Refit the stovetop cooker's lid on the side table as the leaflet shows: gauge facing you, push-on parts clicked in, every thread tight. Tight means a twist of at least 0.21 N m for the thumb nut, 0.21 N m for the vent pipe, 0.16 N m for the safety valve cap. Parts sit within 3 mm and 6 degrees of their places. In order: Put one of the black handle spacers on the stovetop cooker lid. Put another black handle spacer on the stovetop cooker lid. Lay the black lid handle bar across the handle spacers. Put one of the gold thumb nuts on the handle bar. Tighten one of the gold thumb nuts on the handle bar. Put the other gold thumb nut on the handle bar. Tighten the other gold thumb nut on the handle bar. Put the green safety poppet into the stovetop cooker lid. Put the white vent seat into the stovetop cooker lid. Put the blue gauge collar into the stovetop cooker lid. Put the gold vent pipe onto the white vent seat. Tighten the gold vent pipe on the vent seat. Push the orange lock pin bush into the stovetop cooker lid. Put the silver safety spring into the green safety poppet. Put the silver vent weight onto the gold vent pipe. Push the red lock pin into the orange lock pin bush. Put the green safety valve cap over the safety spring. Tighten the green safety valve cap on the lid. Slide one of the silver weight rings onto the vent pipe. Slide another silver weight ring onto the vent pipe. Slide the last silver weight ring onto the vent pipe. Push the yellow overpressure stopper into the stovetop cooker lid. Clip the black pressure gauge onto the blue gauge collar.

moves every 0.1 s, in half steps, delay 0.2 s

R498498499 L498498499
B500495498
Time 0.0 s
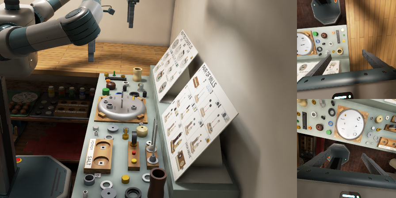C526 R443613575500600500511500401128e446558491 L480600692500600500488500599128e407546733

B499482494
B498466490
B497454487
B497449485
B497452485
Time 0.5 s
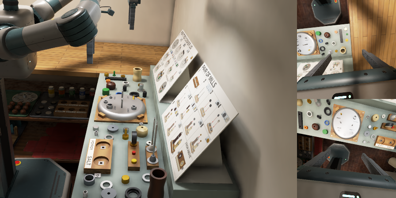C526 R443612565500600499510499400128e445558482 L483601681500600499490501600128e409546725

B498464488
B499481494
hold
hold
L497500505
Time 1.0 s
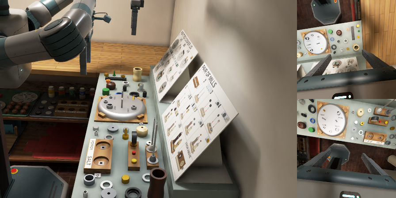C526 R442613539499600501505501400128e441558457 L487600653500600501495499600128e416546701

hold
hold
hold
hold
hold
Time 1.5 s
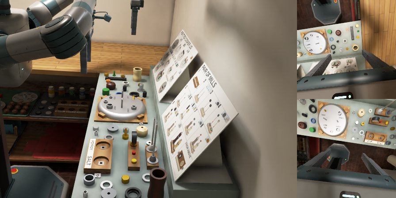C526 R442613541500600500506500400128e441558457 L486600655500600500494500600128e416546701

hold
hold
hold
R498500496500500500460 L498500496500500500460
R503504488500500500460 L496510495500500500460
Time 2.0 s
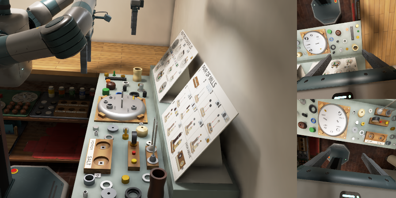C526 R442613541500600500506500400128e441558457 L486600655500600500494500600128e416546701

R510512476501502498460 L494526491500500500460
R523528451501506498460 L493554481501500498460
R535542428501508498460 L489582472501500498461
R546554406500510500486 L486606461e520538505
R552560396500512500500 L484620457e524542503
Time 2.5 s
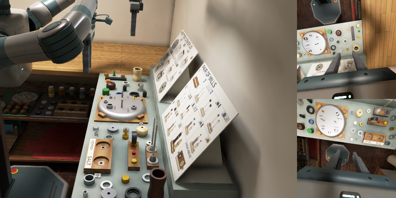C526 R445616537500600500504500400044e440561454 L486606653500600500494500600035e416547702

R555564391498514499500 L484626457e529544499
R554564390498516499500 L484628457e531548496
R554564390498516499500 L483630459e533548492
R554564390498516499500 L483630459
R555564391498516499500e445546445 L484630457
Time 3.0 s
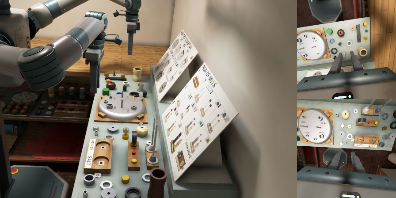C526 R456628515500600501495501400039e430574437 L484631645500600501494499600034e420556703

R555564391498518499500e450540455 L484628457
R555564391499518497500e453538462 L484624462
R555564391499518497500e457538467 L487612468
R555564391499518497500e463534472 L489588477
R555566391498516499500 L492562486
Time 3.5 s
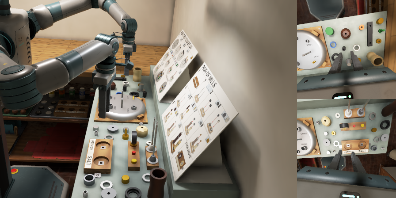C526 R469642493499600501482501402039e419584426 L481658636500600501494499600034e428566700

R555566391498516499500 L494534494
R556566394498516499500
R556566394499516497500
R554568397499514497500
R552568400499512497500 L499498502
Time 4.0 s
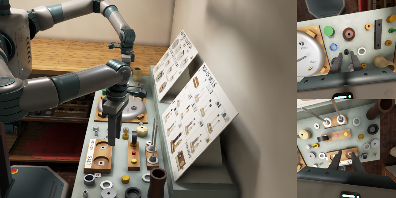C526 R481656470499600501471500404039e412591421 L480669634500600500494500600034e432572698

R547564412499510497500
R536552433
R526538457497504498500
R513522480
hold
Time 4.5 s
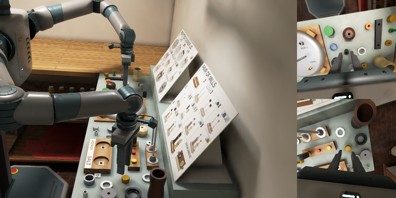C526 R491670451499600501464501407039e411596420 L480669634500600500494500600034e431573698

R500500500
hold
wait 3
R497494505 L496498502
hold
hold
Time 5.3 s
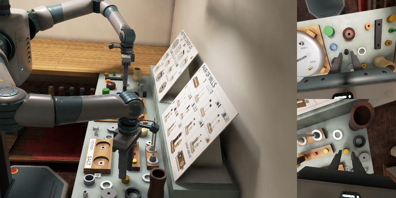C526 R492672449500600500463500407039e412597420 L480669634500600500494500600034e431572698

hold
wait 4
L499506502499500502500
L499516502
L499532502
L499544502
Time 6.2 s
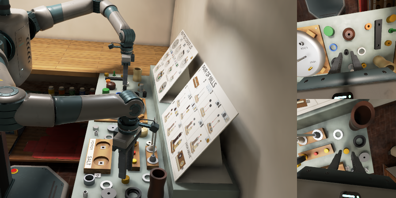C526 R492672450500600500463500407039e412597420 L480669634500600500494500600034e431573698

L499542502
L498534499
L498518499
L497508501
hold
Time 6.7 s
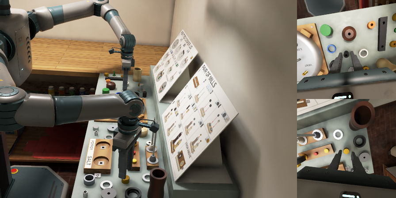C526 R492672450500600500463500407039e412597420 L480676634499600500494500600034e433577698

hold
L499498502500498500476
hold
hold
hold
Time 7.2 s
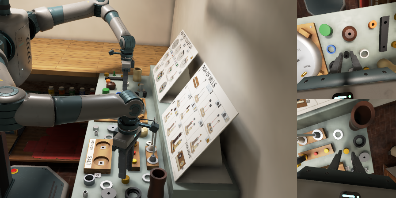C526 R492672450500600500463500407039e412597420 L480678634499600500494500600021e433578697

hold
L497488501
L498474496
L498450477e505470484
L499432455e513458468
Re505494503 L500422427e524454449
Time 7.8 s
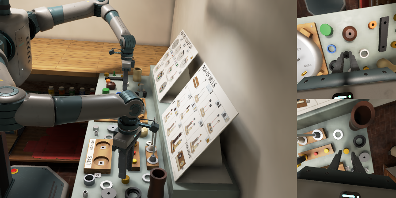C526 R492672450500600500463500407039e412597420 L480676633499600500493500600020e433577697

L500420408e532454433
L501424395e537458422
L501430388e538462415
L500436385e537466410
L501442383e536470407
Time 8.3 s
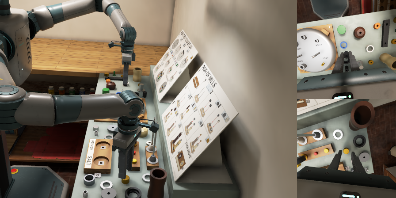C526 R492672450500600500463500407039e412596420 L481662619499600500493500600020e438568688

L499456387e534480406
L500470397e531488411
L499492422e524498430
L499510452
L498514480
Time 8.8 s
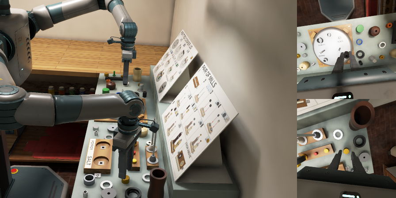C526 R492672450500600500463500407039e412596420 L481651595499600501493499600020e445561669

hold
hold
hold
hold
hold
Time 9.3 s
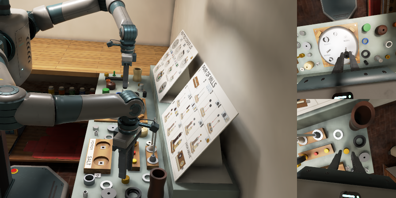C526 R492672450500600500463500407039e412596420 L482652589499600500493500600020e447562663

hold
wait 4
L494498501
L493500500
L490500501498502499500
L488500500
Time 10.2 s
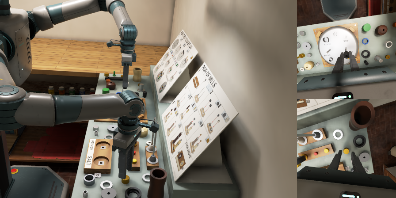C526 R492672450500600500463500407039e412596420 L482653589499600500493500600020e447562663

L488500500
L487500499
L488502500
L493502500
L496504502
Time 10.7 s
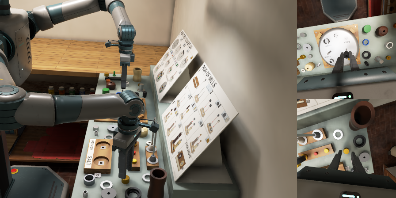C526 R492672450500600500463500407039e412596420 L480653588500600500494500600020e447562664

L498506503
L498508503
L497510501
L497512501
L497512501
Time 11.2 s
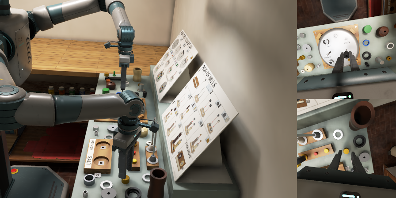C526 R492672450500600500463500407039e412596420 L479654588500600499494501600020e447563664

L496514502
L496512502
L499512502
L499512502
L499512502
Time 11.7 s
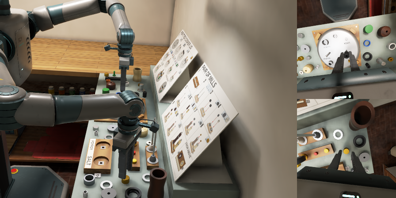C526 R492672450500600500463500407039e412596420 L479657588500600499494501600020e448564664

L499512502
L499514502
L499514502
L499514502
L499512502
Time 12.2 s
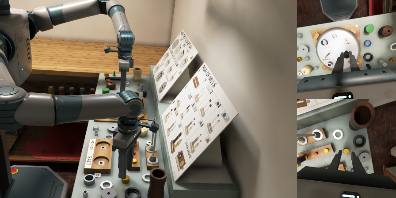C526 R492672450500600500463500407039e412596420 L479660588500600500494500600020e448566664

L499512502
L499512502
L499514502
L498514503
L498514503
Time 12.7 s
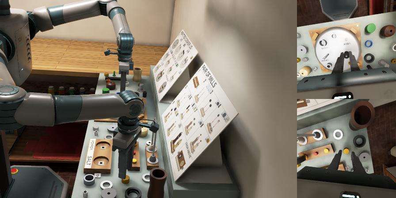C526 R492672450500600500463500407039e412596420 L479663588500600499494501600020e449568664

L498514503e504504490
L497514501e504504490
R499496502 L497512501e505504489
L497512501e505510491
L498512503e505512496
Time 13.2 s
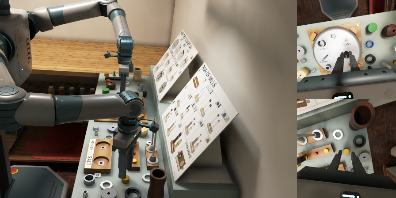C526 R492672450500600500463500407039e412596420 L479667588500600500494500600020e449569663

L498510503e504512498
L498506503e503510499
hold
hold
L499498502
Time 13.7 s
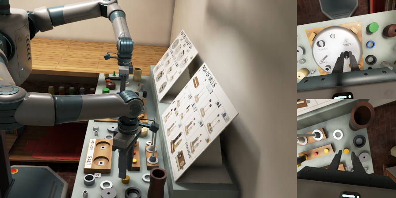C526 R492672450500600500463500407039e412596420 L479668588500600499494501600020e450570663

hold
hold
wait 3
L498498503501500498510
hold
L498486503
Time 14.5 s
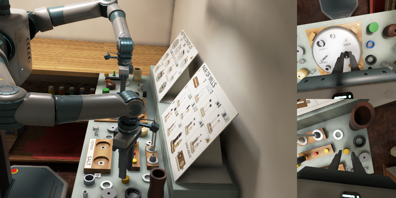C526 R492672450500600500463500407039e412596420 L479668588500600500494500600020e450570663

L496470502501500498500
L498440503
L505418508
L528426534
L556454562e487492532
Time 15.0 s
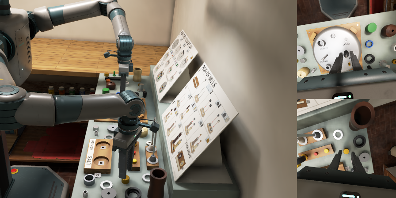C526 R492672450500600500463500407039e412596420 L479664589501600500494500600030e449568663

L576490587e491512537
L587516596500500500504
L587534596
L585544595
L579548589
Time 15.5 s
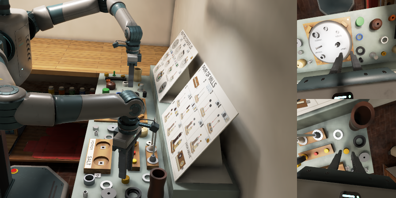C526 R492672450500600500463500407039e412596420 L490656600500600500494500600034e446566670

L570548581
L552544560
L532536539
L515522518
hold
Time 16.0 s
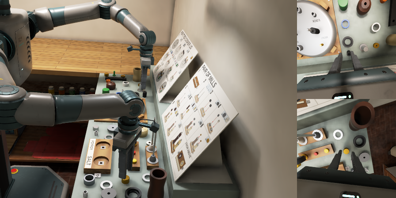C526 R492672450500600500463500407039e412596420 L506666618500600500494500600034e446576675

hold
hold
hold
hold
hold
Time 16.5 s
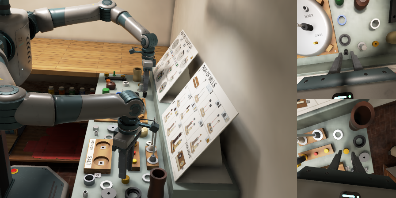C526 R492672450500600500463500407039e412596420 L508669620501600500494500600034e447578675

L499506502499498502500
L500516500e508512486
L498532499e508518486
L498544499
L498542499
L497534501
hold
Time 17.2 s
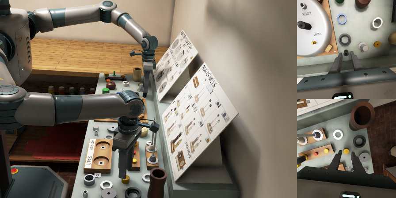C526 R492672450500600500463500407039e412596420 L509673619500600500493500600034e448580674

L497508501
hold
hold
hold
L499498502500500500476
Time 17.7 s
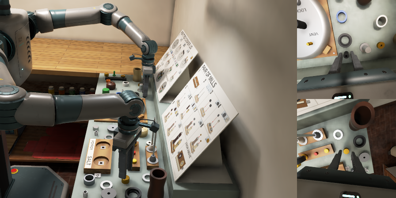C526 R492672450500600500463500407039e412596420 L509678619500600500494500600034e448583674

hold
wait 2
L496496502
L497486501
L495470497
L488444481
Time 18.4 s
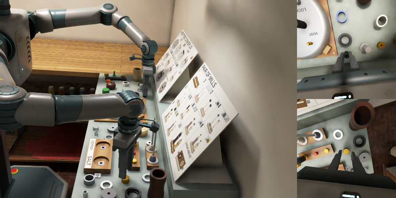C526 R492672450500600500463500407039e412596420 L509678619500600500494500600020e448583673

L478424463e498454485
L466416437
L455418416
L446430401
L444438393e509456440
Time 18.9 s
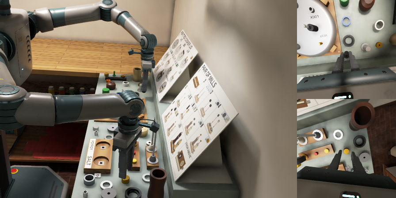C526 R492672450500600500463500407039e412596420 L506667614500600500493500600020e448576672

L442448389
L439452385
L438458384
L438464384e510474419
L440476388e509480416
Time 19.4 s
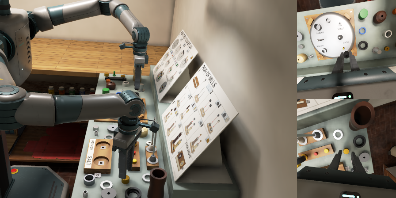C526 R492672450500600500463500407039e412596420 L496654592500600501493499600020e449566660

L446490396e509490421
L459506425e509504440
L474516454e508512460
L487516480e505512480
hold
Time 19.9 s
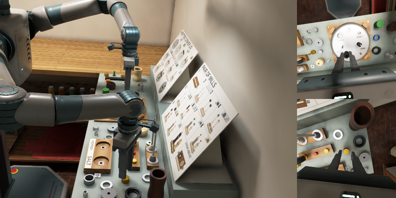C526 R492672450500600500463500407039e412596420 L485650569500600501494499600020e451562645

hold
hold
hold
hold
hold
hold
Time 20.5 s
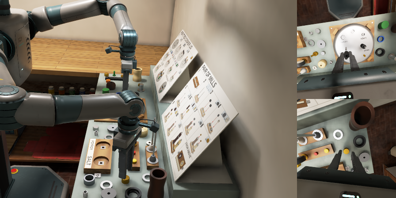C526 R492672450500600500463500407039e412596420 L483653566500600500494500600020e452563642

L496498502
L492498502
L490498501498500499500
L487498502
L487498502
L486500501
hold
L493502500
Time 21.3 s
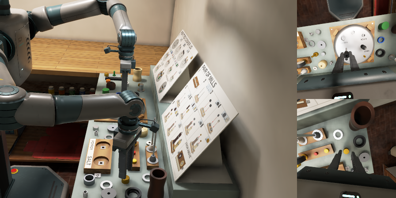C526 R492672450500600500463500407039e412596420 L482653566500600500494500600020e452563643

L494504501
L496506502
L497508501
L499510502
L499512502
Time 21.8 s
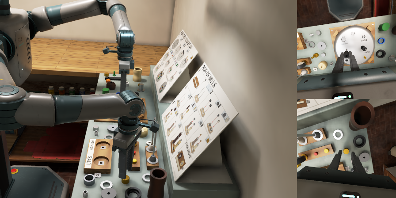C526 R492672450500600500463500407039e412596420 L480654566500600500493500600020e452563643

L499512502
L496512502
L497514501
L497514501
L497512501
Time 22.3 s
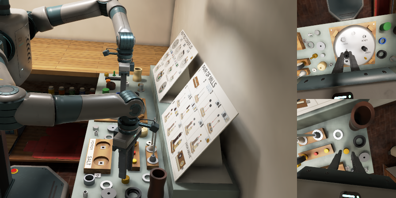C526 R492672450500600500463500407039e412596420 L481656566500600500494500600020e452564643

L498512503
L498514503
L499514502
L499512502
L497512501
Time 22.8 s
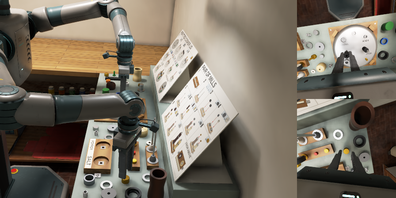C526 R492672450500600500463500407039e412596420 L480659566500600500494500600020e453566643

L497512501
L497514501
L499512502
L499512502
L499512502e502506492
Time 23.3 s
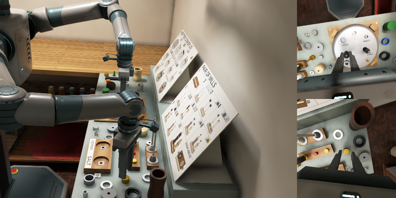C526 R492672450500600500463500407039e412596420 L480662566500600500494500600020e453568643

L499514502
L499512502
L497512501
L497512501
L499512502
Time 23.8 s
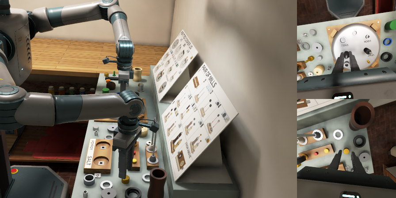C526 R492672450500600500463500407039e412596420 L481665566500600500494500600020e454569642

L499514502
L499510502
hold
L497502501
hold
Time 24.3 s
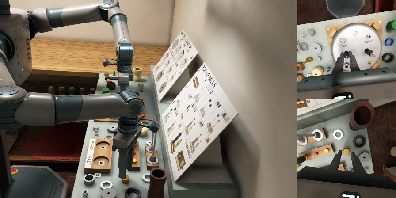C526 R492672450500600500463500407039e412596420 L481668566500600500494500600020e454571642

hold
L499498502
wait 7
L499498502500500500510
hold
L496498502
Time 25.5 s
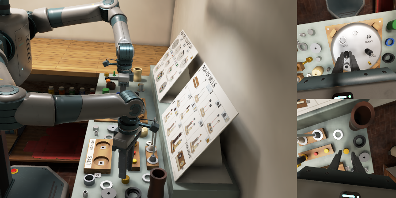C526 R492672450500600500463500407039e412596420 L481668566500600500494500600020e454571642

L496490502
L496478502
L498450503
L496418507
L493408534
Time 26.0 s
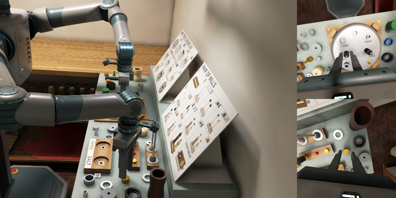C526 R492672450500600500463500407039e412596420 L481666566500600500494500600030e454571642

L487420574e476450570
L482450613e470462602
L479478637500500500508
L477498643
L477512643
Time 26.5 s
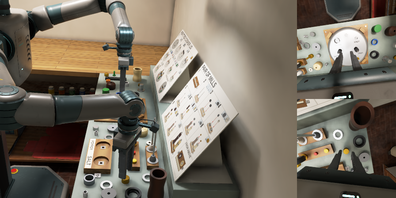C526 R492672450500600500463500407039e412596420 L479652578500600500494500600035e450561652

L476518642e457512619
L476524642502502501500e452516616
L476526642e447518613
L476530642e442528613
L478530642e436526608
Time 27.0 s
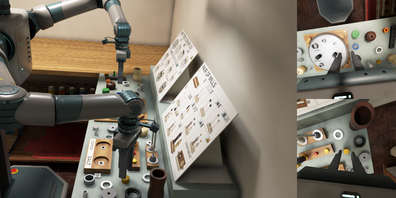C526 R492672450500600500463500407039e412596420 L474655607500600499494501600038e440562679

L478532642
L477532641
L477534641
L477536641e421536590
L477538641e419534582
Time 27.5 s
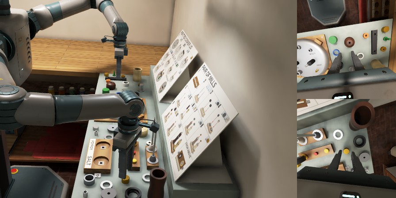C526 R492672450500600500463500407039e412596420 L470661636500600499495501600038e426567702

L477538636e419534575
L479540630e422534565
L482538606
L486532576
L492522544
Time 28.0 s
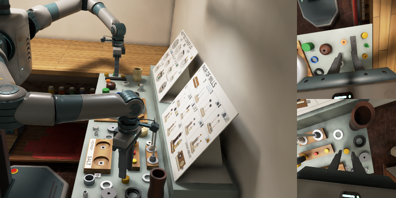C526 R492672450500600500463500407039e412596420 L465670664500600499495501600038e408575720

hold
hold
hold
hold
hold
hold
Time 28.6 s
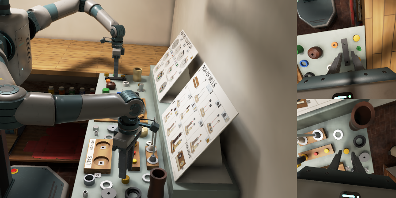C526 R492672450500600500463500407039e412596420 L464674672500600500494500600038e402578724

L498498499
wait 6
L498504499
L499512497
L499524497500502500500e511522497
L501532498e509534501
L500532500
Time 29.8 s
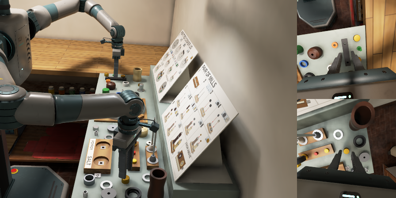C526 R492672450500600500463500407039e412596420 L464675671500600500494500600038e403579724

L500526500
hold
L498506499
hold
hold
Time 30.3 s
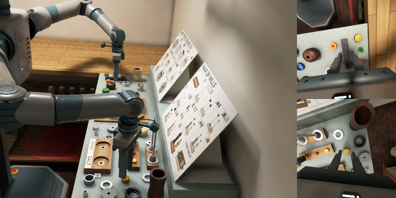C526 R492672450500600500463500407039e412596420 L464680671500600500495500600038e404584724

hold
L497498501500500500476
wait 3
L497496501
L498486499
L500470496
L503442480500506500500
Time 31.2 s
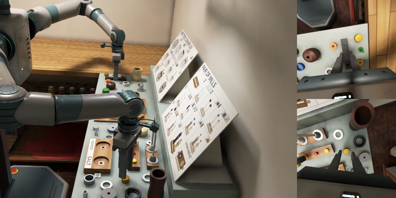C526 R492672450500600500463500407039e412596420 L464680671500600500495500600025e404584724

L505420461500512500500
L507412431500524500500
L511416406500536500500e553452455
L514430386500548500500e571450438
L517440377500556500500
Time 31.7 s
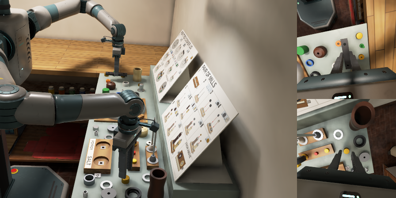C526 R492672450500600500463500407039e412596420 L465669666500600500501500600025e406579723

L517454370500564500500
L518462368500570500500
L519468366498574499500e584476406
L517472365497576501500
L517476365497576501500
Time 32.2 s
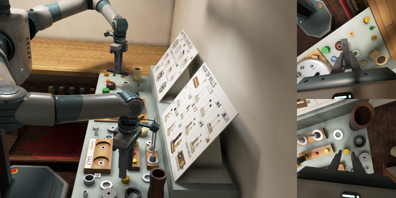C526 R492672450500600500463500407039e412596420 L469657640500600501541499591025e421570708

L518480363498576499500
L518484363498576499500e572496387
L518484363498574499500
L518488363498572499500
L517492365498566499500
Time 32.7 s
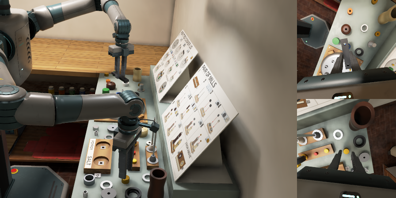C526 R492672450500600500463500407039e412596420 L474653612500600500582500557025e438568687

L519500371498558499500e548512379
L516508383498548499500
L511518413499534497500
L506522445499520497500
L501516475
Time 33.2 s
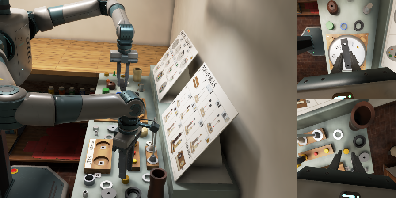C526 R492672450500600500463500407039e412596420 L479652584499600500599501514025e449569663

hold
hold
hold
hold
hold
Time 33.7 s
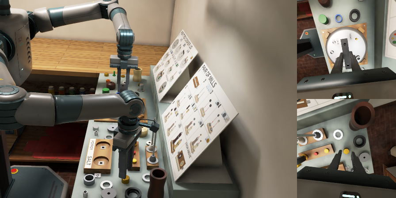C526 R492672450500600500463500407039e412596420 L480655577500600500600500505025e452571656

hold
hold
hold
hold
L498498503
hold
hold
L498498503
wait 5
L497500501
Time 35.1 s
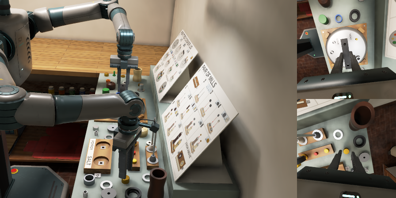C526 R492672450500600500463500407039e412596420 L480655577500600500600500505025e452571657

L497502501
L497504501
L497504501
L497504501
L497504501
L499506502
L499510502
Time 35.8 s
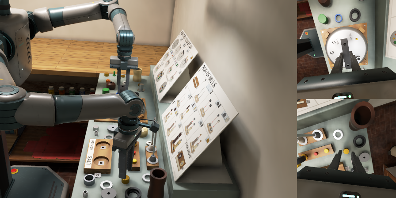C526 R492672450500600500463500407039e412596420 L480656577500600500600500505025e452572656

L499512502
L496512502
L496512502
L496512502
L498512503
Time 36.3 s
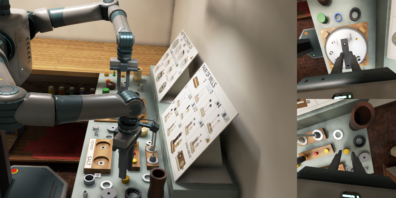C526 R492672450500600500463500407039e412596420 L480658577500600500600500505025e452573656

L499512502
L499512502
L497512501
L497512501
L496510502
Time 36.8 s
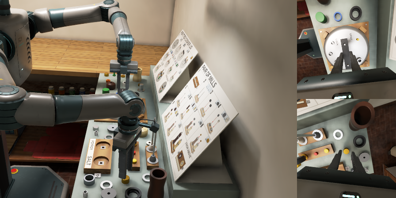C526 R492672450500600500463500407039e412596420 L480661577500600500600500505025e453575656

L498508503
hold
L499502502
hold
hold
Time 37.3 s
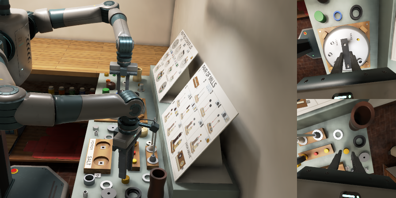C526 R492672450500600500463500407039e412596420 L480663577500600500600500505025e453576656

L499498502
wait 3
L496498502500500500510
L496498502500500500509
hold
hold
L499494502
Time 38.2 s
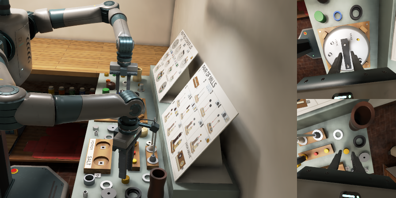C526 R492672450500600500463500407039e412596420 L480663577500600500600500505034e453576656

L499484502
L495468511
L488448535500496500500
L479440565500490500500
L470450599500482500500e465468591
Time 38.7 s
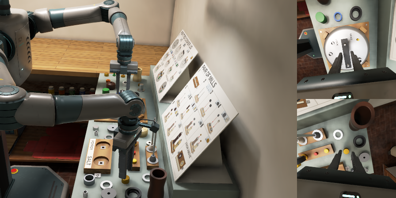C526 R492672450500600500463500407039e412596420 L480661578500600500600500505034e453575656

L463470621500476500500e455474611
L461488636500472500500
L460498637499468502506
L460506637499466502500
L458510636501464503500e431508615
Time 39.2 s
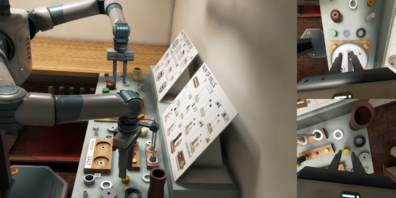C526 R492672450500600500463500407039e412596420 L473653599501600500598499520036e445569675

L458514636502464501500e426512612
L458516636502462501500e420512608
L458518636502462501500e414518605
L458520636502462501500e409526602
L460522637500462500500e405530594
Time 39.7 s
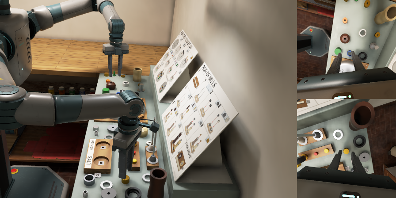C526 R492672450500600500463500407039e412596420 L465656627500600500590500544040e429571700

L460524637500464500500e398530590
L458526636500464500500
L459526635502466501500
L459528635502468501500
L461534631502472501500
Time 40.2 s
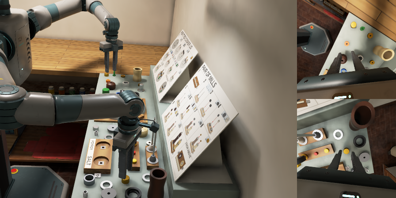C526 R492672450500600500463500407039e412596420 L457661655501600499575500566040e408577721

L462540622502476501500
L468544605502482501500e421534536
L477540572502488501500e449524522
L487532544500492500500e472512511
L493520519
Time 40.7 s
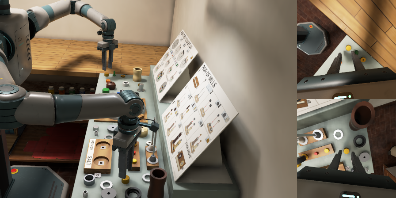C526 R492671450500600500463500407039e412596420 L449669680500600499561501579040e385586733

hold
hold
hold
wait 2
L498498499
L499498497
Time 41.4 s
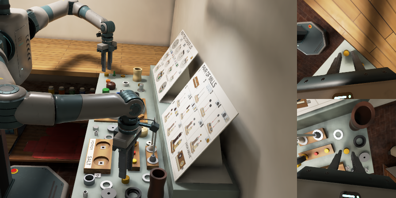C526 R492672450500600500463500407039e412596421 L448672684500600499559501580040e381587735

hold
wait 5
L498506499
L498514499
L499528497503500499500
L499536497
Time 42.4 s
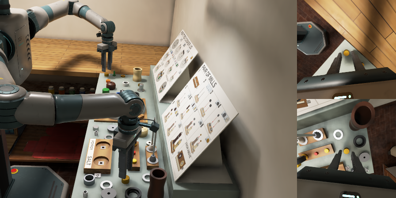C526 R492672450500600500463500407039e412596421 L448672684500600499559501580040e382587734

L498536496
L498528499
L498516499
hold
hold
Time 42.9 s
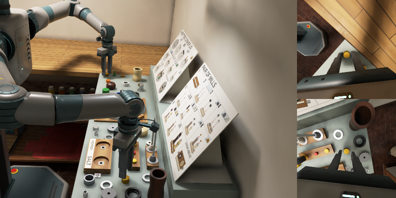C526 R492672450500600500463500407039e412596421 L448679683500600501559500580040e384589734

hold
L497498501500500500476
hold
hold
hold
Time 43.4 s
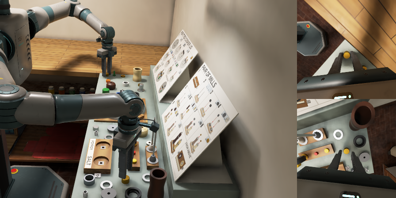C526 R492672450500600500463500407039e412596421 L448680683500600501559500580027e384589734

L498496499
L499486497
L503472488
L511456462
L521446431e562468472
L530444401e585458461
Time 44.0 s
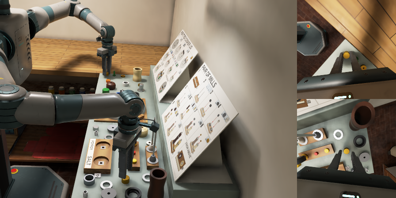C526 R492672450500600500463500407039e412596421 L449677682500600501559500580027e384589734

L536446384e604456446
L540450374e609456438
L541454373e613460427
L540458370e610462420
L540462370e607466413
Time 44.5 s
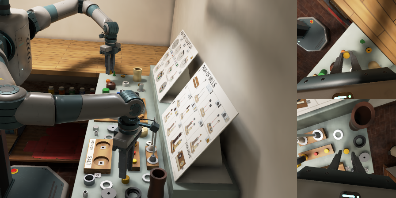C526 R492672450500600500463500407039e412596421 L456667661500600501559499580027e400581726

L541464368e602466408
L541464368e597472403
L541464368e592472397
L540466370e586474391
L541468368e580480389
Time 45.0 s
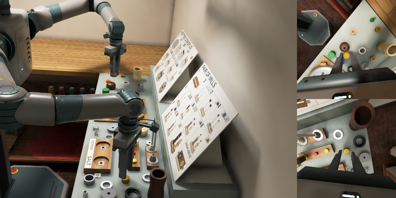C526 R492672450500600500463500407039e412596420 L466659634500600501559499580027e423574708

L541470368e573480385
L541474368e568486382
L541478368e562492381
L540486374e555496381
L536496384e548506388
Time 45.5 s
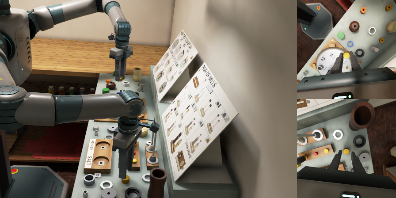C526 R492672450500600500463500407039e412596420 L475653607499600501559500580027e440568685

L526508412e534510415
L516516444
L507514474
hold
hold
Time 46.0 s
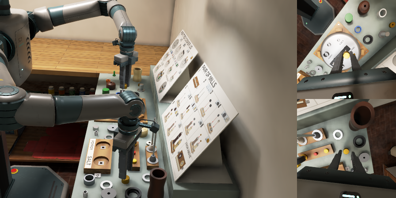C526 R492672450500600500463500407039e412596420 L482654587499600501559499580027e449569664

hold
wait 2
L498498503
L497498505
hold
L497498505
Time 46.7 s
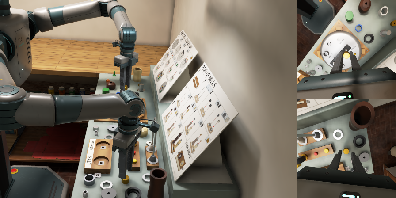C526 R492672450500600500463500407039e412596420 L482655586500600501559500580027e449570663

hold
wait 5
L496498502
L492498505498500499500
L490500508
L488500509
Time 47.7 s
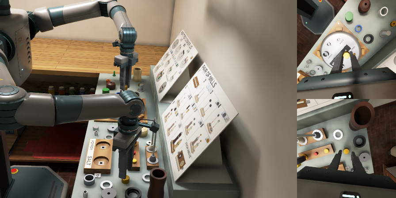C526 R492672450500600500463500407039e412596420 L482655587500600501559500580027e449570663

L488500509
L488500509
L489500507
L491502506
L495502504
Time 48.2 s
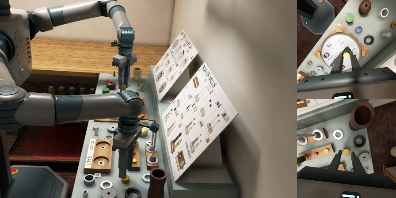C526 R492672450500600500463500407039e412596420 L480655588500600500559500580027e449570665

L498504503
L499506502
L497508501
L497510501
L496510502
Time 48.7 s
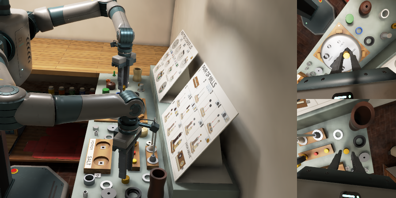C526 R492672450500600500463500407039e412596420 L479656588500600500559500580027e449570666

L498510503
L499510502
L497508501
hold
hold
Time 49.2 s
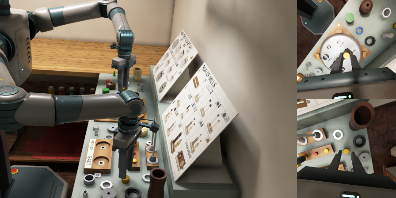C526 R492672450500600500463500407039e412596420 L479659588500600500559500580027e449572666

L499498502
hold
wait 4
L499498502500548500500
L497498501500596500500
L499498502500632500500e504524505
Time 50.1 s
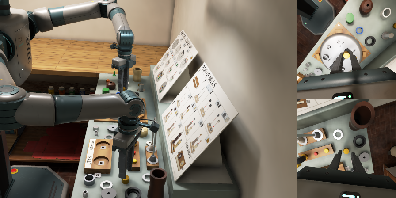C526 R492672450500600500463500407039e412596420 L479659588500600500559500580027e449572666

L499498502500644500500
L499498502500646500500e503520502
L499498502500648500500
L499498502500648500500e504518498
L499498502500648500500
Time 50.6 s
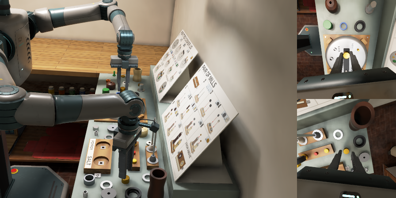C526 R492672450500600500463500407039e412596420 L479659588500600500599500510027e450576667

L499498502500648500500e503516499
L499498502500648500500
L499498502500648500500e503516499
L499498502500648500500
L499498502500648500500e503516499
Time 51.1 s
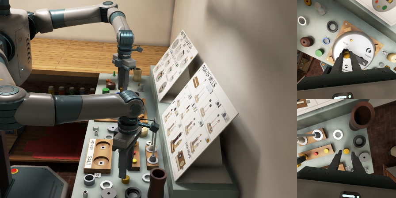C526 R492672450500600500463500407039e412597420 L479659588500600500557500418027e450579668

L499498502500648500500
L499498502500648500500e502514501
L499498502500648500500
L499498502500634500500e502508497
L499498502498592499500
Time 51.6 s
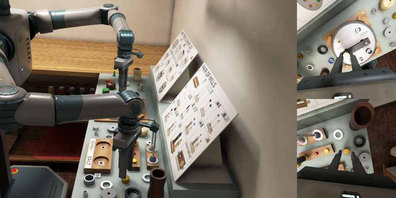C526 R492672450500600500463500407039e412596420 L479659588500600500457500410027e450582668

hold
hold
L499498502500504500500
hold
hold
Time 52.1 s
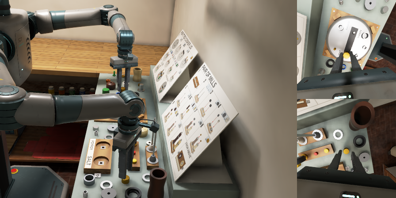C526 R492672450500600500463500407039e412596420 L479659588500600500413500451027e450583668

L500498500500498500510
L500500500500488500509
L500500500500450500500
L499500502498406499500
L499500502500372500500e500490496
L499500502500358500500
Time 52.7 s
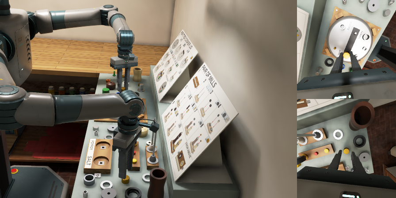C526 R492672450500600500463500407039e412596420 L479659588500600500420500440027e450583668

L497498501500354500500
L497496501500354500500e499488497
L497496501500352500500
L498498503500352500500
L496500502500352500500e500486493
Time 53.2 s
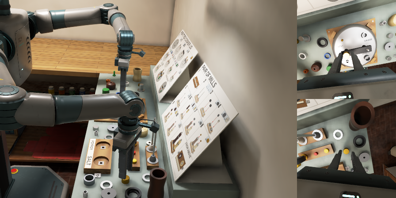C526 R492672450500600500463500407039e412596420 L479659588500600500508500400036e450581668

L496498502500354500500
L497498501500354500500
L499498502500354500500e500484493
L499498502500354500500
L499498502500352500500
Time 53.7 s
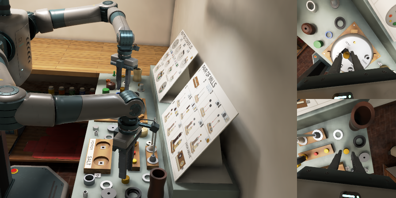C526 R492672450500600500463500407039e412597420 L479659588500600500591500458036e450578668

L496498502500352500500e500482488
L496498502500352500500
L496496502500354500500
L497498501500354500500e499482490
L499498502500354500500
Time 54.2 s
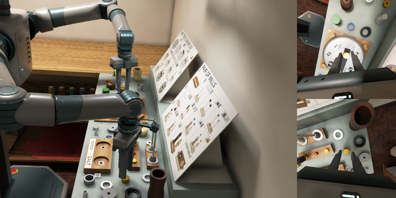C526 R492672450500600500463500407039e412596420 L479659588500600500581500559036e449574667

L499498502500354500500e497476489
L497498501497354501500
L498498503498354499500e497476489
L496498502498352499500
L496498502500352500500e498474485
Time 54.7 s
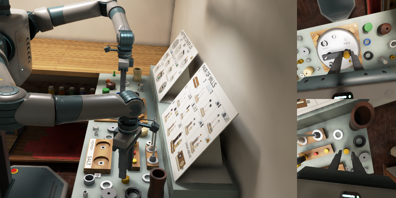C526 R492672450500600500463500407039e412597420 L479659588500600500490500599036e449570665

L497498501500352500500
L499498502500352500500e497474482
L499498502498352499500e494470482
L499498502498388499500
L496498502498434499480
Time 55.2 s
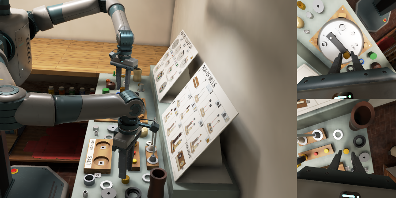C526 R492672450500600500463500407039e412596420 L479659588500600500408500539036e448564663

hold
L499498502500496500500
L499498502500536500500
L499498502500584500500
L499498502500622500500e508530510
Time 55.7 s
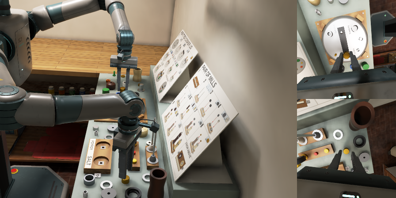C526 R492672450500600500463500407039e412597420 L479659588500600500400500502027e447560661

L499498502500640500500
L499498502500646500500
L499498502500648500500e506532509
L499498502500648500500
L499498502500648500500
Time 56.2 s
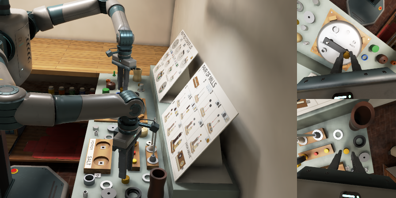C526 R492672450500600500463500407039e412596420 L479659588500600500438500578027e448566664

L499498502500648500500e507530504
L499498502500648500500
L499498502500648500500e506520499
L499498502501648498500
L499498502501648498500
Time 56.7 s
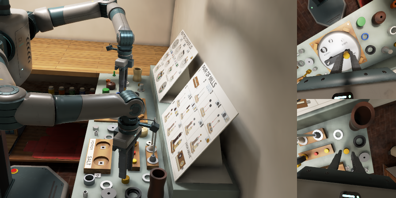C526 R492672450500600500463500407039e412596420 L479659588500600500538500593027e449571666

L499498502500648500500e506524499
L499498502500648500500
L497498501498648499500e503520502
L497498501498648499500
L497498501498648499500e504516498
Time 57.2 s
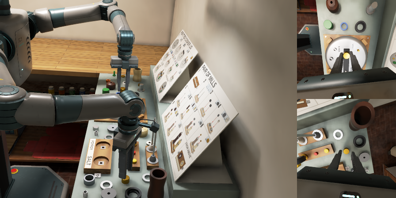C526 R492672450500600500463500407039e412596420 L479659588499600500599501512027e450576667

L497498501498648499500
L497498501498648499500
L497498501498648499500e504520498
L497498501498648499500
L497498501498648499500
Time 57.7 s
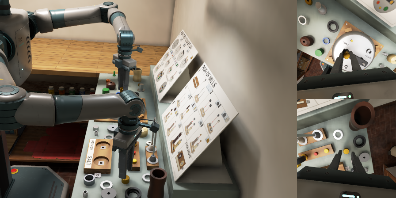C526 R492672450500600500463500407039e412596420 L479659588500600500559500419027e450579668

L497498501498648499500e503516499
L497498501500648500500
L497498501500648500500
L497498501500648500500e502516501
L496498502500622500500
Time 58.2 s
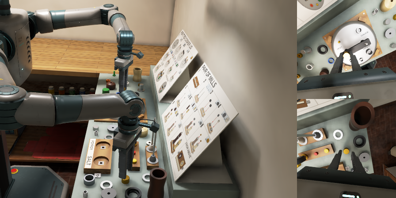C526 R492672450500600500463500407039e412596420 L479659588500600500458500409027e450582668

L496498502500578500500
hold
hold
hold
hold
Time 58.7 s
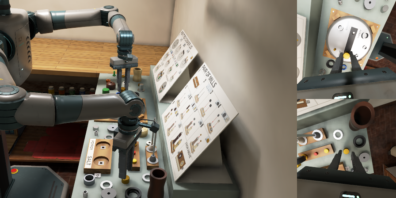C526 R492672450500600500463500407039e412596420 L479659588500600500412500453027e450584668

L496498502499498502510
L496498502499488502509
L499498502500450500500e501496494
L499498502500406500500
L499498502500372500500e499488497
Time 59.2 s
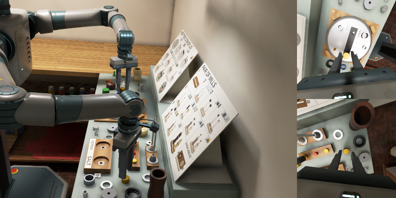C526 R492672450500600500463500407039e412596420 L479659588500600500413500451036e450584668

L497498501500358500500
L498498503500354500500
L499498502500354500500e499488497
L499498502500352500500
L499498502500352500500
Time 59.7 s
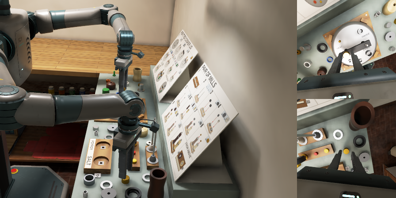C526 R492672450500600500463500407039e412596420 L479659588500600500486500401036e450582668

L496500502500352500500e501486491
L496498502500354500500
L496498502500354500500
L497498501500352500500e500484493
L499498502500352500500
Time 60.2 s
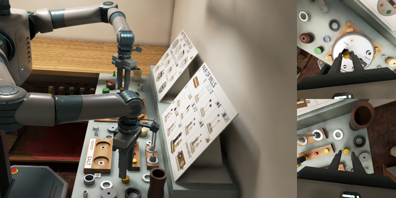C526 R492672450500600500463500407039e412596420 L479659588500600500579500439036e450579668

L499498502500352500500
L497498501500354500500e500482488
L496498502500354500500
L497498501500354500500
L496498502500352500500e499482490
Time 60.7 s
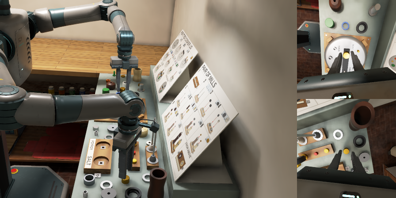C526 R492672450500600500463500407039e412596420 L479659588500600500592500539036e450576667

L499498502500352500500
L498498503500352500500e497476489
L499498502498352499500
L499498502498352499500e496476491
L499498502498354499500
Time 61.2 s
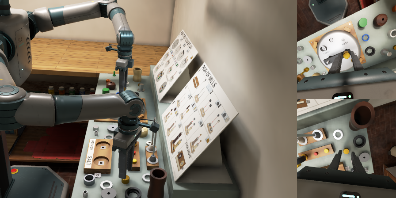C526 R492672450500600500463500407039e412596420 L479659588500600500511500599036e449571665

L496498502499354502500e498478487
L496498502499354502500
L497496501500352500500e496470483
L497498501500354500500
L499498502500386500500
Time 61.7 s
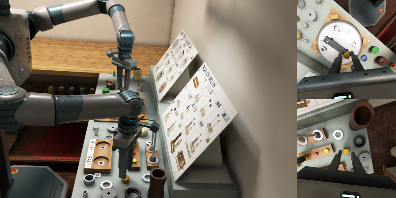C526 R492672450500600500463500407039e412596420 L479659588500600500419500559036e448566664

L498498503498432499480
hold
hold
L498498503500532500500
L498498503500580500500e505518503
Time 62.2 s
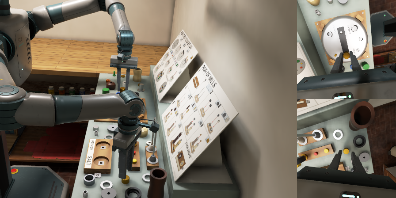C526 R492672450500600500463500407039e412596420 L479659588500600500400500501027e447562662

L498498503500620500500
L499498502500640500500
L499498502501646498500e507532507
L499498502500648500500
L499498502500648500500e506526506
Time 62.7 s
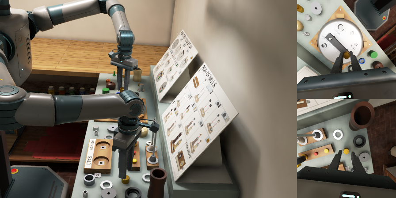C526 R492672450500600500463500407039e412596420 L479659588500600500422500562027e448565663

L499498502498648499500
L499498502498648499500e505524503
L499498502498648499500
L499498502498648499500
L499498502498648499500e505526503
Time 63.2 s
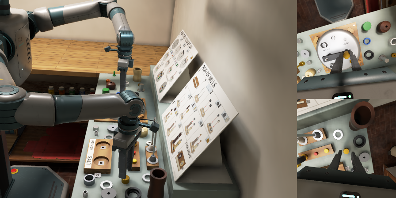C526 R492672450500600500463500407039e412596420 L479659588500600500516500599027e449571665

L499498502498648499500
L500498500498648499500
L498498499500648500500e504522500
L498498499500648500500
L498498499500648500500e503516499
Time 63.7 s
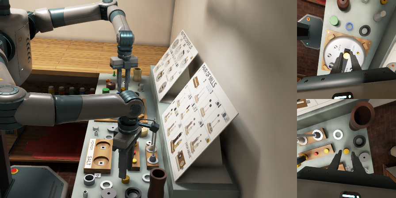C526 R492672450500600500463500407039e412596420 L479659588500600500594500534027e450575667

L497498501500648500500
L497498501500648500500
L497498501500648500500e504518498
L497498501500648500500
L497498501500648500500e503514499
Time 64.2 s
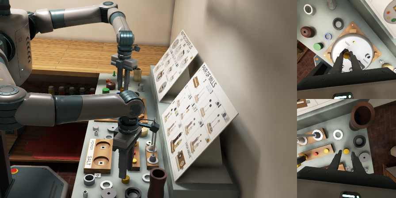C526 R492672450500600500463500407039e412597420 L479660588500600500576500435027e450579668

L497498501500648500500
L497498501500648500500e503516499
L497498501500648500500
L496498502500648500500e502510497
L496498502500648500500
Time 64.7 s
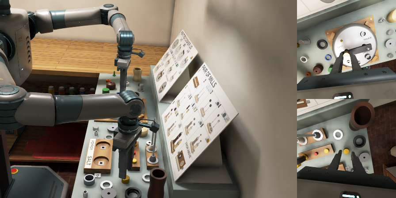C526 R492672450500600500463500407039e412596420 L479660588500600500480500402027e450582668

L496498502500626500500
L496498502500582500500
hold
hold
hold
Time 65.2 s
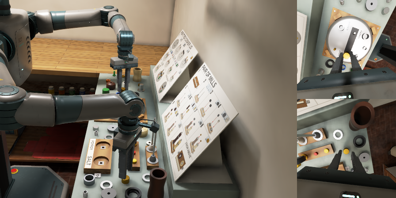C526 R492672450500600500463500407039e412596420 L479660588500600500412500452027e450585669

hold
L496498502500498500510
L496498502500488500509
L498498503500450500500
L499498502500406500500e500490496
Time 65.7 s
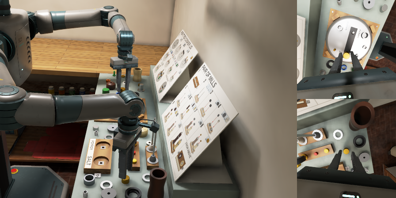C526 R492672450500600500463500407039e412596420 L479660588500600500411500454037e450585669

L499498502500372500500
L497498501500358500500
L497500501500354500500e500490496
L499500502500352500500
L499498502500352500500e501484491
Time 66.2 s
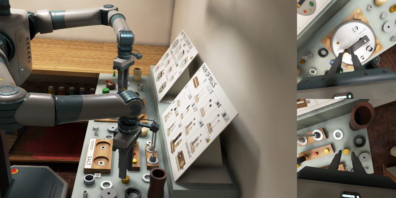C526 R492672450500600500463500407039e412596420 L479660588500600500465500406036e450583668

L499498502500352500500
L498498503500352500500
L496498502500352500500e501486491
L496498502500352500500
L497498501500354500500
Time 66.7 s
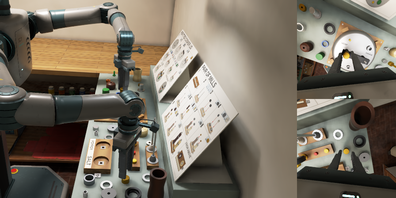C526 R492672450500600500463500407039e412596420 L479660588500600500565500424036e450580668

L497498501500354500500e500486493
L499498502500354500500
L499498502500352500500e499478490
L496498502500352500500
L496496502500352500500
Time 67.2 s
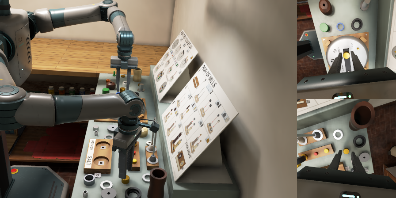C526 R492672450500600500463500407039e412597420 L479660588500600500598500519036e450577667

L496498502500352500500e499484494
L499498502498352499500
L499498502498352499500e498480492
L499498502500354500500
L497498501499354502500e498478487
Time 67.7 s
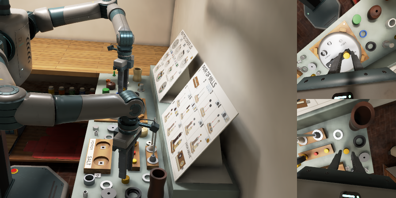C526 R492672450500600500463500407039e412596420 L479660588500600500532500595036e449573666

L496498502499352502500
L499498502498352499500
L498498503500352500500e497474486
L499498502500354500500
L499496502500354500500
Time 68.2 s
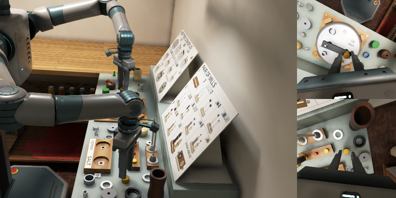C526 R492672450500600500463500407039e412596420 L479660588500600500433500574036e449568664

L497498501500386500500
L498498503498432499480
L496498502498472499500
hold
L498498503500532500500e502504497
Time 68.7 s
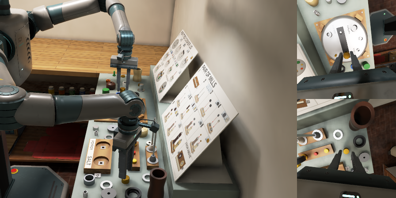C526 R492672450500600500463500407039e412596420 L479660588500600500400500503027e448563662

L498498503500580500500
L498500503500620500500
L498500503500640500500e507532507
L499500502500646500500
L499500502500648500500
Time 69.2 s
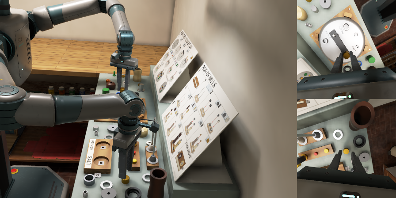C526 R492672450500600500463500407039e412596420 L479660588500600500410500544027e448565663

L499500502500648500500e506528506
L499500502500648500500
L499500502498648499500
L499500502498648499500e505524503
L499500502498648499500
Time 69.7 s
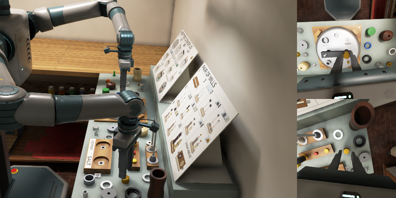C526 R492672450500600500463500407039e412596420 L479660588500600500494500600027e449570665

L499500502498648499500
L499500502498648499500
L497500501500648500500e504524500
L497500501500648500500
L497500501500648500500e504516498
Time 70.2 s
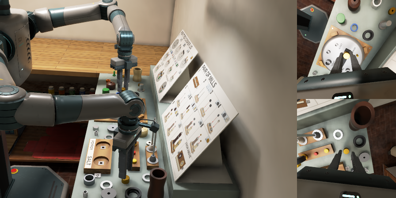C526 R492672450500600500463500407039e412596420 L479660588500600500585500553027e449575667

L497500501500648500500
L497500501500648500500
L497500501500648500500e504518498
L497500501500648500500
L497500501500648500500
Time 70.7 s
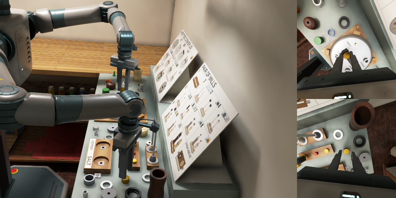C526 R492672450500600500463500407039e412596420 L479660588500600500588500452027e450579668

L497500501500648500500e503518499
L497500501500648500500
L497500501500648500500
L497500501500648500500e503516499
L496500502500648500500
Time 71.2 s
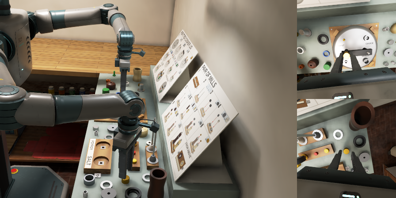C526 R492672450500600500463500407039e412596420 L479660588500600500501500400027e450582668

L496500502500648500500
L496500502500626500500e502510497
L496500502500582500500
hold
hold
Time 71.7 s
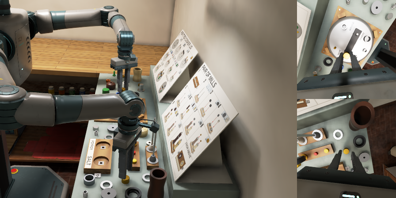C526 R492672450500600500463500407039e412596420 L479660588500600500416500445027e450585668

hold
hold
L496500502500498500510
L496500502500488500509
L499498502500448500500
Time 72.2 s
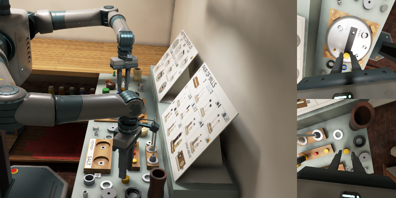C526 R492672450500600500463500407039e412596420 L479660588500600500411500454030e450584668

L499496502500404500500
L499496502500372500500e500490496
L499498502500358500500
L498498503500354500500
L496498502500354500500e499488497
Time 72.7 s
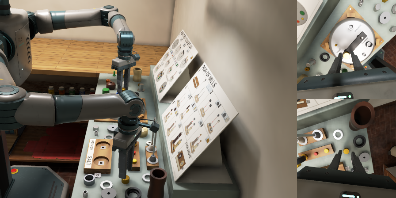C526 R492672450500600500463500407039e412596420 L479660588500600500447500415036e450584668

L497498501500354500500
L497498501500354500500
L499498502500352500500e501486491
L498498503500352500500
L498498503500352500500
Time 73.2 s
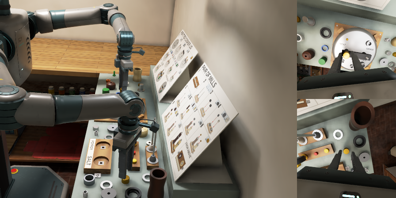C526 R492672450500600500463500407039e412596420 L479660588500600500547500412036e450582668

L496498502500354500500e501486491
L497498501500354500500
L497498501500354500500e500480488
L497498501500352500500
L499498502500352500500
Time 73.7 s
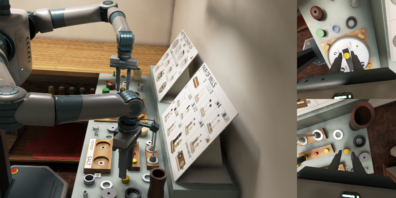C526 R492672450500600500463500407039e412596420 L479660588500600500600500497036e450578668

L499498502500352500500e500486493
L498498503500354500500
L496498502499354502500e499480490
L497498501499354502500
L499498502500352500500
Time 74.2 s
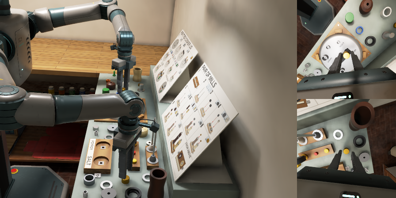C526 R492672450500600500463500407039e412596420 L479660588500600500551500586036e449574666

L499498502500352500500e497476489
L498498503500352500500
L498498503498354499500
L496498502498354499500e497478489
L497498501500360500500
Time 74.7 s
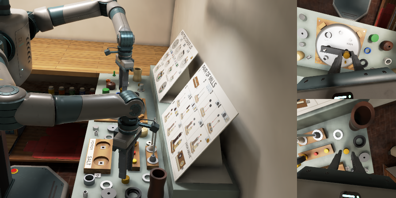C526 R492672450500600500463500407039e412596420 L479660588500600500450500587036e449569665

L497498501500400500500
L497498501500444500480
hold
L498498503500502500500
L498498503500546500500
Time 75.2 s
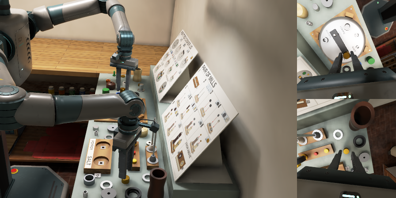C526 R492672450500600500463500407039e412596420 L479660588500600500404500530027e448565663

L498498503500594500500e504520505
L498498503500628500500
L499498502500642500500e506526506
L499498502500646500500
L499498502500648500500e505526508
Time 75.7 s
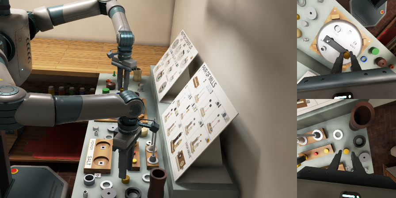C526 R492672450500600500463500407039e412596420 L479660588500600500431500572027e448567664

L499498502500648500500
L499498502500648500500e504524505
L499498502500648500500
L499498502500648500500
L499498502500648500500e503520502
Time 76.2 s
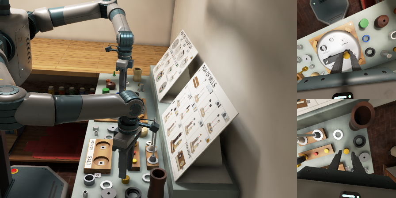C526 R492672450500600500463500407039e412596420 L479660588500600500529500596027e449572666

L499498502500646500500
L498498499500646500500
L498498499500648500500e503522502
L498498499500648500500
L497498501500648500500e503516499
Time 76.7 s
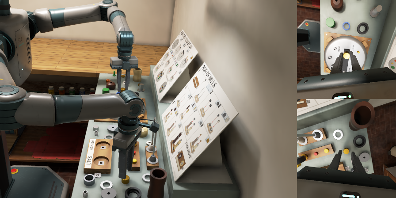C526 R492672450500600500463500407039e412596420 L479660589500600500597500522027e450577667

L497498501500648500500
L497498501500648500500
L496498500500642500500e503516499
L496498500500622500500
L496498500500602500500
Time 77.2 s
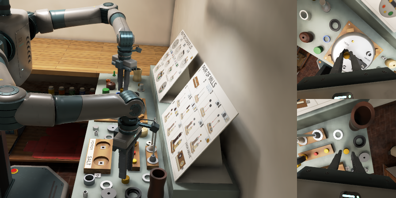C526 R492672450500600500463500407039e412597420 L479660588500600500567500426027e450580668

L496498500500586500500
L496498500500578500500e502508497
L494498501500576500500
L494498501500576500500
L496498502500576500500
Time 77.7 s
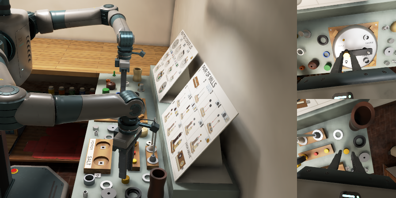C526 R492672450500600500463500407039e412596420 L480660588500600500504500400027e450583668

L496498502500570500500e502506497
L496498502500550500500
L496498502500528500500
hold
hold
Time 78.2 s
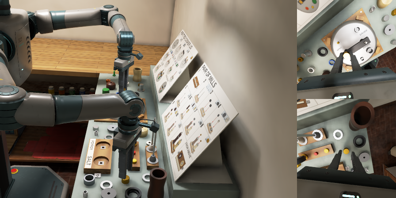C526 R492672450500600500463500407039e412596420 L479660588500600500459500409027e450583668

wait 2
R499504502
R499512502
R501526503
R501536503
R499536502
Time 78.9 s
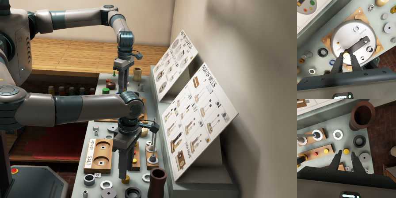C526 R492673450500600500463500407039e412597420 L479660588500600500457500410027e450583668

R499528502
R496514502
hold
R496500502
hold
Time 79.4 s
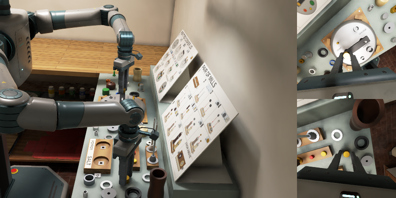C526 R492679450500600500463500407039e413599421 L479660588500600500457500410027e450583668

hold
hold
R499496502500500500476 L496498502500502500510
R499494502 L496496502500502500509
R498482503 L497486501
R498464508 L497472505500500500500
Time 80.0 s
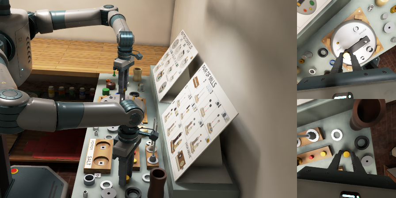C526 R492680450500600500463500407039e413599421 L479660588500600500456500410037e450583668

R497438528 L493458531500496500500
R495416553 L487454563500492500500
R493412587 L482464597500488500500e462482585
R489418613 L479482621500484500500e452492602
R489434629 L475498635500480500500e442498610
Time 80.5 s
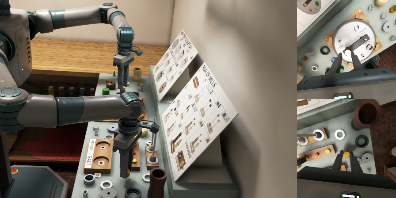C526 R492672453500600500463500407027e413597421 L479655592500600500458500409036e448581672

R488444638 L476508638500478500486
R488456641e562480545 L473512639502476501500
R489462644e566478553 L474514637502474501500
R488470645e571480560 L474516637502472501500
R487476647e572486566 L475520640500472500500
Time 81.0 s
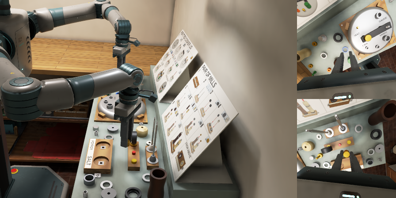C526 R490659479500600499463500407027e422592427 L474654618500600500470500404022e436580695

R487476647e576484575 L475520640500472500500
R487478647 L473522639500472500500
R486482649 L474522637502474501500
R487484647 L475524635502474501500
R488486645 L475524635502476501500
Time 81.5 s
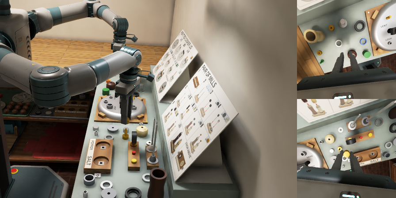C526 R488653509500600499463499407027e436588441 L469658647500600499490499401022e417584715

R488488645e569488606 L475526632500478500500e410520555
R487490647e565488613 L475528628500480500500e418514546
R488494645e560490617 L478528616501484498500
R488502641e554498618 L483528588503488499500
R490510627e545502610 L488524558
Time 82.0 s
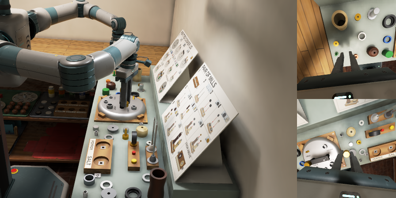C526 R485651539500600499463499407027e451585462 L464664675500600499507499400022e397589728

R492518596 L494514529502496501500
R494522560
R496516530 L497500501
hold
hold
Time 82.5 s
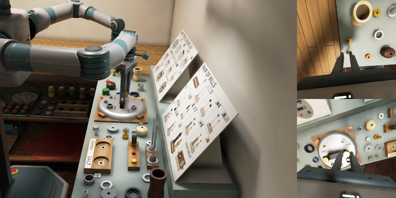C526 R483653564500600499463499407027e459585482 L462669687500600500513500401022e390591732

hold
hold
hold
R498498496
R497500493 L499496494
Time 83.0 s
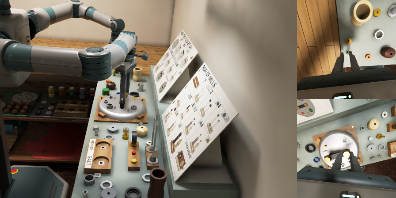C526 R483655565500600500463500407027e460586484 L461669687500600500513500401022e390591732

R496500491
L499496494
hold
hold
hold
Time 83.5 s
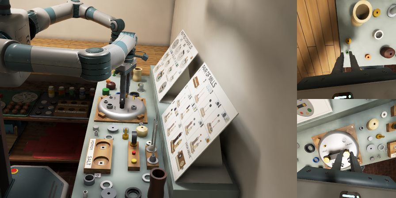C526 R483655565500600500463500407027e459586483 L462668687500600500513500401022e390591732

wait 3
R496498500
R492498502
R489498503
R488498504
R488498504
R488500504
R489500503
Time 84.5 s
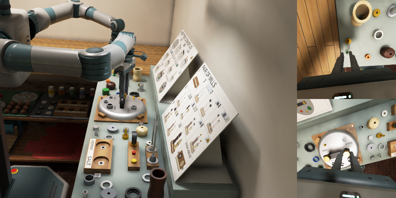C526 R481655565500600500463500407027e460586483 L462668687500600500513500401022e390591732

R493502500
R494504499
R497506498
R497506498
R498508499
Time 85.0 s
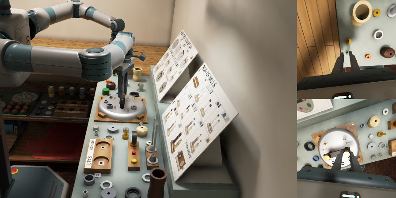C526 R480656566500600500463500407027e460587483 L462668687500600500513500401022e390591732

R498508499
R498510499
R497510498
R497510498
R497506498
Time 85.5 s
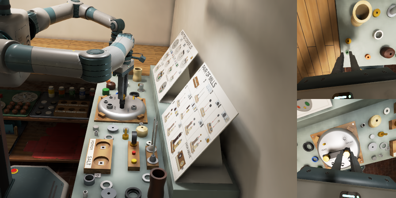C526 R480658566500600500463500407027e460588483 L462668687500600500513500401022e390591732

R497504498
hold
hold
R497504498501546498500
R497504498501594498500
R497506498501630498500
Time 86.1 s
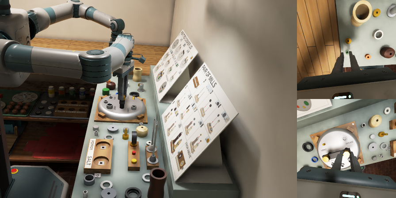C526 R480659566500600500463500407027e460589483 L462668687500600500513500401022e390591732

R497506498503644499500
R497506498503646499500e500498500
R497506498503648499500
R497504498500648500500
R497504498500648500500
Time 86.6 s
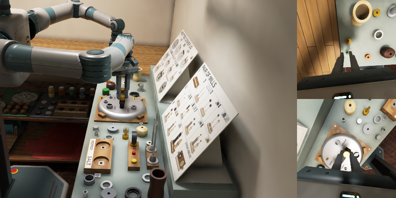C526 R480659566500600500407500463027e460588483 L462668687500600500513500401022e390591732

R497504498500648500500
R497506498501648498500e501496503
R497506498501650498500
R497506498501650498500
R497506498500648500500e499492502
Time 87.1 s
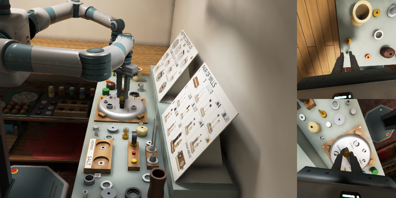C526 R480659566500600500422500562027e460587484 L462668687500600500513500401022e390590732

R497506498502648501500
R497506498502648501500
R497506498502648501500
R497506498500648500500
R497506498500648500500
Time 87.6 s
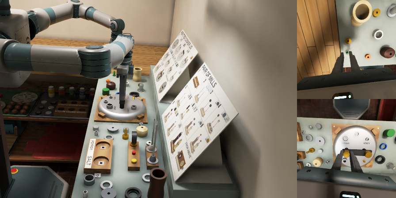C526 R480659566500600500516500599027e459584484 L462668687500600500513500401022e390591732

R497506498501650498500
R496506500501642498500e501492503
R497506498501602498500
R497504498500556500500
hold
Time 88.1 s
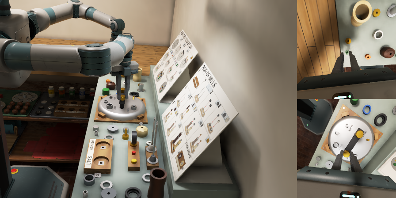C526 R480659566500600500594500535027e459583484 L462668687500600500513500401022e390591732

hold
hold
hold
R497502498500498500510
R497500498500490500509
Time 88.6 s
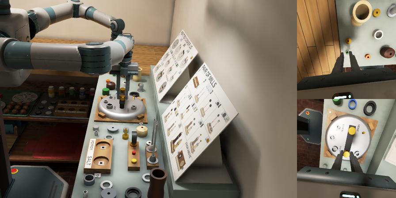C526 R480659566500600500599500511027e459582484 L462668687500600500513500401022e390591732

R497498498500450500500
R498496499500406500500
R498496499500372500500
R497498498500358500500
R497498498500354500500
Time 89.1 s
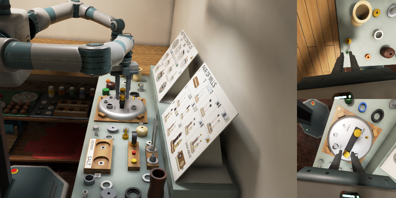C526 R480659566500600500591500542036e459582484 L462668687500600500513500401022e390591732

R497498498500354500500e502510501
R498498499500354500500
R499498497500354500500
R499500497500352500500
R499500497500352500500
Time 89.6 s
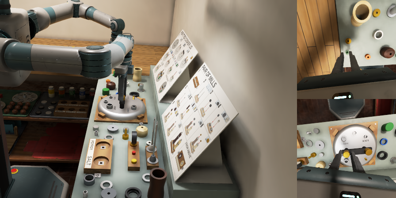C526 R480659566500600500509500600036e460585484 L462668687500600500513500401022e390590732

R497498498500352500500
R497498498500354500500e501504503
R497498498500354500500
R498498499500354500500
R498498499500352500500
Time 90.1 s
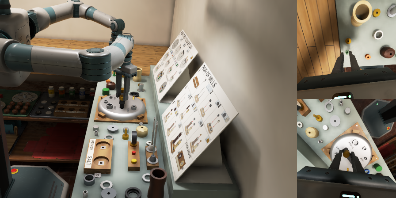C526 R480659566500600500418500557036e460587483 L462669687500600500513500401022e390590732

R498498499500352500500
R499498497500352500500
R498498496500354500500
R498500496498354499500e501502503
R497500498498354499500
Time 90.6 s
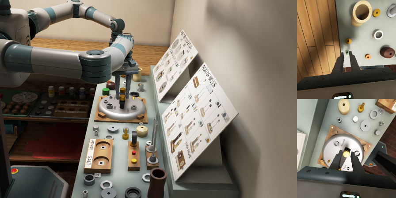C526 R480659566500600500410500456036e460588483 L462668687500600500513500401022e390591732

R498498499498352499500
R498498499499352502500
R498498499499352502500
R498500499500354500500
R498498499500354500500
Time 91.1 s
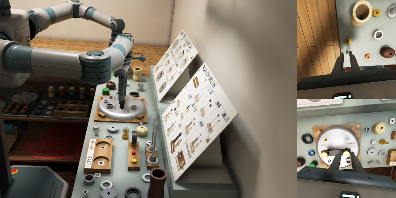C526 R480659566500600500494500400036e460589483 L462668687500600500513500401022e390591732

R498498496500354500500e501500503
R498498496498354499500
R498498499498386499500
R498498499500432500480
R498498499500472500500
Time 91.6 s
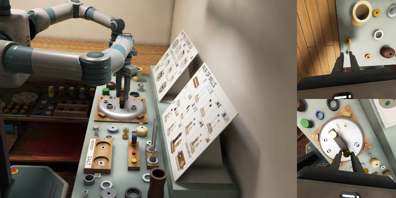C526 R480659566500600500583500444036e460590483 L462668687500600500513500401022e390591732

hold
R497498498500532500500
R497498498500580500500
R497498498501620498500
R497500498501640498500
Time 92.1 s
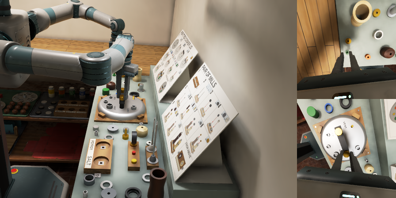C526 R480659566500600500589500454027e460590483 L462668687500600500513500401022e390591732

R497500498501646498500
R497500498500648500500e501494503
R497500498502648501500
R497500498502648501500
R497500498503648499500
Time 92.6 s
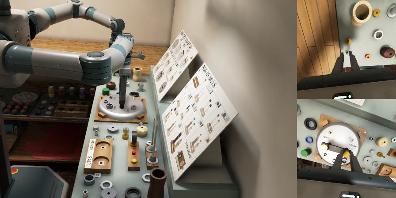C526 R480659566500600500510500400027e460590483 L462668687500600500513500401022e390591732

R497500498501648498500
R497500498501648498500
R497500498501648498500e501494503
R497500498503648499500
R497500498501648498500
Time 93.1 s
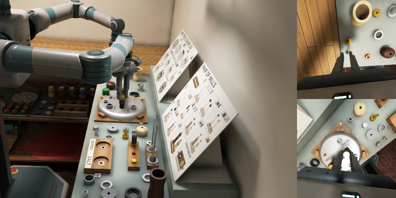C526 R480659566500600499418500443027e460589484 L462668687500600500513500401022e390591732

R497500498501648498500
R497500498501648498500
R497500498501648498500e499488502
R497500498501648498500
R497500498499648497500
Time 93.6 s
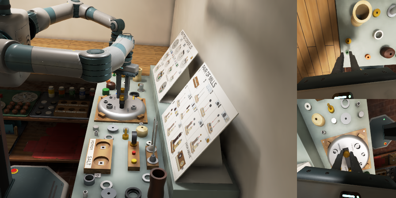C526 R480659566499600500410499544027e460588483 L462669687500600500513500401022e390591732

R497500498499648497500
R497500498500648500500
R497500498500646500500
R497500498500648500500
R497500498500648500500
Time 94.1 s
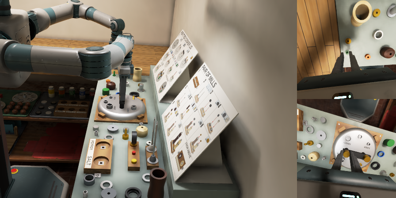C526 R480659566500600500494500600027e459585483 L462668687500600500513500401022e390591732

R497500498500648500500e501490506
R497500498500648500500
R497500498500648500500
R497500498500626500500
R497500498500582500500
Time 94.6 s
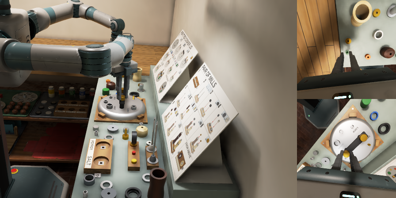C526 R480659566500600500584500554027e459584484 L462668687500600500513500401022e390591732

hold
hold
hold
hold
R497500498500498500510
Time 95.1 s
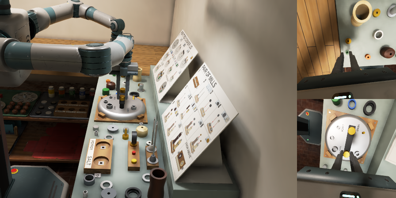C526 R480659566500600500599500510027e459583484 L462668687500600500513500401022e390591732

R497500498500488500509
R497498498500448500500
R499496497500404500500
R499498497500372500500e500504500
R499498497500358500500
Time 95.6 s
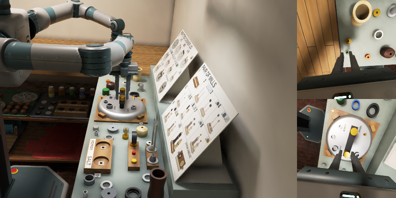C526 R480659566500600500597500525036e459583484 L462668687500600500513500401022e390591732

R498498499500354500500
R498498499500354500500
R498498499500354500500
R499498497500352500500
R499498497500352500500
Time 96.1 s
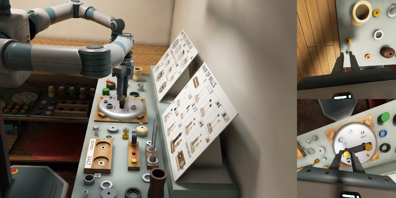C526 R480659566500600500530500595036e459584484 L462668687500600500513500401022e390591732

R498498496500352500500e502510501
R497498498500352500500
R497498498500352500500
R498500499500352500500
R498500499500352500500
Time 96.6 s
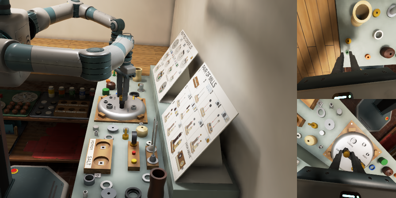C526 R480659566500600500432500573036e460587483 L462668687500600500513500401022e390591732

R498498499500352500500e501504503
R498498499500354500500
R499498497500354500500
R498498496500352500500
R498498496500352500500
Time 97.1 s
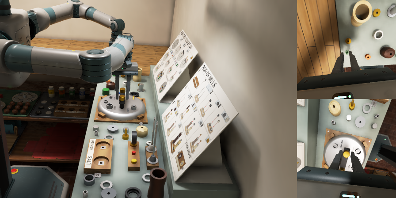C526 R480659566500600500403500476036e460588483 L462669687500600500513500401022e390591732

R497498498500352500500
R498498499498352499500e501502506
R498500499498352499500
R498498499498352499500
R497498498499354502500
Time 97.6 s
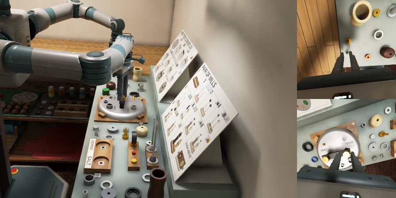C526 R480659566500600500473500404036e460590483 L462668687500600500513500401022e390591732

R497498498499354502500
R498500499500352500500e502508504
R498498499500354500500 Le503498499
R499498497500386500500
R498500496500432500480
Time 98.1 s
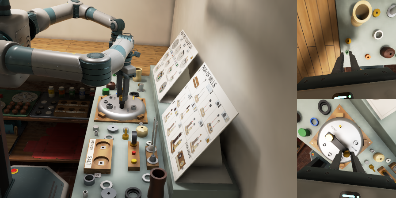C526 R480659566500600500571500429036e460591483 L462668687500600500513500401022e390591732

hold
hold
R498498499501532498500e501492503
R498498499501580498500
R498498499501620498500
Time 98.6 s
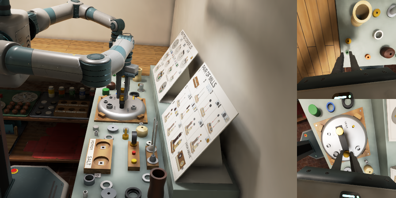C526 R480659566500600500593500463027e460592483 L462668687500600500513500401022e390591732

R498498499500640500500
R498498499500646500500
R498498499500648500500
R498498499500648500500e501494503
R498498499500648500500
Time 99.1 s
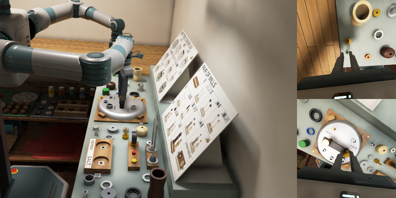C526 R480659566500600500532500405027e460591483 L462668687500600500513500401022e390591732

R499498497500648500500
R499498497500648500500
R498498496500648500500
R498498496500648500500e501492503
R498498496500648500500 Le503506499
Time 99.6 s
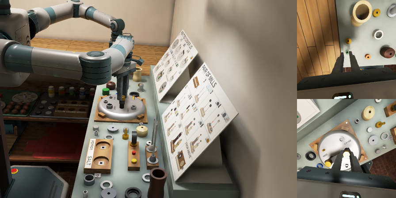C526 R480659566500600500433500426027e460590483 L462668687500600500513500401022e390590732

R497498498500648500500
R497498498500648500500
R497498498500648500500e501492506
R497498498500648500500
R497498498500648500500
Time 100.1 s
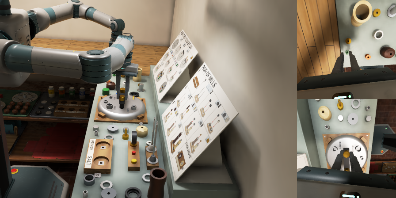C526 R480659566500600500403500523027e460589483 L462668687500600500513500401022e390591732

R497498498500648500500
R497498498501648498500e500488504
R497498498501648498500
R497498498500648500500
R497498498500648500500
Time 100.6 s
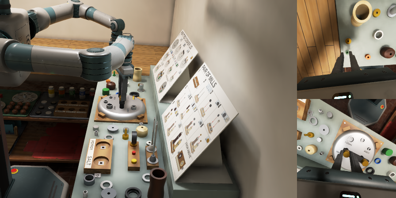C526 R480659566500600500473500596027e460587483 L462669687500600500513500401022e390591732

R497498498500648500500
R497498498500648500500
R497498498500648500500
R497498498501648498500e500486504
R497498498501626498500
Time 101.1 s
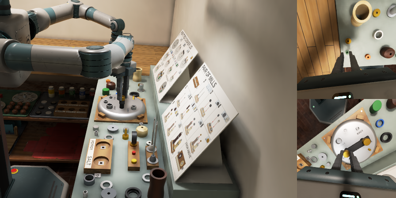C526 R480659566500600500571500571027e460585484 L462668687500600500513500401022e390591732

R497498498501582498500
hold
hold
hold
hold
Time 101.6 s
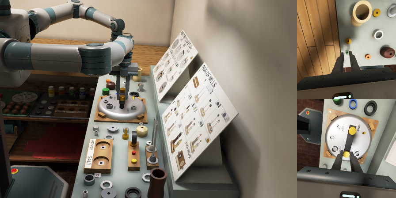C526 R480660566500600500599500511027e459583484 L462669687500600500513500401022e390591732

R498498499500498500510
R498498499500488500509
R498498499501448498500
R499498497501404498500
R499498497500372500500
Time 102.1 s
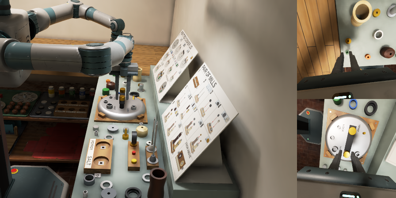C526 R480659566500600499599500514036e459583484 L462668687500600500513500401022e390591732

R498498496500358500500
R497498498500354500500
R497498498500352500500e502510501
R498498499500352500500
R499498497500352500500
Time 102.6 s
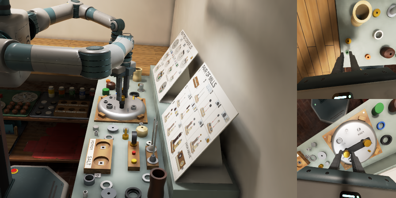C526 R480659566500600500549500587036e459585483 L462668687500600500513500401022e390591732

R498500499500354500500
R499500497500354500500
R498498499500354500500e501504503
R498498499500352500500
R497498498500352500500
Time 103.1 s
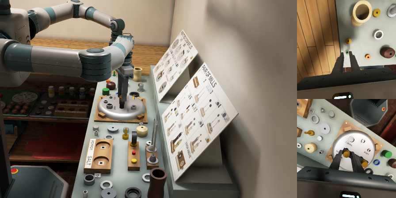C526 R480660566500600500448500586036e460587483 L462668687500600500513500401022e390591732

R497498498500352500500
R498498496500352500500
R499498497500352500500
R498498499500352500500
R498498499500354500500e501502503
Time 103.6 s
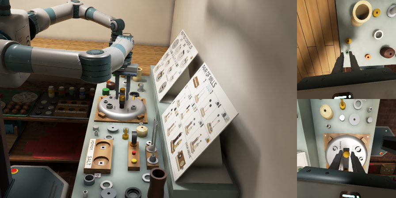C526 R480659566500600500400500497036e460588483 L462668687500600500513500401022e390591732

R497498498500354500500
R497498498498354499500
R497498498498352499500
R498498499498352499500
R499500497500352500500
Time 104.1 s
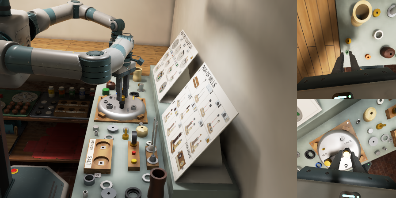C526 R480659566500600500454500411036e460589483 L462668687500600500513500401022e390592732

R499500497499352502500e502506504
R499498497499352502500
R498498499500352500500
R497500498500354500500
R497500498500386500500
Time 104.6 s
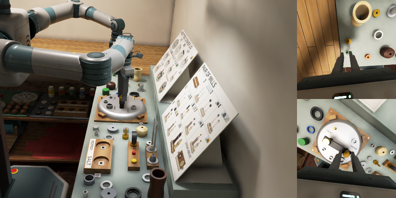C526 R480659566500600500555500416036e460591483 L462668687500600500513500401022e390591732

R498498496498432499480
hold
R498498499500494500500
R498498499501532498500
R498498499501580498500e501496503
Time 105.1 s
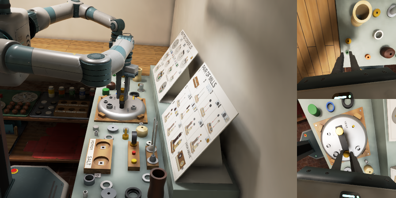C526 R480660566500600500593500463027e460592483 L462668687500600500513500401022e390590732

R498498499501620498500
R498498499501640498500
R498498499501646498500
R498498499500648500500e501496503
R498498499500648500500
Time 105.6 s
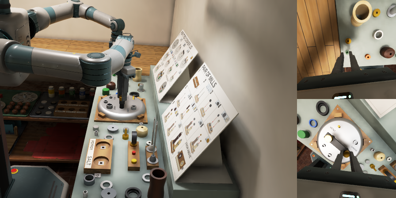C526 R480660566500600500551500414027e460591483 L462668687500600500513500401022e390590732

R498498499500648500500
R499498497501648498500
R499498497501648498500e499490502
R499498497501648498500
R499498497501648498500
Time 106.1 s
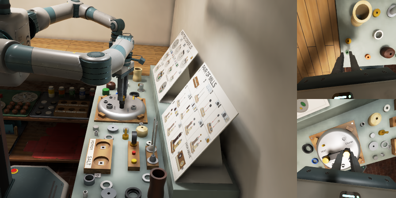C526 R480660566500600500450500413027e460590483 L462668687500600500513500401022e390591732

R499498497501648498500
R498498496501648498500
R498498496501648498500
R498498496501648498500
R497498498501648498500e501490503
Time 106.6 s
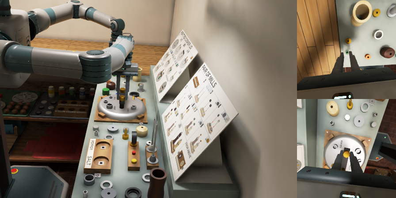C526 R480660566500600500400500502027e460589483 L462668687500600500513500401022e390592732

R497498498501648498500
R497498498500648500500
R497498498500648500500
R497498498500648500500
R497498498500648500500
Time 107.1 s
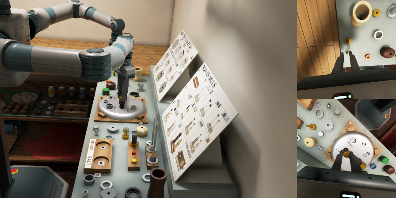C526 R480660566500600500453500588027e460587483 L462668687500600500513500401022e390591732

R497498498500648500500e500486504
R497498498500648500500
R497498498500648500500
R497498498500648500500
R497498498500648500500
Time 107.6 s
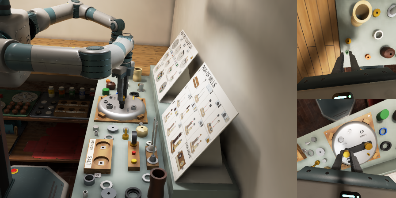C526 R480660566500600500554500584027e460585483 L462669687500600500513500401022e390591732

R497498498500626500500
R497498498500582500500
hold
hold
hold
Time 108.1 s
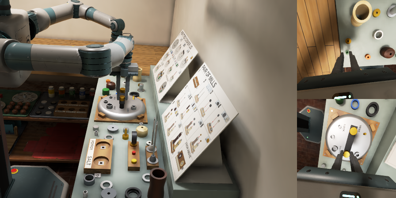C526 R480660566500600500599500514027e459584484 L462668687500600500513500401022e390591732

hold
R498498499501498498510
R498498499501490498509
R498498499500450500500
R498498496500406500500
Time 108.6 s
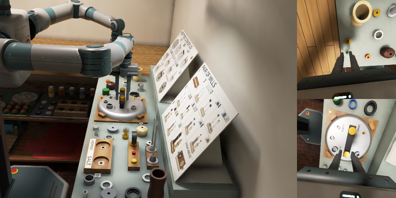C526 R480660566500600500599500512037e459584484 L462668687500600500513500401022e390591732

R499498497500374500500
R499498497500360500500e502510501
R498498499500356500500
R498498499500354500500
R497498498500354500500
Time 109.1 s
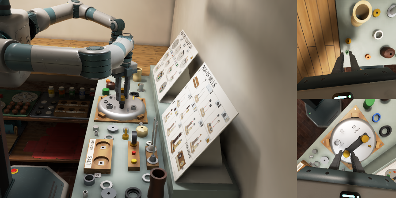C526 R480660566500600500567500574036e459585483 L462668687500600500513500401022e390591732

R498498499500354500500
R498498496500356500500e501504503
R498498499500356500500
R498498499500354500500
R498498499500354500500
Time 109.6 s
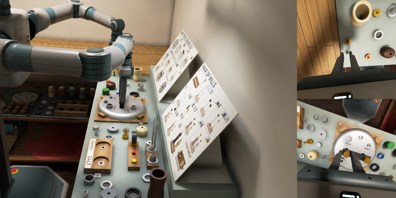C526 R480660566500600500469500595036e460587484 L462669687500600500513500401022e390591732

R498500496500354500500
R498500496500354500500
R498498496500354500500e502508501
R498498499500354500500
R498498499500356500500
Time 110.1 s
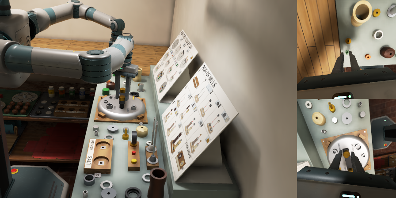C526 R480660566500600500402500521036e460589483 L462668687500600500513500401022e390592732

R498500499500356500500
R498498499500354500500
R497498498500354500500
R497498498500354500500e501504503
R497498498500354500500
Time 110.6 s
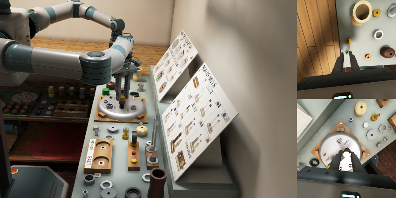C526 R480660566500600500433500426036e460590483 L462669687500600500513500401022e390590732

R499498497500360500500
R499498497500396500500
R499498497498442499480
hold
R497498498498500499500
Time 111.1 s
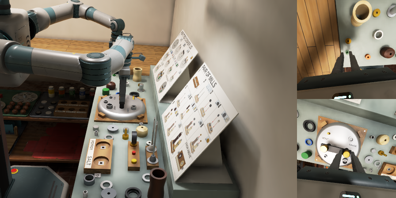C526 R480660566500600500519500402035e460591483 L462668687500600500513500401022e390591732

R497498498500542500500
R497498498500588500500e501494506
R497498498500624500500
R497498498500638500500
R497498498500644500500
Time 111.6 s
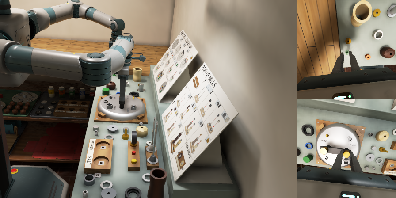C526 R480660566500600500495500400027e460591483 L462668687500600500513500401022e390591732

R497498498500646500500
R497498498500646500500e501494503
R498498499500646500500
R498498499501646498500
R498498499501646498500
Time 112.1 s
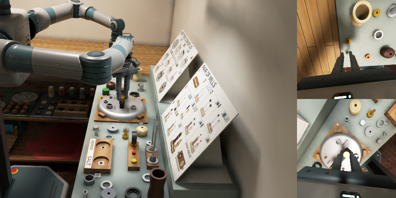C526 R480660566500600500412500452027e460590483 L462668687500600500513500401022e390591732

R498498499501646498500e501496503
R498498499501646498500
R498498499501646498500
R498498499501646498500e499488502
R498498499501646498500
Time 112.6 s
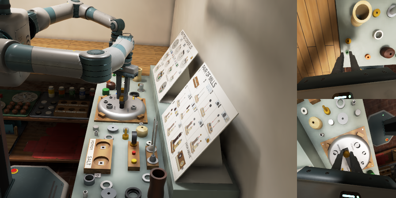C526 R480660566500600500415500552027e460588484 L462668687500600500513500401022e390591732

R498498499501642498500
R498498499501626498500
R498498499501604498500
R497498498501588498500
R497498498501578498500
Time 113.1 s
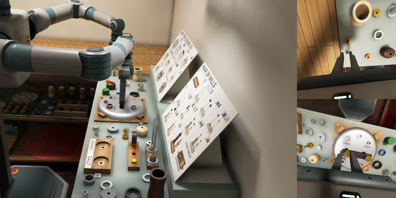C526 R480660566500600500497500600027e460586483 L462668687500600500513500401022e390591732

R497498498500576500500
R498498499500576500500
R498498499500576500500
R498498499500574500500
R498498499500556500500
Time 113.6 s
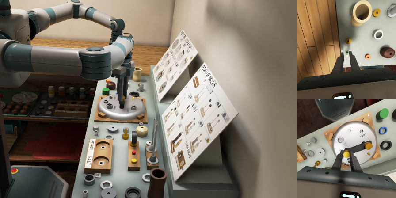C526 R480660566500600500551500586027e460586483 L462668687500600500513500401022e390591732

R499498497500534500500
hold
hold
hold
L496502495500498500500
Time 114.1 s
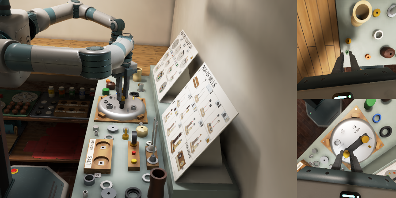C526 R480660566500600500573500568027e460586484 L462668687500600500513500401022e390591732

L493510493501496498500
L491524492
L490534494
L491534495
L495526497
L497514498
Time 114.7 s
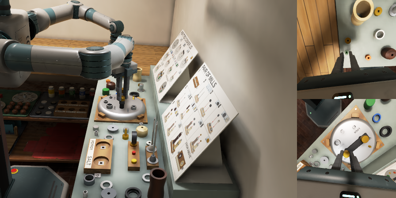C526 R480660566500600500574500568027e460586484 L461672686500600500515500401022e390593732

hold
hold
hold
R498498499501502498510 L499498497500500500478
R498496499501502498508 L498496496
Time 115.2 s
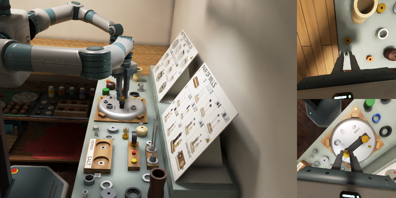C526 R480660566500600500574500567027e460586484 L460676686500600500515500401022e390594732

R497484498 L498486492
R500468493 L497472482
R513458468 L498458450e530478486
R530458436e482474456 L499452415
R548476403e475490433 L500454382500500500500
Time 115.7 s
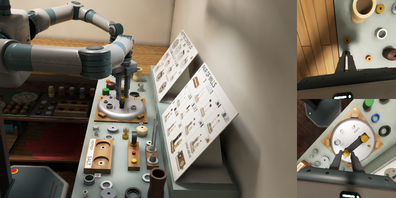C526 R480658566500600500574500567035e459584483 L460674685500600500515500401008e390594732

R562498381e472506424 L499458363
R567520372e470522423 L500464355
R568530370500498500505 L500470352
R567534372 L500472352
R566538374 L497474352
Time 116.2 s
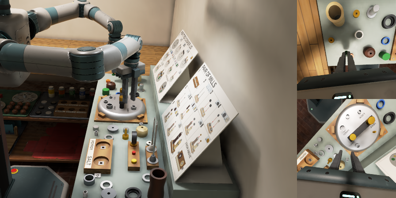C526 R490655548500600501574500567035e455583470 L461666663500600501515501401008e404588725

R563542374 L498476351
R565546376 L498478351
R561554382 L498480351e598480391
R554560397 L498480351
R539556425 L500482352
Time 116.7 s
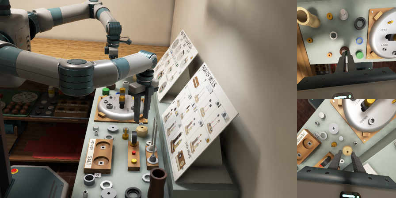C526 R505663522500600501574500568040e449589458 L462661632500600501515501401008e425584708

R523546455 L500482352
R511528479 L499484354
L499486354e565490364
L497490352e557492361
L499492354e548492361
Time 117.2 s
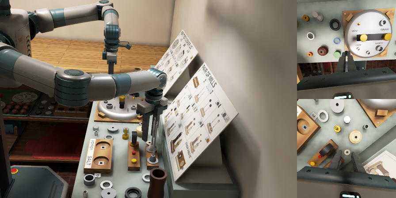C526 R513674507500600501574500568040e447595454 L462657601500600501515501401008e443580683

L498500358e540500367
L498506370
L498516400
L498520435
L498516468
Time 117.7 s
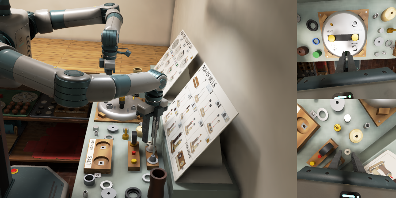C526 R513674507500600501574499567040e447596454 L463656571500600501515501401008e454579655

hold
L498502499
hold
hold
hold
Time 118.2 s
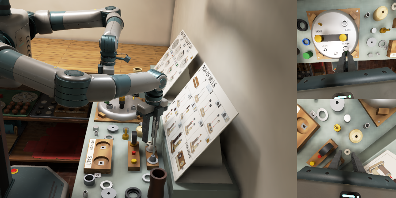C526 R513674507500600501574499567040e447596454 L463659563500600500515500401008e455581647

hold
R497496505 L499498506
hold
hold
hold
hold
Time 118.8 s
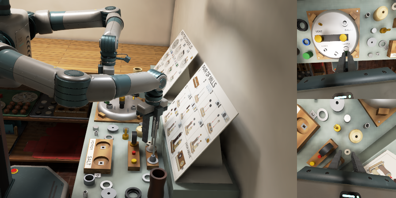C526 R513674507500600501574499567040e447596454 L463660563500600500515500401008e455581647

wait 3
L499500502
L503500502
L505500503
L508500502
L510500504
L510500504
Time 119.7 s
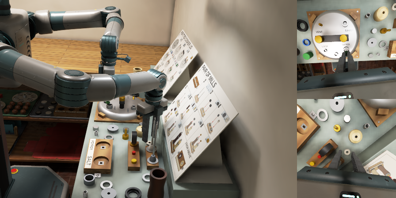C526 R513674507500600501574499567040e447596454 L464660563500600500515500401008e455581647

L508500502
L503502502
L501504503
L499506502
L497508501
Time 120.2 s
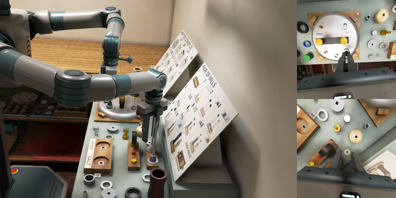C526 R513674507500600501574499567040e447596454 L466660563500600500515500401008e455582647

L497510501
L497510501
L498510503
L499512502
L499512502
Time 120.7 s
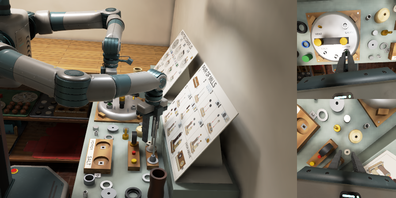C526 R513674507500600501574499567040e447596454 L466662563500600500515500401008e456583647

L499512502
L499510502
L499510502
L499510502
L499510502
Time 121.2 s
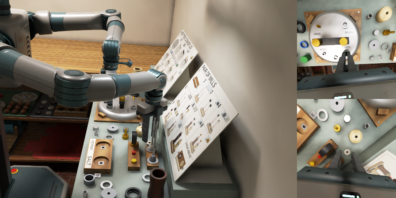C526 R513674507500600501574499567040e447596454 L466665563500600500515500401008e456585647

hold
hold
R501504503498498499500
R502510504497496501500
R502522504
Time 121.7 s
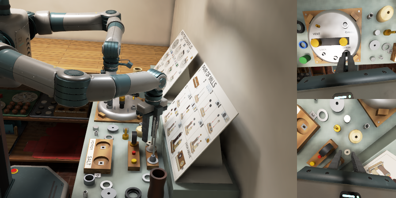C526 R513674507500600501574499567040e447596454 L466666563500600500515500401008e456586647

R504530505
R502530504
R501522503
R499512502
R499504502
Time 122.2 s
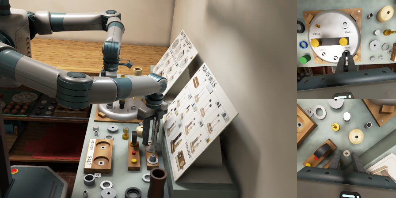C526 R514679508500600499573501569040e448598456 L466666563500600500515500401008e456586647

hold
hold
L499498502
hold
hold
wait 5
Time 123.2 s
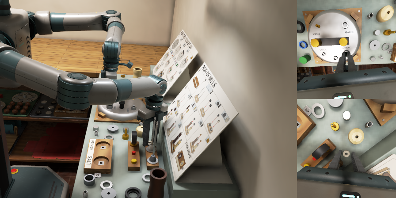C526 R514681508500600499573500569040e448599456 L466666563500600500515500401008e456586647

R497498501500500500476 L499498502500500500510
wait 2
L496498502
hold
R498488503 L496490502
R497474505 L497478501
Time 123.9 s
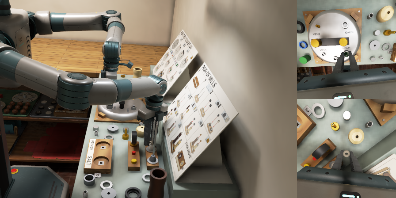C526 R514681508500600500573500569026e448599456 L466666563500600500515500401018e456586647

R494450522 L499456516498496499500
R486426545 L501434540498492499500
R479412576 L503430579500482500500
R471410600 L505442614500472500500e472462603
R468416617 L509462637500462500500
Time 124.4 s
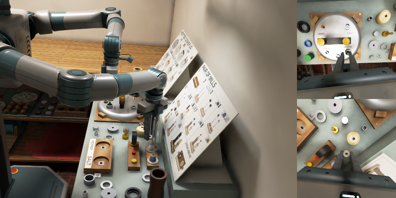C526 R513673512500600500573500569026e448596456 L466659567500600500517500401018e455583650

R465424626 L510480647500454500500
R464432628 L509492649500448500500
R463436630 L509500649502446501500
R461440631e532464585 L509506649502446501500e440508620
R462442634e531464592 L509510649502446501500e434508615
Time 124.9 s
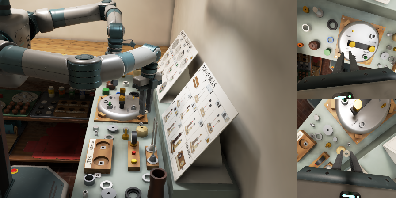C526 R507657536500600499573500569026e454587467 L468653595501600499545499411018e447578674

R461448636e528466599 L510514647500448500500e430512610
R461456636 L510518647500450500500e427518603
R462466638 L509524642502456501500e428524594
R461482640 L509532635502460501500e430526584
R461508636 L507538607502472501500
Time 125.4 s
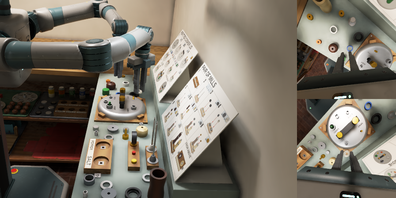C526 R499646564500600499573501569026e459580486 L470656625500600499575499434018e433580699

R465538626 L504538573502482501500
R470570602 L501528536
R479596572 L502516513501496498500
R486598541
R492580521
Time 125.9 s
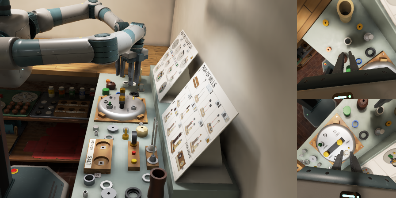C526 R492652590499600499573501569026e463581509 L472663644499600499585500447018e422585711

R496548507
R494524501
hold
hold
R499498497
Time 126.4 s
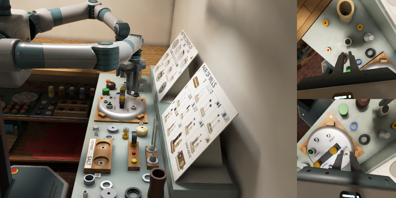C526 R490665594500600499573501569026e464590514 L472664644500600500585500448018e421585712

hold
hold
hold
R498498496 L498496496
R499498494 L497496493
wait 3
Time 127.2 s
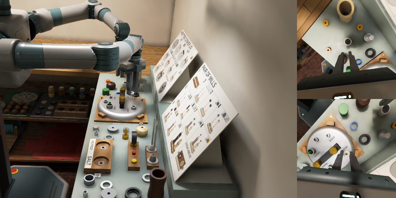C526 R491665594500600499573501569026e464590513 L472663644500600500585500448018e421585712

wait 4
R499498497
R501498494501500498500
R502498492
R506498490
R506498490
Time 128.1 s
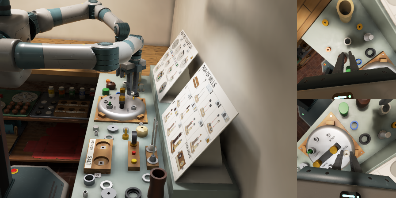C526 R491665593500600499573500569026e464590513 L472663643500600500585500448018e421585712

R506500490
R506500490
R506500490
R505500491
R501500494
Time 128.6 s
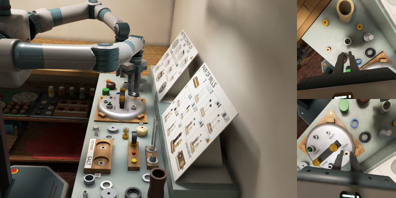C526 R493665592500600500573500569026e464590512 L472663643500600500585500448018e421585712

R500502496
R498504496
R497508498
R497510498
R498510499
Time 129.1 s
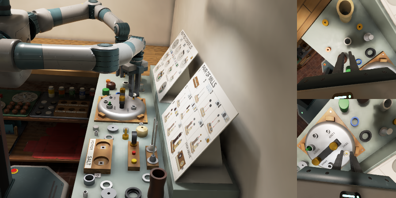C526 R493666591500600500573500569026e464590511 L472663643500600500585500448018e421585712

R498510499
R497512498
R497510498
R497510498
R497510498
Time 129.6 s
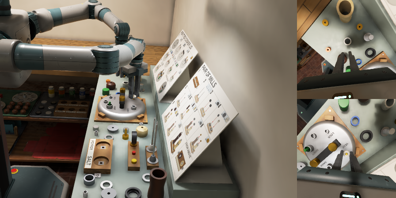C526 R493669591501600500573500569026e464592511 L472663643500600500585500448018e421585712

R498510499
R498512499
hold
R497506498
hold
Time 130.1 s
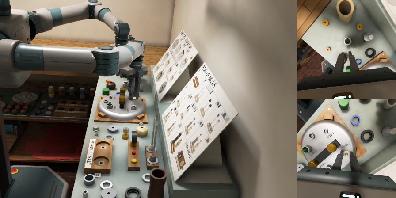C526 R493671591500600500573500569026e464593511 L472663643500600500585500448018e421585712

hold
R498498499
hold
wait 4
R497498498502500501510
R497496498 L498496496500500500532
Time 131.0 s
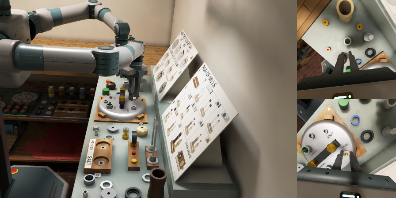C526 R493671591500600500573500569026e464593512 L472663643500600500585500448018e421585712

R498484496 L499494486
R498464496 L498494468
R496430488500494500500 L499506436
R492404474500488500500 L501520407
R488394443500470500500 L504536387
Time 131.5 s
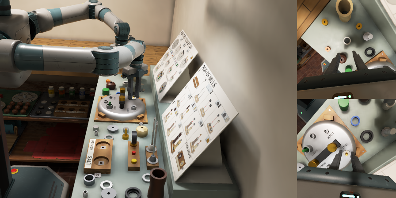C526 R493669591500600500573500569036e464593511 L472663642500600499585500448050e422585711

R485406411500452500500 L505546385e571522419
R479430386500432500500 L501546411e554524435
R478456376500418500500 L499540441e536520454
R474480378499410502500 L499526471
R477494385499408502500
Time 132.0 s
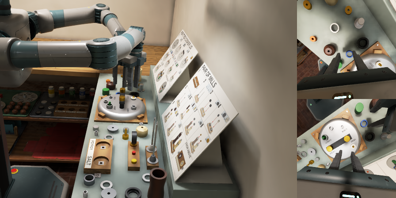C526 R492651579501600500554499584036e462582498 L473670622500600500585500448050e435588697

R478502390499408502500
R479508393500408500500
R478514395500408500500
R480516396500408500500
R480520396497408501500
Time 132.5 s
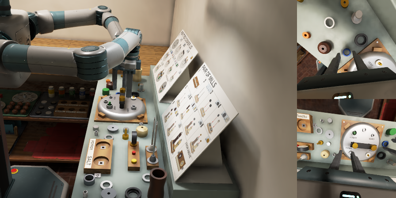C526 R488649555500600501492499600036e456584475 L473673618500600500585500448050e437590694

R480520396497408501500
R479522393497408501500e452518418
R478522390500410500500e443516413
R477524385500410500500
R476528382500410500500
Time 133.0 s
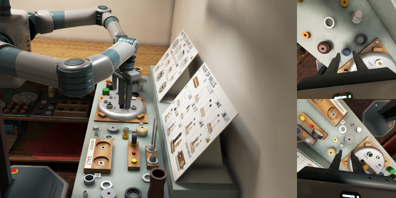C526 R484653533500600500432500573036e448588456 L473674618500600500585500448050e437590694

R477532378500414500500
R478534383499422502500 L497500501
R480532406497442501500
R486528435497462501500
R492518467498480499500
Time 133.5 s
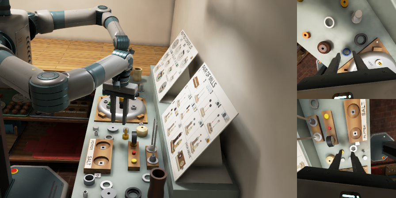C526 R480660508500600501402500520036e433593437 L473673618500600500585500448050e437590694

hold
hold
R497498501
hold
hold
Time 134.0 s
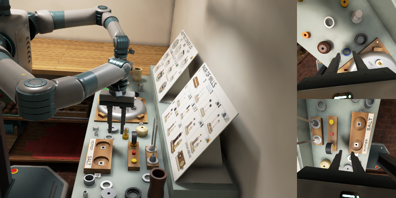C526 R479664500500600500400500502036e427595432 L473674618500600500585500448050e437590694

hold
hold
R498498503 L498498503
hold
hold
R498498503 L498498503
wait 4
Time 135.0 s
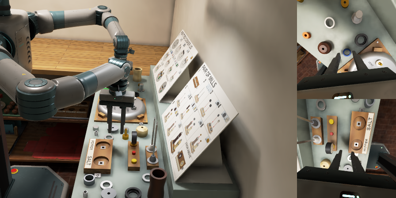C526 R479664500500600500400500503036e428595432 L473674618500600500585500448050e437590694

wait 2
L498504499
L498512499
L500524500
L500532500
L500532500
L498524499
L498514499
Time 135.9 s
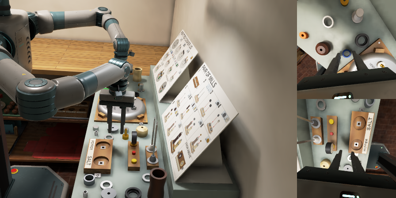C526 R479664500500600500400500503036e428595432 L473678618500600500585500448050e438592694

hold
hold
hold
L497498501500500500476
hold
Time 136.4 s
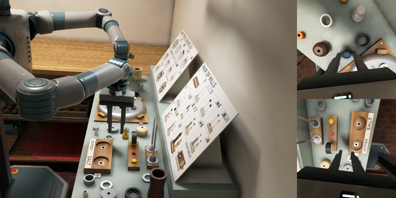C526 R479664500500600500400500503036e428595432 L473680618500600500585500448050e438594694

hold
L499498502
L499496502
L499484502
L500468500
L510440495
L523416489500502500500
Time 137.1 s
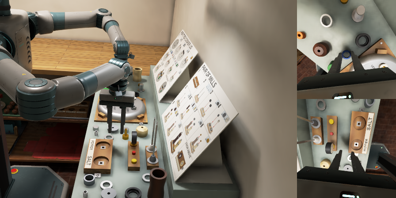C526 R479664500500600500400500503036e428595432 L473680618500600500585500448036e438594694

L548404476500504500500e519450465
L569406460500506500500e531452442
L588424441500510500500e543462419
L596446425501512498500e551478398
L589468405501516498500e552492384
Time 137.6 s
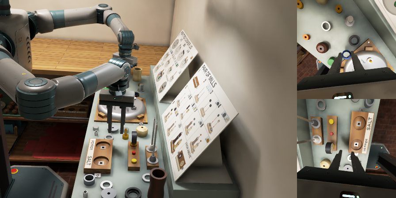C526 R479664500500600500400500503036e428595432 L480664615500600499584500446036e440586689

L576486392501518498500e552504374
L551500379499520497500e546508371
L529508370499520497500e538510373
L500516366499518497500
L479518367499516497500
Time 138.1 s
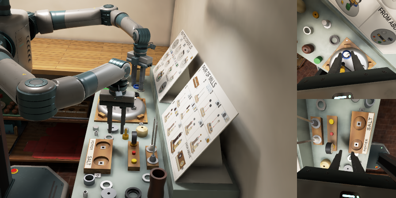C526 R479664500500600500400500503036e428595432 L498658596499600500578501437036e451583666

L461522377499514497500
L454522392498510499500
L458522420498508499500e507514439
L469520448
L481514474
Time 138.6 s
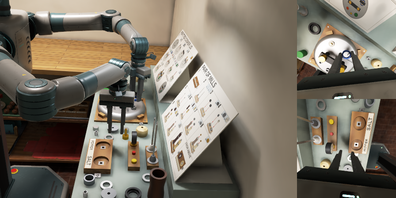C526 R479664500500600500400500503036e428595432 L495662569500600500570500429036e456586644

hold
hold
hold
hold
hold
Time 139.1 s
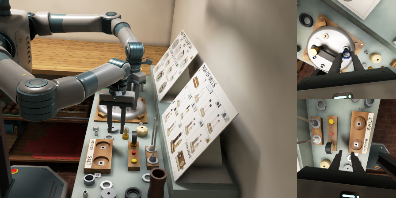C526 R479664500500600500400500503036e428595432 L491665562500600500569500427036e457587639

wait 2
L500498504
L503498507
L506498509
L508498510
L508500510
L507500511
L507498511
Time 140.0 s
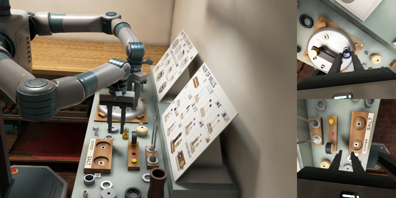C526 R479664500500600500400500503036e428595432 L492665563500600500569500427036e457587640

L507498511
L506498509
L502502504
L501504503
L499506502
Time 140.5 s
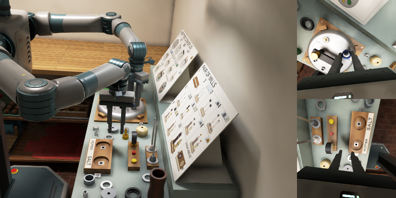C526 R479664500500600500400500503036e428595432 L494665564500600500569500427036e457588641

L498506503
L496508502
L496508502
L497510501
L497510501
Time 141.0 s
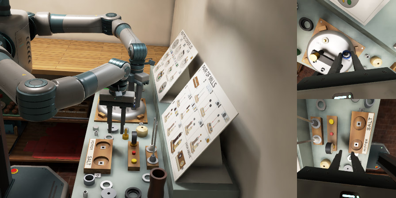C526 R479664500500600500400500503036e428595432 L495666565500600500569500427036e457589641

L497510501
L498510503
L498510503
L498510503
L497510501
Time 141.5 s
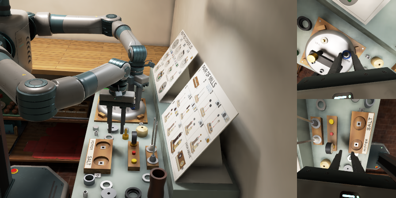C526 R479664500500600500400500503036e428595432 L495669564500600500569500427036e457590641

L497508501
hold
hold
L499500502500500500510
hold
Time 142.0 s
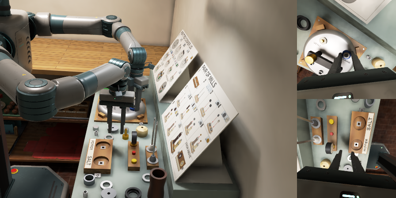C526 R479664500500600500400500503036e428595432 L495671565500600500569500427036e457592641

hold
hold
R498496503500500500503 L498494503
R500490507 L498484503
R507484516 L497466505
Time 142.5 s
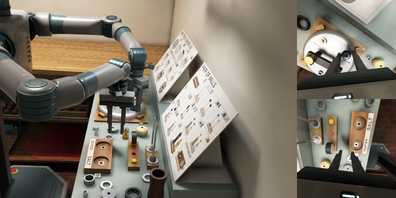C526 R479664500500600500400500503036e428595432 L495671564500600500569500427046e457592640

R519482538 L494436510e497460505
R533484558 L488410523
R541494575e561490561 L477402549
R543504576e560496563 L465410580
R532514559 L453434607
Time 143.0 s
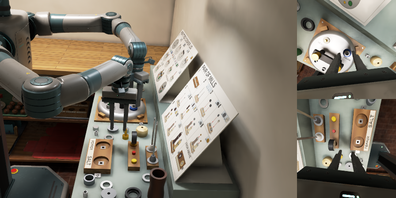C526 R482662505500600500400500503039e432594436 L494663566500600500569500427046e456586642

R519518538 L446458622500500500492
R506516518 L441482630
L441496630e457498626
L442510633501500503500e451504625
R499498502 L442518633
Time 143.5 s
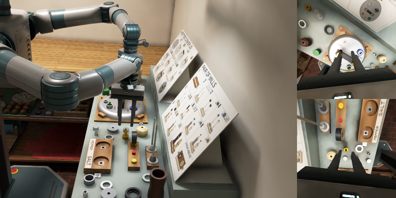C526 R488664516500600500400500503039e440595445 L485650586501600500569499427038e451578664

L442526633
L442530633
L443532631
L444532630e421524609
L444534630e414524605
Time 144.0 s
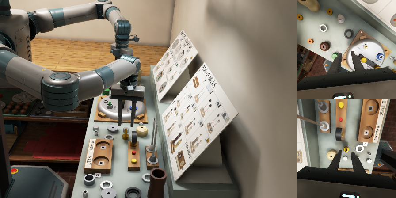C526 R488665516500600500400500503039e440595445 L474654613501600500569499427038e438580691

L443536627e408522600
L443540627
L445542624
L449546617
L454550605
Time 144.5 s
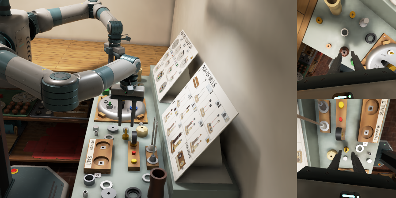C526 R488665516500600500400500503039e440595445 L462661639501600499569499427038e419585713

L464548577
L478540547
L489526521
L495512509
hold
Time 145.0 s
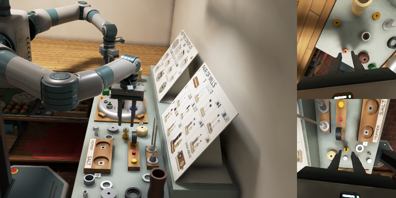C526 R488664516500600500400500503039e440595445 L454671659500600499569499427038e402592726

hold
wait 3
L499498497
hold
hold
hold
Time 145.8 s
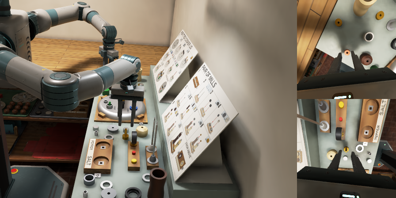C526 R488665516500600500400500503039e440595445 L453673660500600500569500427038e401593727

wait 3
R499504497
R499510497
R499522497
R498534499
R498546499
R498554499
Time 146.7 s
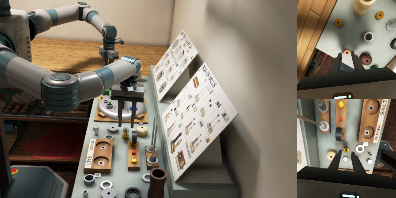C526 R488666516500600500400500503039e440596445 L453673660500600500569500427038e401593726

R498554499
R497548501500500500500
R498536499
R498522499
R498512499
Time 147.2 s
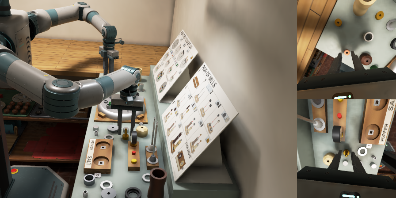C526 R488677516500600500400500503039e440601445 L453673660500600500569500427038e401593726

hold
hold
hold
R498498499500500500476
hold
hold
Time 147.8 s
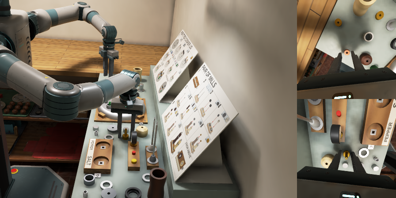C526 R488680516500600500400500503039e441603446 L453673660500600500569500427038e401593726

hold
R497496501
R497484501
R501468503
R509442515e514470516
R520420536e528458534
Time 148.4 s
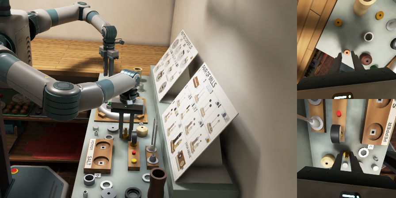C526 R488679516500600500400500503027e441603446 L453673660500600500569500427038e401593726

R533416565e547458562
R545424591e560464586
R550442610e565472604
R546460624e565480615 L498498499
R537474631e560490619
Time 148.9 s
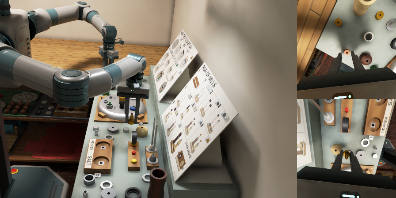C526 R494665527499600500400499503027e446596453 L453673660500600500569500427038e401592726

R525484635e554492622
R514492638
R501498639
R489498639
R479502637
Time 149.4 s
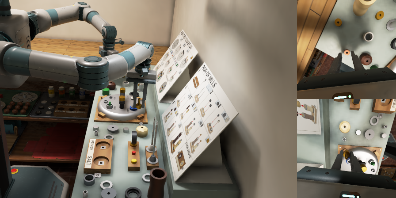C526 R501661555499600500400499503027e458592478 L453673660500600500569500427038e401593726

R468506628
R464510616
R467514588
R474516557
R485512528
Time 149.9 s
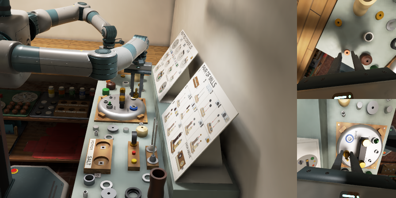C526 R496662582500600500400500503027e463593501 L453673660500600500569500427038e401593726

hold
hold
hold
hold
hold
hold
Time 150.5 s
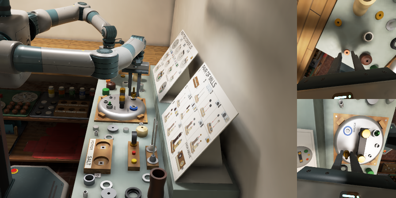C526 R493664587500600500400500503027e464595507 L453673660500600500569500427038e401593726

hold
hold
hold
R498498496
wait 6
R497496501
R498498503
R499498509
R498498511
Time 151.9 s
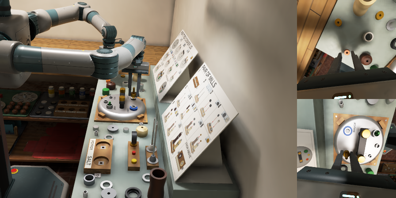C526 R493664587500600500400500503027e464595507 L453673660500600500569500427038e401593726

R499498513
R500498512
R499500509
hold
R497504501
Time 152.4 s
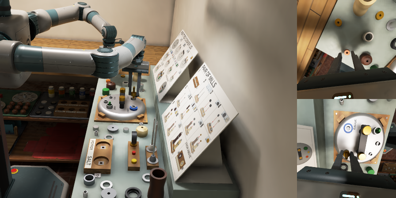C526 R493664590500600500400500503027e464595510 L453673660500600500569500427038e401593726

R498504499
R498506499
R498508499
R497508498
R497510498
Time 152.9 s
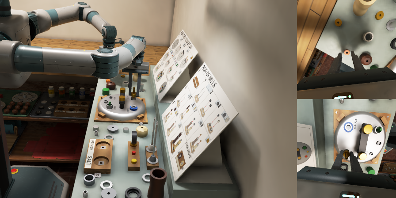C526 R493666591500600500400500503027e464595510 L453673660500600500569500427038e401593726

hold
R497504498
hold
hold
R497502498500548500500
R497502498500594500500
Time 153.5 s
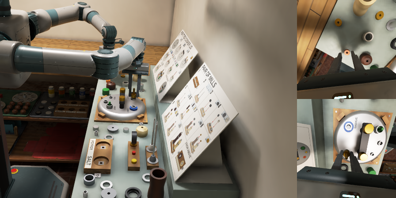C526 R494667591500600500400500503027e464596510 L453673660500600500569500427038e401593726

R497502498500632500500
R498502496500644500500
R498502496500648500500
R498502496500648500500
R498502496500650500500
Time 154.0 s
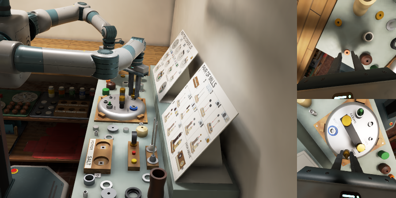C526 R493667591500600500426500568027e464596511 L453673660500600500569500427038e401593726

R498502496500650500500
R498502496500650500500
R498502496500648500500
R498502496500648500500
R498502496500650500500
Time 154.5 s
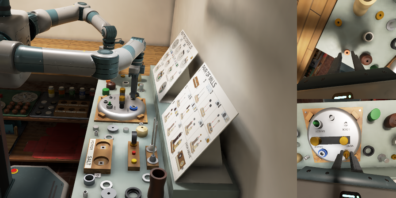C526 R493667591500600500523500597027e464597510 L453673660500600500569500427038e401593726

R498502496500650500500
R498502496500650500500e501498503
R498502496500632500500
R498502496500588500500
hold
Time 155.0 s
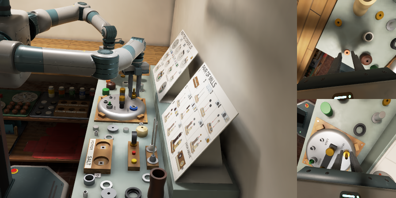C526 R493667591500600500596500528027e464596510 L453673660500600500569500427038e401593726

hold
hold
hold
R496500495500500500510
R496498495500490500508
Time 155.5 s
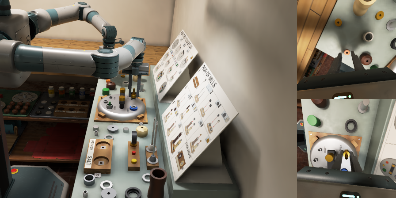C526 R494667591500600500600500500027e464596511 L453673660500600500569500427038e401593726

R498498496500450500500
R499496497500406500500
R498496499500372500500
R497498498500358500500
R497498498500354500500
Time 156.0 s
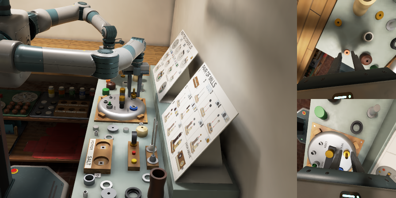C526 R493667591500600500595500532035e464596510 L453673660500600500569500427038e401593726

R498498496500354500500
R499498497501354498500
R498498499501354498500
R498498499500352500500
R497498498500352500500
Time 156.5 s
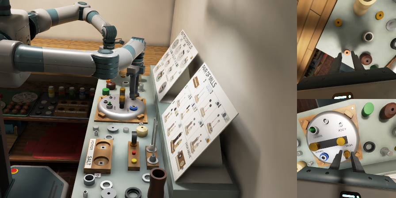C526 R493667590500600500520500598035e464596511 L453673660500600500569500427038e401593726

R498498499500352500500
R498498499500354500500
R498498499500354500500
R497498498500354500500
R497498498500352500500
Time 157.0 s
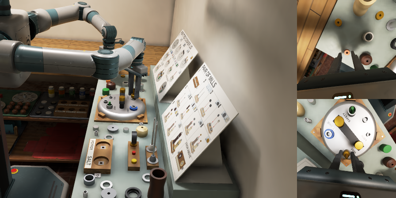C526 R493667591500600500425500566035e464596511 L453673660500600500569500427038e401593726

R498498496500352500500
R499498497500352500500
R499498497500354500500
R498498499500354500500
R498498499500354500500
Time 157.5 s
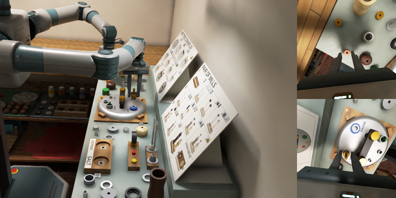C526 R493667591500600500406500467035e464597510 L453673660500600500569500427038e401593726

R497498498500352500500
R497498498500352500500
R498498496500352500500
R498498499500352500500
R499498497498354499500
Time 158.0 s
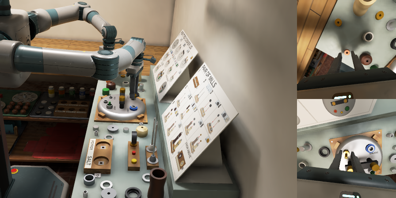C526 R493667591500600500483500402035e464597510 L453673660500600500569500427038e401593726

R498498499498354499500
R498498499498354499500
R498496499500386500500
R498496499500432500480
R498498496500472500500
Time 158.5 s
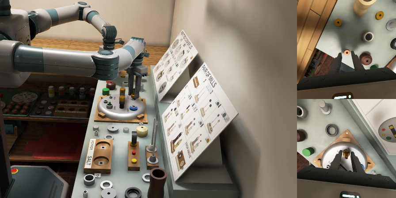C526 R493667591500600500577500436035e464597510 L453673660500600500569500427038e401593726

R498498496500494500500
R498498496500532500500
R498498496500580500500
R498498496500620500500
R498498496500640500500
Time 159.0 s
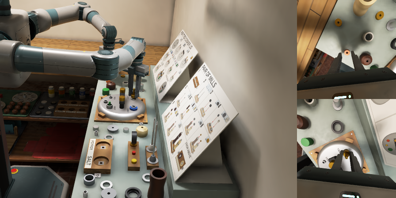C526 R493667591500600500583500445027e464597510 L453673660500600500569500427038e401593726

R498498496500646500500
R498498496500648500500
R498498496500648500500e501494503
R498498496500648500500
R498498496500648500500
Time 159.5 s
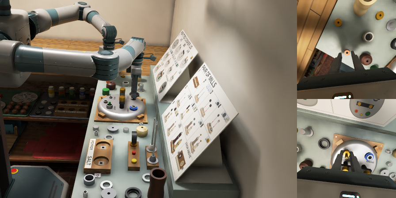C526 R493667591500600500499500400027e464597510 L453673660500600500569500427038e401593726

R498498496500648500500
R498498496500650500500
R498498496500650500500
R498498496500650500500
R498498496500648500500
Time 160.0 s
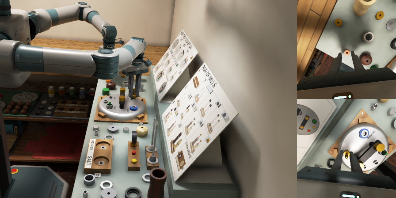C526 R493667591500600500412500452027e464596511 L453673660500600500569500427038e401593726

R498498496500648500500
R496498495500648500500
R496498495500648500500
R496498495500648500500
R496498495500648500500
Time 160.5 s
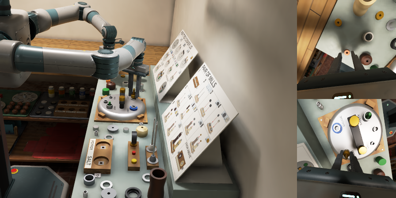C526 R494667591500600500415500553027e464596511 L453673660500600500569500427038e401593726

R496498495500650500500
R496498495500650500500
R496498495500648500500
R496498495500648500500
R495498497500648500500
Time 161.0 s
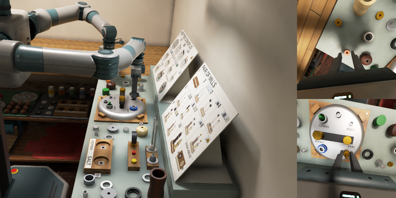C526 R494667591500600500505500600027e464596510 L453673660500600500569500427038e401593726

R495498497500648500500
R497498498500648500500
R497498498500648500500
R497498498500628500500
R497498498500584500500
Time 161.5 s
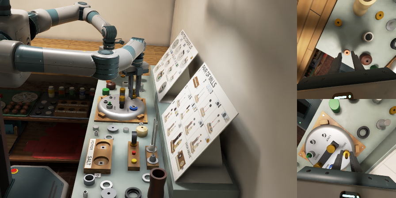C526 R494668591500600500589500545027e464597510 L453673660500600500569500427038e401593726

hold
hold
hold
hold
R497498498500498500510
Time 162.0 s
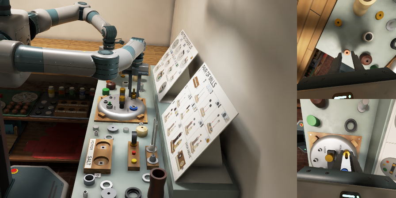C526 R494668591500600500600500499027e464597510 L453673660500600500569500427038e401593726

R497498498500488500509
R498498496500450500500
R499498497500406500500
R499498497500372500500
R498498499500358500500
R497498498500354500500
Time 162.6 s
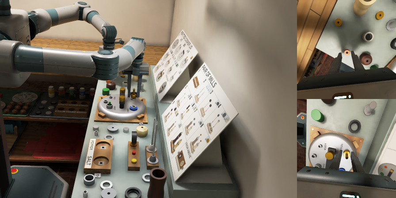C526 R493668591500600500598500522036e464597510 L453673660500600500569500427038e401593726

R497498498500352500500
R497498498500352500500
R498498499500352500500
R498498499500352500500
R499498497500352500500
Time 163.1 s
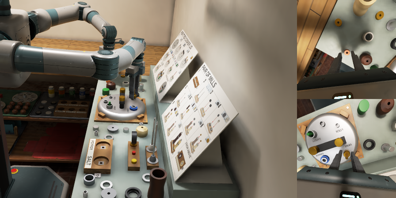C526 R493668590500600500531500595036e464597511 L453673660500600500569500427038e401593726

R499498497500352500500
R499498497502352501500
R498498499502352501500
R497498498502352501500
R497498498500352500500
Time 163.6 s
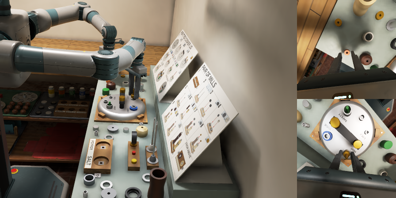C526 R493668591500600499432500573036e464597511 L453673660500600500569500427038e401593726

R497496498500352500500
R498496499500354500500
R498496499500354500500
R499498497500352500500
R499498497500352500500
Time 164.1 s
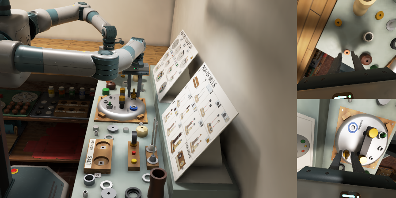C526 R493668591500600500403500476036e464597511 L453673660500600500569500427038e401593726

R498498496500352500500
R497498498500352500500
R497498498500352500500
R498498499500352500500
R498498499500352500500
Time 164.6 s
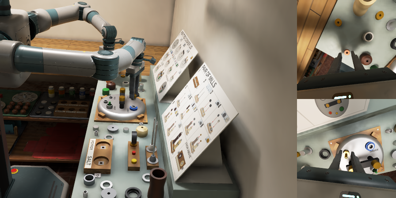C526 R493667590500600500473500404036e464597510 L453673660500600500569500427038e401593726

R498498499500352500500
R498498499500354500500
R498498499500386500500
R498498496500432500480
hold
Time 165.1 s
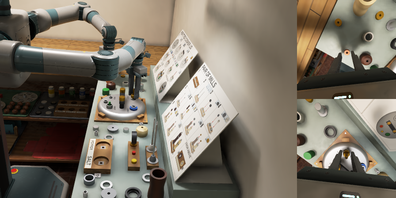C526 R493667591500600500571500430036e464597510 L453673660500600500569500427038e401593726

R498498496500494500500
R498498496500532500500
R497498498500580500500
R497498498500620500500
R498498496500640500500e501494506
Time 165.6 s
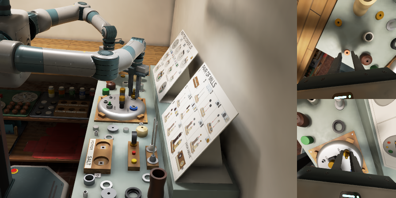C526 R493667591500600500587500450027e464597510 L453673660500600500569500427038e401593726

R498498496500646500500
R498498496500648500500
R498498496500648500500
R498498496500648500500
R498498496500648500500
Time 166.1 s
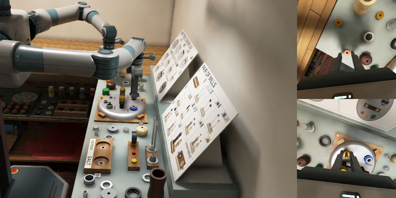C526 R493668591500600500511500401027e464596510 L453673660500600500569500427038e401593726

R498498496500648500500
R498498496500648500500
R498498496500648500500
R498498496500648500500
R498498496500648500500
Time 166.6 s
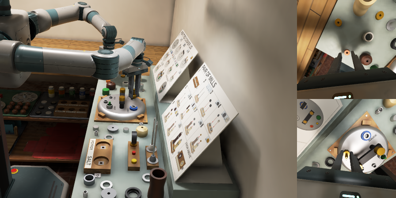C526 R493668591500600500419500442027e464596510 L453673660500600500569500427038e401593726

R498498496500648500500
R496498495500648500500
R496498495500648500500
R496498495500648500500
R496498495500648500500
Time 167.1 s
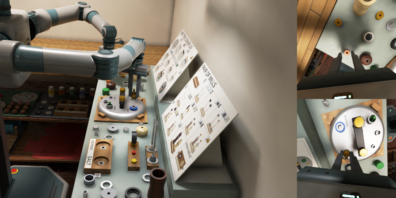C526 R494668591500600500410500543027e464597511 L453673660500600500569500427038e401593726

R496498495500648500500
R496498495500648500500
R496498495500648500500
R496498495500648500500
R495498497500648500500
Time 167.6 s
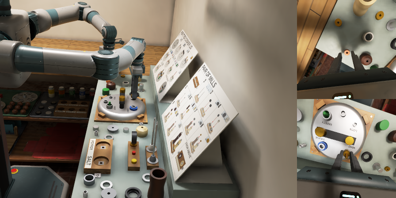C526 R494668591500600500493500600027e464597510 L453673660500600500569500427038e401593726

R495498497500648500500e501496506
R497498498500648500500
R497498498500648500500
R497498498500626500500
R497498498500582500500
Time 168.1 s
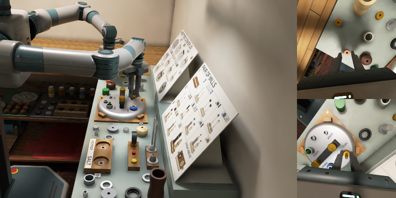C526 R494668591500600500584500555027e464596511 L453673660500600500569500427038e401593726

hold
hold
hold
hold
R497498498500498500510
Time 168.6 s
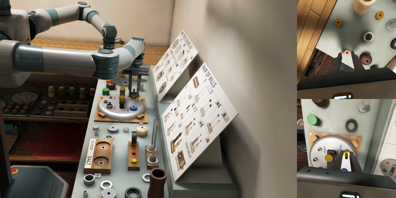C526 R494668591500600500600500501027e464596511 L453673660500600500569500427038e401593726

R497498498500490500509
R498498496500450500500
R499498497500406500500
R499498497500372500500
R498498499500360500500
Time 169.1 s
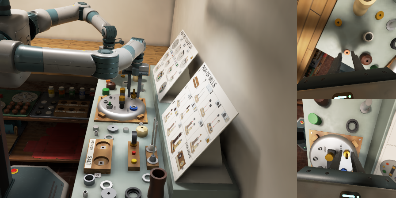C526 R493668591500600500600500509036e464596511 L453673660500600500569500427038e401593726

R497498498500354500500
R497498498500354500500
R498498496500352500500
R499498497502354501500
R499498497502352501500
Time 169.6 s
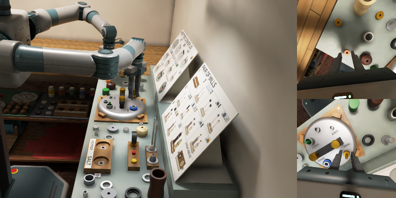C526 R493668591500600499549501587036e464596511 L453673660500600500569500427038e401593726

R498498499502354501500
R498498499501352498500
R497498498501352498500
R497498498500352500500
R497498498500354500500
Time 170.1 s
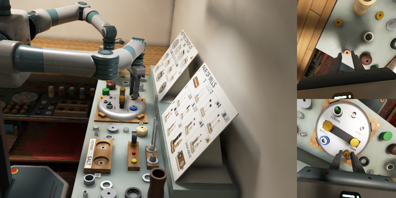C526 R493668591500600500449500586036e464597511 L453673660500600500569500427038e401593726

R498498499500354500500
R498498499500354500500
R499498497500352500500
R499498497500352500500
R498498499500352500500
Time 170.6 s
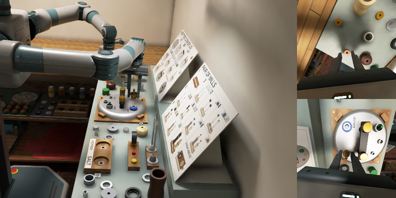C526 R493668591500600500400500497036e464597510 L453673660500600500569500427038e401593726

R498498499500354500500
R497498498500354500500
R497498498500354500500
R497498498500352500500
R498496499500352500500
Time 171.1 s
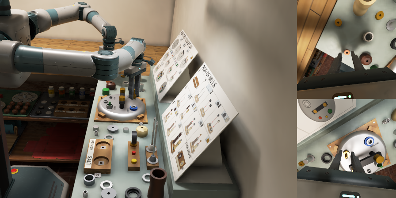C526 R493668591500600500453500412036e464597510 L453673660500600500569500427038e401593726

R499496497500352500500
R499498497500354500500
R498498499500354500500
R497498498500386500500
R497498498500432500480
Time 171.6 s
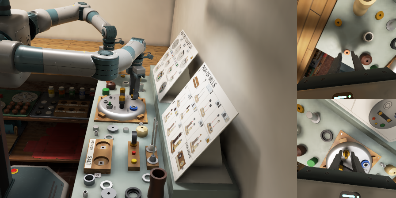C526 R493668591500600500554500416036e464597510 L453673660500600500569500427038e401593726

hold
hold
R498498499499532497500
R498498499501580498500
R498498499500620500500
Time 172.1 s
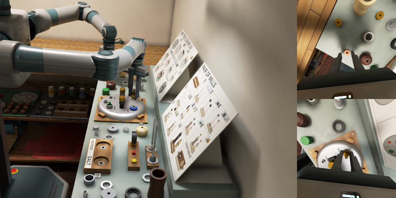C526 R493668591499600500588501452027e464597510 L453673660500600500569500427038e401593726

R499498497500640500500
R499498497500646500500e501494506
R499498497500648500500
R499498497500648500500
R499498497500648500500
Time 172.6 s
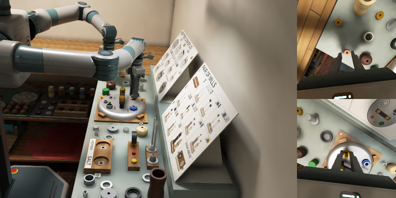C526 R493668591500600500531500405027e464597510 L453673660500600500569500427038e401593726

R499498497500648500500
R499498494500648500500
R499498494500648500500
R499498494500648500500
R499498494500648500500
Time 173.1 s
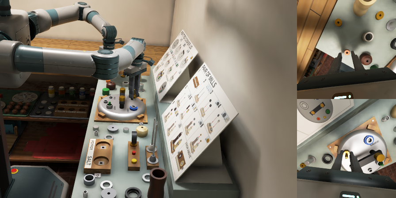C526 R493668591500600500432500427027e464597511 L453673660500600500569500427038e401593726

R499498494500648500500
R497498493500648500500
R497498493500648500500
R496498495500648500500
R496498495500648500500
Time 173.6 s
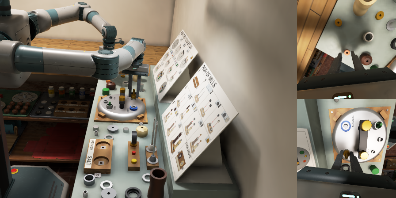C526 R494668591500600501403500523027e464597510 L453673660500600500569500427038e401593726

R496498495499648502500
R496498495499648502500
R496498495499648502500
R496498495500648500500
R495498497500648500500
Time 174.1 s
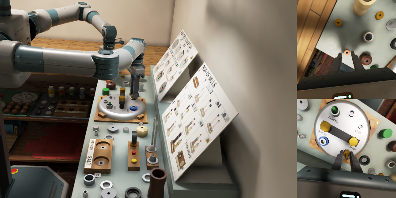C526 R494668591500600500473500596027e464597510 L453673660500600500569500427038e401593726

R495498497500648500500
R495498497500648500500
R495498497500648500500
R497498498500648500500
R497498498500628500500
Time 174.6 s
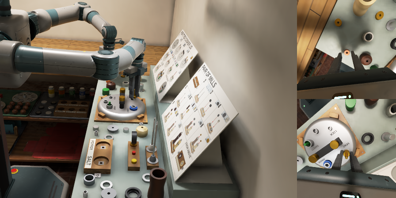C526 R494668591500600500571500571027e464597511 L453673660500600500569500427038e401593726

R497498498500582500500
R497498498500540500500
hold
hold
hold
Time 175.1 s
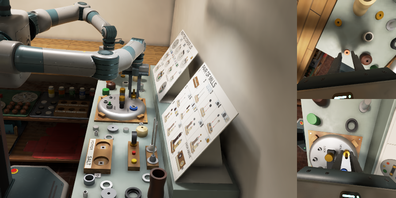C526 R494668591500600500600500501027e464597511 L453673660500600500569500427038e401593726

R497498498500498500510
R497498498500488500508
R498498499500448500500
R498498499500406500500
R499498497500372500500
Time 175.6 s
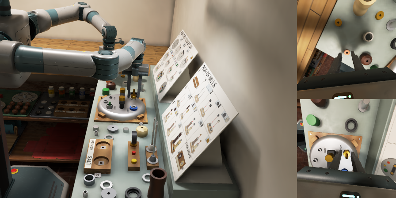C526 R493668591500600500600500501035e464597511 L453673660500600500569500427038e401593726

R499498497500358500500
R498498496500354500500
R497498498502352501500
R497498498502352501500
R498498499500352500500
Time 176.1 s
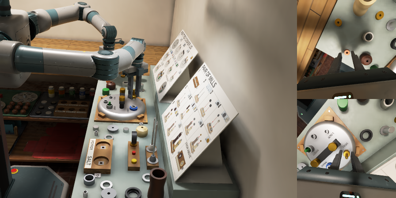C526 R493668591500600499567501574035e464597511 L453673660500600500569500427038e401593726

R498498499501354498500
R498498499500352500500
R498496499500352500500
R499498497500352500500
R499498497500352500500
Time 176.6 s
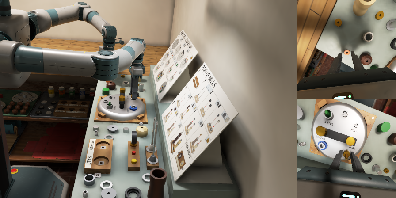C526 R493668591500600500468500595035e464597510 L453673660500600500569500427038e401593726

R498498496500354500500
R497498498500354500500
R497498498500352500500
R498498499500352500500
R498498499500352500500
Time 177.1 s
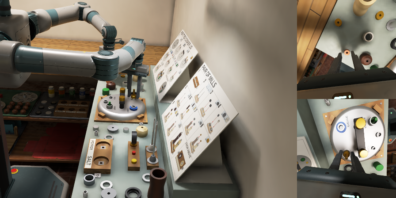C526 R493668590500600500402500519035e464598510 L453673660500600500569500427038e401593726

R498498499500352500500
R499498497500352500500
R499498497499352502500
R498498496499354502500
R497498498500354500500
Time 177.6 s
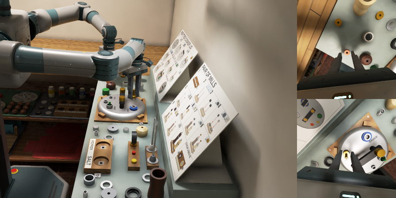C526 R493668591500600500436500423035e464598510 L453673660500600500569500427038e401593726

R497498498500352500500
R498496499500352500500
R498496499500352500500
R498498499500354500500
R497498498500386500500
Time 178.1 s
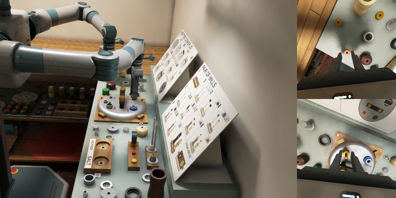C526 R493668590500600500536500407035e464598510 L453673660500600500569500427038e401593726

R497498498500432500480
hold
hold
R498498499501532498500
R498498499501580498500
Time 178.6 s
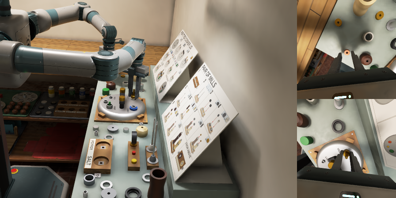C526 R493668591500600500588500453027e464598510 L453673660500600500569500427038e401593726

R498498499500620500500e501494506
R498498499500640500500
R499498497500646500500
R499498497500648500500
R499498497500648500500
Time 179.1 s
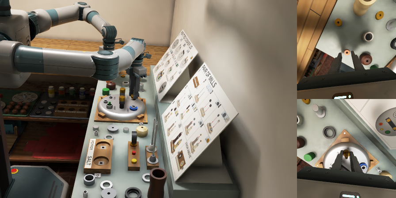C526 R493668591500600500551500414027e464597510 L453673660500600500569500427038e401593726

R499498497500648500500
R499498497500648500500
R500498496500648500500
R499498494500648500500
R499498494500648500500
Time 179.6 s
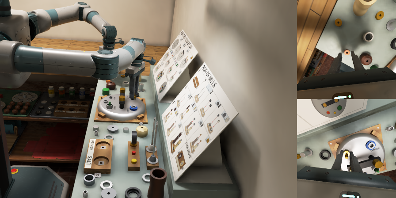C526 R493668591500600500450500414027e464597511 L453673660500600500569500427038e401593726

R499498494500648500500
R499498494500648500500
R497498493500648500500
R497498493500648500500
R496498495500648500500
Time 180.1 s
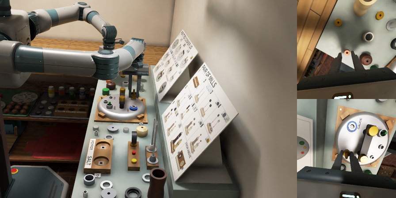C526 R494668591500600500400500502027e464597511 L453673660500600500569500427038e401593726

R496498495500648500500
R496498495500648500500
R496498495500648500500
R496498495500648500500
R496498495500632500500
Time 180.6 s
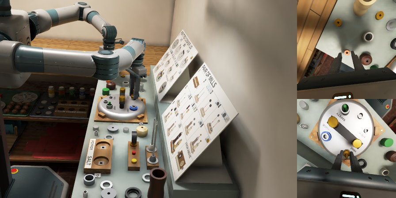C526 R494668591500600500453500588027e464597510 L453673660500600500569500427038e401593726

R495498497500610500500
R495498497500590500500
R495498497500580500500
R495498497500576500500
R495498497500576500500
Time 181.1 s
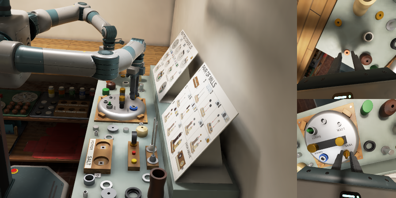C526 R494668591500600500539500592027e464597511 L453673660500600500569500427038e401593726

R495498497500576500500
R495498497500578500500
R497498498500562500500
hold
R498498496500516500500
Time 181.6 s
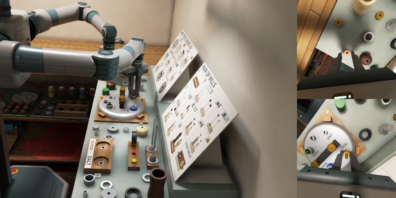C526 R493669591500600500581500559028e464597511 L453673660500600500569500427038e401593726

hold
hold
hold
R498498496500520500500
R498498496500536500500
R497498498500536500500
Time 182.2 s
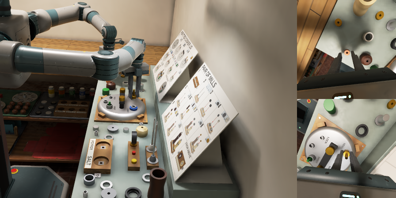C526 R493668591500600500589500545027e464597511 L453673660500600500569500427038e401593726

R497498498
hold
hold
hold
L499504497
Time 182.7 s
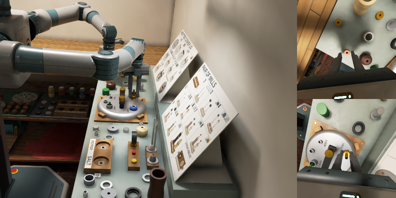C526 R494668591500600500595500530027e464597511 L453673660500600500569500427038e401593726

L499510497
L499522497
L499532497e511506493
L499532497e511506493
L500524496e510506495
hold
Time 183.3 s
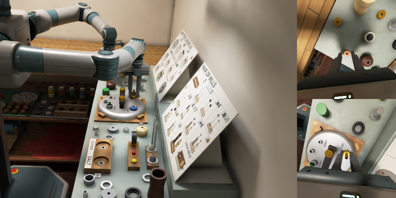C526 R494668591500600500595500530027e464597511 L453676660500600500569500427038e402594726

L498504496
hold
hold
hold
R497498498500502500510 L498498499500500500476
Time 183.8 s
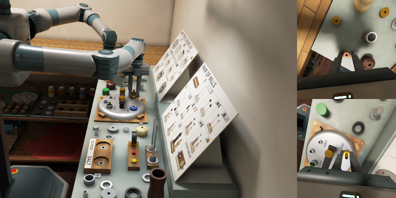C526 R494669591500600500596500530027e464597511 L454680660500600500569500427038e403595726

R497496498500502500509 L498496499
R498486499 L497484498
R499470497 L499468494
R499440497 L501442479
R499416490 L504422460
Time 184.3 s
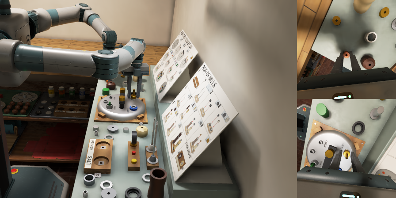C526 R493668591500600500596500529036e464596511 L453679660500600500569500427025e402595726

R505422458503496499500 L506416429
R511446417500490500500 L507426401e580462443
R516484386500486500500 L509444379e594462427
R520508372500482500500 L512462366
R521528370500480500500 L512480362
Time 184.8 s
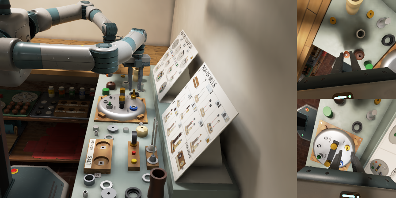C526 R494655585500600500595500531036e464589505 L455666651500600500569500427025e409589721

R520534372500478500494 L512488362
R519540373500478500500 L512496362
R518544375499478502500 L512502362
R518548379499482502500 L511506361e585500381
R517548393500484500500 L512508362e577500378
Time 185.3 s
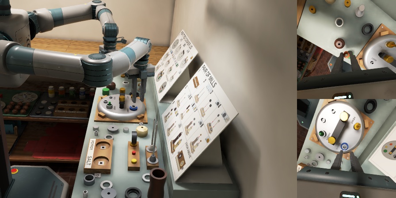C526 R499660559500600500590499544030e460593483 L458661623500600500569500427025e430584702

R512542420 L511512368e568504378
R505534449500494500500 L511516380
R503520476 L506518410
L505516442
L502512471
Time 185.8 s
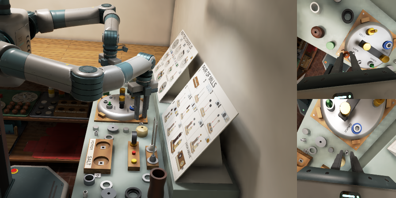C526 R503670539500600501585500553030e455598469 L461663595499600501569501427025e447584678

hold
hold
hold
hold
hold
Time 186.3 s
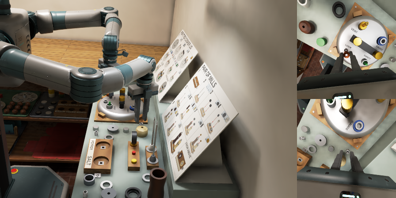C526 R503671538500600500585500553030e454599468 L462666587500600500569500427025e450586670

hold
R498496503 L498498503
R497496505
hold
hold
hold
L497498501
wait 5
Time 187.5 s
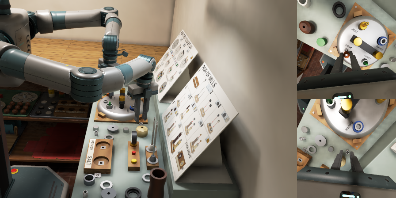C526 R503671539500600500585500553030e455598469 L462666587500600500569500427025e450586671

L499498502
L502500504
L505500508
L506500509
L508500510
L508500510
L506502509
hold
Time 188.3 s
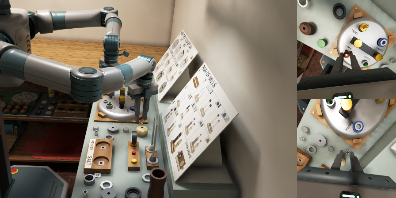C526 R503671539500600500585500553030e455598469 L463666588500600500569500427025e449587672

L501504503
L497506501
L498508499
L498508499
L497508501
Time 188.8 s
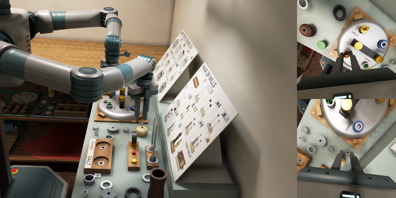C526 R503671539500600500585500553030e455598469 L465667590500600500569500427025e449587672

L497508501
L497506501
hold
hold
hold
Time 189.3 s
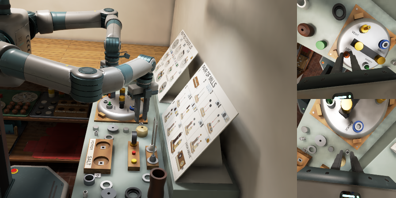C526 R503671539500600500585500553030e455598469 L464669589500600500569500427025e449589672

L497502501
L499506502
L499508502
L499510502
L497510501
L497514501
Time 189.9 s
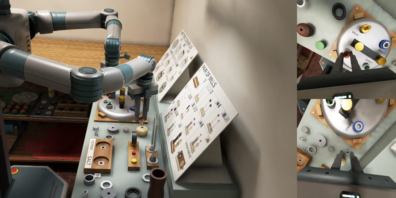C526 R503671539500600500585500553030e455598469 L465670589500600500569500427025e449589672

L497518501
R500500500 L497520501
L497522501
hold
hold
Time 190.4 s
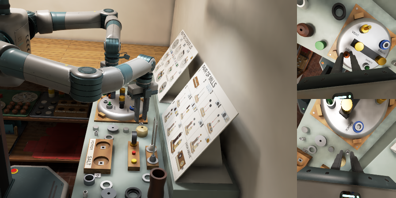C526 R503671539500600500585500553030e455599469 L465670589500600500569500427025e449590672

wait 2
L497512501
L497504501
L497498501
L497494501
L497492501
hold
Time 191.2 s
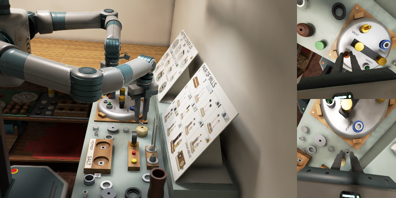C526 R504671539500600500585500553030e455599469 L465670589500600500569500427025e450590672

hold
R499502502498498499500
R502510501499494497500
R503522502
R503530502
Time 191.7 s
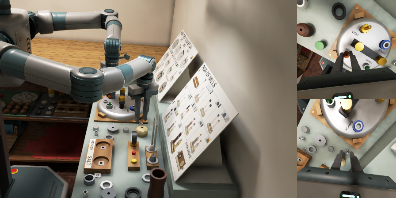C526 R504671539500600500584500554030e455599469 L465670589500600500569500427025e449590672

R502530501
R500524500
hold
hold
hold
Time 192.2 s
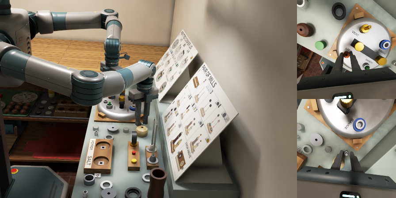C526 R505677539501600500583500555030e455601469 L465670589500600500569500427025e449590672

hold
L497498501
hold
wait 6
R497498501500500500478 L497498501500500500510
L497498501500500500509
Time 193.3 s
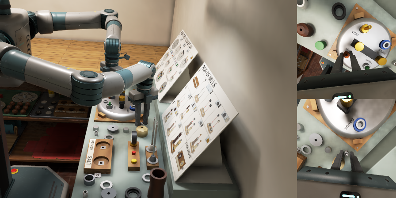C526 R505677539501600500583499555030e455602469 L465670589500600500569500427025e449590672

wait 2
R497494501 L499496502
R496484502 L498480503
R493468503 L496464514
R481442512500498500500 L494452548
R466420521500496500500 L491454586
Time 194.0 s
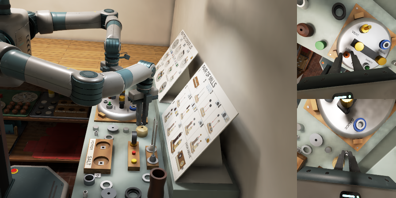C526 R505677539501600500583499555017e455602469 L465670589500600500569500427034e449589672

R445406536497492501500 L497464620
R427406549497488501500 L504476639500500500503e435490613
R412414559499484502500 L524488644e432494606
R406424562499482502500 L544494638
R399432565501480503500 L569500625
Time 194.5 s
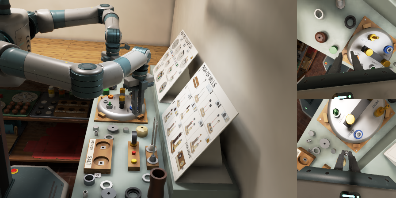C526 R497662544501600500581499559017e455594469 L464662606500600500569500427037e441585688

R395442567501478503500 L591504608
R392460569501478503500 L611508590
R393482568499480502500 L624510569
R409520557499484502500e516506543 L630512547e533512462
R430552541502488501500e513524532 L624514532e542512446
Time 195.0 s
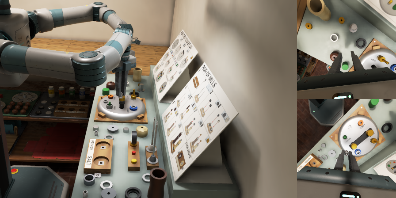C526 R477649557501600500572499569017e457587474 L478662632499600499569500427037e431587702

R456562525502494501500e509534520 L597518518e537510452
R478550512 L567516506
R491528504 L535510500
hold
hold
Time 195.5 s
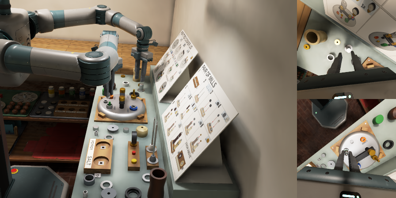C526 R464656565501600500566500575017e459590481 L501665640499600499569500427037e437589695

hold
hold
hold
hold
R497498498 L498498496
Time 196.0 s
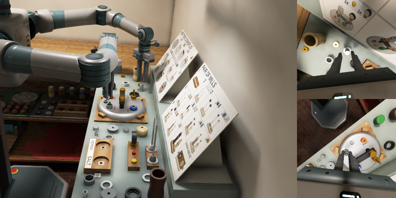C526 R463658565501600500566500575017e459591481 L503666640500600500569500427037e437590694

L499498494
R498498496
L498498496
hold
hold
hold
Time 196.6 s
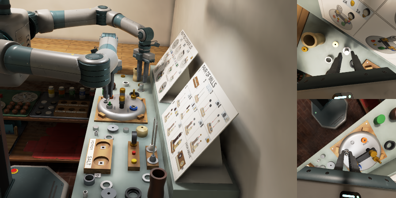C526 R463658565501600500566500575017e459591481 L503666639500600500569500427037e438590694

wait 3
R498500499
R502500497
R504500493
R508500491
R508500491
R507500493
R506502494
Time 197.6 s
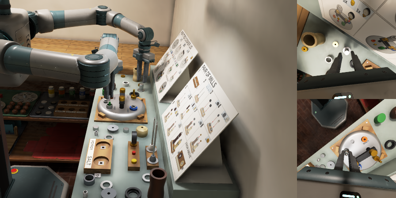C526 R464658564501600500566500575017e459591480 L503666639500600500569500427037e438590694

R503502495
R500504496
R499506497
R498508499
R498510499
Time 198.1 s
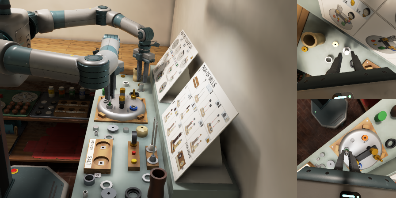C526 R466659563501600500566500575017e459591479 L503666639500600500569500427037e438590694

R498510499
R498510499
R498510499
R498510499
R497512498
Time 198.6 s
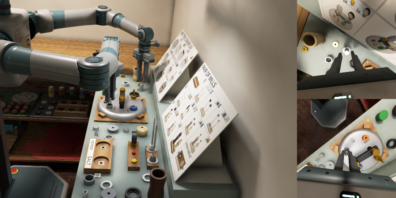C526 R466661563501600500566500575017e459593479 L503666639500600500569500427037e438590694

R497512498
R497512498
R498510499
R498510499
R498512499
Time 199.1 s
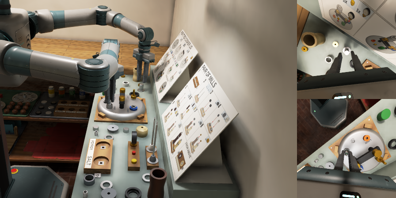C526 R466664563501600500566500575017e459595479 L503666639500600500569500427037e438590694

R497512501
R497512501
R497508501
hold
R498498499
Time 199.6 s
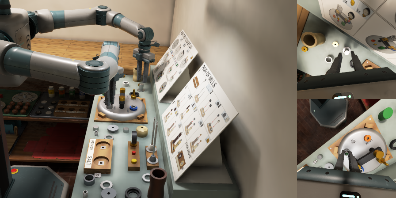C526 R466666563501600500566500575017e459596479 L503666639500600500569500427037e438590694

hold
hold
hold
hold
hold
L498502499
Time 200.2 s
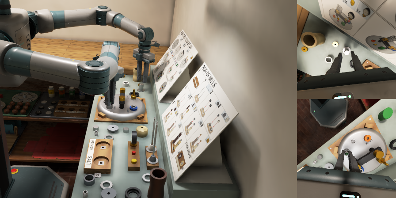C526 R466666563501600500566500575017e459596479 L503666639500600500569500427037e438590694

L498508499
L499520497
L499530497
L499538497
L498538499
L498532499
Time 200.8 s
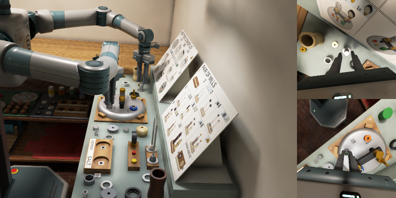C526 R466666563501600500566500575017e459596479 L503669639500600500569500427037e438591693

L497522498
hold
L498502499
hold
hold
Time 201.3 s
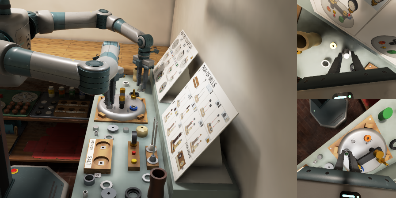C526 R466666563501600500566500575017e459596479 L503676639500600500569500427037e438595693

hold
R497498501501500503510 L498498499500500500475
R497496501501500503509 L497496498
R498486499 L497484498
R500470496 L495466492
R505446480 L491436473
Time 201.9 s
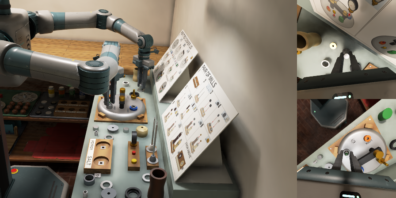C526 R466666563499600500566500575026e459596479 L503676639500600500569500427023e438595693

R513428456500504500500 L484412450e516454474
R525426426500508500500 L476404417e522450460
R536434400500510500500 L471408395e528450447
R543452381500514500500 L465422377e534460434
R545462373500514500500 L464432372e534458425
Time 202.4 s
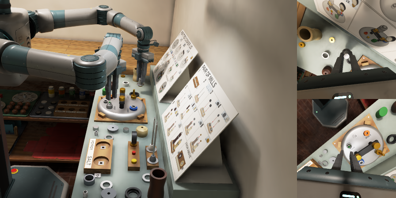C526 R469655556500600500568500573026e457590474 L501662630500600500569500427023e440588691

R546472371500516500500 L462442366
R545478370498518499500 L461450365
R546482371498520499500 L460462367
R546488371498520499500 L462478375
R547494370498520499500e448500435 L471498407
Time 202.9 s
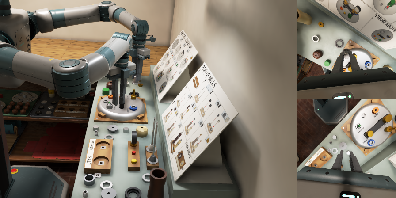C526 R479648530499600501576500565026e446588454 L494649603500600500569500427023e447580676

R547500370498518499500 L480514441
R546510371498518499500 L491516473
R545522377498516499500
R544542384498514499500
R538560392498512499500
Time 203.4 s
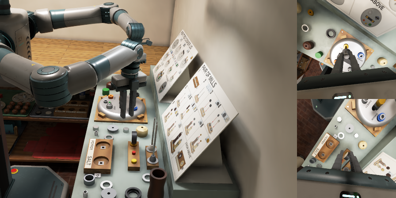C526 R490648503499600501584500554026e435588440 L490650587500600500569500427023e451579664

R530580413498510499500
R522590438
R512582465
R505560484
R500532496
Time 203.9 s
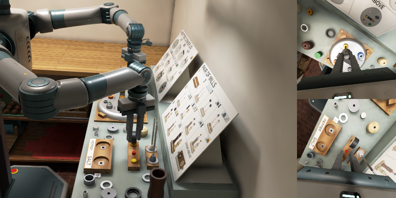C526 R497663484499600500588500548026e429595433 L490650587500600500569500427023e451580663

R497514501
R498502503500500500500
hold
hold
hold
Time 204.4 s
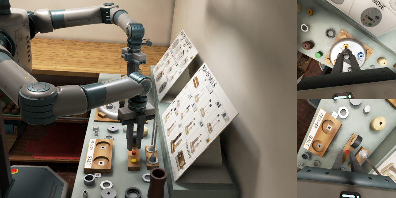C526 R498669482500600500588500548026e428598433 L490650587500600500569500427023e451580663

hold
R496496502
R497496505 L497498505
hold
L497498505
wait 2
R497496501
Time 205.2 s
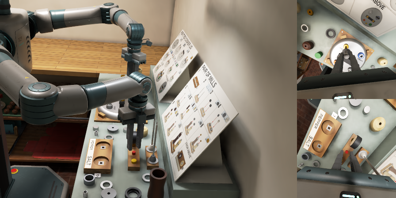C526 R498669483499600500588501548026e429598433 L490650588500600500569500427023e451580664

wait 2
L500496504
L503498507
L506498509
L506498509
L507498511
L507498511
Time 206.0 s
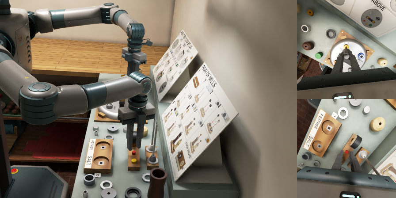C526 R498669483499600500588501548026e429598433 L491650588500600500569500427023e451580664

L507498511
L508498510
L506500509
hold
L500502504
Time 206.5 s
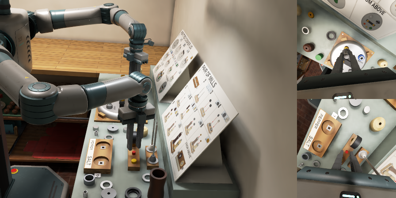C526 R498669483499600500588501548026e429598433 L493651590500600500569500427023e451580665

L498504503e501498494
Re503492502 L498506503
L499508502
L497510501
L497510501
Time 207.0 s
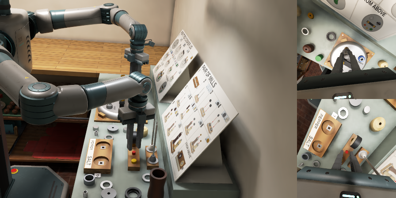C526 R498669483499600500588501548026e429598433 L493652591500600500569500427023e451580665

L497512501
L497512501
L496512502
L498510503
L498510503
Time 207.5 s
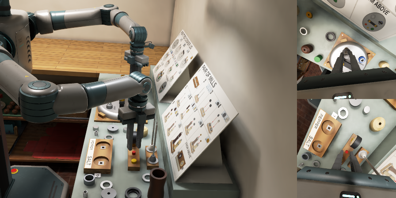C526 R498669483499600500588501548026e429597433 L493654591500600500569500427023e451582665

L499510502
L497512501
L497512501
L496512502
L496510502
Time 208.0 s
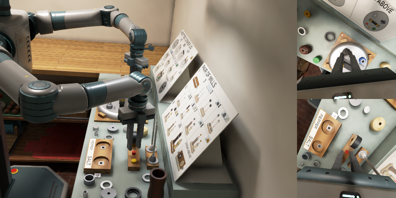C526 R498669483499600500588501548026e429597433 L494657591500600500569500427023e451584665

L498508503
hold
hold
hold
R499504502
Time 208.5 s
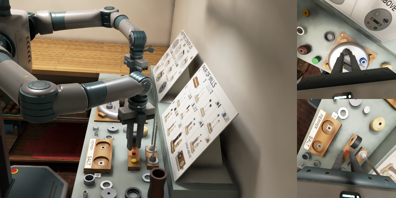C526 R498669483499600500588501548026e429597433 L493659591500600500569500427023e452585665

R501510503
R502524501499500497500
R502532501
R500532500
R499524502
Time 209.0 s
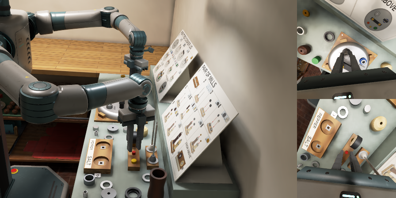C526 R498671483500600500588500548026e429598433 L493659591500600500569500427023e452585665

hold
hold
hold
hold
L499498502
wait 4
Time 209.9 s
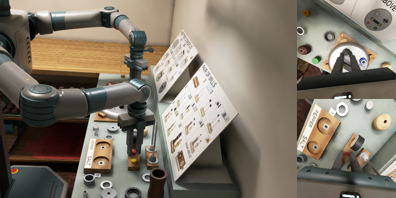C526 R498676483500600500588500548026e429600433 L493659591500600500569500427023e452585665

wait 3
R497498501500500500474 L496498502500500500510
L496498502500500500509
hold
hold
R498494503 L499496502
R498482503 L499486502
R498462503 L496472507500498500500
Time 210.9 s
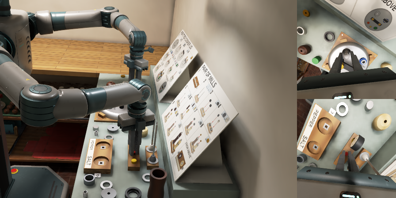C526 R498676483500600500588500548012e429600433 L493659591500600500569500427032e452585665

R495428509 L481452523500492500500
R491400518 L464442546500482500500
R484382542500498500500 L442456575498464499500
R477382568499494502500 L425478599500450500500e453480603
R468398593499492502500 L415502612500438500500
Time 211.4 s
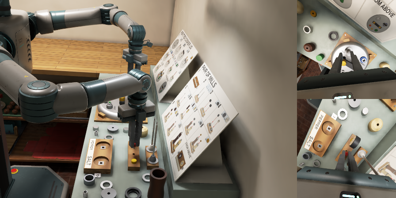C526 R498664484501600500588499548012e429597433 L491652594500600500573500432032e450582668

R464418612499490502500e543460545 L413516615500430500500
R460442626499486502500e549466554 L413522615499426502500
R456460633502484501500e552470560 L413528615499424502500
R456474637502484501500e557482568 L413530615501426503500
R453486640502482501500e558488573 L412532613501430503500
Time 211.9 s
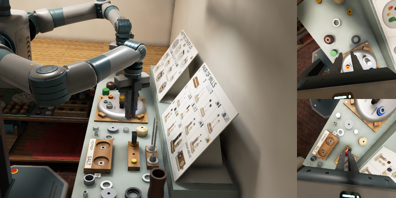C526 R491646505500600499584500554012e435588439 L474653617501600500596499471032e438579692

R453496640500482500500 L418534607501438503500
R453504640500482500500 L424536597501448503500
R453508640500482500500 L442534572501464503500
R455512639502480501500 L462530547502478501500
R456514637502480501500 L479520522
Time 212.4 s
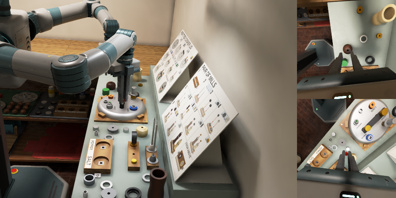C526 R482644534500600499577500564012e446584454 L457660639501600500599499517032e419583713

R456518637502482501500
R456522637502482501500 L496500500500500500500
R454526636503484499500e542506620
R455530634503484499500
R456536633501486498500 L498498499
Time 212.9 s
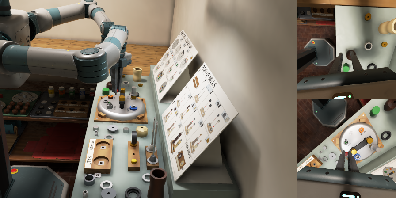C526 R472648562500600499568501574012e457585477 L453664643500600500597500523032e414586718

R461548621501488498500
R464556605500490500500
R475556571
R485546540503496499500
R492528514
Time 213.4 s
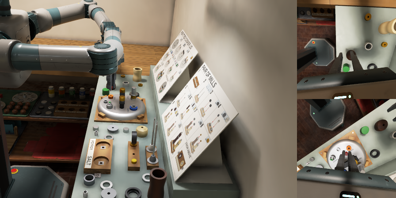C526 R464657588500600499561501580012e463588502 L453664644500600500597500523032e414586718

R496512502
hold
hold
hold
hold
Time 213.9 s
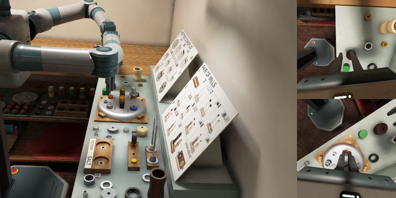C526 R463662591500600500560500580012e464593506 L453664643500600500597500523032e414586718

hold
hold
R497498493 L499496494
hold
L499498494
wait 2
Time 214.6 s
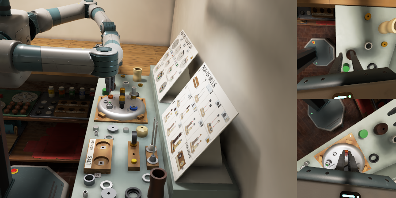C526 R463662591500600500560500580012e464593506 L453663643500600500597500523032e414586718

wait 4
R500500496
R503500495
R507500493
R508500491
R505500491
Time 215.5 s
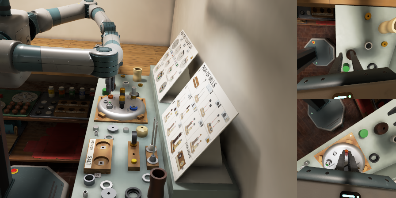C526 R463663591500600500560500580012e464593506 L453664643500600500597500523032e414586718

R502502492
R500504496
R499506497
R498506499
R498508499
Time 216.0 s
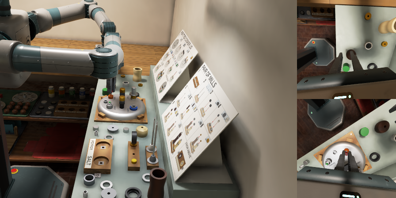C526 R465663589500600500560500580012e464593505 L453664643500600500597500523032e414586718

R498510499
R498512499
R497512498
R498512496
R499510497
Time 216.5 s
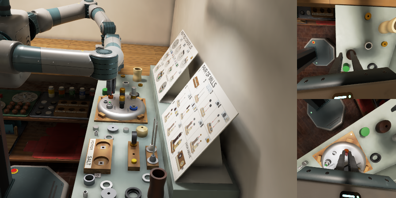C526 R465666590500600500560500580012e464594505 L453664643500600500597500523032e414586718

R499510497
R498508499
hold
hold
R498498499
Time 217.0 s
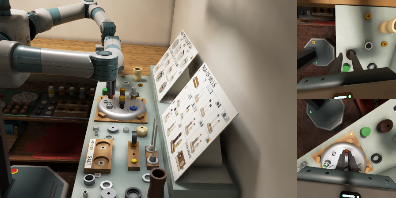C526 R465668590500600500560500580012e464596505 L453663643500600500597500523032e414586718

hold
hold
hold
R499498497500500500510
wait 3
L498496496500500500518
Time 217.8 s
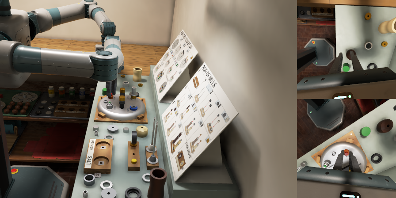C526 R465668590500600500560500580022e464596505 L453664643500600500597500523032e414586718

R497490498 L498492487
R496480495 L499488476
R498464473500490500500 L500492446
R501452442500478500500 L503498415
R504454406500458500500 L503510389
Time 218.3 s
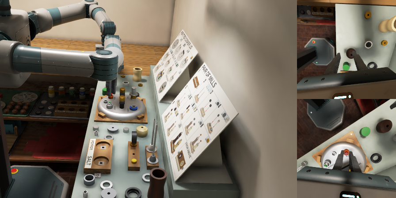C526 R465666589500600500560500580022e464595505 L453663641500600500597500523050e415586717

R505466381502442501500 L503522380e589504409
R506480368500430500500 L501530402
R507488363500422500500 L500530434
R506492365500416500500 L498522468
R505496369499414502500
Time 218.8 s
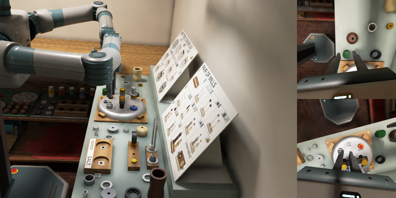C526 R466659569500600500528500596022e461591487 L455666620500600500597500523050e431586702

R504500371497414501500
R505502374497414501500
R506504372498414499500e437506393
R505504369500412500500e430504396
R506506365500414500500 L498498499
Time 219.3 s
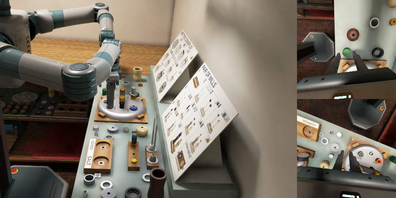C526 R468659542500600500468500595022e451593461 L455669618500600500597500523050e433587699

R506506365499416502500
R506510368497426501500
R506514377498436499500
R503516401498452499500
R501518430500468500500
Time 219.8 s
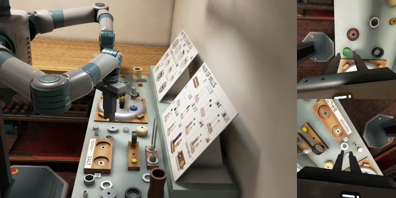C526 R470660514500600500421500561022e435595439 L455668618500600500597500523050e433587699

R500512462
hold
R499502497498498499500
hold
hold
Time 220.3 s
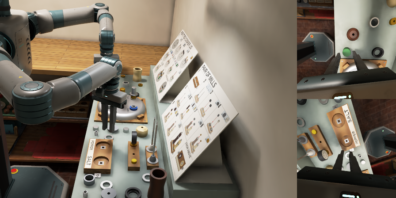C526 R471663502500600501411500545022e426597430 L455668618500600500597500523050e434587699

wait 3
R498496503 L498500503
hold
hold
R498498503
hold
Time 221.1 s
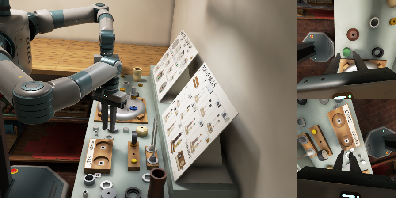C526 R471663503500600500411500545022e426597430 L455669618500600500597500523050e433588699

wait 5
L497506501
L498514499
L498530499
L500542500
L499542502
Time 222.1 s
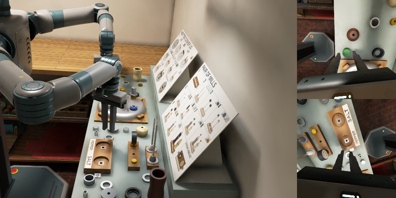C526 R471663503500600500411500545022e426597431 L455670618500600500597500523050e433588699

L499534502
L499518502
hold
hold
hold
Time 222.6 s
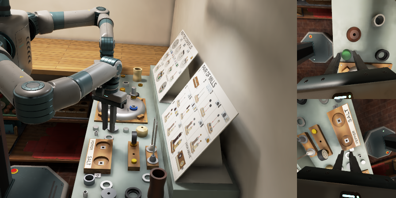C526 R471664503500600500411500545022e426597431 L455677618500600500597500523050e434593699

L497498501500500500476
hold
hold
hold
L498496499
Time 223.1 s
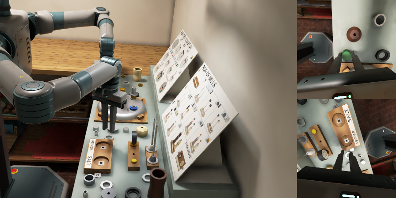C526 R471664503500600500411500545022e426597431 L455677618500600500597500523038e434593699

L498484499
L500466496500498500500
L505438477500494500500
L508416453500490500500e525450459
L515406422500484500500e541438429
L520410399500476500500
L525418384500470500500
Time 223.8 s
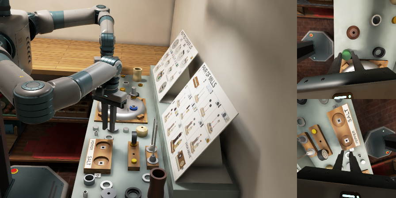C526 R471663503500600500411500545022e426597431 L456669615500600500597500526038e436588696

L525426375500464500500
L526434370500462500500
L525444368498460499500e542460371
L527458364498460499500e537470368
L529476365498462499500e531478366
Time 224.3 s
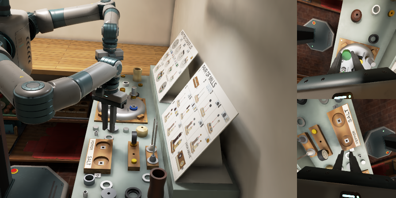C526 R471664503500600500411500545022e426597431 L461653591500600501589500546038e447577674

L525512379498468499500e528506379
L521546400499476497500
L513560437
L506556468
L501534491498498499500
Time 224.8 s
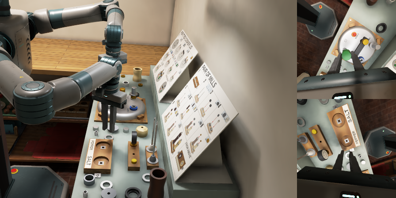C526 R471664503500600500411500545022e426597431 L468650565499600501575500567038e454574648

hold
hold
L498500503
hold
hold
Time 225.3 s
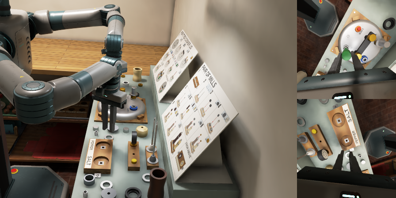C526 R471663503500600500411500545022e426597431 L469658561500600500573500569038e455579644

hold
hold
hold
L498498503
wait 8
L496498502
L492498505498500499500
L490498508
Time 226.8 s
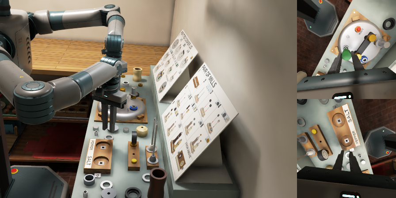C526 R471664503500600500411500545022e426597431 L469658561500600500573500569038e455579644

L489498510
L491500511
L491500511
L489500510
L489500510
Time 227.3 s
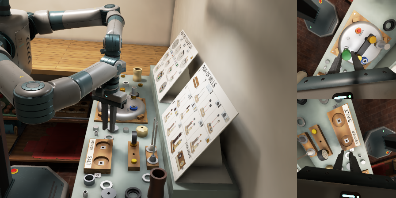C526 R471664503500600500411500545022e426597431 L467658562500600500573500569038e455579646

L490500508
L494502506
L495504504
L496506502
L496508502
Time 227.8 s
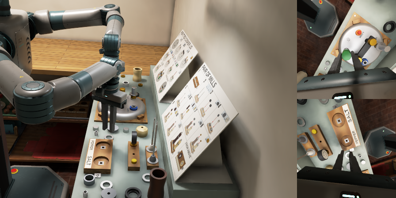C526 R471664503500600500411500545022e426597431 L466659564500600500573500569038e455579647

L497510501
L497512501
L499512502
L498512503
L498512503
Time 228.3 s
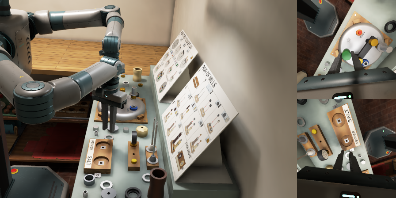C526 R471664503500600500411500545022e426597431 L466661563500600500573500569038e455580647

L498514503
L497514501
L497514501
L497512501
L499510502
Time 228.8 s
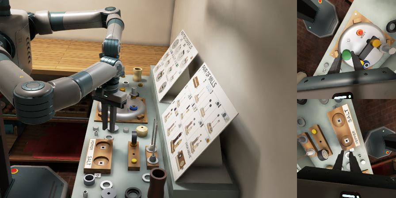C526 R471664503500600500411500545022e426597431 L466664564500600500573500569038e455582647

hold
hold
L499498502
hold
hold
hold
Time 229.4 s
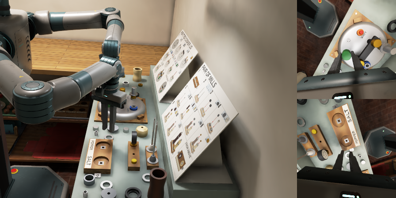C526 R471663503500600500411500545022e426597431 L466665564500600500573500569038e455583647

hold
hold
L499498502500544500504
L499498502500590500500
L499498502500624500500e502514501
L499498502500636500500
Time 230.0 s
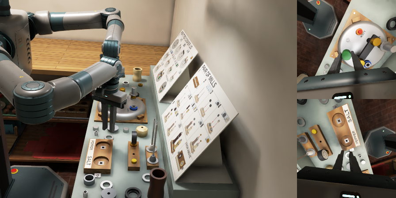C526 R471664503500600500411500545022e426597431 L466665564500600500580500560038e455583647

L499498502500640500500
L499498502500642500500e501510503
L499498502500642500500
L497498501500640500500
L496498502500640500500
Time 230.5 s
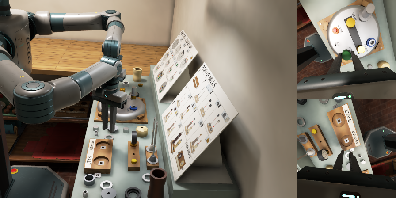C526 R471664503500600500411500545022e426597431 L466665564500600500594500467038e456586647

L496498502500640500500e501510503
L496498502500642500500
L496498502500642500500
L496498502500642500500e501510498
L496498502500640500500
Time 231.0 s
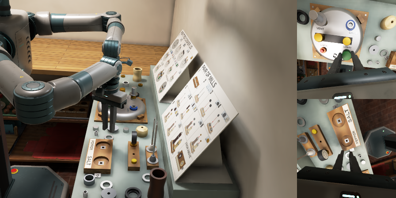C526 R471664503500600500411500545022e426597431 L466665563500600500522500403038e456588648

L496498502500640500500
L498498503500640500500e500504500
L498498503500642500500
L498498503500634500500
L498498503500596500500
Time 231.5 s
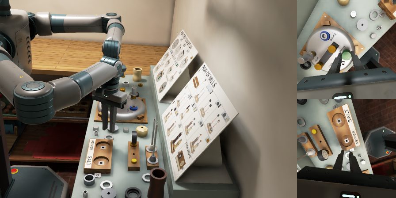C526 R471664503500600500411500545022e426597431 L466665563500600500430500429038e456590648

L498498503500552500500
hold
hold
hold
hold
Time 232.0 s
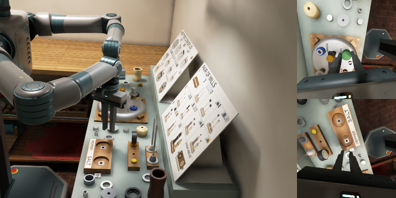C526 R471664503500600500411500545022e426597431 L466665563500600500403500474038e456590648

L498498503500498500510
L498498503500488500509
L498498503500450500500
L497498501500406500500e500494496
L497498501500372500500
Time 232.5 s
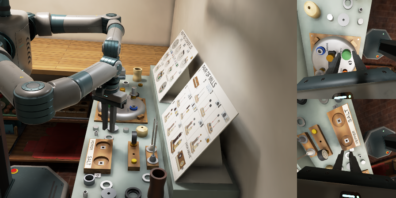C526 R471664503500600500411500545022e426597431 L466665564500600500404500471047e456590648

L497498501498358499500
L497500501498354499500e500496500
L498500503500354500500
L498498503500354500500
L498498503500352500500e499490497
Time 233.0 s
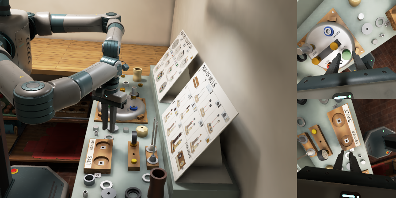C526 R471664503500600500411500545022e426597431 L466665563500600499464500407047e456589648

L499498502500352500500
L499498502500352500500
L497498501500354500500
L497498501500354500500e500494496
L497498501500354500500
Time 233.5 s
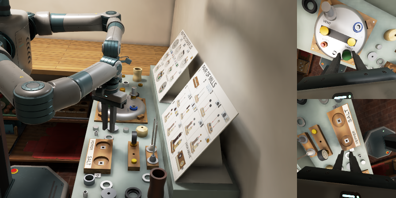C526 R471664503500600500411500545022e426597431 L466665564500600500564500423047e456587648

L497498501500352500500e499488497
L496498502500352500500
L498498503500352500500
L499496502500354500500e499490497
L499498502498354499500
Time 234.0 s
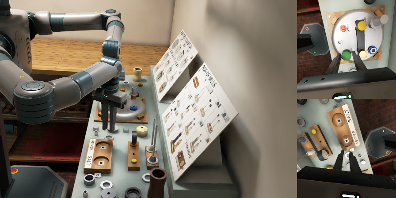C526 R471664503500600500411500545022e426597431 L466665564500600500598500518047e456585647

L497498501498354499500e498484499
L496500502497352501500
L496498502499352502500
L499498502499352502500e499488494
L499498502500354500500
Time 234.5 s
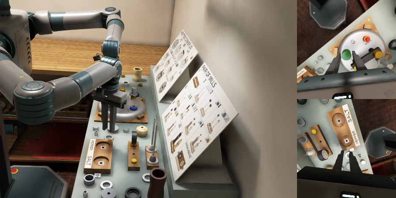C526 R471664503500600500411500545022e426597431 L466665564500600500533500594047e455583647

L499498502500354500500
L496498502500354500500e499486494
L496498502498352499500
L499498502498354499500
L499498502500386500500
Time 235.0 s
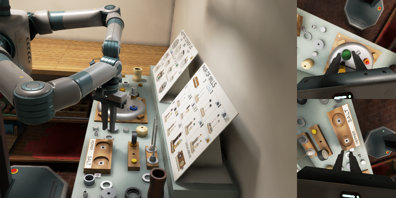C526 R471663503500600500411500545022e426597431 L466665564500600500435500576047e455580646

L499498502499432502486
hold
hold
L498498503500532500500e500500500
L498498503500580500500
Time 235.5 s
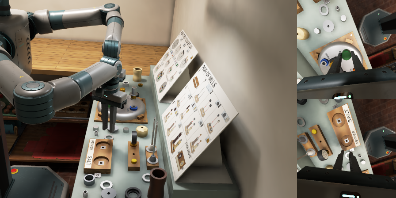C526 R471664503500600500411500545022e426597431 L466665564500600500403500524038e455578646

L498498503500620500493
L496498502500640500504e502516504
L496498502500646500500
L496498502500648500500
L496498502500648500500
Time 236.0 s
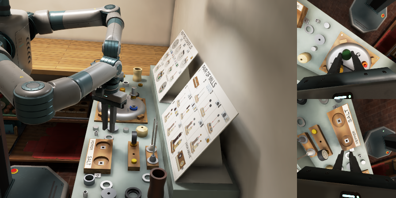C526 R471664503500600500411500545022e426597431 L466665564500600500438500578038e455579646

L496498502500648500500e503520499
L496498502500648500500
L498498503500648500500e502514501
L498498503500648500500
L498498503500648500500
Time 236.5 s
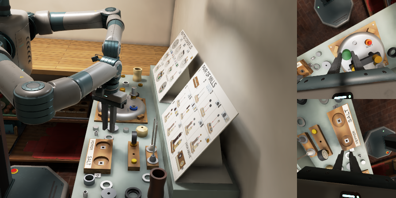C526 R471664503500600500411500545022e426597431 L466665563500600500538500593038e455583647

L498498503500648500500e502514501
L498498503500648500500
L498498503500648500500
L498498503500648500500e501510498
L498498503500648500500
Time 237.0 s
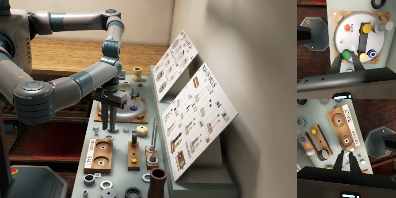C526 R471664503500600500411500545022e426597431 L466665563500600500599500512038e456585647

L498498503500648500500
L498498503500648500500e501512498
L498498503500648500500
L498498503500648500500
L498498503500648500500e501508498
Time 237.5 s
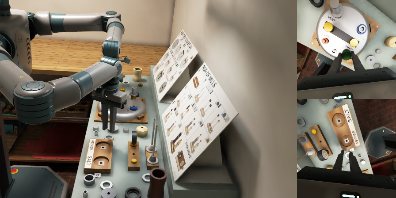C526 R471664503500600500411500545022e426597431 L466665563500600500559500419038e456588648

L498498503500648500500
L498498503500648500500
L498498503501648498500e500504500
L498498503501648498500
L498498503501648498500
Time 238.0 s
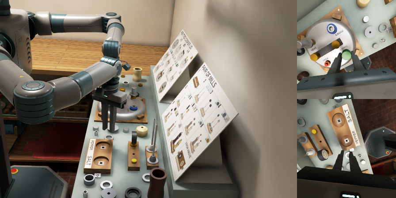C526 R471664503500600500411500545022e426596431 L466665563500600500458500409038e456589648

L499498502500626500500
L499498502500582500500
hold
hold
hold
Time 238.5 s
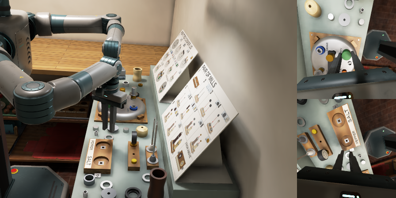C526 R471663503500600500411500545022e426597431 L466666564500600500404500473038e456591648

hold
L498498503501498498510
L498498503501490498508
L496498502500450500500e500496500
L497498501498406499500
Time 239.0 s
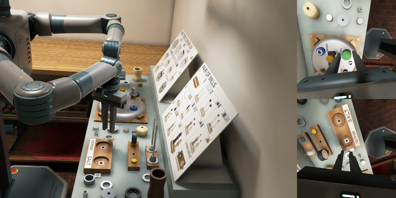C526 R471664503500600500411500545022e426597431 L466666564500600500403500475047e456591648

L497498501498372499500
L497498501500358500500e500496496
L497498501500354500500
L499498502500354500500e499488497
L499498502500352500500
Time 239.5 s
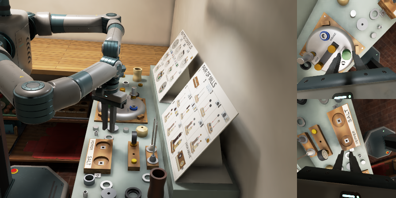C526 R471664503500600500411500545022e426597431 L466665564500600500445500417046e456590648

L498498503500352500500
L496496502500352500500
L496498502498354499500e500494500
L497498501498354499500
L499498502500352500500e499488497
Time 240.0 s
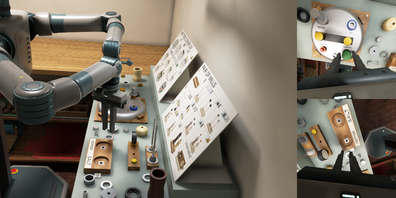C526 R471664503500600500411500545022e426597431 L466665564500600500546500411046e456588648

L499500502500352500500
L499498502500352500500
L496498502500352500500e499490497
L496498502499352502500
L496498502499354502500
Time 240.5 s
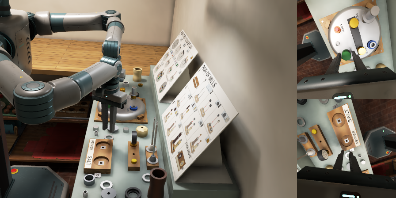C526 R471664503500600500411500545022e426597431 L466666564500600500600500496046e456586647

L499498502500354500500e499490497
L499498502500354500500
L499498502500352500500
L497498501500352500500e499490497
L497498501500352500500
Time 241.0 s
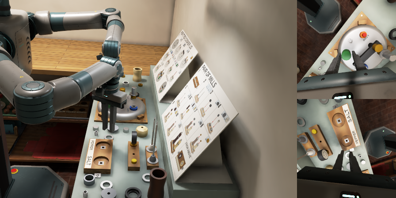C526 R471664503500600500411500545022e426597431 L466665564500600500553500585046e456584647

L497498501498352499500
L499498502498352499500e498488499
L498498503498352499500
L498498503499354502500e498482496
L496498502499354502500
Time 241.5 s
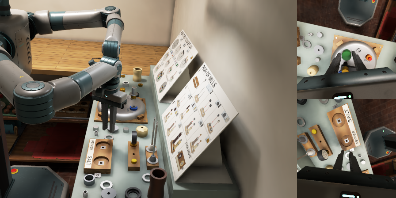C526 R471664503500600500411500545022e426597431 L466666564500600500451500587046e455581646

L499498502500386500500
L497498501500432500487
hold
hold
L497498501498532499500
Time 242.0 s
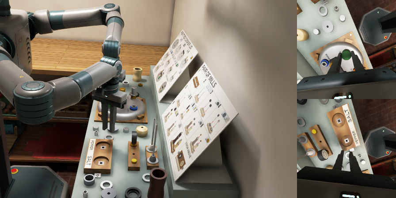C526 R471664503500600500411500545022e426597431 L466665564500600500403500525038e455578646

L497498501500580500492
L497498501500620500500e502516504
L497498501500640500500
L496498502500646500500
L496498502500648500500e502518504
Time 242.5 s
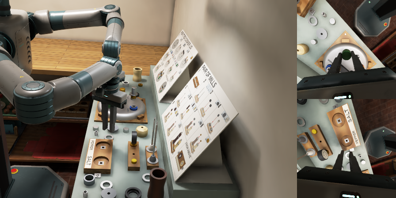C526 R471664503500600500411500545022e426597431 L466666564500600500423500563038e455579646

L496498502500648500500
L496498502500648500500
L496498502500648500500e502516501
L496498502500648500500
L496498502500648500500
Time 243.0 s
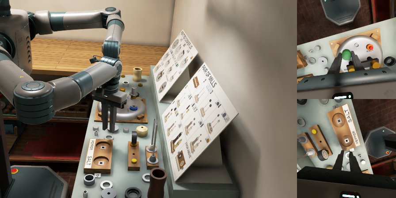C526 R471664503500600500411500545022e426597431 L466666563500600500517500599038e455583647

L496498502500648500500e502514501
L498498503500648500500
L498498503500648500500
L498498503500648500500e501510498
L498498503500648500500
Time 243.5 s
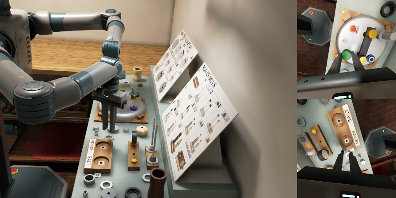C526 R471664503500600500411500545022e426597431 L466666563500600500594500533038e456585647

L498498503501648498500
L498498503501648498500
L498498503500648500500e501510498
L498498503500648500500
L498498503500648500500
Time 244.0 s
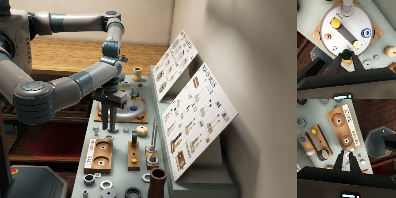C526 R471664503500600500411500545022e426597431 L466666563500600500575500434038e456588648

L498498503501648498500e501510498
L498498503500648500500
L498498503500648500500e500504500
L499498502500648500500
L499498502498648499500
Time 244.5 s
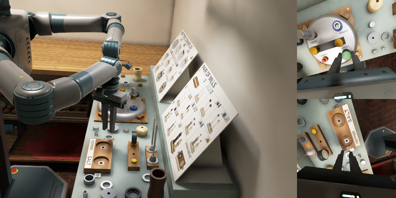C526 R471664503500600500411500545022e426597431 L466666563500600500479500402038e456589648

L499498502498648499500e501510498
L499498502498626499500
L499498502500582500500
hold
hold
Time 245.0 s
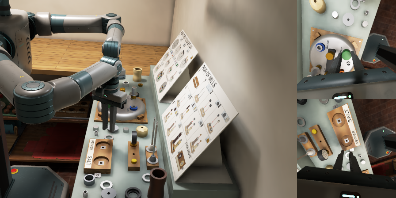C526 R471663503500600500411500545022e426597431 L466666564500600500406500465038e456590648

L499498502498504499500
hold
hold
L499498502500498500510
L499498502500488500508
L497498501500450500500
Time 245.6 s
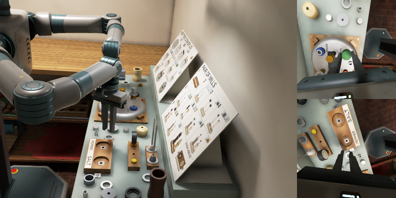C526 R471664503500600500411500545022e426597431 L466666564500600500403500476038e456591648

L496498502498406499500e499494502
L496498502498372499500
L496498502500358500500
L496498502500354500500
L499498502500354500500e500494496
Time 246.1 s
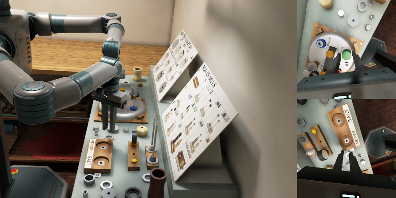C526 R471664503500600500411500545022e426597431 L466666564500600500422500438046e456590648

L499498502500352500500
L499498502500352500500
L497498501500352500500e500496496
L497498501500354500500
L497498501500354500500e499488497
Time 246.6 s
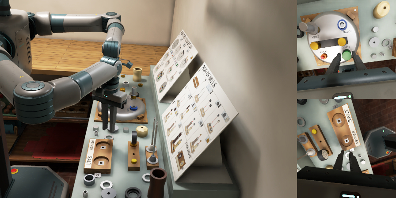C526 R471664503500600500411500545022e426597431 L466666564500600500516500401046e456589648

L499498502500352500500
L498498503500352500500
L498498503500352500500
L496498502500354500500e499490497
L497498501500354500500
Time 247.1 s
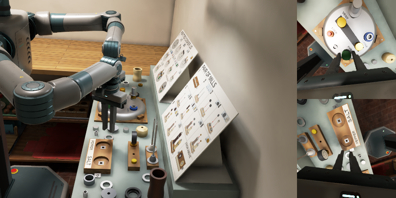C526 R471664503500600500411500545022e426597431 L466666563500600500594500465046e456587647

L497498501500352500500
L497498501500352500500
L499498502498352499500e499490497
L498498503498352499500
L498498503498354499500
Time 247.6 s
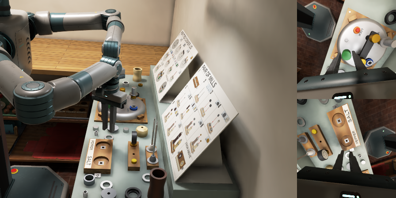C526 R471664503500600500411500545022e426597431 L466666563500600500576500565046e456585647

L496498502499354502500e499490497
L497498501499354502500
L497498501499352502500
L499498502500352500500e499486494
L499498502500352500500
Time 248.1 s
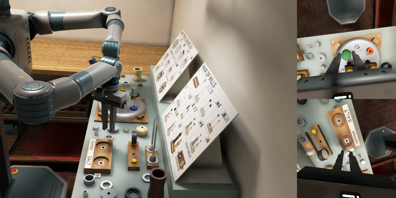C526 R471664503500600500411500545022e426597431 L466666564500600500482500598046e455582647

L499498502500354500500
L496498502498386499500
L498498503498432499486
hold
L499498502500494500500
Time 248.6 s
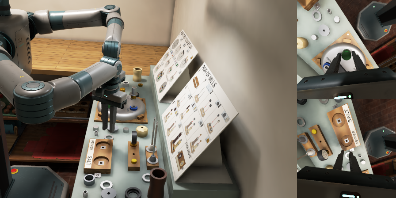C526 R471664503500600500411500545022e426597431 L466666563500600500407500535046e455579646

L499498502500532500500e500500496
L499498502500580500500
L499498502500620500493
L498498503500640500504
L498498503500646500500e502514501
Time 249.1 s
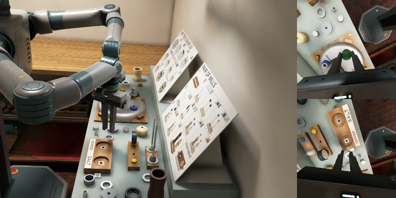C526 R471664503500600500411500545022e426597431 L466666564500600500408500539038e455579646

L498498503500646500500
L498498503501648498500
L498498503501648498500
L498498503501648498500e502514501
L498498503501648498500
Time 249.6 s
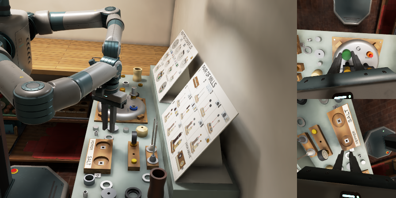C526 R471664503500600500411500545022e426597431 L466666563500600500486500599038e455582647

L498498503501648498500
L498498503501648498500e502514497
L498498503501648498500
L498498503500648500500e501508498
L498498503500648500500
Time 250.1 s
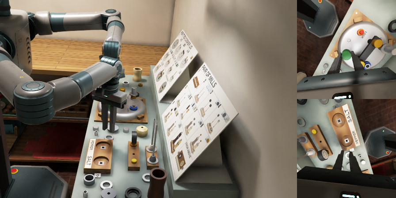C526 R471664503500600500411500545022e426597431 L466666563500600500579500561038e456585647

L498498503498648499500
L498498503498648499500e501512498
L498498503498648499500
L498498503501648498500
L498498503498648499500e501510498
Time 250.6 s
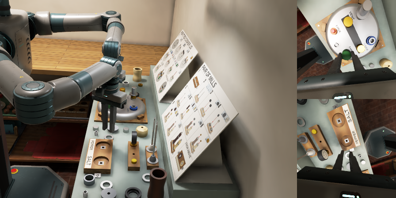C526 R471664503500600500411500545022e426597431 L466666563500600500592500460038e456587648

L498498503498648499500
L498498503498648499500
L498498503498648499500e500506500
L499498502498648499500
L499498502498648499500
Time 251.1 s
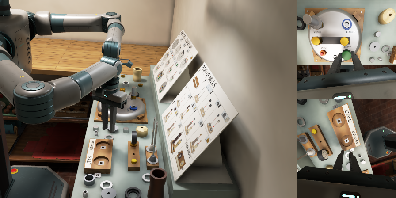C526 R471664503500600500411500545022e426597431 L466666563500600500510500401038e456589648

L499498502498648499500
L499498502500648500500e501510498
L499498502500626500500
L499498502500582500500
hold
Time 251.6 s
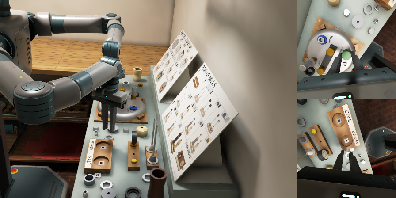C526 R471663503500600500411500545022e426597431 L466666564500600500418500443038e456591648

hold
hold
hold
L498498503500498500510
L499498502498490499509
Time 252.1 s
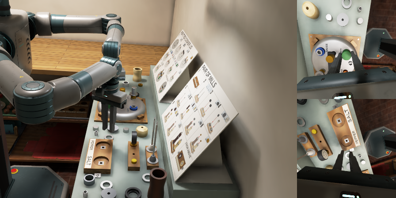C526 R471664503500600500411500545022e426597431 L466666564500600500403500475038e456591648

L499498502498452499500
L499498502500408500500e500496500
L499498502500374500500
L499498502500360500500
L496498502500358500500e500496500
L496498502498356499500
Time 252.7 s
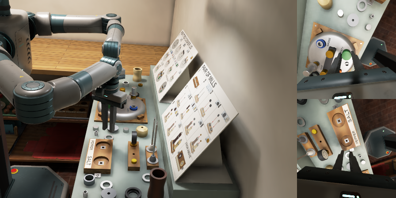C526 R471663503500600500411500545022e426597431 L466666564500600500421500439047e456590648

L496498502498356499500e499488497
L496498502500356500500
L497498501500356500500
L497498501500356500500
L499498502500356500500e500496496
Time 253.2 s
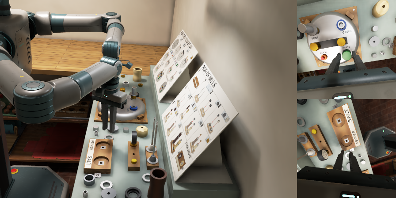C526 R471664503500600500411500545022e426597431 L466666564500600500512500401047e456589648

L499498502500356500500
L499498502500356500500e499488497
L497498501500358500500
L496498502500358500500
L496498502500356500500
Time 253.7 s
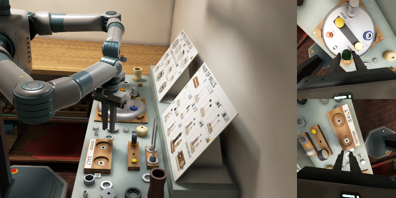C526 R471664503500600500411500545022e426597431 L466666564500600500592500460047e456587647

L498498503498356499500e499490497
L499498502498356499500
L499498502498356499500
L497498501499356502500
L496498502499356502500e499492497
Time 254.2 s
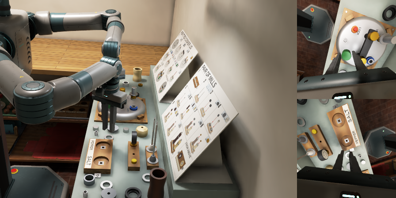C526 R471663503500600500411500545022e426597431 L466666564501600500582500558047e456585647

L498498503499356502500
L499498502500356500500
L497498501500364500500e499486494
L497498501500402500500
L499498502500446500486
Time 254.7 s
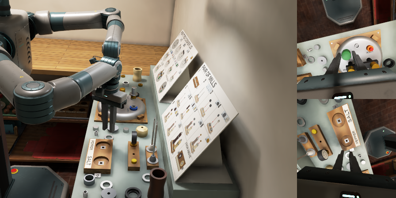C526 R471664503500600500411500545022e426597431 L466666564500600500492500600047e455583647

hold
L498498503498504499500
L498498503498546499500
L498498503500590500493
L498498503500624500504
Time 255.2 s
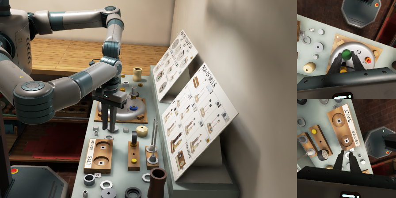C526 R471664503500600500411500545022e426597431 L466666563500600500452500587038e455581646

L499498502500638500500e502514501
L499498502500642500500
L499498502500644500500
L499498502500644500500e502514501
L498498503500644500500
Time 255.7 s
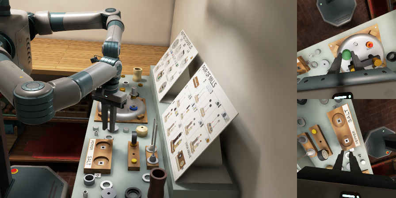C526 R471664503500600500411500545022e426597431 L466666563500600500529500596038e456584647

L498498503500644500500
L498498503500646500500e501510503
L498498503500646500500
L498498503500644500500
L498498503500644500500e501510498
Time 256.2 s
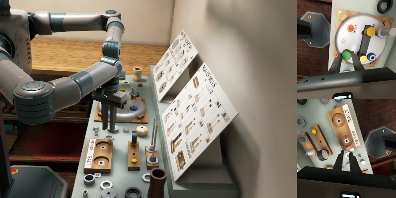C526 R471664503500600500411500545022e426597431 L466666564500600500597500524038e456587647

L498498503500644500500
L498498503500644500500
L498498503500644500500e501510498
L498498503500638500500
L498498503500618500500
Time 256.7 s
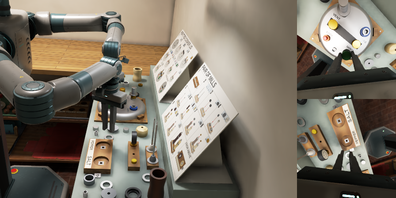C526 R471664503500600500411500545022e426597431 L466666563500600500570500429038e456588648

L498498503500598500500
L498498503500584500500e500500500
L498498503500578500500
L498498503500576500500
L498498503500576500500
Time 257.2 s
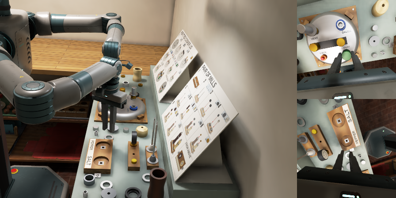C526 R471664503500600500411500545022e426597431 L466666563500600500495500400038e456590648

L498498503500576500500
L498498503500568500500
L498498503500546500500
hold
hold
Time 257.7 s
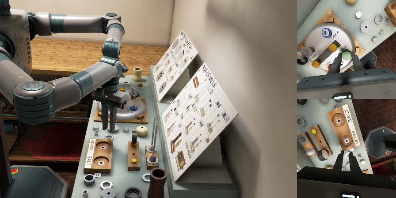C526 R471664503500600500411500545022e426597431 L466666563500600500444500417038e456590648

hold
hold
L498498503500520500500
L498498503500536500500
L498498503500536500500
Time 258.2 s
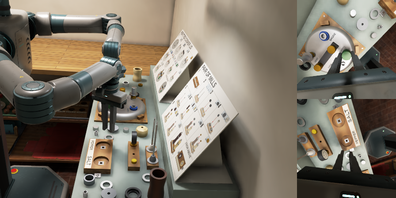C526 R471664503500600500411500545022e426597431 L466666563500600500436500423038e456591648

hold
hold
hold
hold
L498498503498502499510
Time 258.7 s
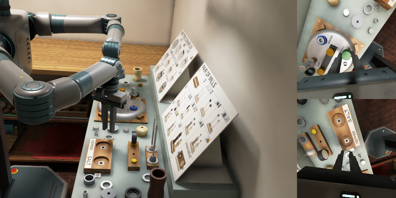C526 R471664503500600500411500545022e426597431 L466666563500600500424500435038e456591648

R498498503500500500531 L498496503498502499509
R497498512 L497486501e499486497
R496504526 L497470505
R496528545 L494450525
R496550556 L489436552
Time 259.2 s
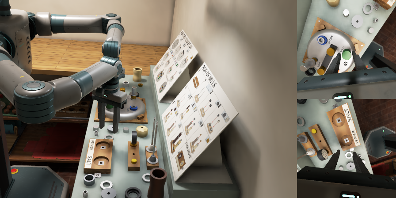C526 R471664504500600500411500545053e426597431 L466665564500600499423500436047e456591648

R496560552 L486438588
R497550536 L481448615
R497530520 L478460632
R498514508 L475468635e455484623
L474476637e447486625
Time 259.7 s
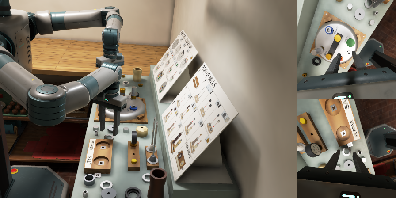C526 R471673512500600500411500545053e432601437 L464654578501600499423500436047e453584660

L475480640
L477482641
L477484641
L477486641
L475486640e410504611
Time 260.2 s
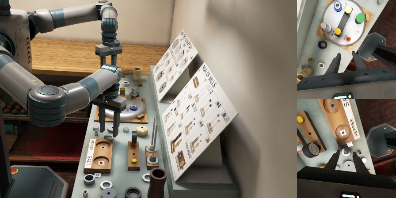C526 R471674513500600500411500545053e433602437 L459650606501600499423500436047e441581687

L475488640e403504607
L476488638
L477494634
L478498623
L483506596
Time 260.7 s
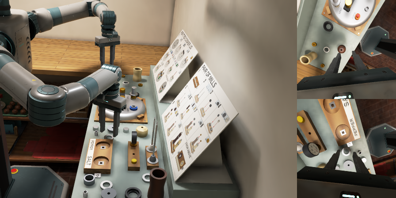C526 R471674513500600500411500545053e433602437 L454647635501600499423500436047e421582711

L489508564
L493508534
hold
hold
hold
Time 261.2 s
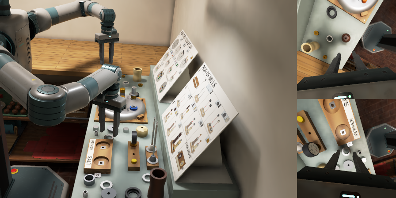C526 R471674513500600500411500545053e433602437 L451649651500600499423499436047e406586723

hold
hold
L498498496
L499498494
hold
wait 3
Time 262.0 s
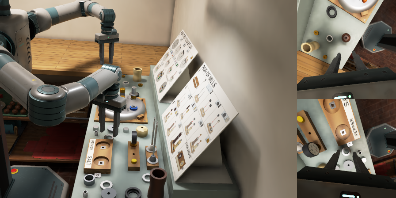C526 R471674513500600500411500545053e433602437 L451649651500600499423500436047e406586723

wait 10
R498504499
R499512497
R499522497
R499530497
R498528499
R498522499
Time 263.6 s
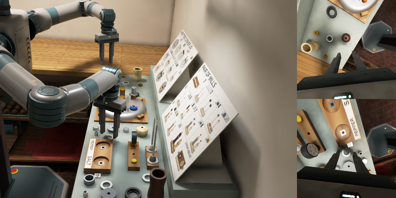C526 R471677513500600500411500545053e433603437 L451649651500600499423500436047e406586723

R497512501
hold
hold
hold
R498498499500500500476
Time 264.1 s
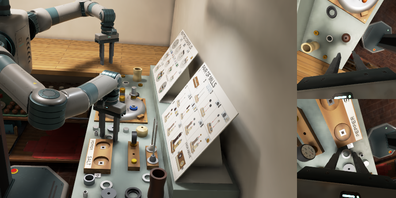C526 R471681513500600500411500545053e432606437 L451649651500600499423500436047e406586723

hold
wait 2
R500496500
R499484502
R500464504
R504434521
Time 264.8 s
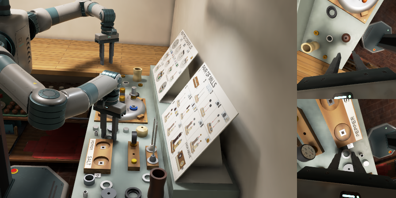C526 R471681513500600500411500545040e432606437 L451649651500600499423500436047e406586723

R508410540500502500500e533454530
R517400572500504500500 Le502492497
R524406595500506500500
R530418615500506500500
R533434626500508500500
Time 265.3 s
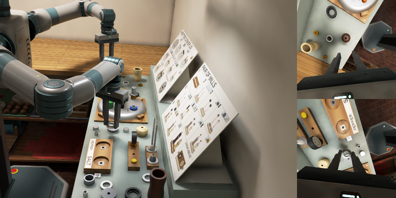C526 R473666520500600500411500546040e437599441 L451649651500600499423500436047e406586723

R535446634500510500500
R534454639500510500500
R536462640501510498500
R536466640501510498500
R536472640501512498500
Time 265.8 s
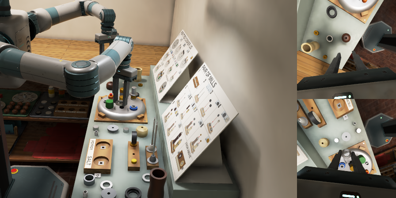C526 R480654547499600500414500552040e452592464 L451649651500600499423500436047e406585723

R536476640501512498500
R535488637501510498500
R533498626
R525512593502504497500
R515520559
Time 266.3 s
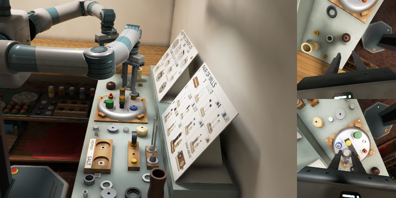C526 R487649576499600500419499558040e462588493 L451649651500600499423500436047e406585723

R508518526
R502510508501502498500
hold
hold
hold
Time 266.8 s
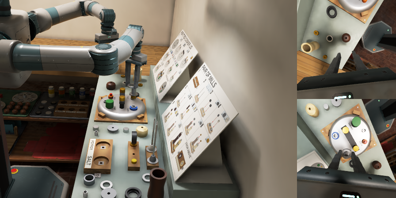C526 R490652587500600500420500560040e464590506 L451649651500600499423500436047e406585723

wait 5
R498498496
hold
hold
hold
hold
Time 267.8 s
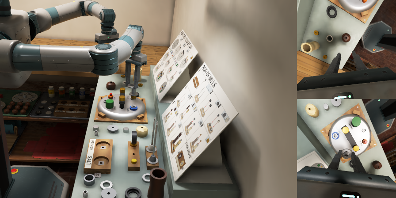C526 R490652587500600500420500560040e464590506 L451649651500600499423500436047e406585723

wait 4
R498496499
R501498503
R504498505
R505498508
R505498508
R504498509
R505498508
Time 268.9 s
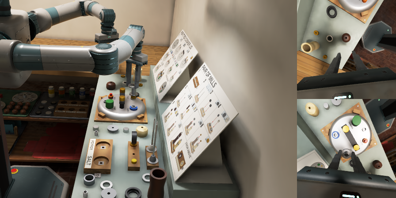C526 R491652588500600500420500560040e464590507 L451649651500600499423500436047e406585723

R506498509
R506500509
R505500508
R503500507
R501500503
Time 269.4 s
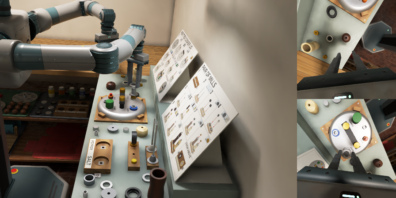C526 R493652590500600500420500560040e464590510 L451649651500600499423500436047e406585723

R499502502
R498504499
R498508499
R498510496
R498512496
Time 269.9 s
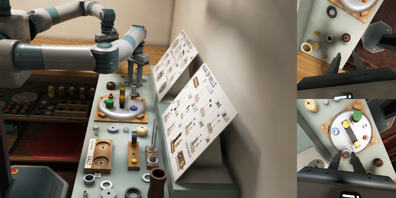C526 R493653591500600500420500560040e464590511 L451649651500600499423500436047e406585723

R498510496
R497512498
R498512499
R498512499
R498512499
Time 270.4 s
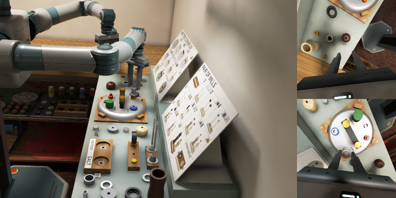C526 R493656591500600500420500560040e464592511 L451649651500600499423500436047e406585723

R497512498
R497514498
R498512496
R499512497
R499512497
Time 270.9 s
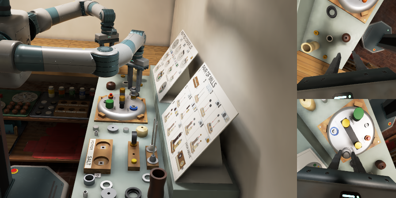C526 R493659591500600500420500560040e464594511 L451649651500600499423500436047e406585723

R498512499
R497512498
R497512498
R497510498
hold
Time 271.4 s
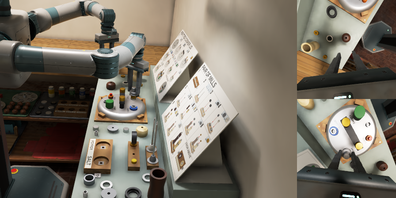C526 R493662591500600500420500560040e464595511 L451649651500600499423500436047e406585723

hold
R498502499500498500510
R498502499500498500509
hold
hold
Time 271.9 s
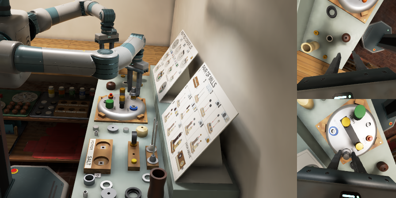C526 R493663591500600500420500560050e464596511 L451649651500600499423500436047e406585723

R497494498
R497482498
R498464496
R496434488
R491412473500502500500
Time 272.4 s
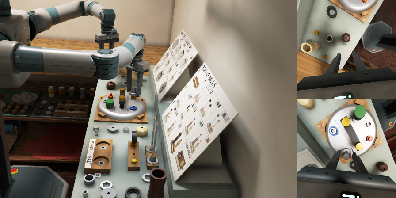C526 R493662591500600500419500559049e464596511 L451649651500600499423500436047e406585723

R478414437
R466434402e488458406
R462458371500504500500e480476373
R463476358499504502504
R466490352499506502500
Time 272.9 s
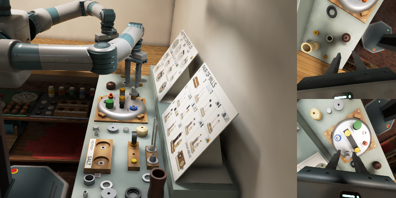C526 R490648581501600500420501560049e463588502 L451649651500600499423499436047e406585723

R472498351
R476502352499506502500
R482504350501506503500
R487508349501506503500
R495510349499506502500
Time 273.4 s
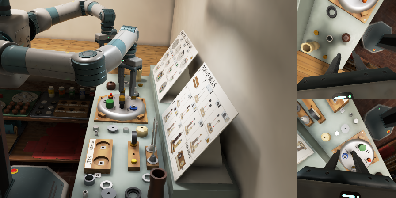C526 R485646551501600500422501563053e456587474 L451649651500600499423499436047e405585723

R502512348499506502500e435512396
R510512351499506502500e432506404
R516514352500506500500e433508414
R521514355498506499500
R528516355498508499500
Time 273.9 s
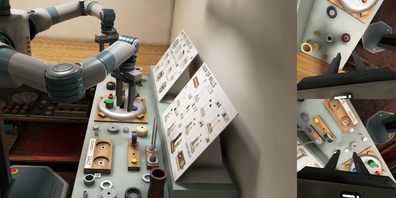C526 R486648520500600501425500566053e443589449 L451649651500600499423500436047e406585723

R534520357
R541524361500506500500
R544528363500506500500
R552530365498506499500
R556534368
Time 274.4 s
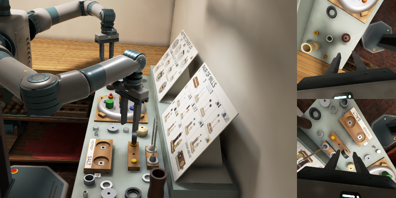C526 R493653490500600501428499569053e430593434 L451649651500600499423500436047e406585723

R559544374498504499500
R562552381498504499500e509514505
R558566395498504499500
R552574412
R537568440
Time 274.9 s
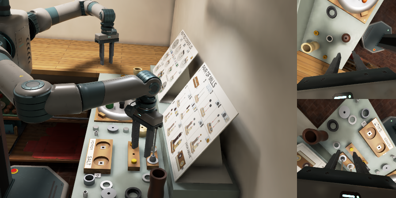C526 R505662464499600501430499572053e427596431 L451649651500600499423500436047e406585723

R523556467
R509534489
hold
hold
hold
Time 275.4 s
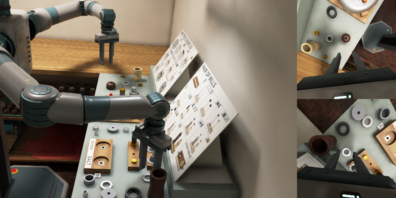C526 R512674454499600500431499572053e429601433 L451649651500600499423500436047e406585723

hold
hold
R499496502
R500496504
hold
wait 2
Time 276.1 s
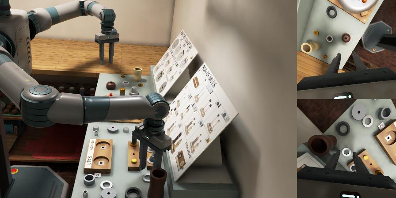C526 R512674454500600500431500572053e429601433 L451649651500600499423500436047e406585723

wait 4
R497504501
R497510501
R497522501
R499530502
R499530502
R499524502
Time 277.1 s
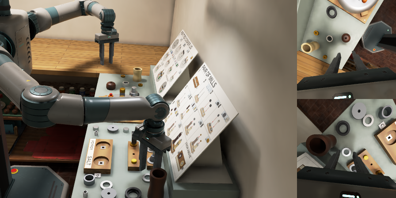C526 R512676454500600500431500572053e429602434 L451649651500600499423500436047e406585723

hold
hold
hold
hold
R497498501500500500476
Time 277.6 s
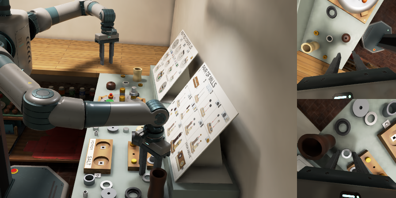C526 R512681454500600500431500572053e430604434 L451649651500600499423500436047e406585723

hold
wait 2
R497490501
R497478501
R494452506
R488422516
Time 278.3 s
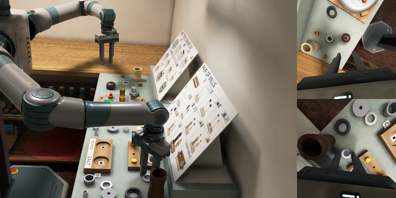C526 R512680455500600500431500572041e430604434 L451649651500600499423500436047e406585723

R475400534
R459394555
R448400576
R441414593
R435430606
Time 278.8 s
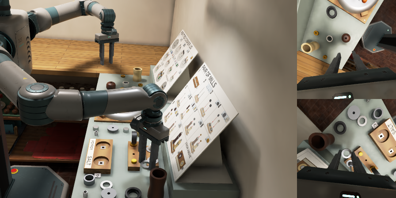C526 R509666459500600500431500572041e427598432 L451649651500600499423500436047e406585723

R434446615e506478506
R436456623e515476514
R439466627
R443474631
R448482635
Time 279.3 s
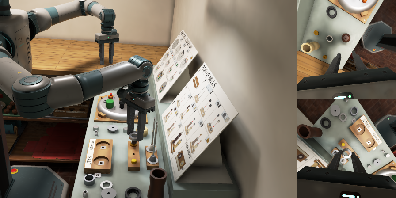C526 R497652480501600500431501572041e427592431 L451649651500600499423500436047e406585723

R455486639
R461490640
R468494640
R472498640
R478500642e570492592
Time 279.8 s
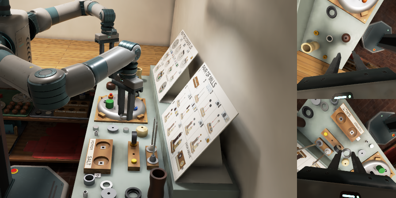C526 R486648507500600500431500572041e435590440 L451649651500600499423500436047e406585723

R484500640e569492599
R491500640e566488606
R497500642e564492614
R505502641e559494621
R509502642501500498500e555500628
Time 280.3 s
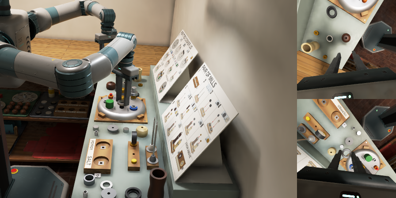C526 R482648536499600500431500572041e449588459 L451649651500600499423500436047e406585723

R517504640
R522504640
R526508633
R528510626
R527512606
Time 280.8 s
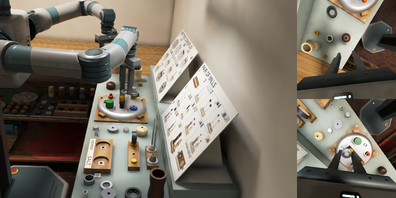C526 R485649566499600499431500573041e460588485 L451649651500600499423500436047e406585723

R521512576
R512510545
R505506519
hold
hold
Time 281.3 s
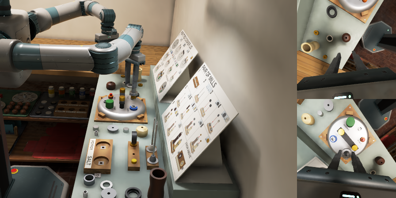C526 R489652587500600499431500573041e464589506 L451649651500600499423500436047e406585723

hold
hold
hold
hold
R499498494
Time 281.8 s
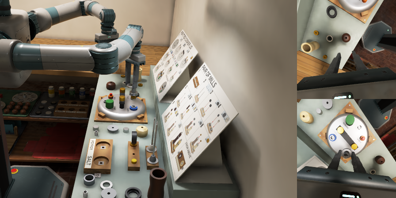C526 R490652588500600500431500572041e464589507 L451649651500600499423500436047e406585723

hold
R499498494
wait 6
R498498499
R502498501
R504498505
R506498506
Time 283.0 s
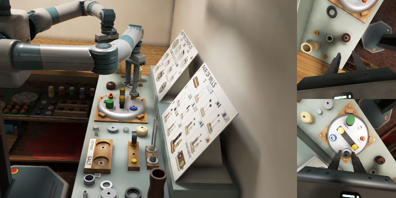C526 R490652587500600500431500572041e464589506 L451649651500600499423500436047e406585723

R507500507
R507500507
R507500507
R507498507
R507498507
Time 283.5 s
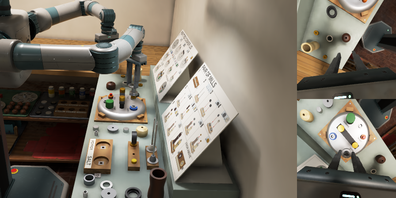C526 R491652589500600500431500572041e464589508 L451649651500600499423500436047e406585723

R506498509
R504500505
R501502503
R500504500
R498504499
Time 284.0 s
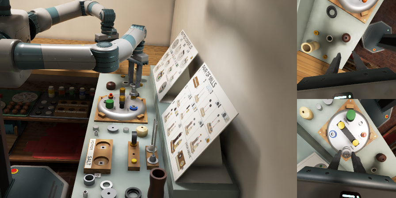C526 R493653591500600500431500573041e464589511 L451649651500600499423500436047e406585723

R499506497
R498508496
R498510496
R497510498
R497512498
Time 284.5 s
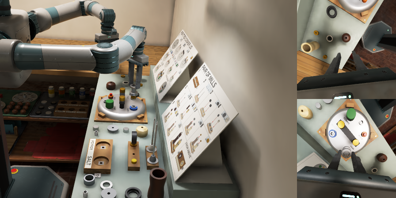C526 R493654591500600500431500572041e464590511 L451649651500600499423500436047e406585723

R498512499
R498510499
R497510498
R497510498
R497512498
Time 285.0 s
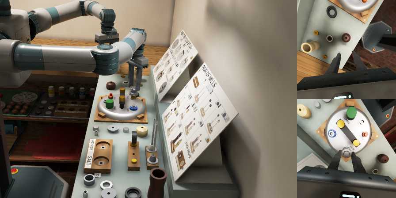C526 R493657591500600500431500572041e464592511 L451649651500600499423500436047e406585723

R499512497
R499512497
R498510496
R497510498
R497508498
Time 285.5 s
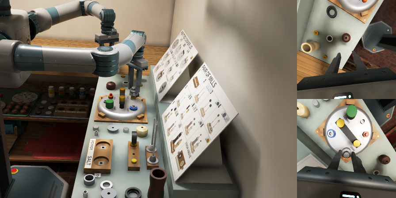C526 R493660591500600500431500572041e464594511 L451649651500600499423500436047e406585723

hold
hold
R498498499
hold
hold
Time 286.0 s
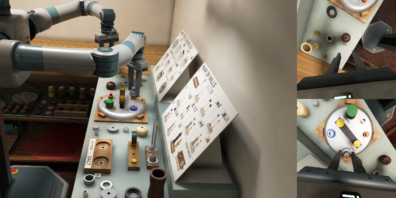C526 R493661591500600500431500573041e464594511 L451649651500600499423500436047e406585723

hold
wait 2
R497498498500500500510
R497498498500500500508
hold
hold
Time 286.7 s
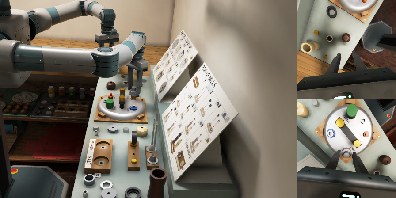C526 R493661591500600500431500572051e464594511 L451649651500600499423500436047e406585723

R499494497
R499480497
R498462492
R493436472500498500500
R489426446500492500500
R486434409500486500500
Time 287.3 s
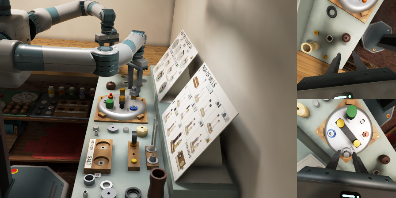C526 R494658591500600500431500572049e464593511 L451649651500600499423500436047e406585723

R482456376500478500500
R479478358500474500500
R478492353499470502504
R477500350499468502500
R476506352499466502500
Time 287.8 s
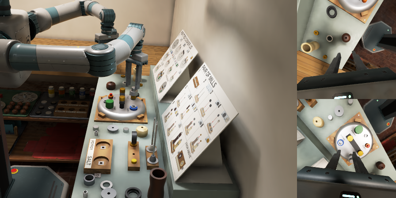C526 R491647573501600500424501565049e462587493 L451649651500600499423500436047e406585723

R477510350499464502500
R479512351499462502500
R479514351499460502500
R478516353499460502500
R478516353499460502500e424510390
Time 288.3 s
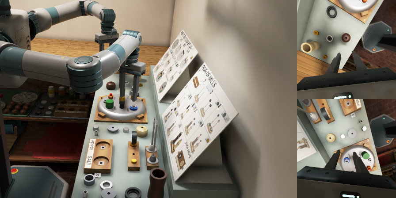C526 R488648542501600500410501544053e453590465 L451649651500600499423500436047e405585723

R478516353499460502500
R478518353499460502500
R478520353500460500500
R477522354500460500500
R477524354498460499500
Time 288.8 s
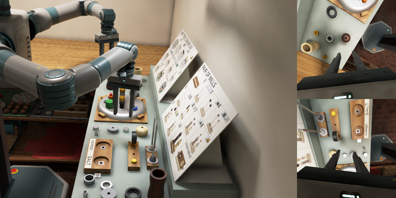C526 R484652512500600500401500516053e437593441 L451649651500600499423500436047e405585723

R477524354497462501500
R479526355497462501500
R479528355499464502500
R480532356500466500500e417504449
R479536358500470500500
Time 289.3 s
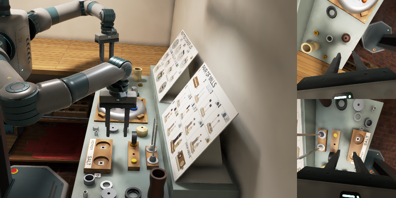C526 R480657481500600500401500488053e417596424 L451649651500600499423500436047e406585723

R479542363498472499500
R481552371498476499500
R481558390498480499500
R487554422
R492542455498492499500
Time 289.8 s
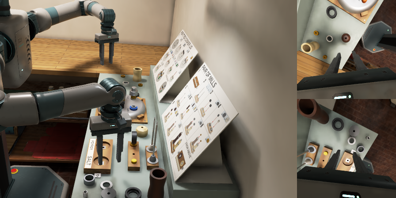C526 R477666452500600501406500466053e400598414 L451649651500600499423500436047e406585723

R495524481
hold
hold
hold
hold
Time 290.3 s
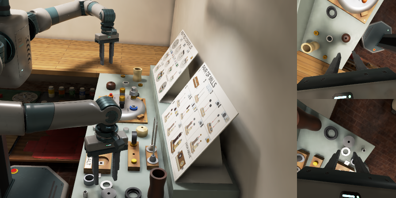C526 R476674442500600500408500460053e395600412 L451649651500600499423500436047e406585723

R499498502
R500498504
hold
hold
R498496503
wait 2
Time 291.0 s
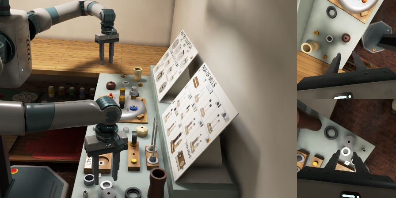C526 R476674442500600500408500460053e396600413 L451649651500600499423500436047e406585723

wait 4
R500504500
R500510500
R503522499499500502500
R503530499
R502530501
R502524501
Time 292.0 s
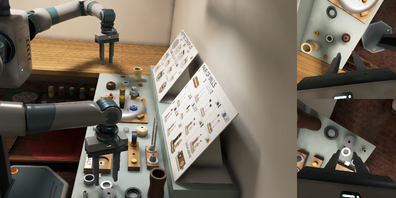C526 R476676442500600500408500460053e396601413 L451649651500600499423500436047e406585723

R499512502
hold
hold
hold
R497498501500500500476
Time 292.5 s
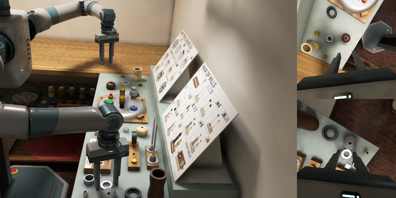C526 R477681442499600500408499460053e397602413 L451649651500600499423500436047e406585723

hold
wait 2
R499496502
R498484503
R499468509
R502444527
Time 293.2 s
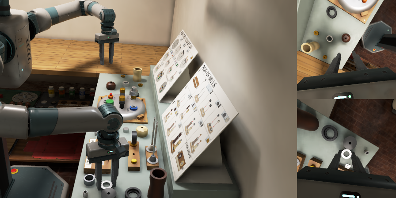C526 R476681442499600500408499460040e397602413 L451649651500600499423500436047e406585723

R505426550500502500500
R511418582
R513424604500502500500e556478523
R516436623500504500500
R516446630500504500500
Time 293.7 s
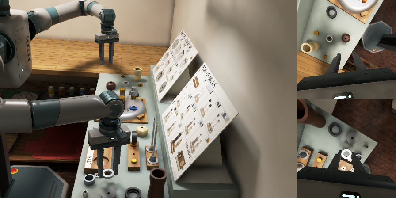C526 R477670449500600500408500461040e400600414 L451649651500600499423500436047e406585723

R516454634500504500500
R515460636500504500500
R517466637502506501500
R516470639
R517474640501506498500e591484573
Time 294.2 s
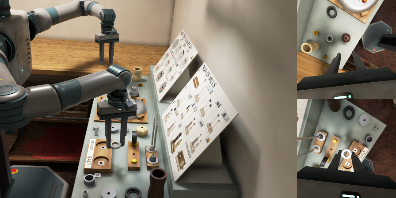C526 R481659475500600499407499464040e415597422 L451649651500600499423500436047e406585723

R516476639501506498500
R517478640
R517480640500504500500
R518482638500506500500
R518482638
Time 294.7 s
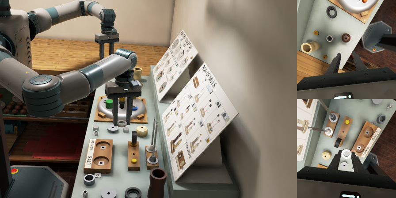C526 R484654504500600499405500467040e433594437 L451649651500600499423500436047e406585723

R517484640503506499500
R516484639503506499500
R516486639501506498500
R516486639501506498500e561486622
R517488640e554486625
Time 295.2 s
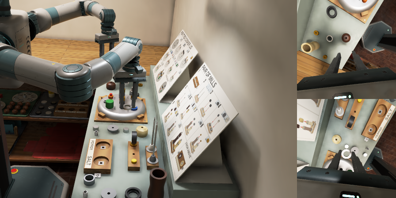C526 R488651533499600499404499471040e449592458 L451649651500600499423500436047e406585723

R517490640501504498500e548488628
R518494638501504498500e541494631
R517494637501504498500e534498631
R515500632501504498500e526498626
R514508619
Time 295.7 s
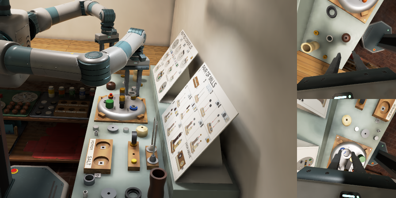C526 R492649562499600499403499475040e460589484 L451649651500600499423500436047e406585723

R510516591501502498500
R507520558
hold
R500508507
hold
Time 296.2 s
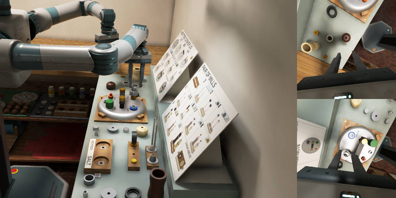C526 R495651585499600499403499477040e464590506 L451649651500600499423500436047e406585723

hold
hold
hold
hold
R498496496
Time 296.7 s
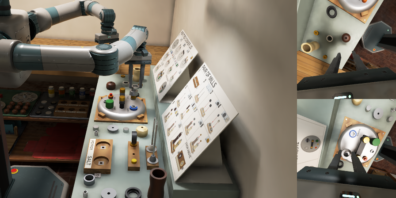C526 R495653586500600499403499477040e464590507 L451649651500600499423500436047e406585723

R497496493
hold
hold
hold
hold
hold
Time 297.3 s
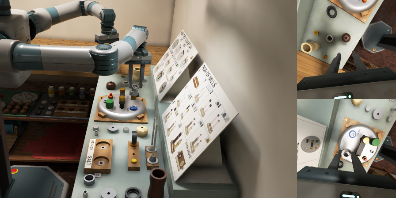C526 R495652586500600499403499477040e464590507 L451649651500600499423500436047e406585723

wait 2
R497498501
R497498505
R496500507501502498500
R495500509
R495498509
R494498510
R495498511
R495498511
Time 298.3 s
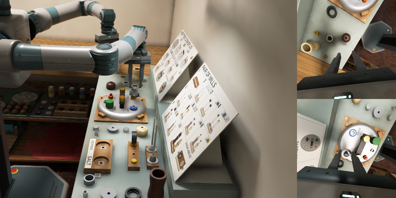C526 R494653588500600500403500477040e464591508 L451649651500600499423500436047e406585723

R495498511
R494498510
R495500509
hold
R497502501
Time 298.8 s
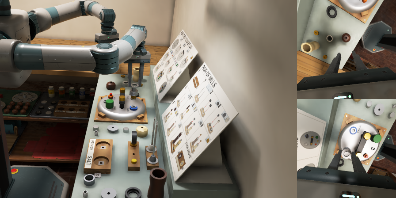C526 R494653590500600500403500478040e464590510 L451649651500600499423500436047e406585723

R497504498
R497508498
R497510498
R498510499
R499510497
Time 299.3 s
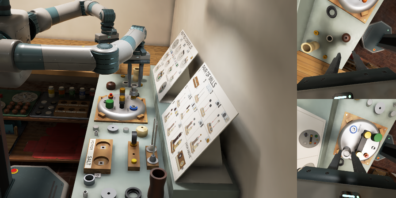C526 R493654591500600500403500478040e464591511 L451649651500600499423500436047e406585723

R499510497
R498512496
R497512498
R497512498
R498510499
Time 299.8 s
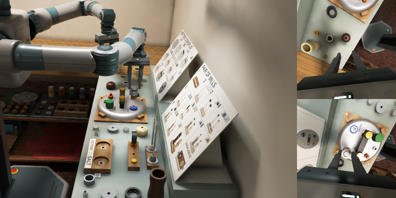C526 R493656591500600500403500477040e464593511 L451649651500600499423500436047e406585723

R498510499
R498508499
hold
hold
hold
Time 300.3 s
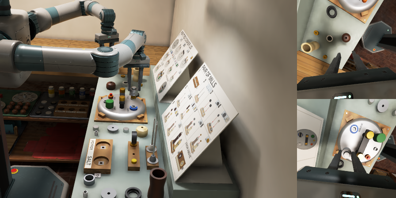C526 R493659591500600500403500478040e464594511 L451649651500600499423500436047e406585723

R498498499
hold
hold
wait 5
R497498498500500500510
R497498498500500500509
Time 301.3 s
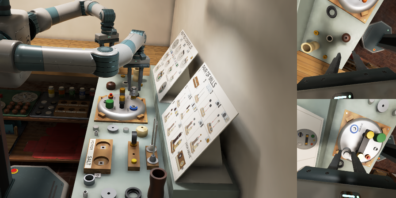C526 R494659591500600500403500477040e464594511 L451649651500600499423500436047e406585723

hold
hold
R499496497
R499486497
R498472492
R497452470502496501500
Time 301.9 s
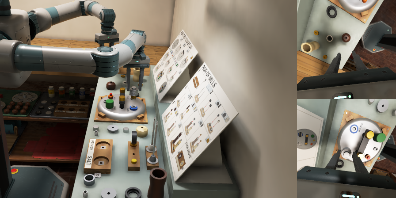C526 R493659591500600500403500477049e464594511 L451649651500600499423500436047e406585723

R499442441500494500500
R500450404500492500500
R502468379500488500500
R502486363500486500500
R502498356500484500483
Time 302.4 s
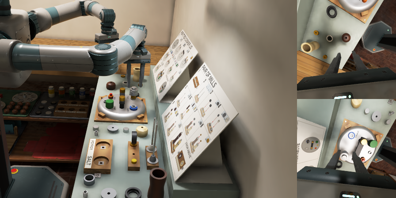C526 R494650581500600500403500474049e464589504 L451649651500600499423500436047e406585723

R500504355499482502500
R500508355499482502500
R500508355499480502500
R502510356500480500500
R502510356500480500500
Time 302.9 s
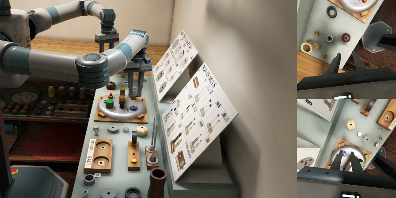C526 R495650552500600500407500463032e458590478 L451649651500600499423500436047e405585723

R502512356499480502500
R502510356499478502500
R501510357499478502500
R501510357500480500500e440502418
R501512357498480499500
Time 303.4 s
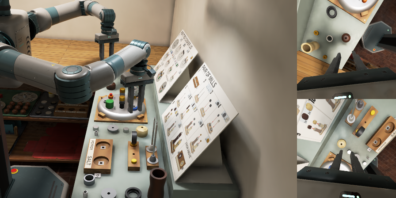C526 R496652522500600500414500449032e448593455 L451649651500600499423500436047e405585723

R501514357498482499500
R501518357498482499500
R500526359500484500500
R501534365500486500500
R500550378500488500500
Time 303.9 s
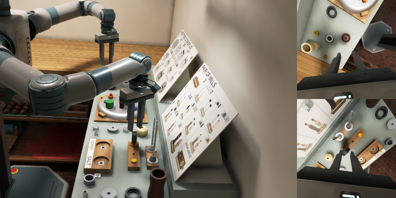C526 R497656493500600500422500437032e434595438 L451649651500600499423500436047e405585723

R502560398498490499500
R500558432
R500548462
R498528485
hold
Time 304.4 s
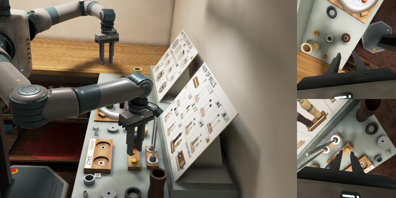C526 R498667471500600501427500432032e424599429 L451649651500600499423500436047e406585723

hold
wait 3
R498498503
R500498504
hold
hold
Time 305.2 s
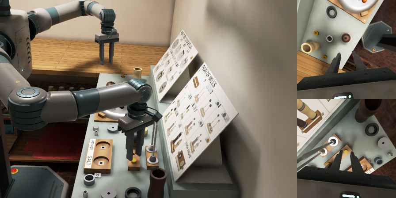C526 R498669470500600500427500432032e423601428 L451649651500600499423500436047e406585723

hold
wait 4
R497502501
R499510502499498502500
R499522502
R500530500
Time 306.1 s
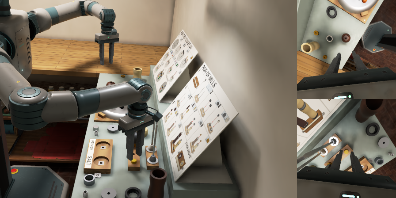C526 R498670470500600500427500432032e424601429 L451649651500600499423500436047e406585723

R498530499500500500500
R498522499
R497512501
hold
hold
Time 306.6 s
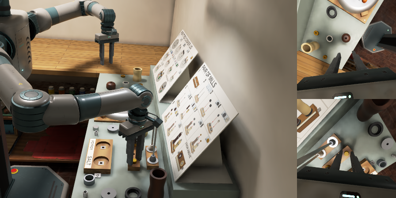C526 R499675470500600500427500431032e424603429 L451649651500600499423500436047e406585723

hold
R497498501500500500477
hold
hold
hold
R499496502
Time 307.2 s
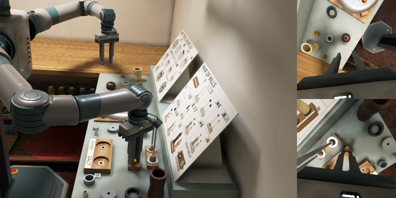C526 R499676470500600500427500431018e424603429 L451649651500600499423500436047e406585723

R499484502
R498466503
R493438515e505474503
R487416532e510464506
R477406561e517458510
R467412588
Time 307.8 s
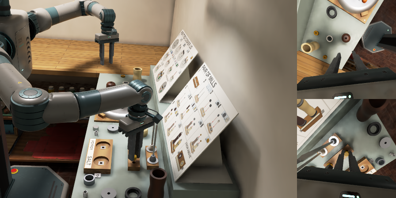C526 R498670471500600500427500431018e424602429 L451649651500600499423500436047e406585723

R461424610
R456438621
R455450627
R454458629
R453466630
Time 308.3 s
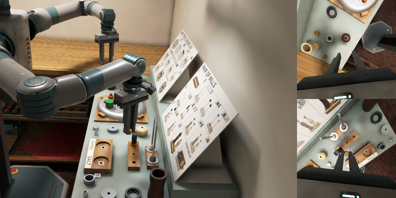C526 R491654491500600499427500431018e428594433 L451649651500600499423500436047e406585723

R452472632e557484561
R452476632e558484566
R450478634e560478574
R450482634
R450484634
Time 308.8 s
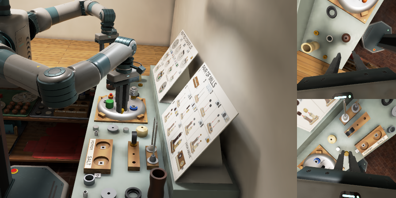C526 R482647518500600499427499431018e439591444 L451649651500600499423500436047e406585723

R452490632
R452496632
R452504632
R452514632
R452530628
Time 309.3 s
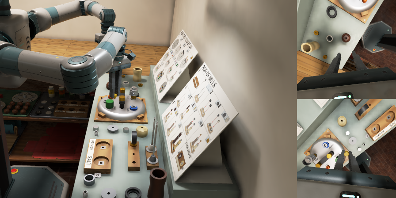C526 R472645546500600499427499431018e451588462 L451649651500600499423500436047e406585723

R454548620e540522607
R463570599e531536592
R471586574
R483578543
R490560520
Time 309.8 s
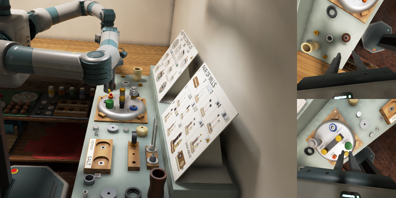C526 R463654571499600499427499431018e460590485 L451649651500600499423500436047e406585723

R496534507
hold
hold
hold
hold
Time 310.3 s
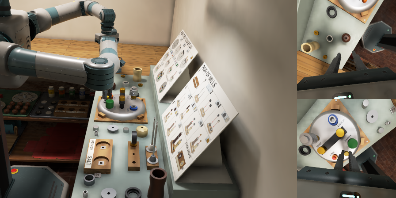C526 R461664575499600500427499431018e462598490 L451649651500600499423500436047e406585723

hold
hold
R498498496
R499498494
hold
R498498496
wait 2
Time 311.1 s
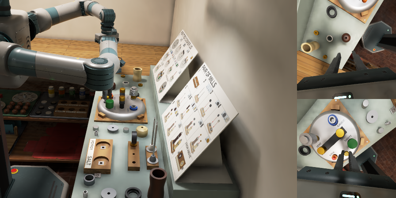C526 R461664574499600500427499431018e462598490 L451649651500600499423500436047e406585723

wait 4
R494500501501500498500
R492500505
R491500506
R491500506
R491500506
R492502505
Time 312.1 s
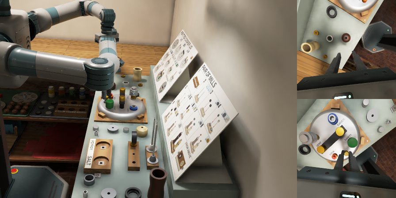C526 R460665575500600500427500431018e462598490 L451649651500600499423500436047e406585723

R494502501
R496504500
R497506498
R498506499
R498508499
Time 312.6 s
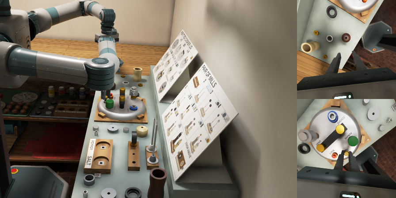C526 R459665576500600500427500431018e462598491 L451649651500600499423500436047e406585723

R498508499
R498508496
R498506496
hold
hold
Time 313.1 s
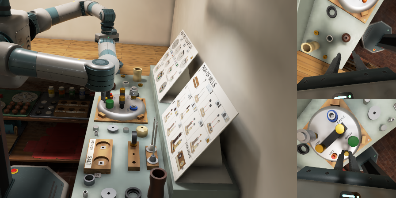C526 R459667576500600500427500431018e462600492 L451649651500600499423500436047e406585723

hold
R498502499
R498506499
R498508499
R497508498
R497512498
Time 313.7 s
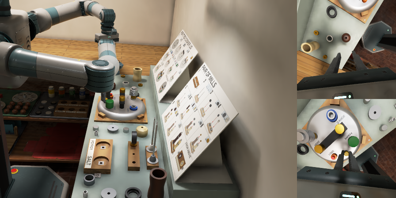C526 R459668576500600500427500431018e462600491 L451649651500600499423500436047e406585723

R497516498
R497518498
R497522498
hold
hold
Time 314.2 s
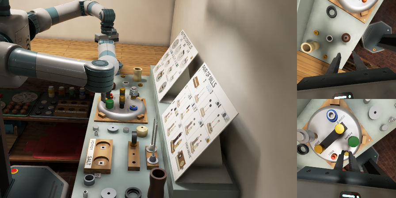C526 R459669576501600500427501431018e462600491 L451649651500600499423500436047e406585723

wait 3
R497512498
R497504498
R497498498
R497494498
R497492498
hold
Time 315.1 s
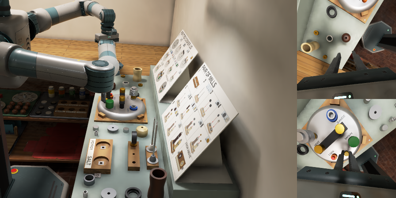C526 R460669576500600500427500431018e462601492 L451649651500600499423500436047e406585723

hold
R497498498
hold
hold
hold
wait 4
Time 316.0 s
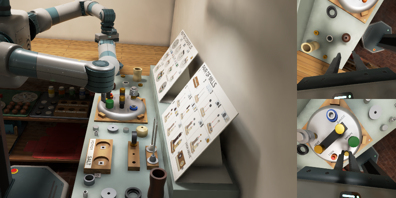C526 R460669576500600500427500431018e462601492 L451649651500600499423500436047e406585723

R498498499500500500510
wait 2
R498488496
R498472496
R502448485500502500500
R509424470500504500500
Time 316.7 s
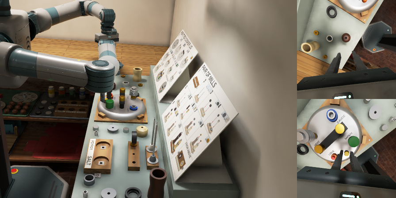C526 R459668576500600500427500431028e462600492 L451649651500600499423500436047e406585723

R523414444500510500500
R535420416500516500504
R545440392500524500500
R552460377500530500500
R555476372500534500500
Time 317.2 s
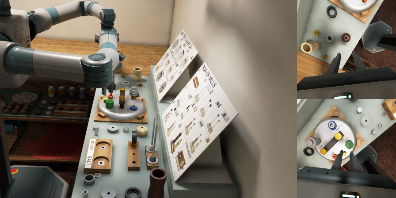C526 R463655569500600500424500435032e460592484 L451649651500600499423500436047e406585723

R556488370500536500500
R557496369500538500500e449498403
R557502369500538500500
R557506369500538500500
R557508369498538499500
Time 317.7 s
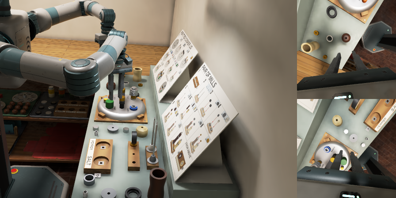C526 R475650544500600501411500454032e451591462 L451649651500600499423500436047e405585723

R557510369498536499500
R559512370498536499500
R556514375498532499500
R552518382498528499500
R542520401498520499500
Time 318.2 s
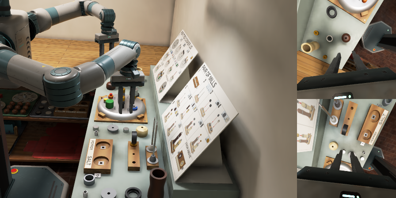C526 R488652517500600501402500480032e441592446 L451649651500600499423500436047e406585723

R530520429498514499500
R516516458
hold
hold
hold
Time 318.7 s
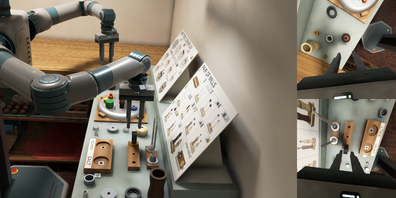C526 R497656498500600500400500494032e435595439 L451649651500600499423500436047e406585723

hold
hold
hold
R498498503
hold
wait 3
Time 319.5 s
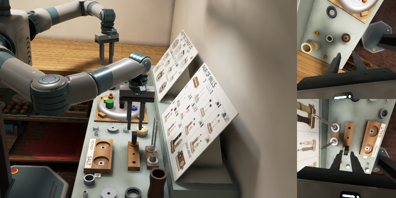C526 R497656498500600500400500494032e435595439 L451649651500600499423500436047e406585723

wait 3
R500504500
R500514500
R500530500500502500500
R500544500e502514501
R497552501
R497554501
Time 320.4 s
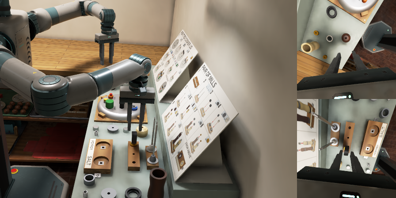C526 R497658498500600500400500495032e435596439 L451649651500600499423500436047e406585723

R497544501
R498532499
hold
hold
hold
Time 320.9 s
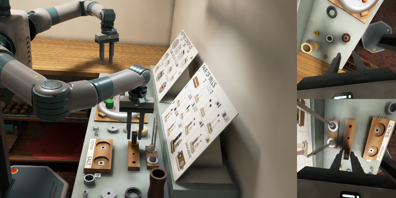C526 R497668498500600500400500495032e435600439 L451649651500600499423500436047e406585723

hold
R497498501500500500477
hold
hold
hold
R498492499
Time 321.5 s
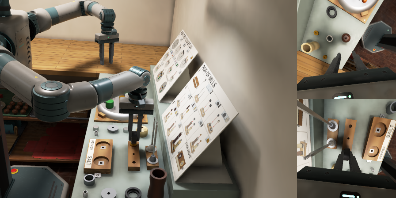C526 R497669498500600500400500495019e435600439 L451649651500600499423500436047e406585723

R498480499
R499460513
R497438536
R496432568
R495440600
R496454622
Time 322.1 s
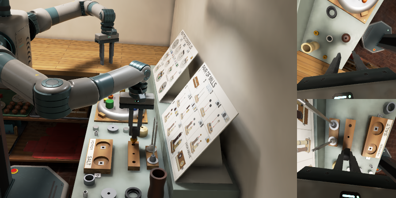C526 R497663501500600500400500495019e436598440 L451649651500600499423500436047e406585723

R494468635
R495476638e560482589
R494480640e559484595
R492484638
R492486638
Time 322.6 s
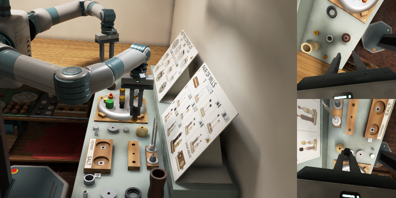C526 R496655526500600499400500495019e447594455 L451649651500600499423500436047e406585723

R494492635
R494496628
R495502607
R495508577
R496510545
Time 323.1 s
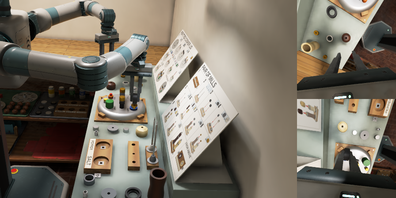C526 R495653554499600499400499495019e458592476 L451649651500600499423500436047e406585723

R497508520
hold
hold
hold
hold
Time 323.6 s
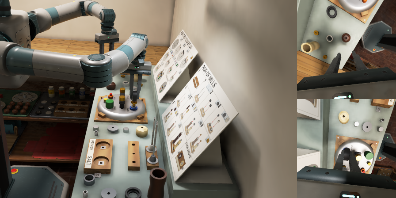C526 R495655563500600500400500495019e460593485 L451649651500600499423500436047e406585723

hold
R498498496
R496498495
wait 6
R498498499
R498498503
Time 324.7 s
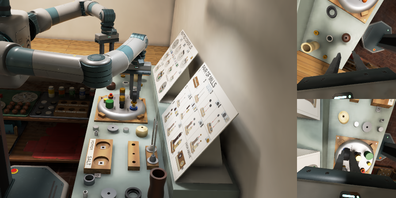C526 R495655562500600500400500495019e460593485 L451649651500600499423500436047e405585723

R499498506
R499498509
R498498511
R496498510503498499500
R498500508
R498502503
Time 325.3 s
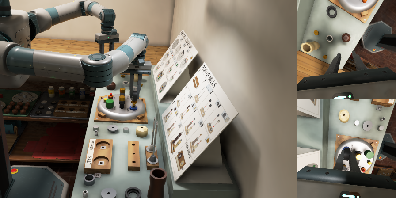C526 R495656564500600500400500495019e461593486 L451649651500600499423500436047e406585723

R497504501500500500500
R498504499
R498506499
R498508499
R497508498
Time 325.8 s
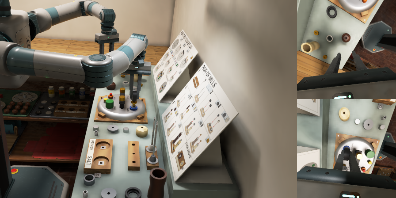C526 R495657565500600500400500494019e461594487 L451649651500600499423500436047e406585723

R498508496
R498508496
R498510499
R498508499
hold
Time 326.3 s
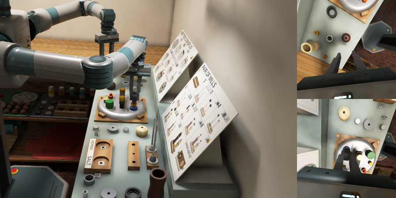C526 R495659565500600500400500495019e461595487 L451649651500600499423500436047e406585723

hold
hold
R497502498
R498504499
R498508499
R498508499
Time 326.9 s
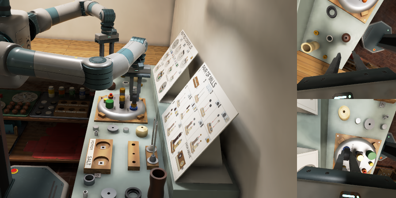C526 R495660565500600500400500495019e461596487 L451649651500600499423500436047e406585723

R497510498
R497514498
R497516498
R497520498
hold
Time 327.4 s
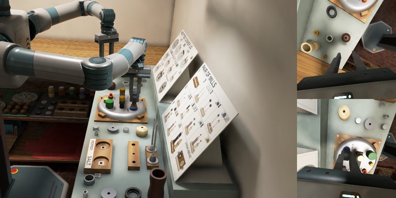C526 R495661565500600500400500495019e461596487 L451649651500600499423500436047e406585723

hold
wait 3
R497510498
R497502498
R497496498
R497492498
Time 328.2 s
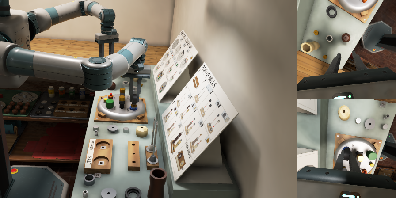C526 R495661565500600500400500495019e461596487 L451649651500600499423500436047e406585723

hold
hold
hold
R497496498500500500500
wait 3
R497498498500500500510
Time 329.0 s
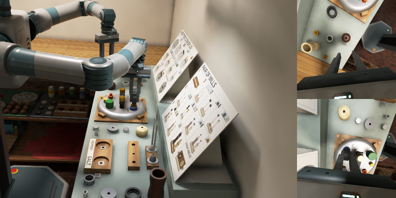C526 R495661565500600500400500495019e461596487 L451649651500600499423500436047e405585723

R497498498500500500509
hold
hold
R498494499
R498478499
R496454495
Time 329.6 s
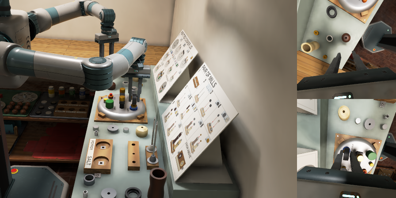C526 R495661565500600500400500495028e461596487 L451649651500600499423500436047e406585723

R491428485
R480418464
R460430431
R445450403
R433470384
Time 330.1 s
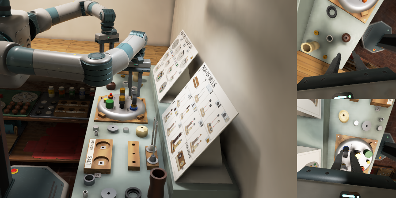C526 R494651563500600500400500495028e460591485 L451649651500600499423500436047e406585723

R427482378
R427492375
R426496377501500503500
R426500377
R427502375e417506388
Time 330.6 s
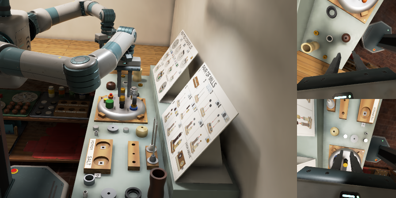C526 R481644541501600500400501495028e451588462 L451649651500600499423500436047e405585723

R427504375
R427506378
R430510384
R440514399
R455518428
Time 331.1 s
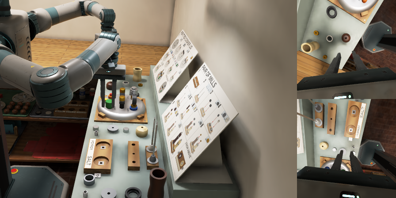C526 R467645516501600501400501495028e433590438 L451649651500600499423500436047e406585723

R472518454
R485512479
hold
hold
hold
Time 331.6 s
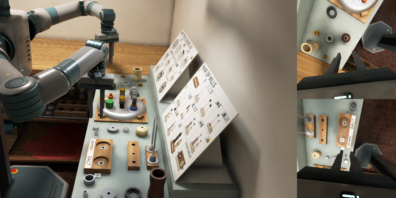C526 R459648501500600501400500495028e420593426 L451649651500600499423500436047e406585723

hold
hold
hold
R499498502
hold
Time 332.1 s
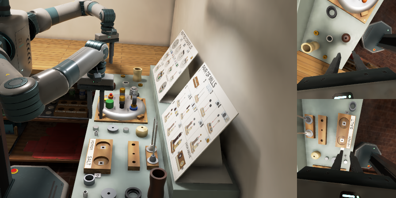C526 R459649501500600501400500495028e420593426 L451649651500600499423500436047e406585723

hold
hold
hold
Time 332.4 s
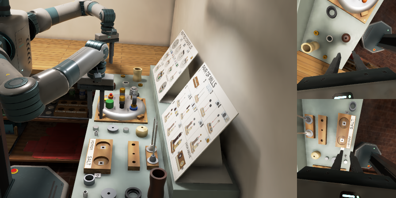C526 R459649501500600501400500495028e420593426 L451649651500600499423500436047e406585723

hold
hold
hold
hold
hold
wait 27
done
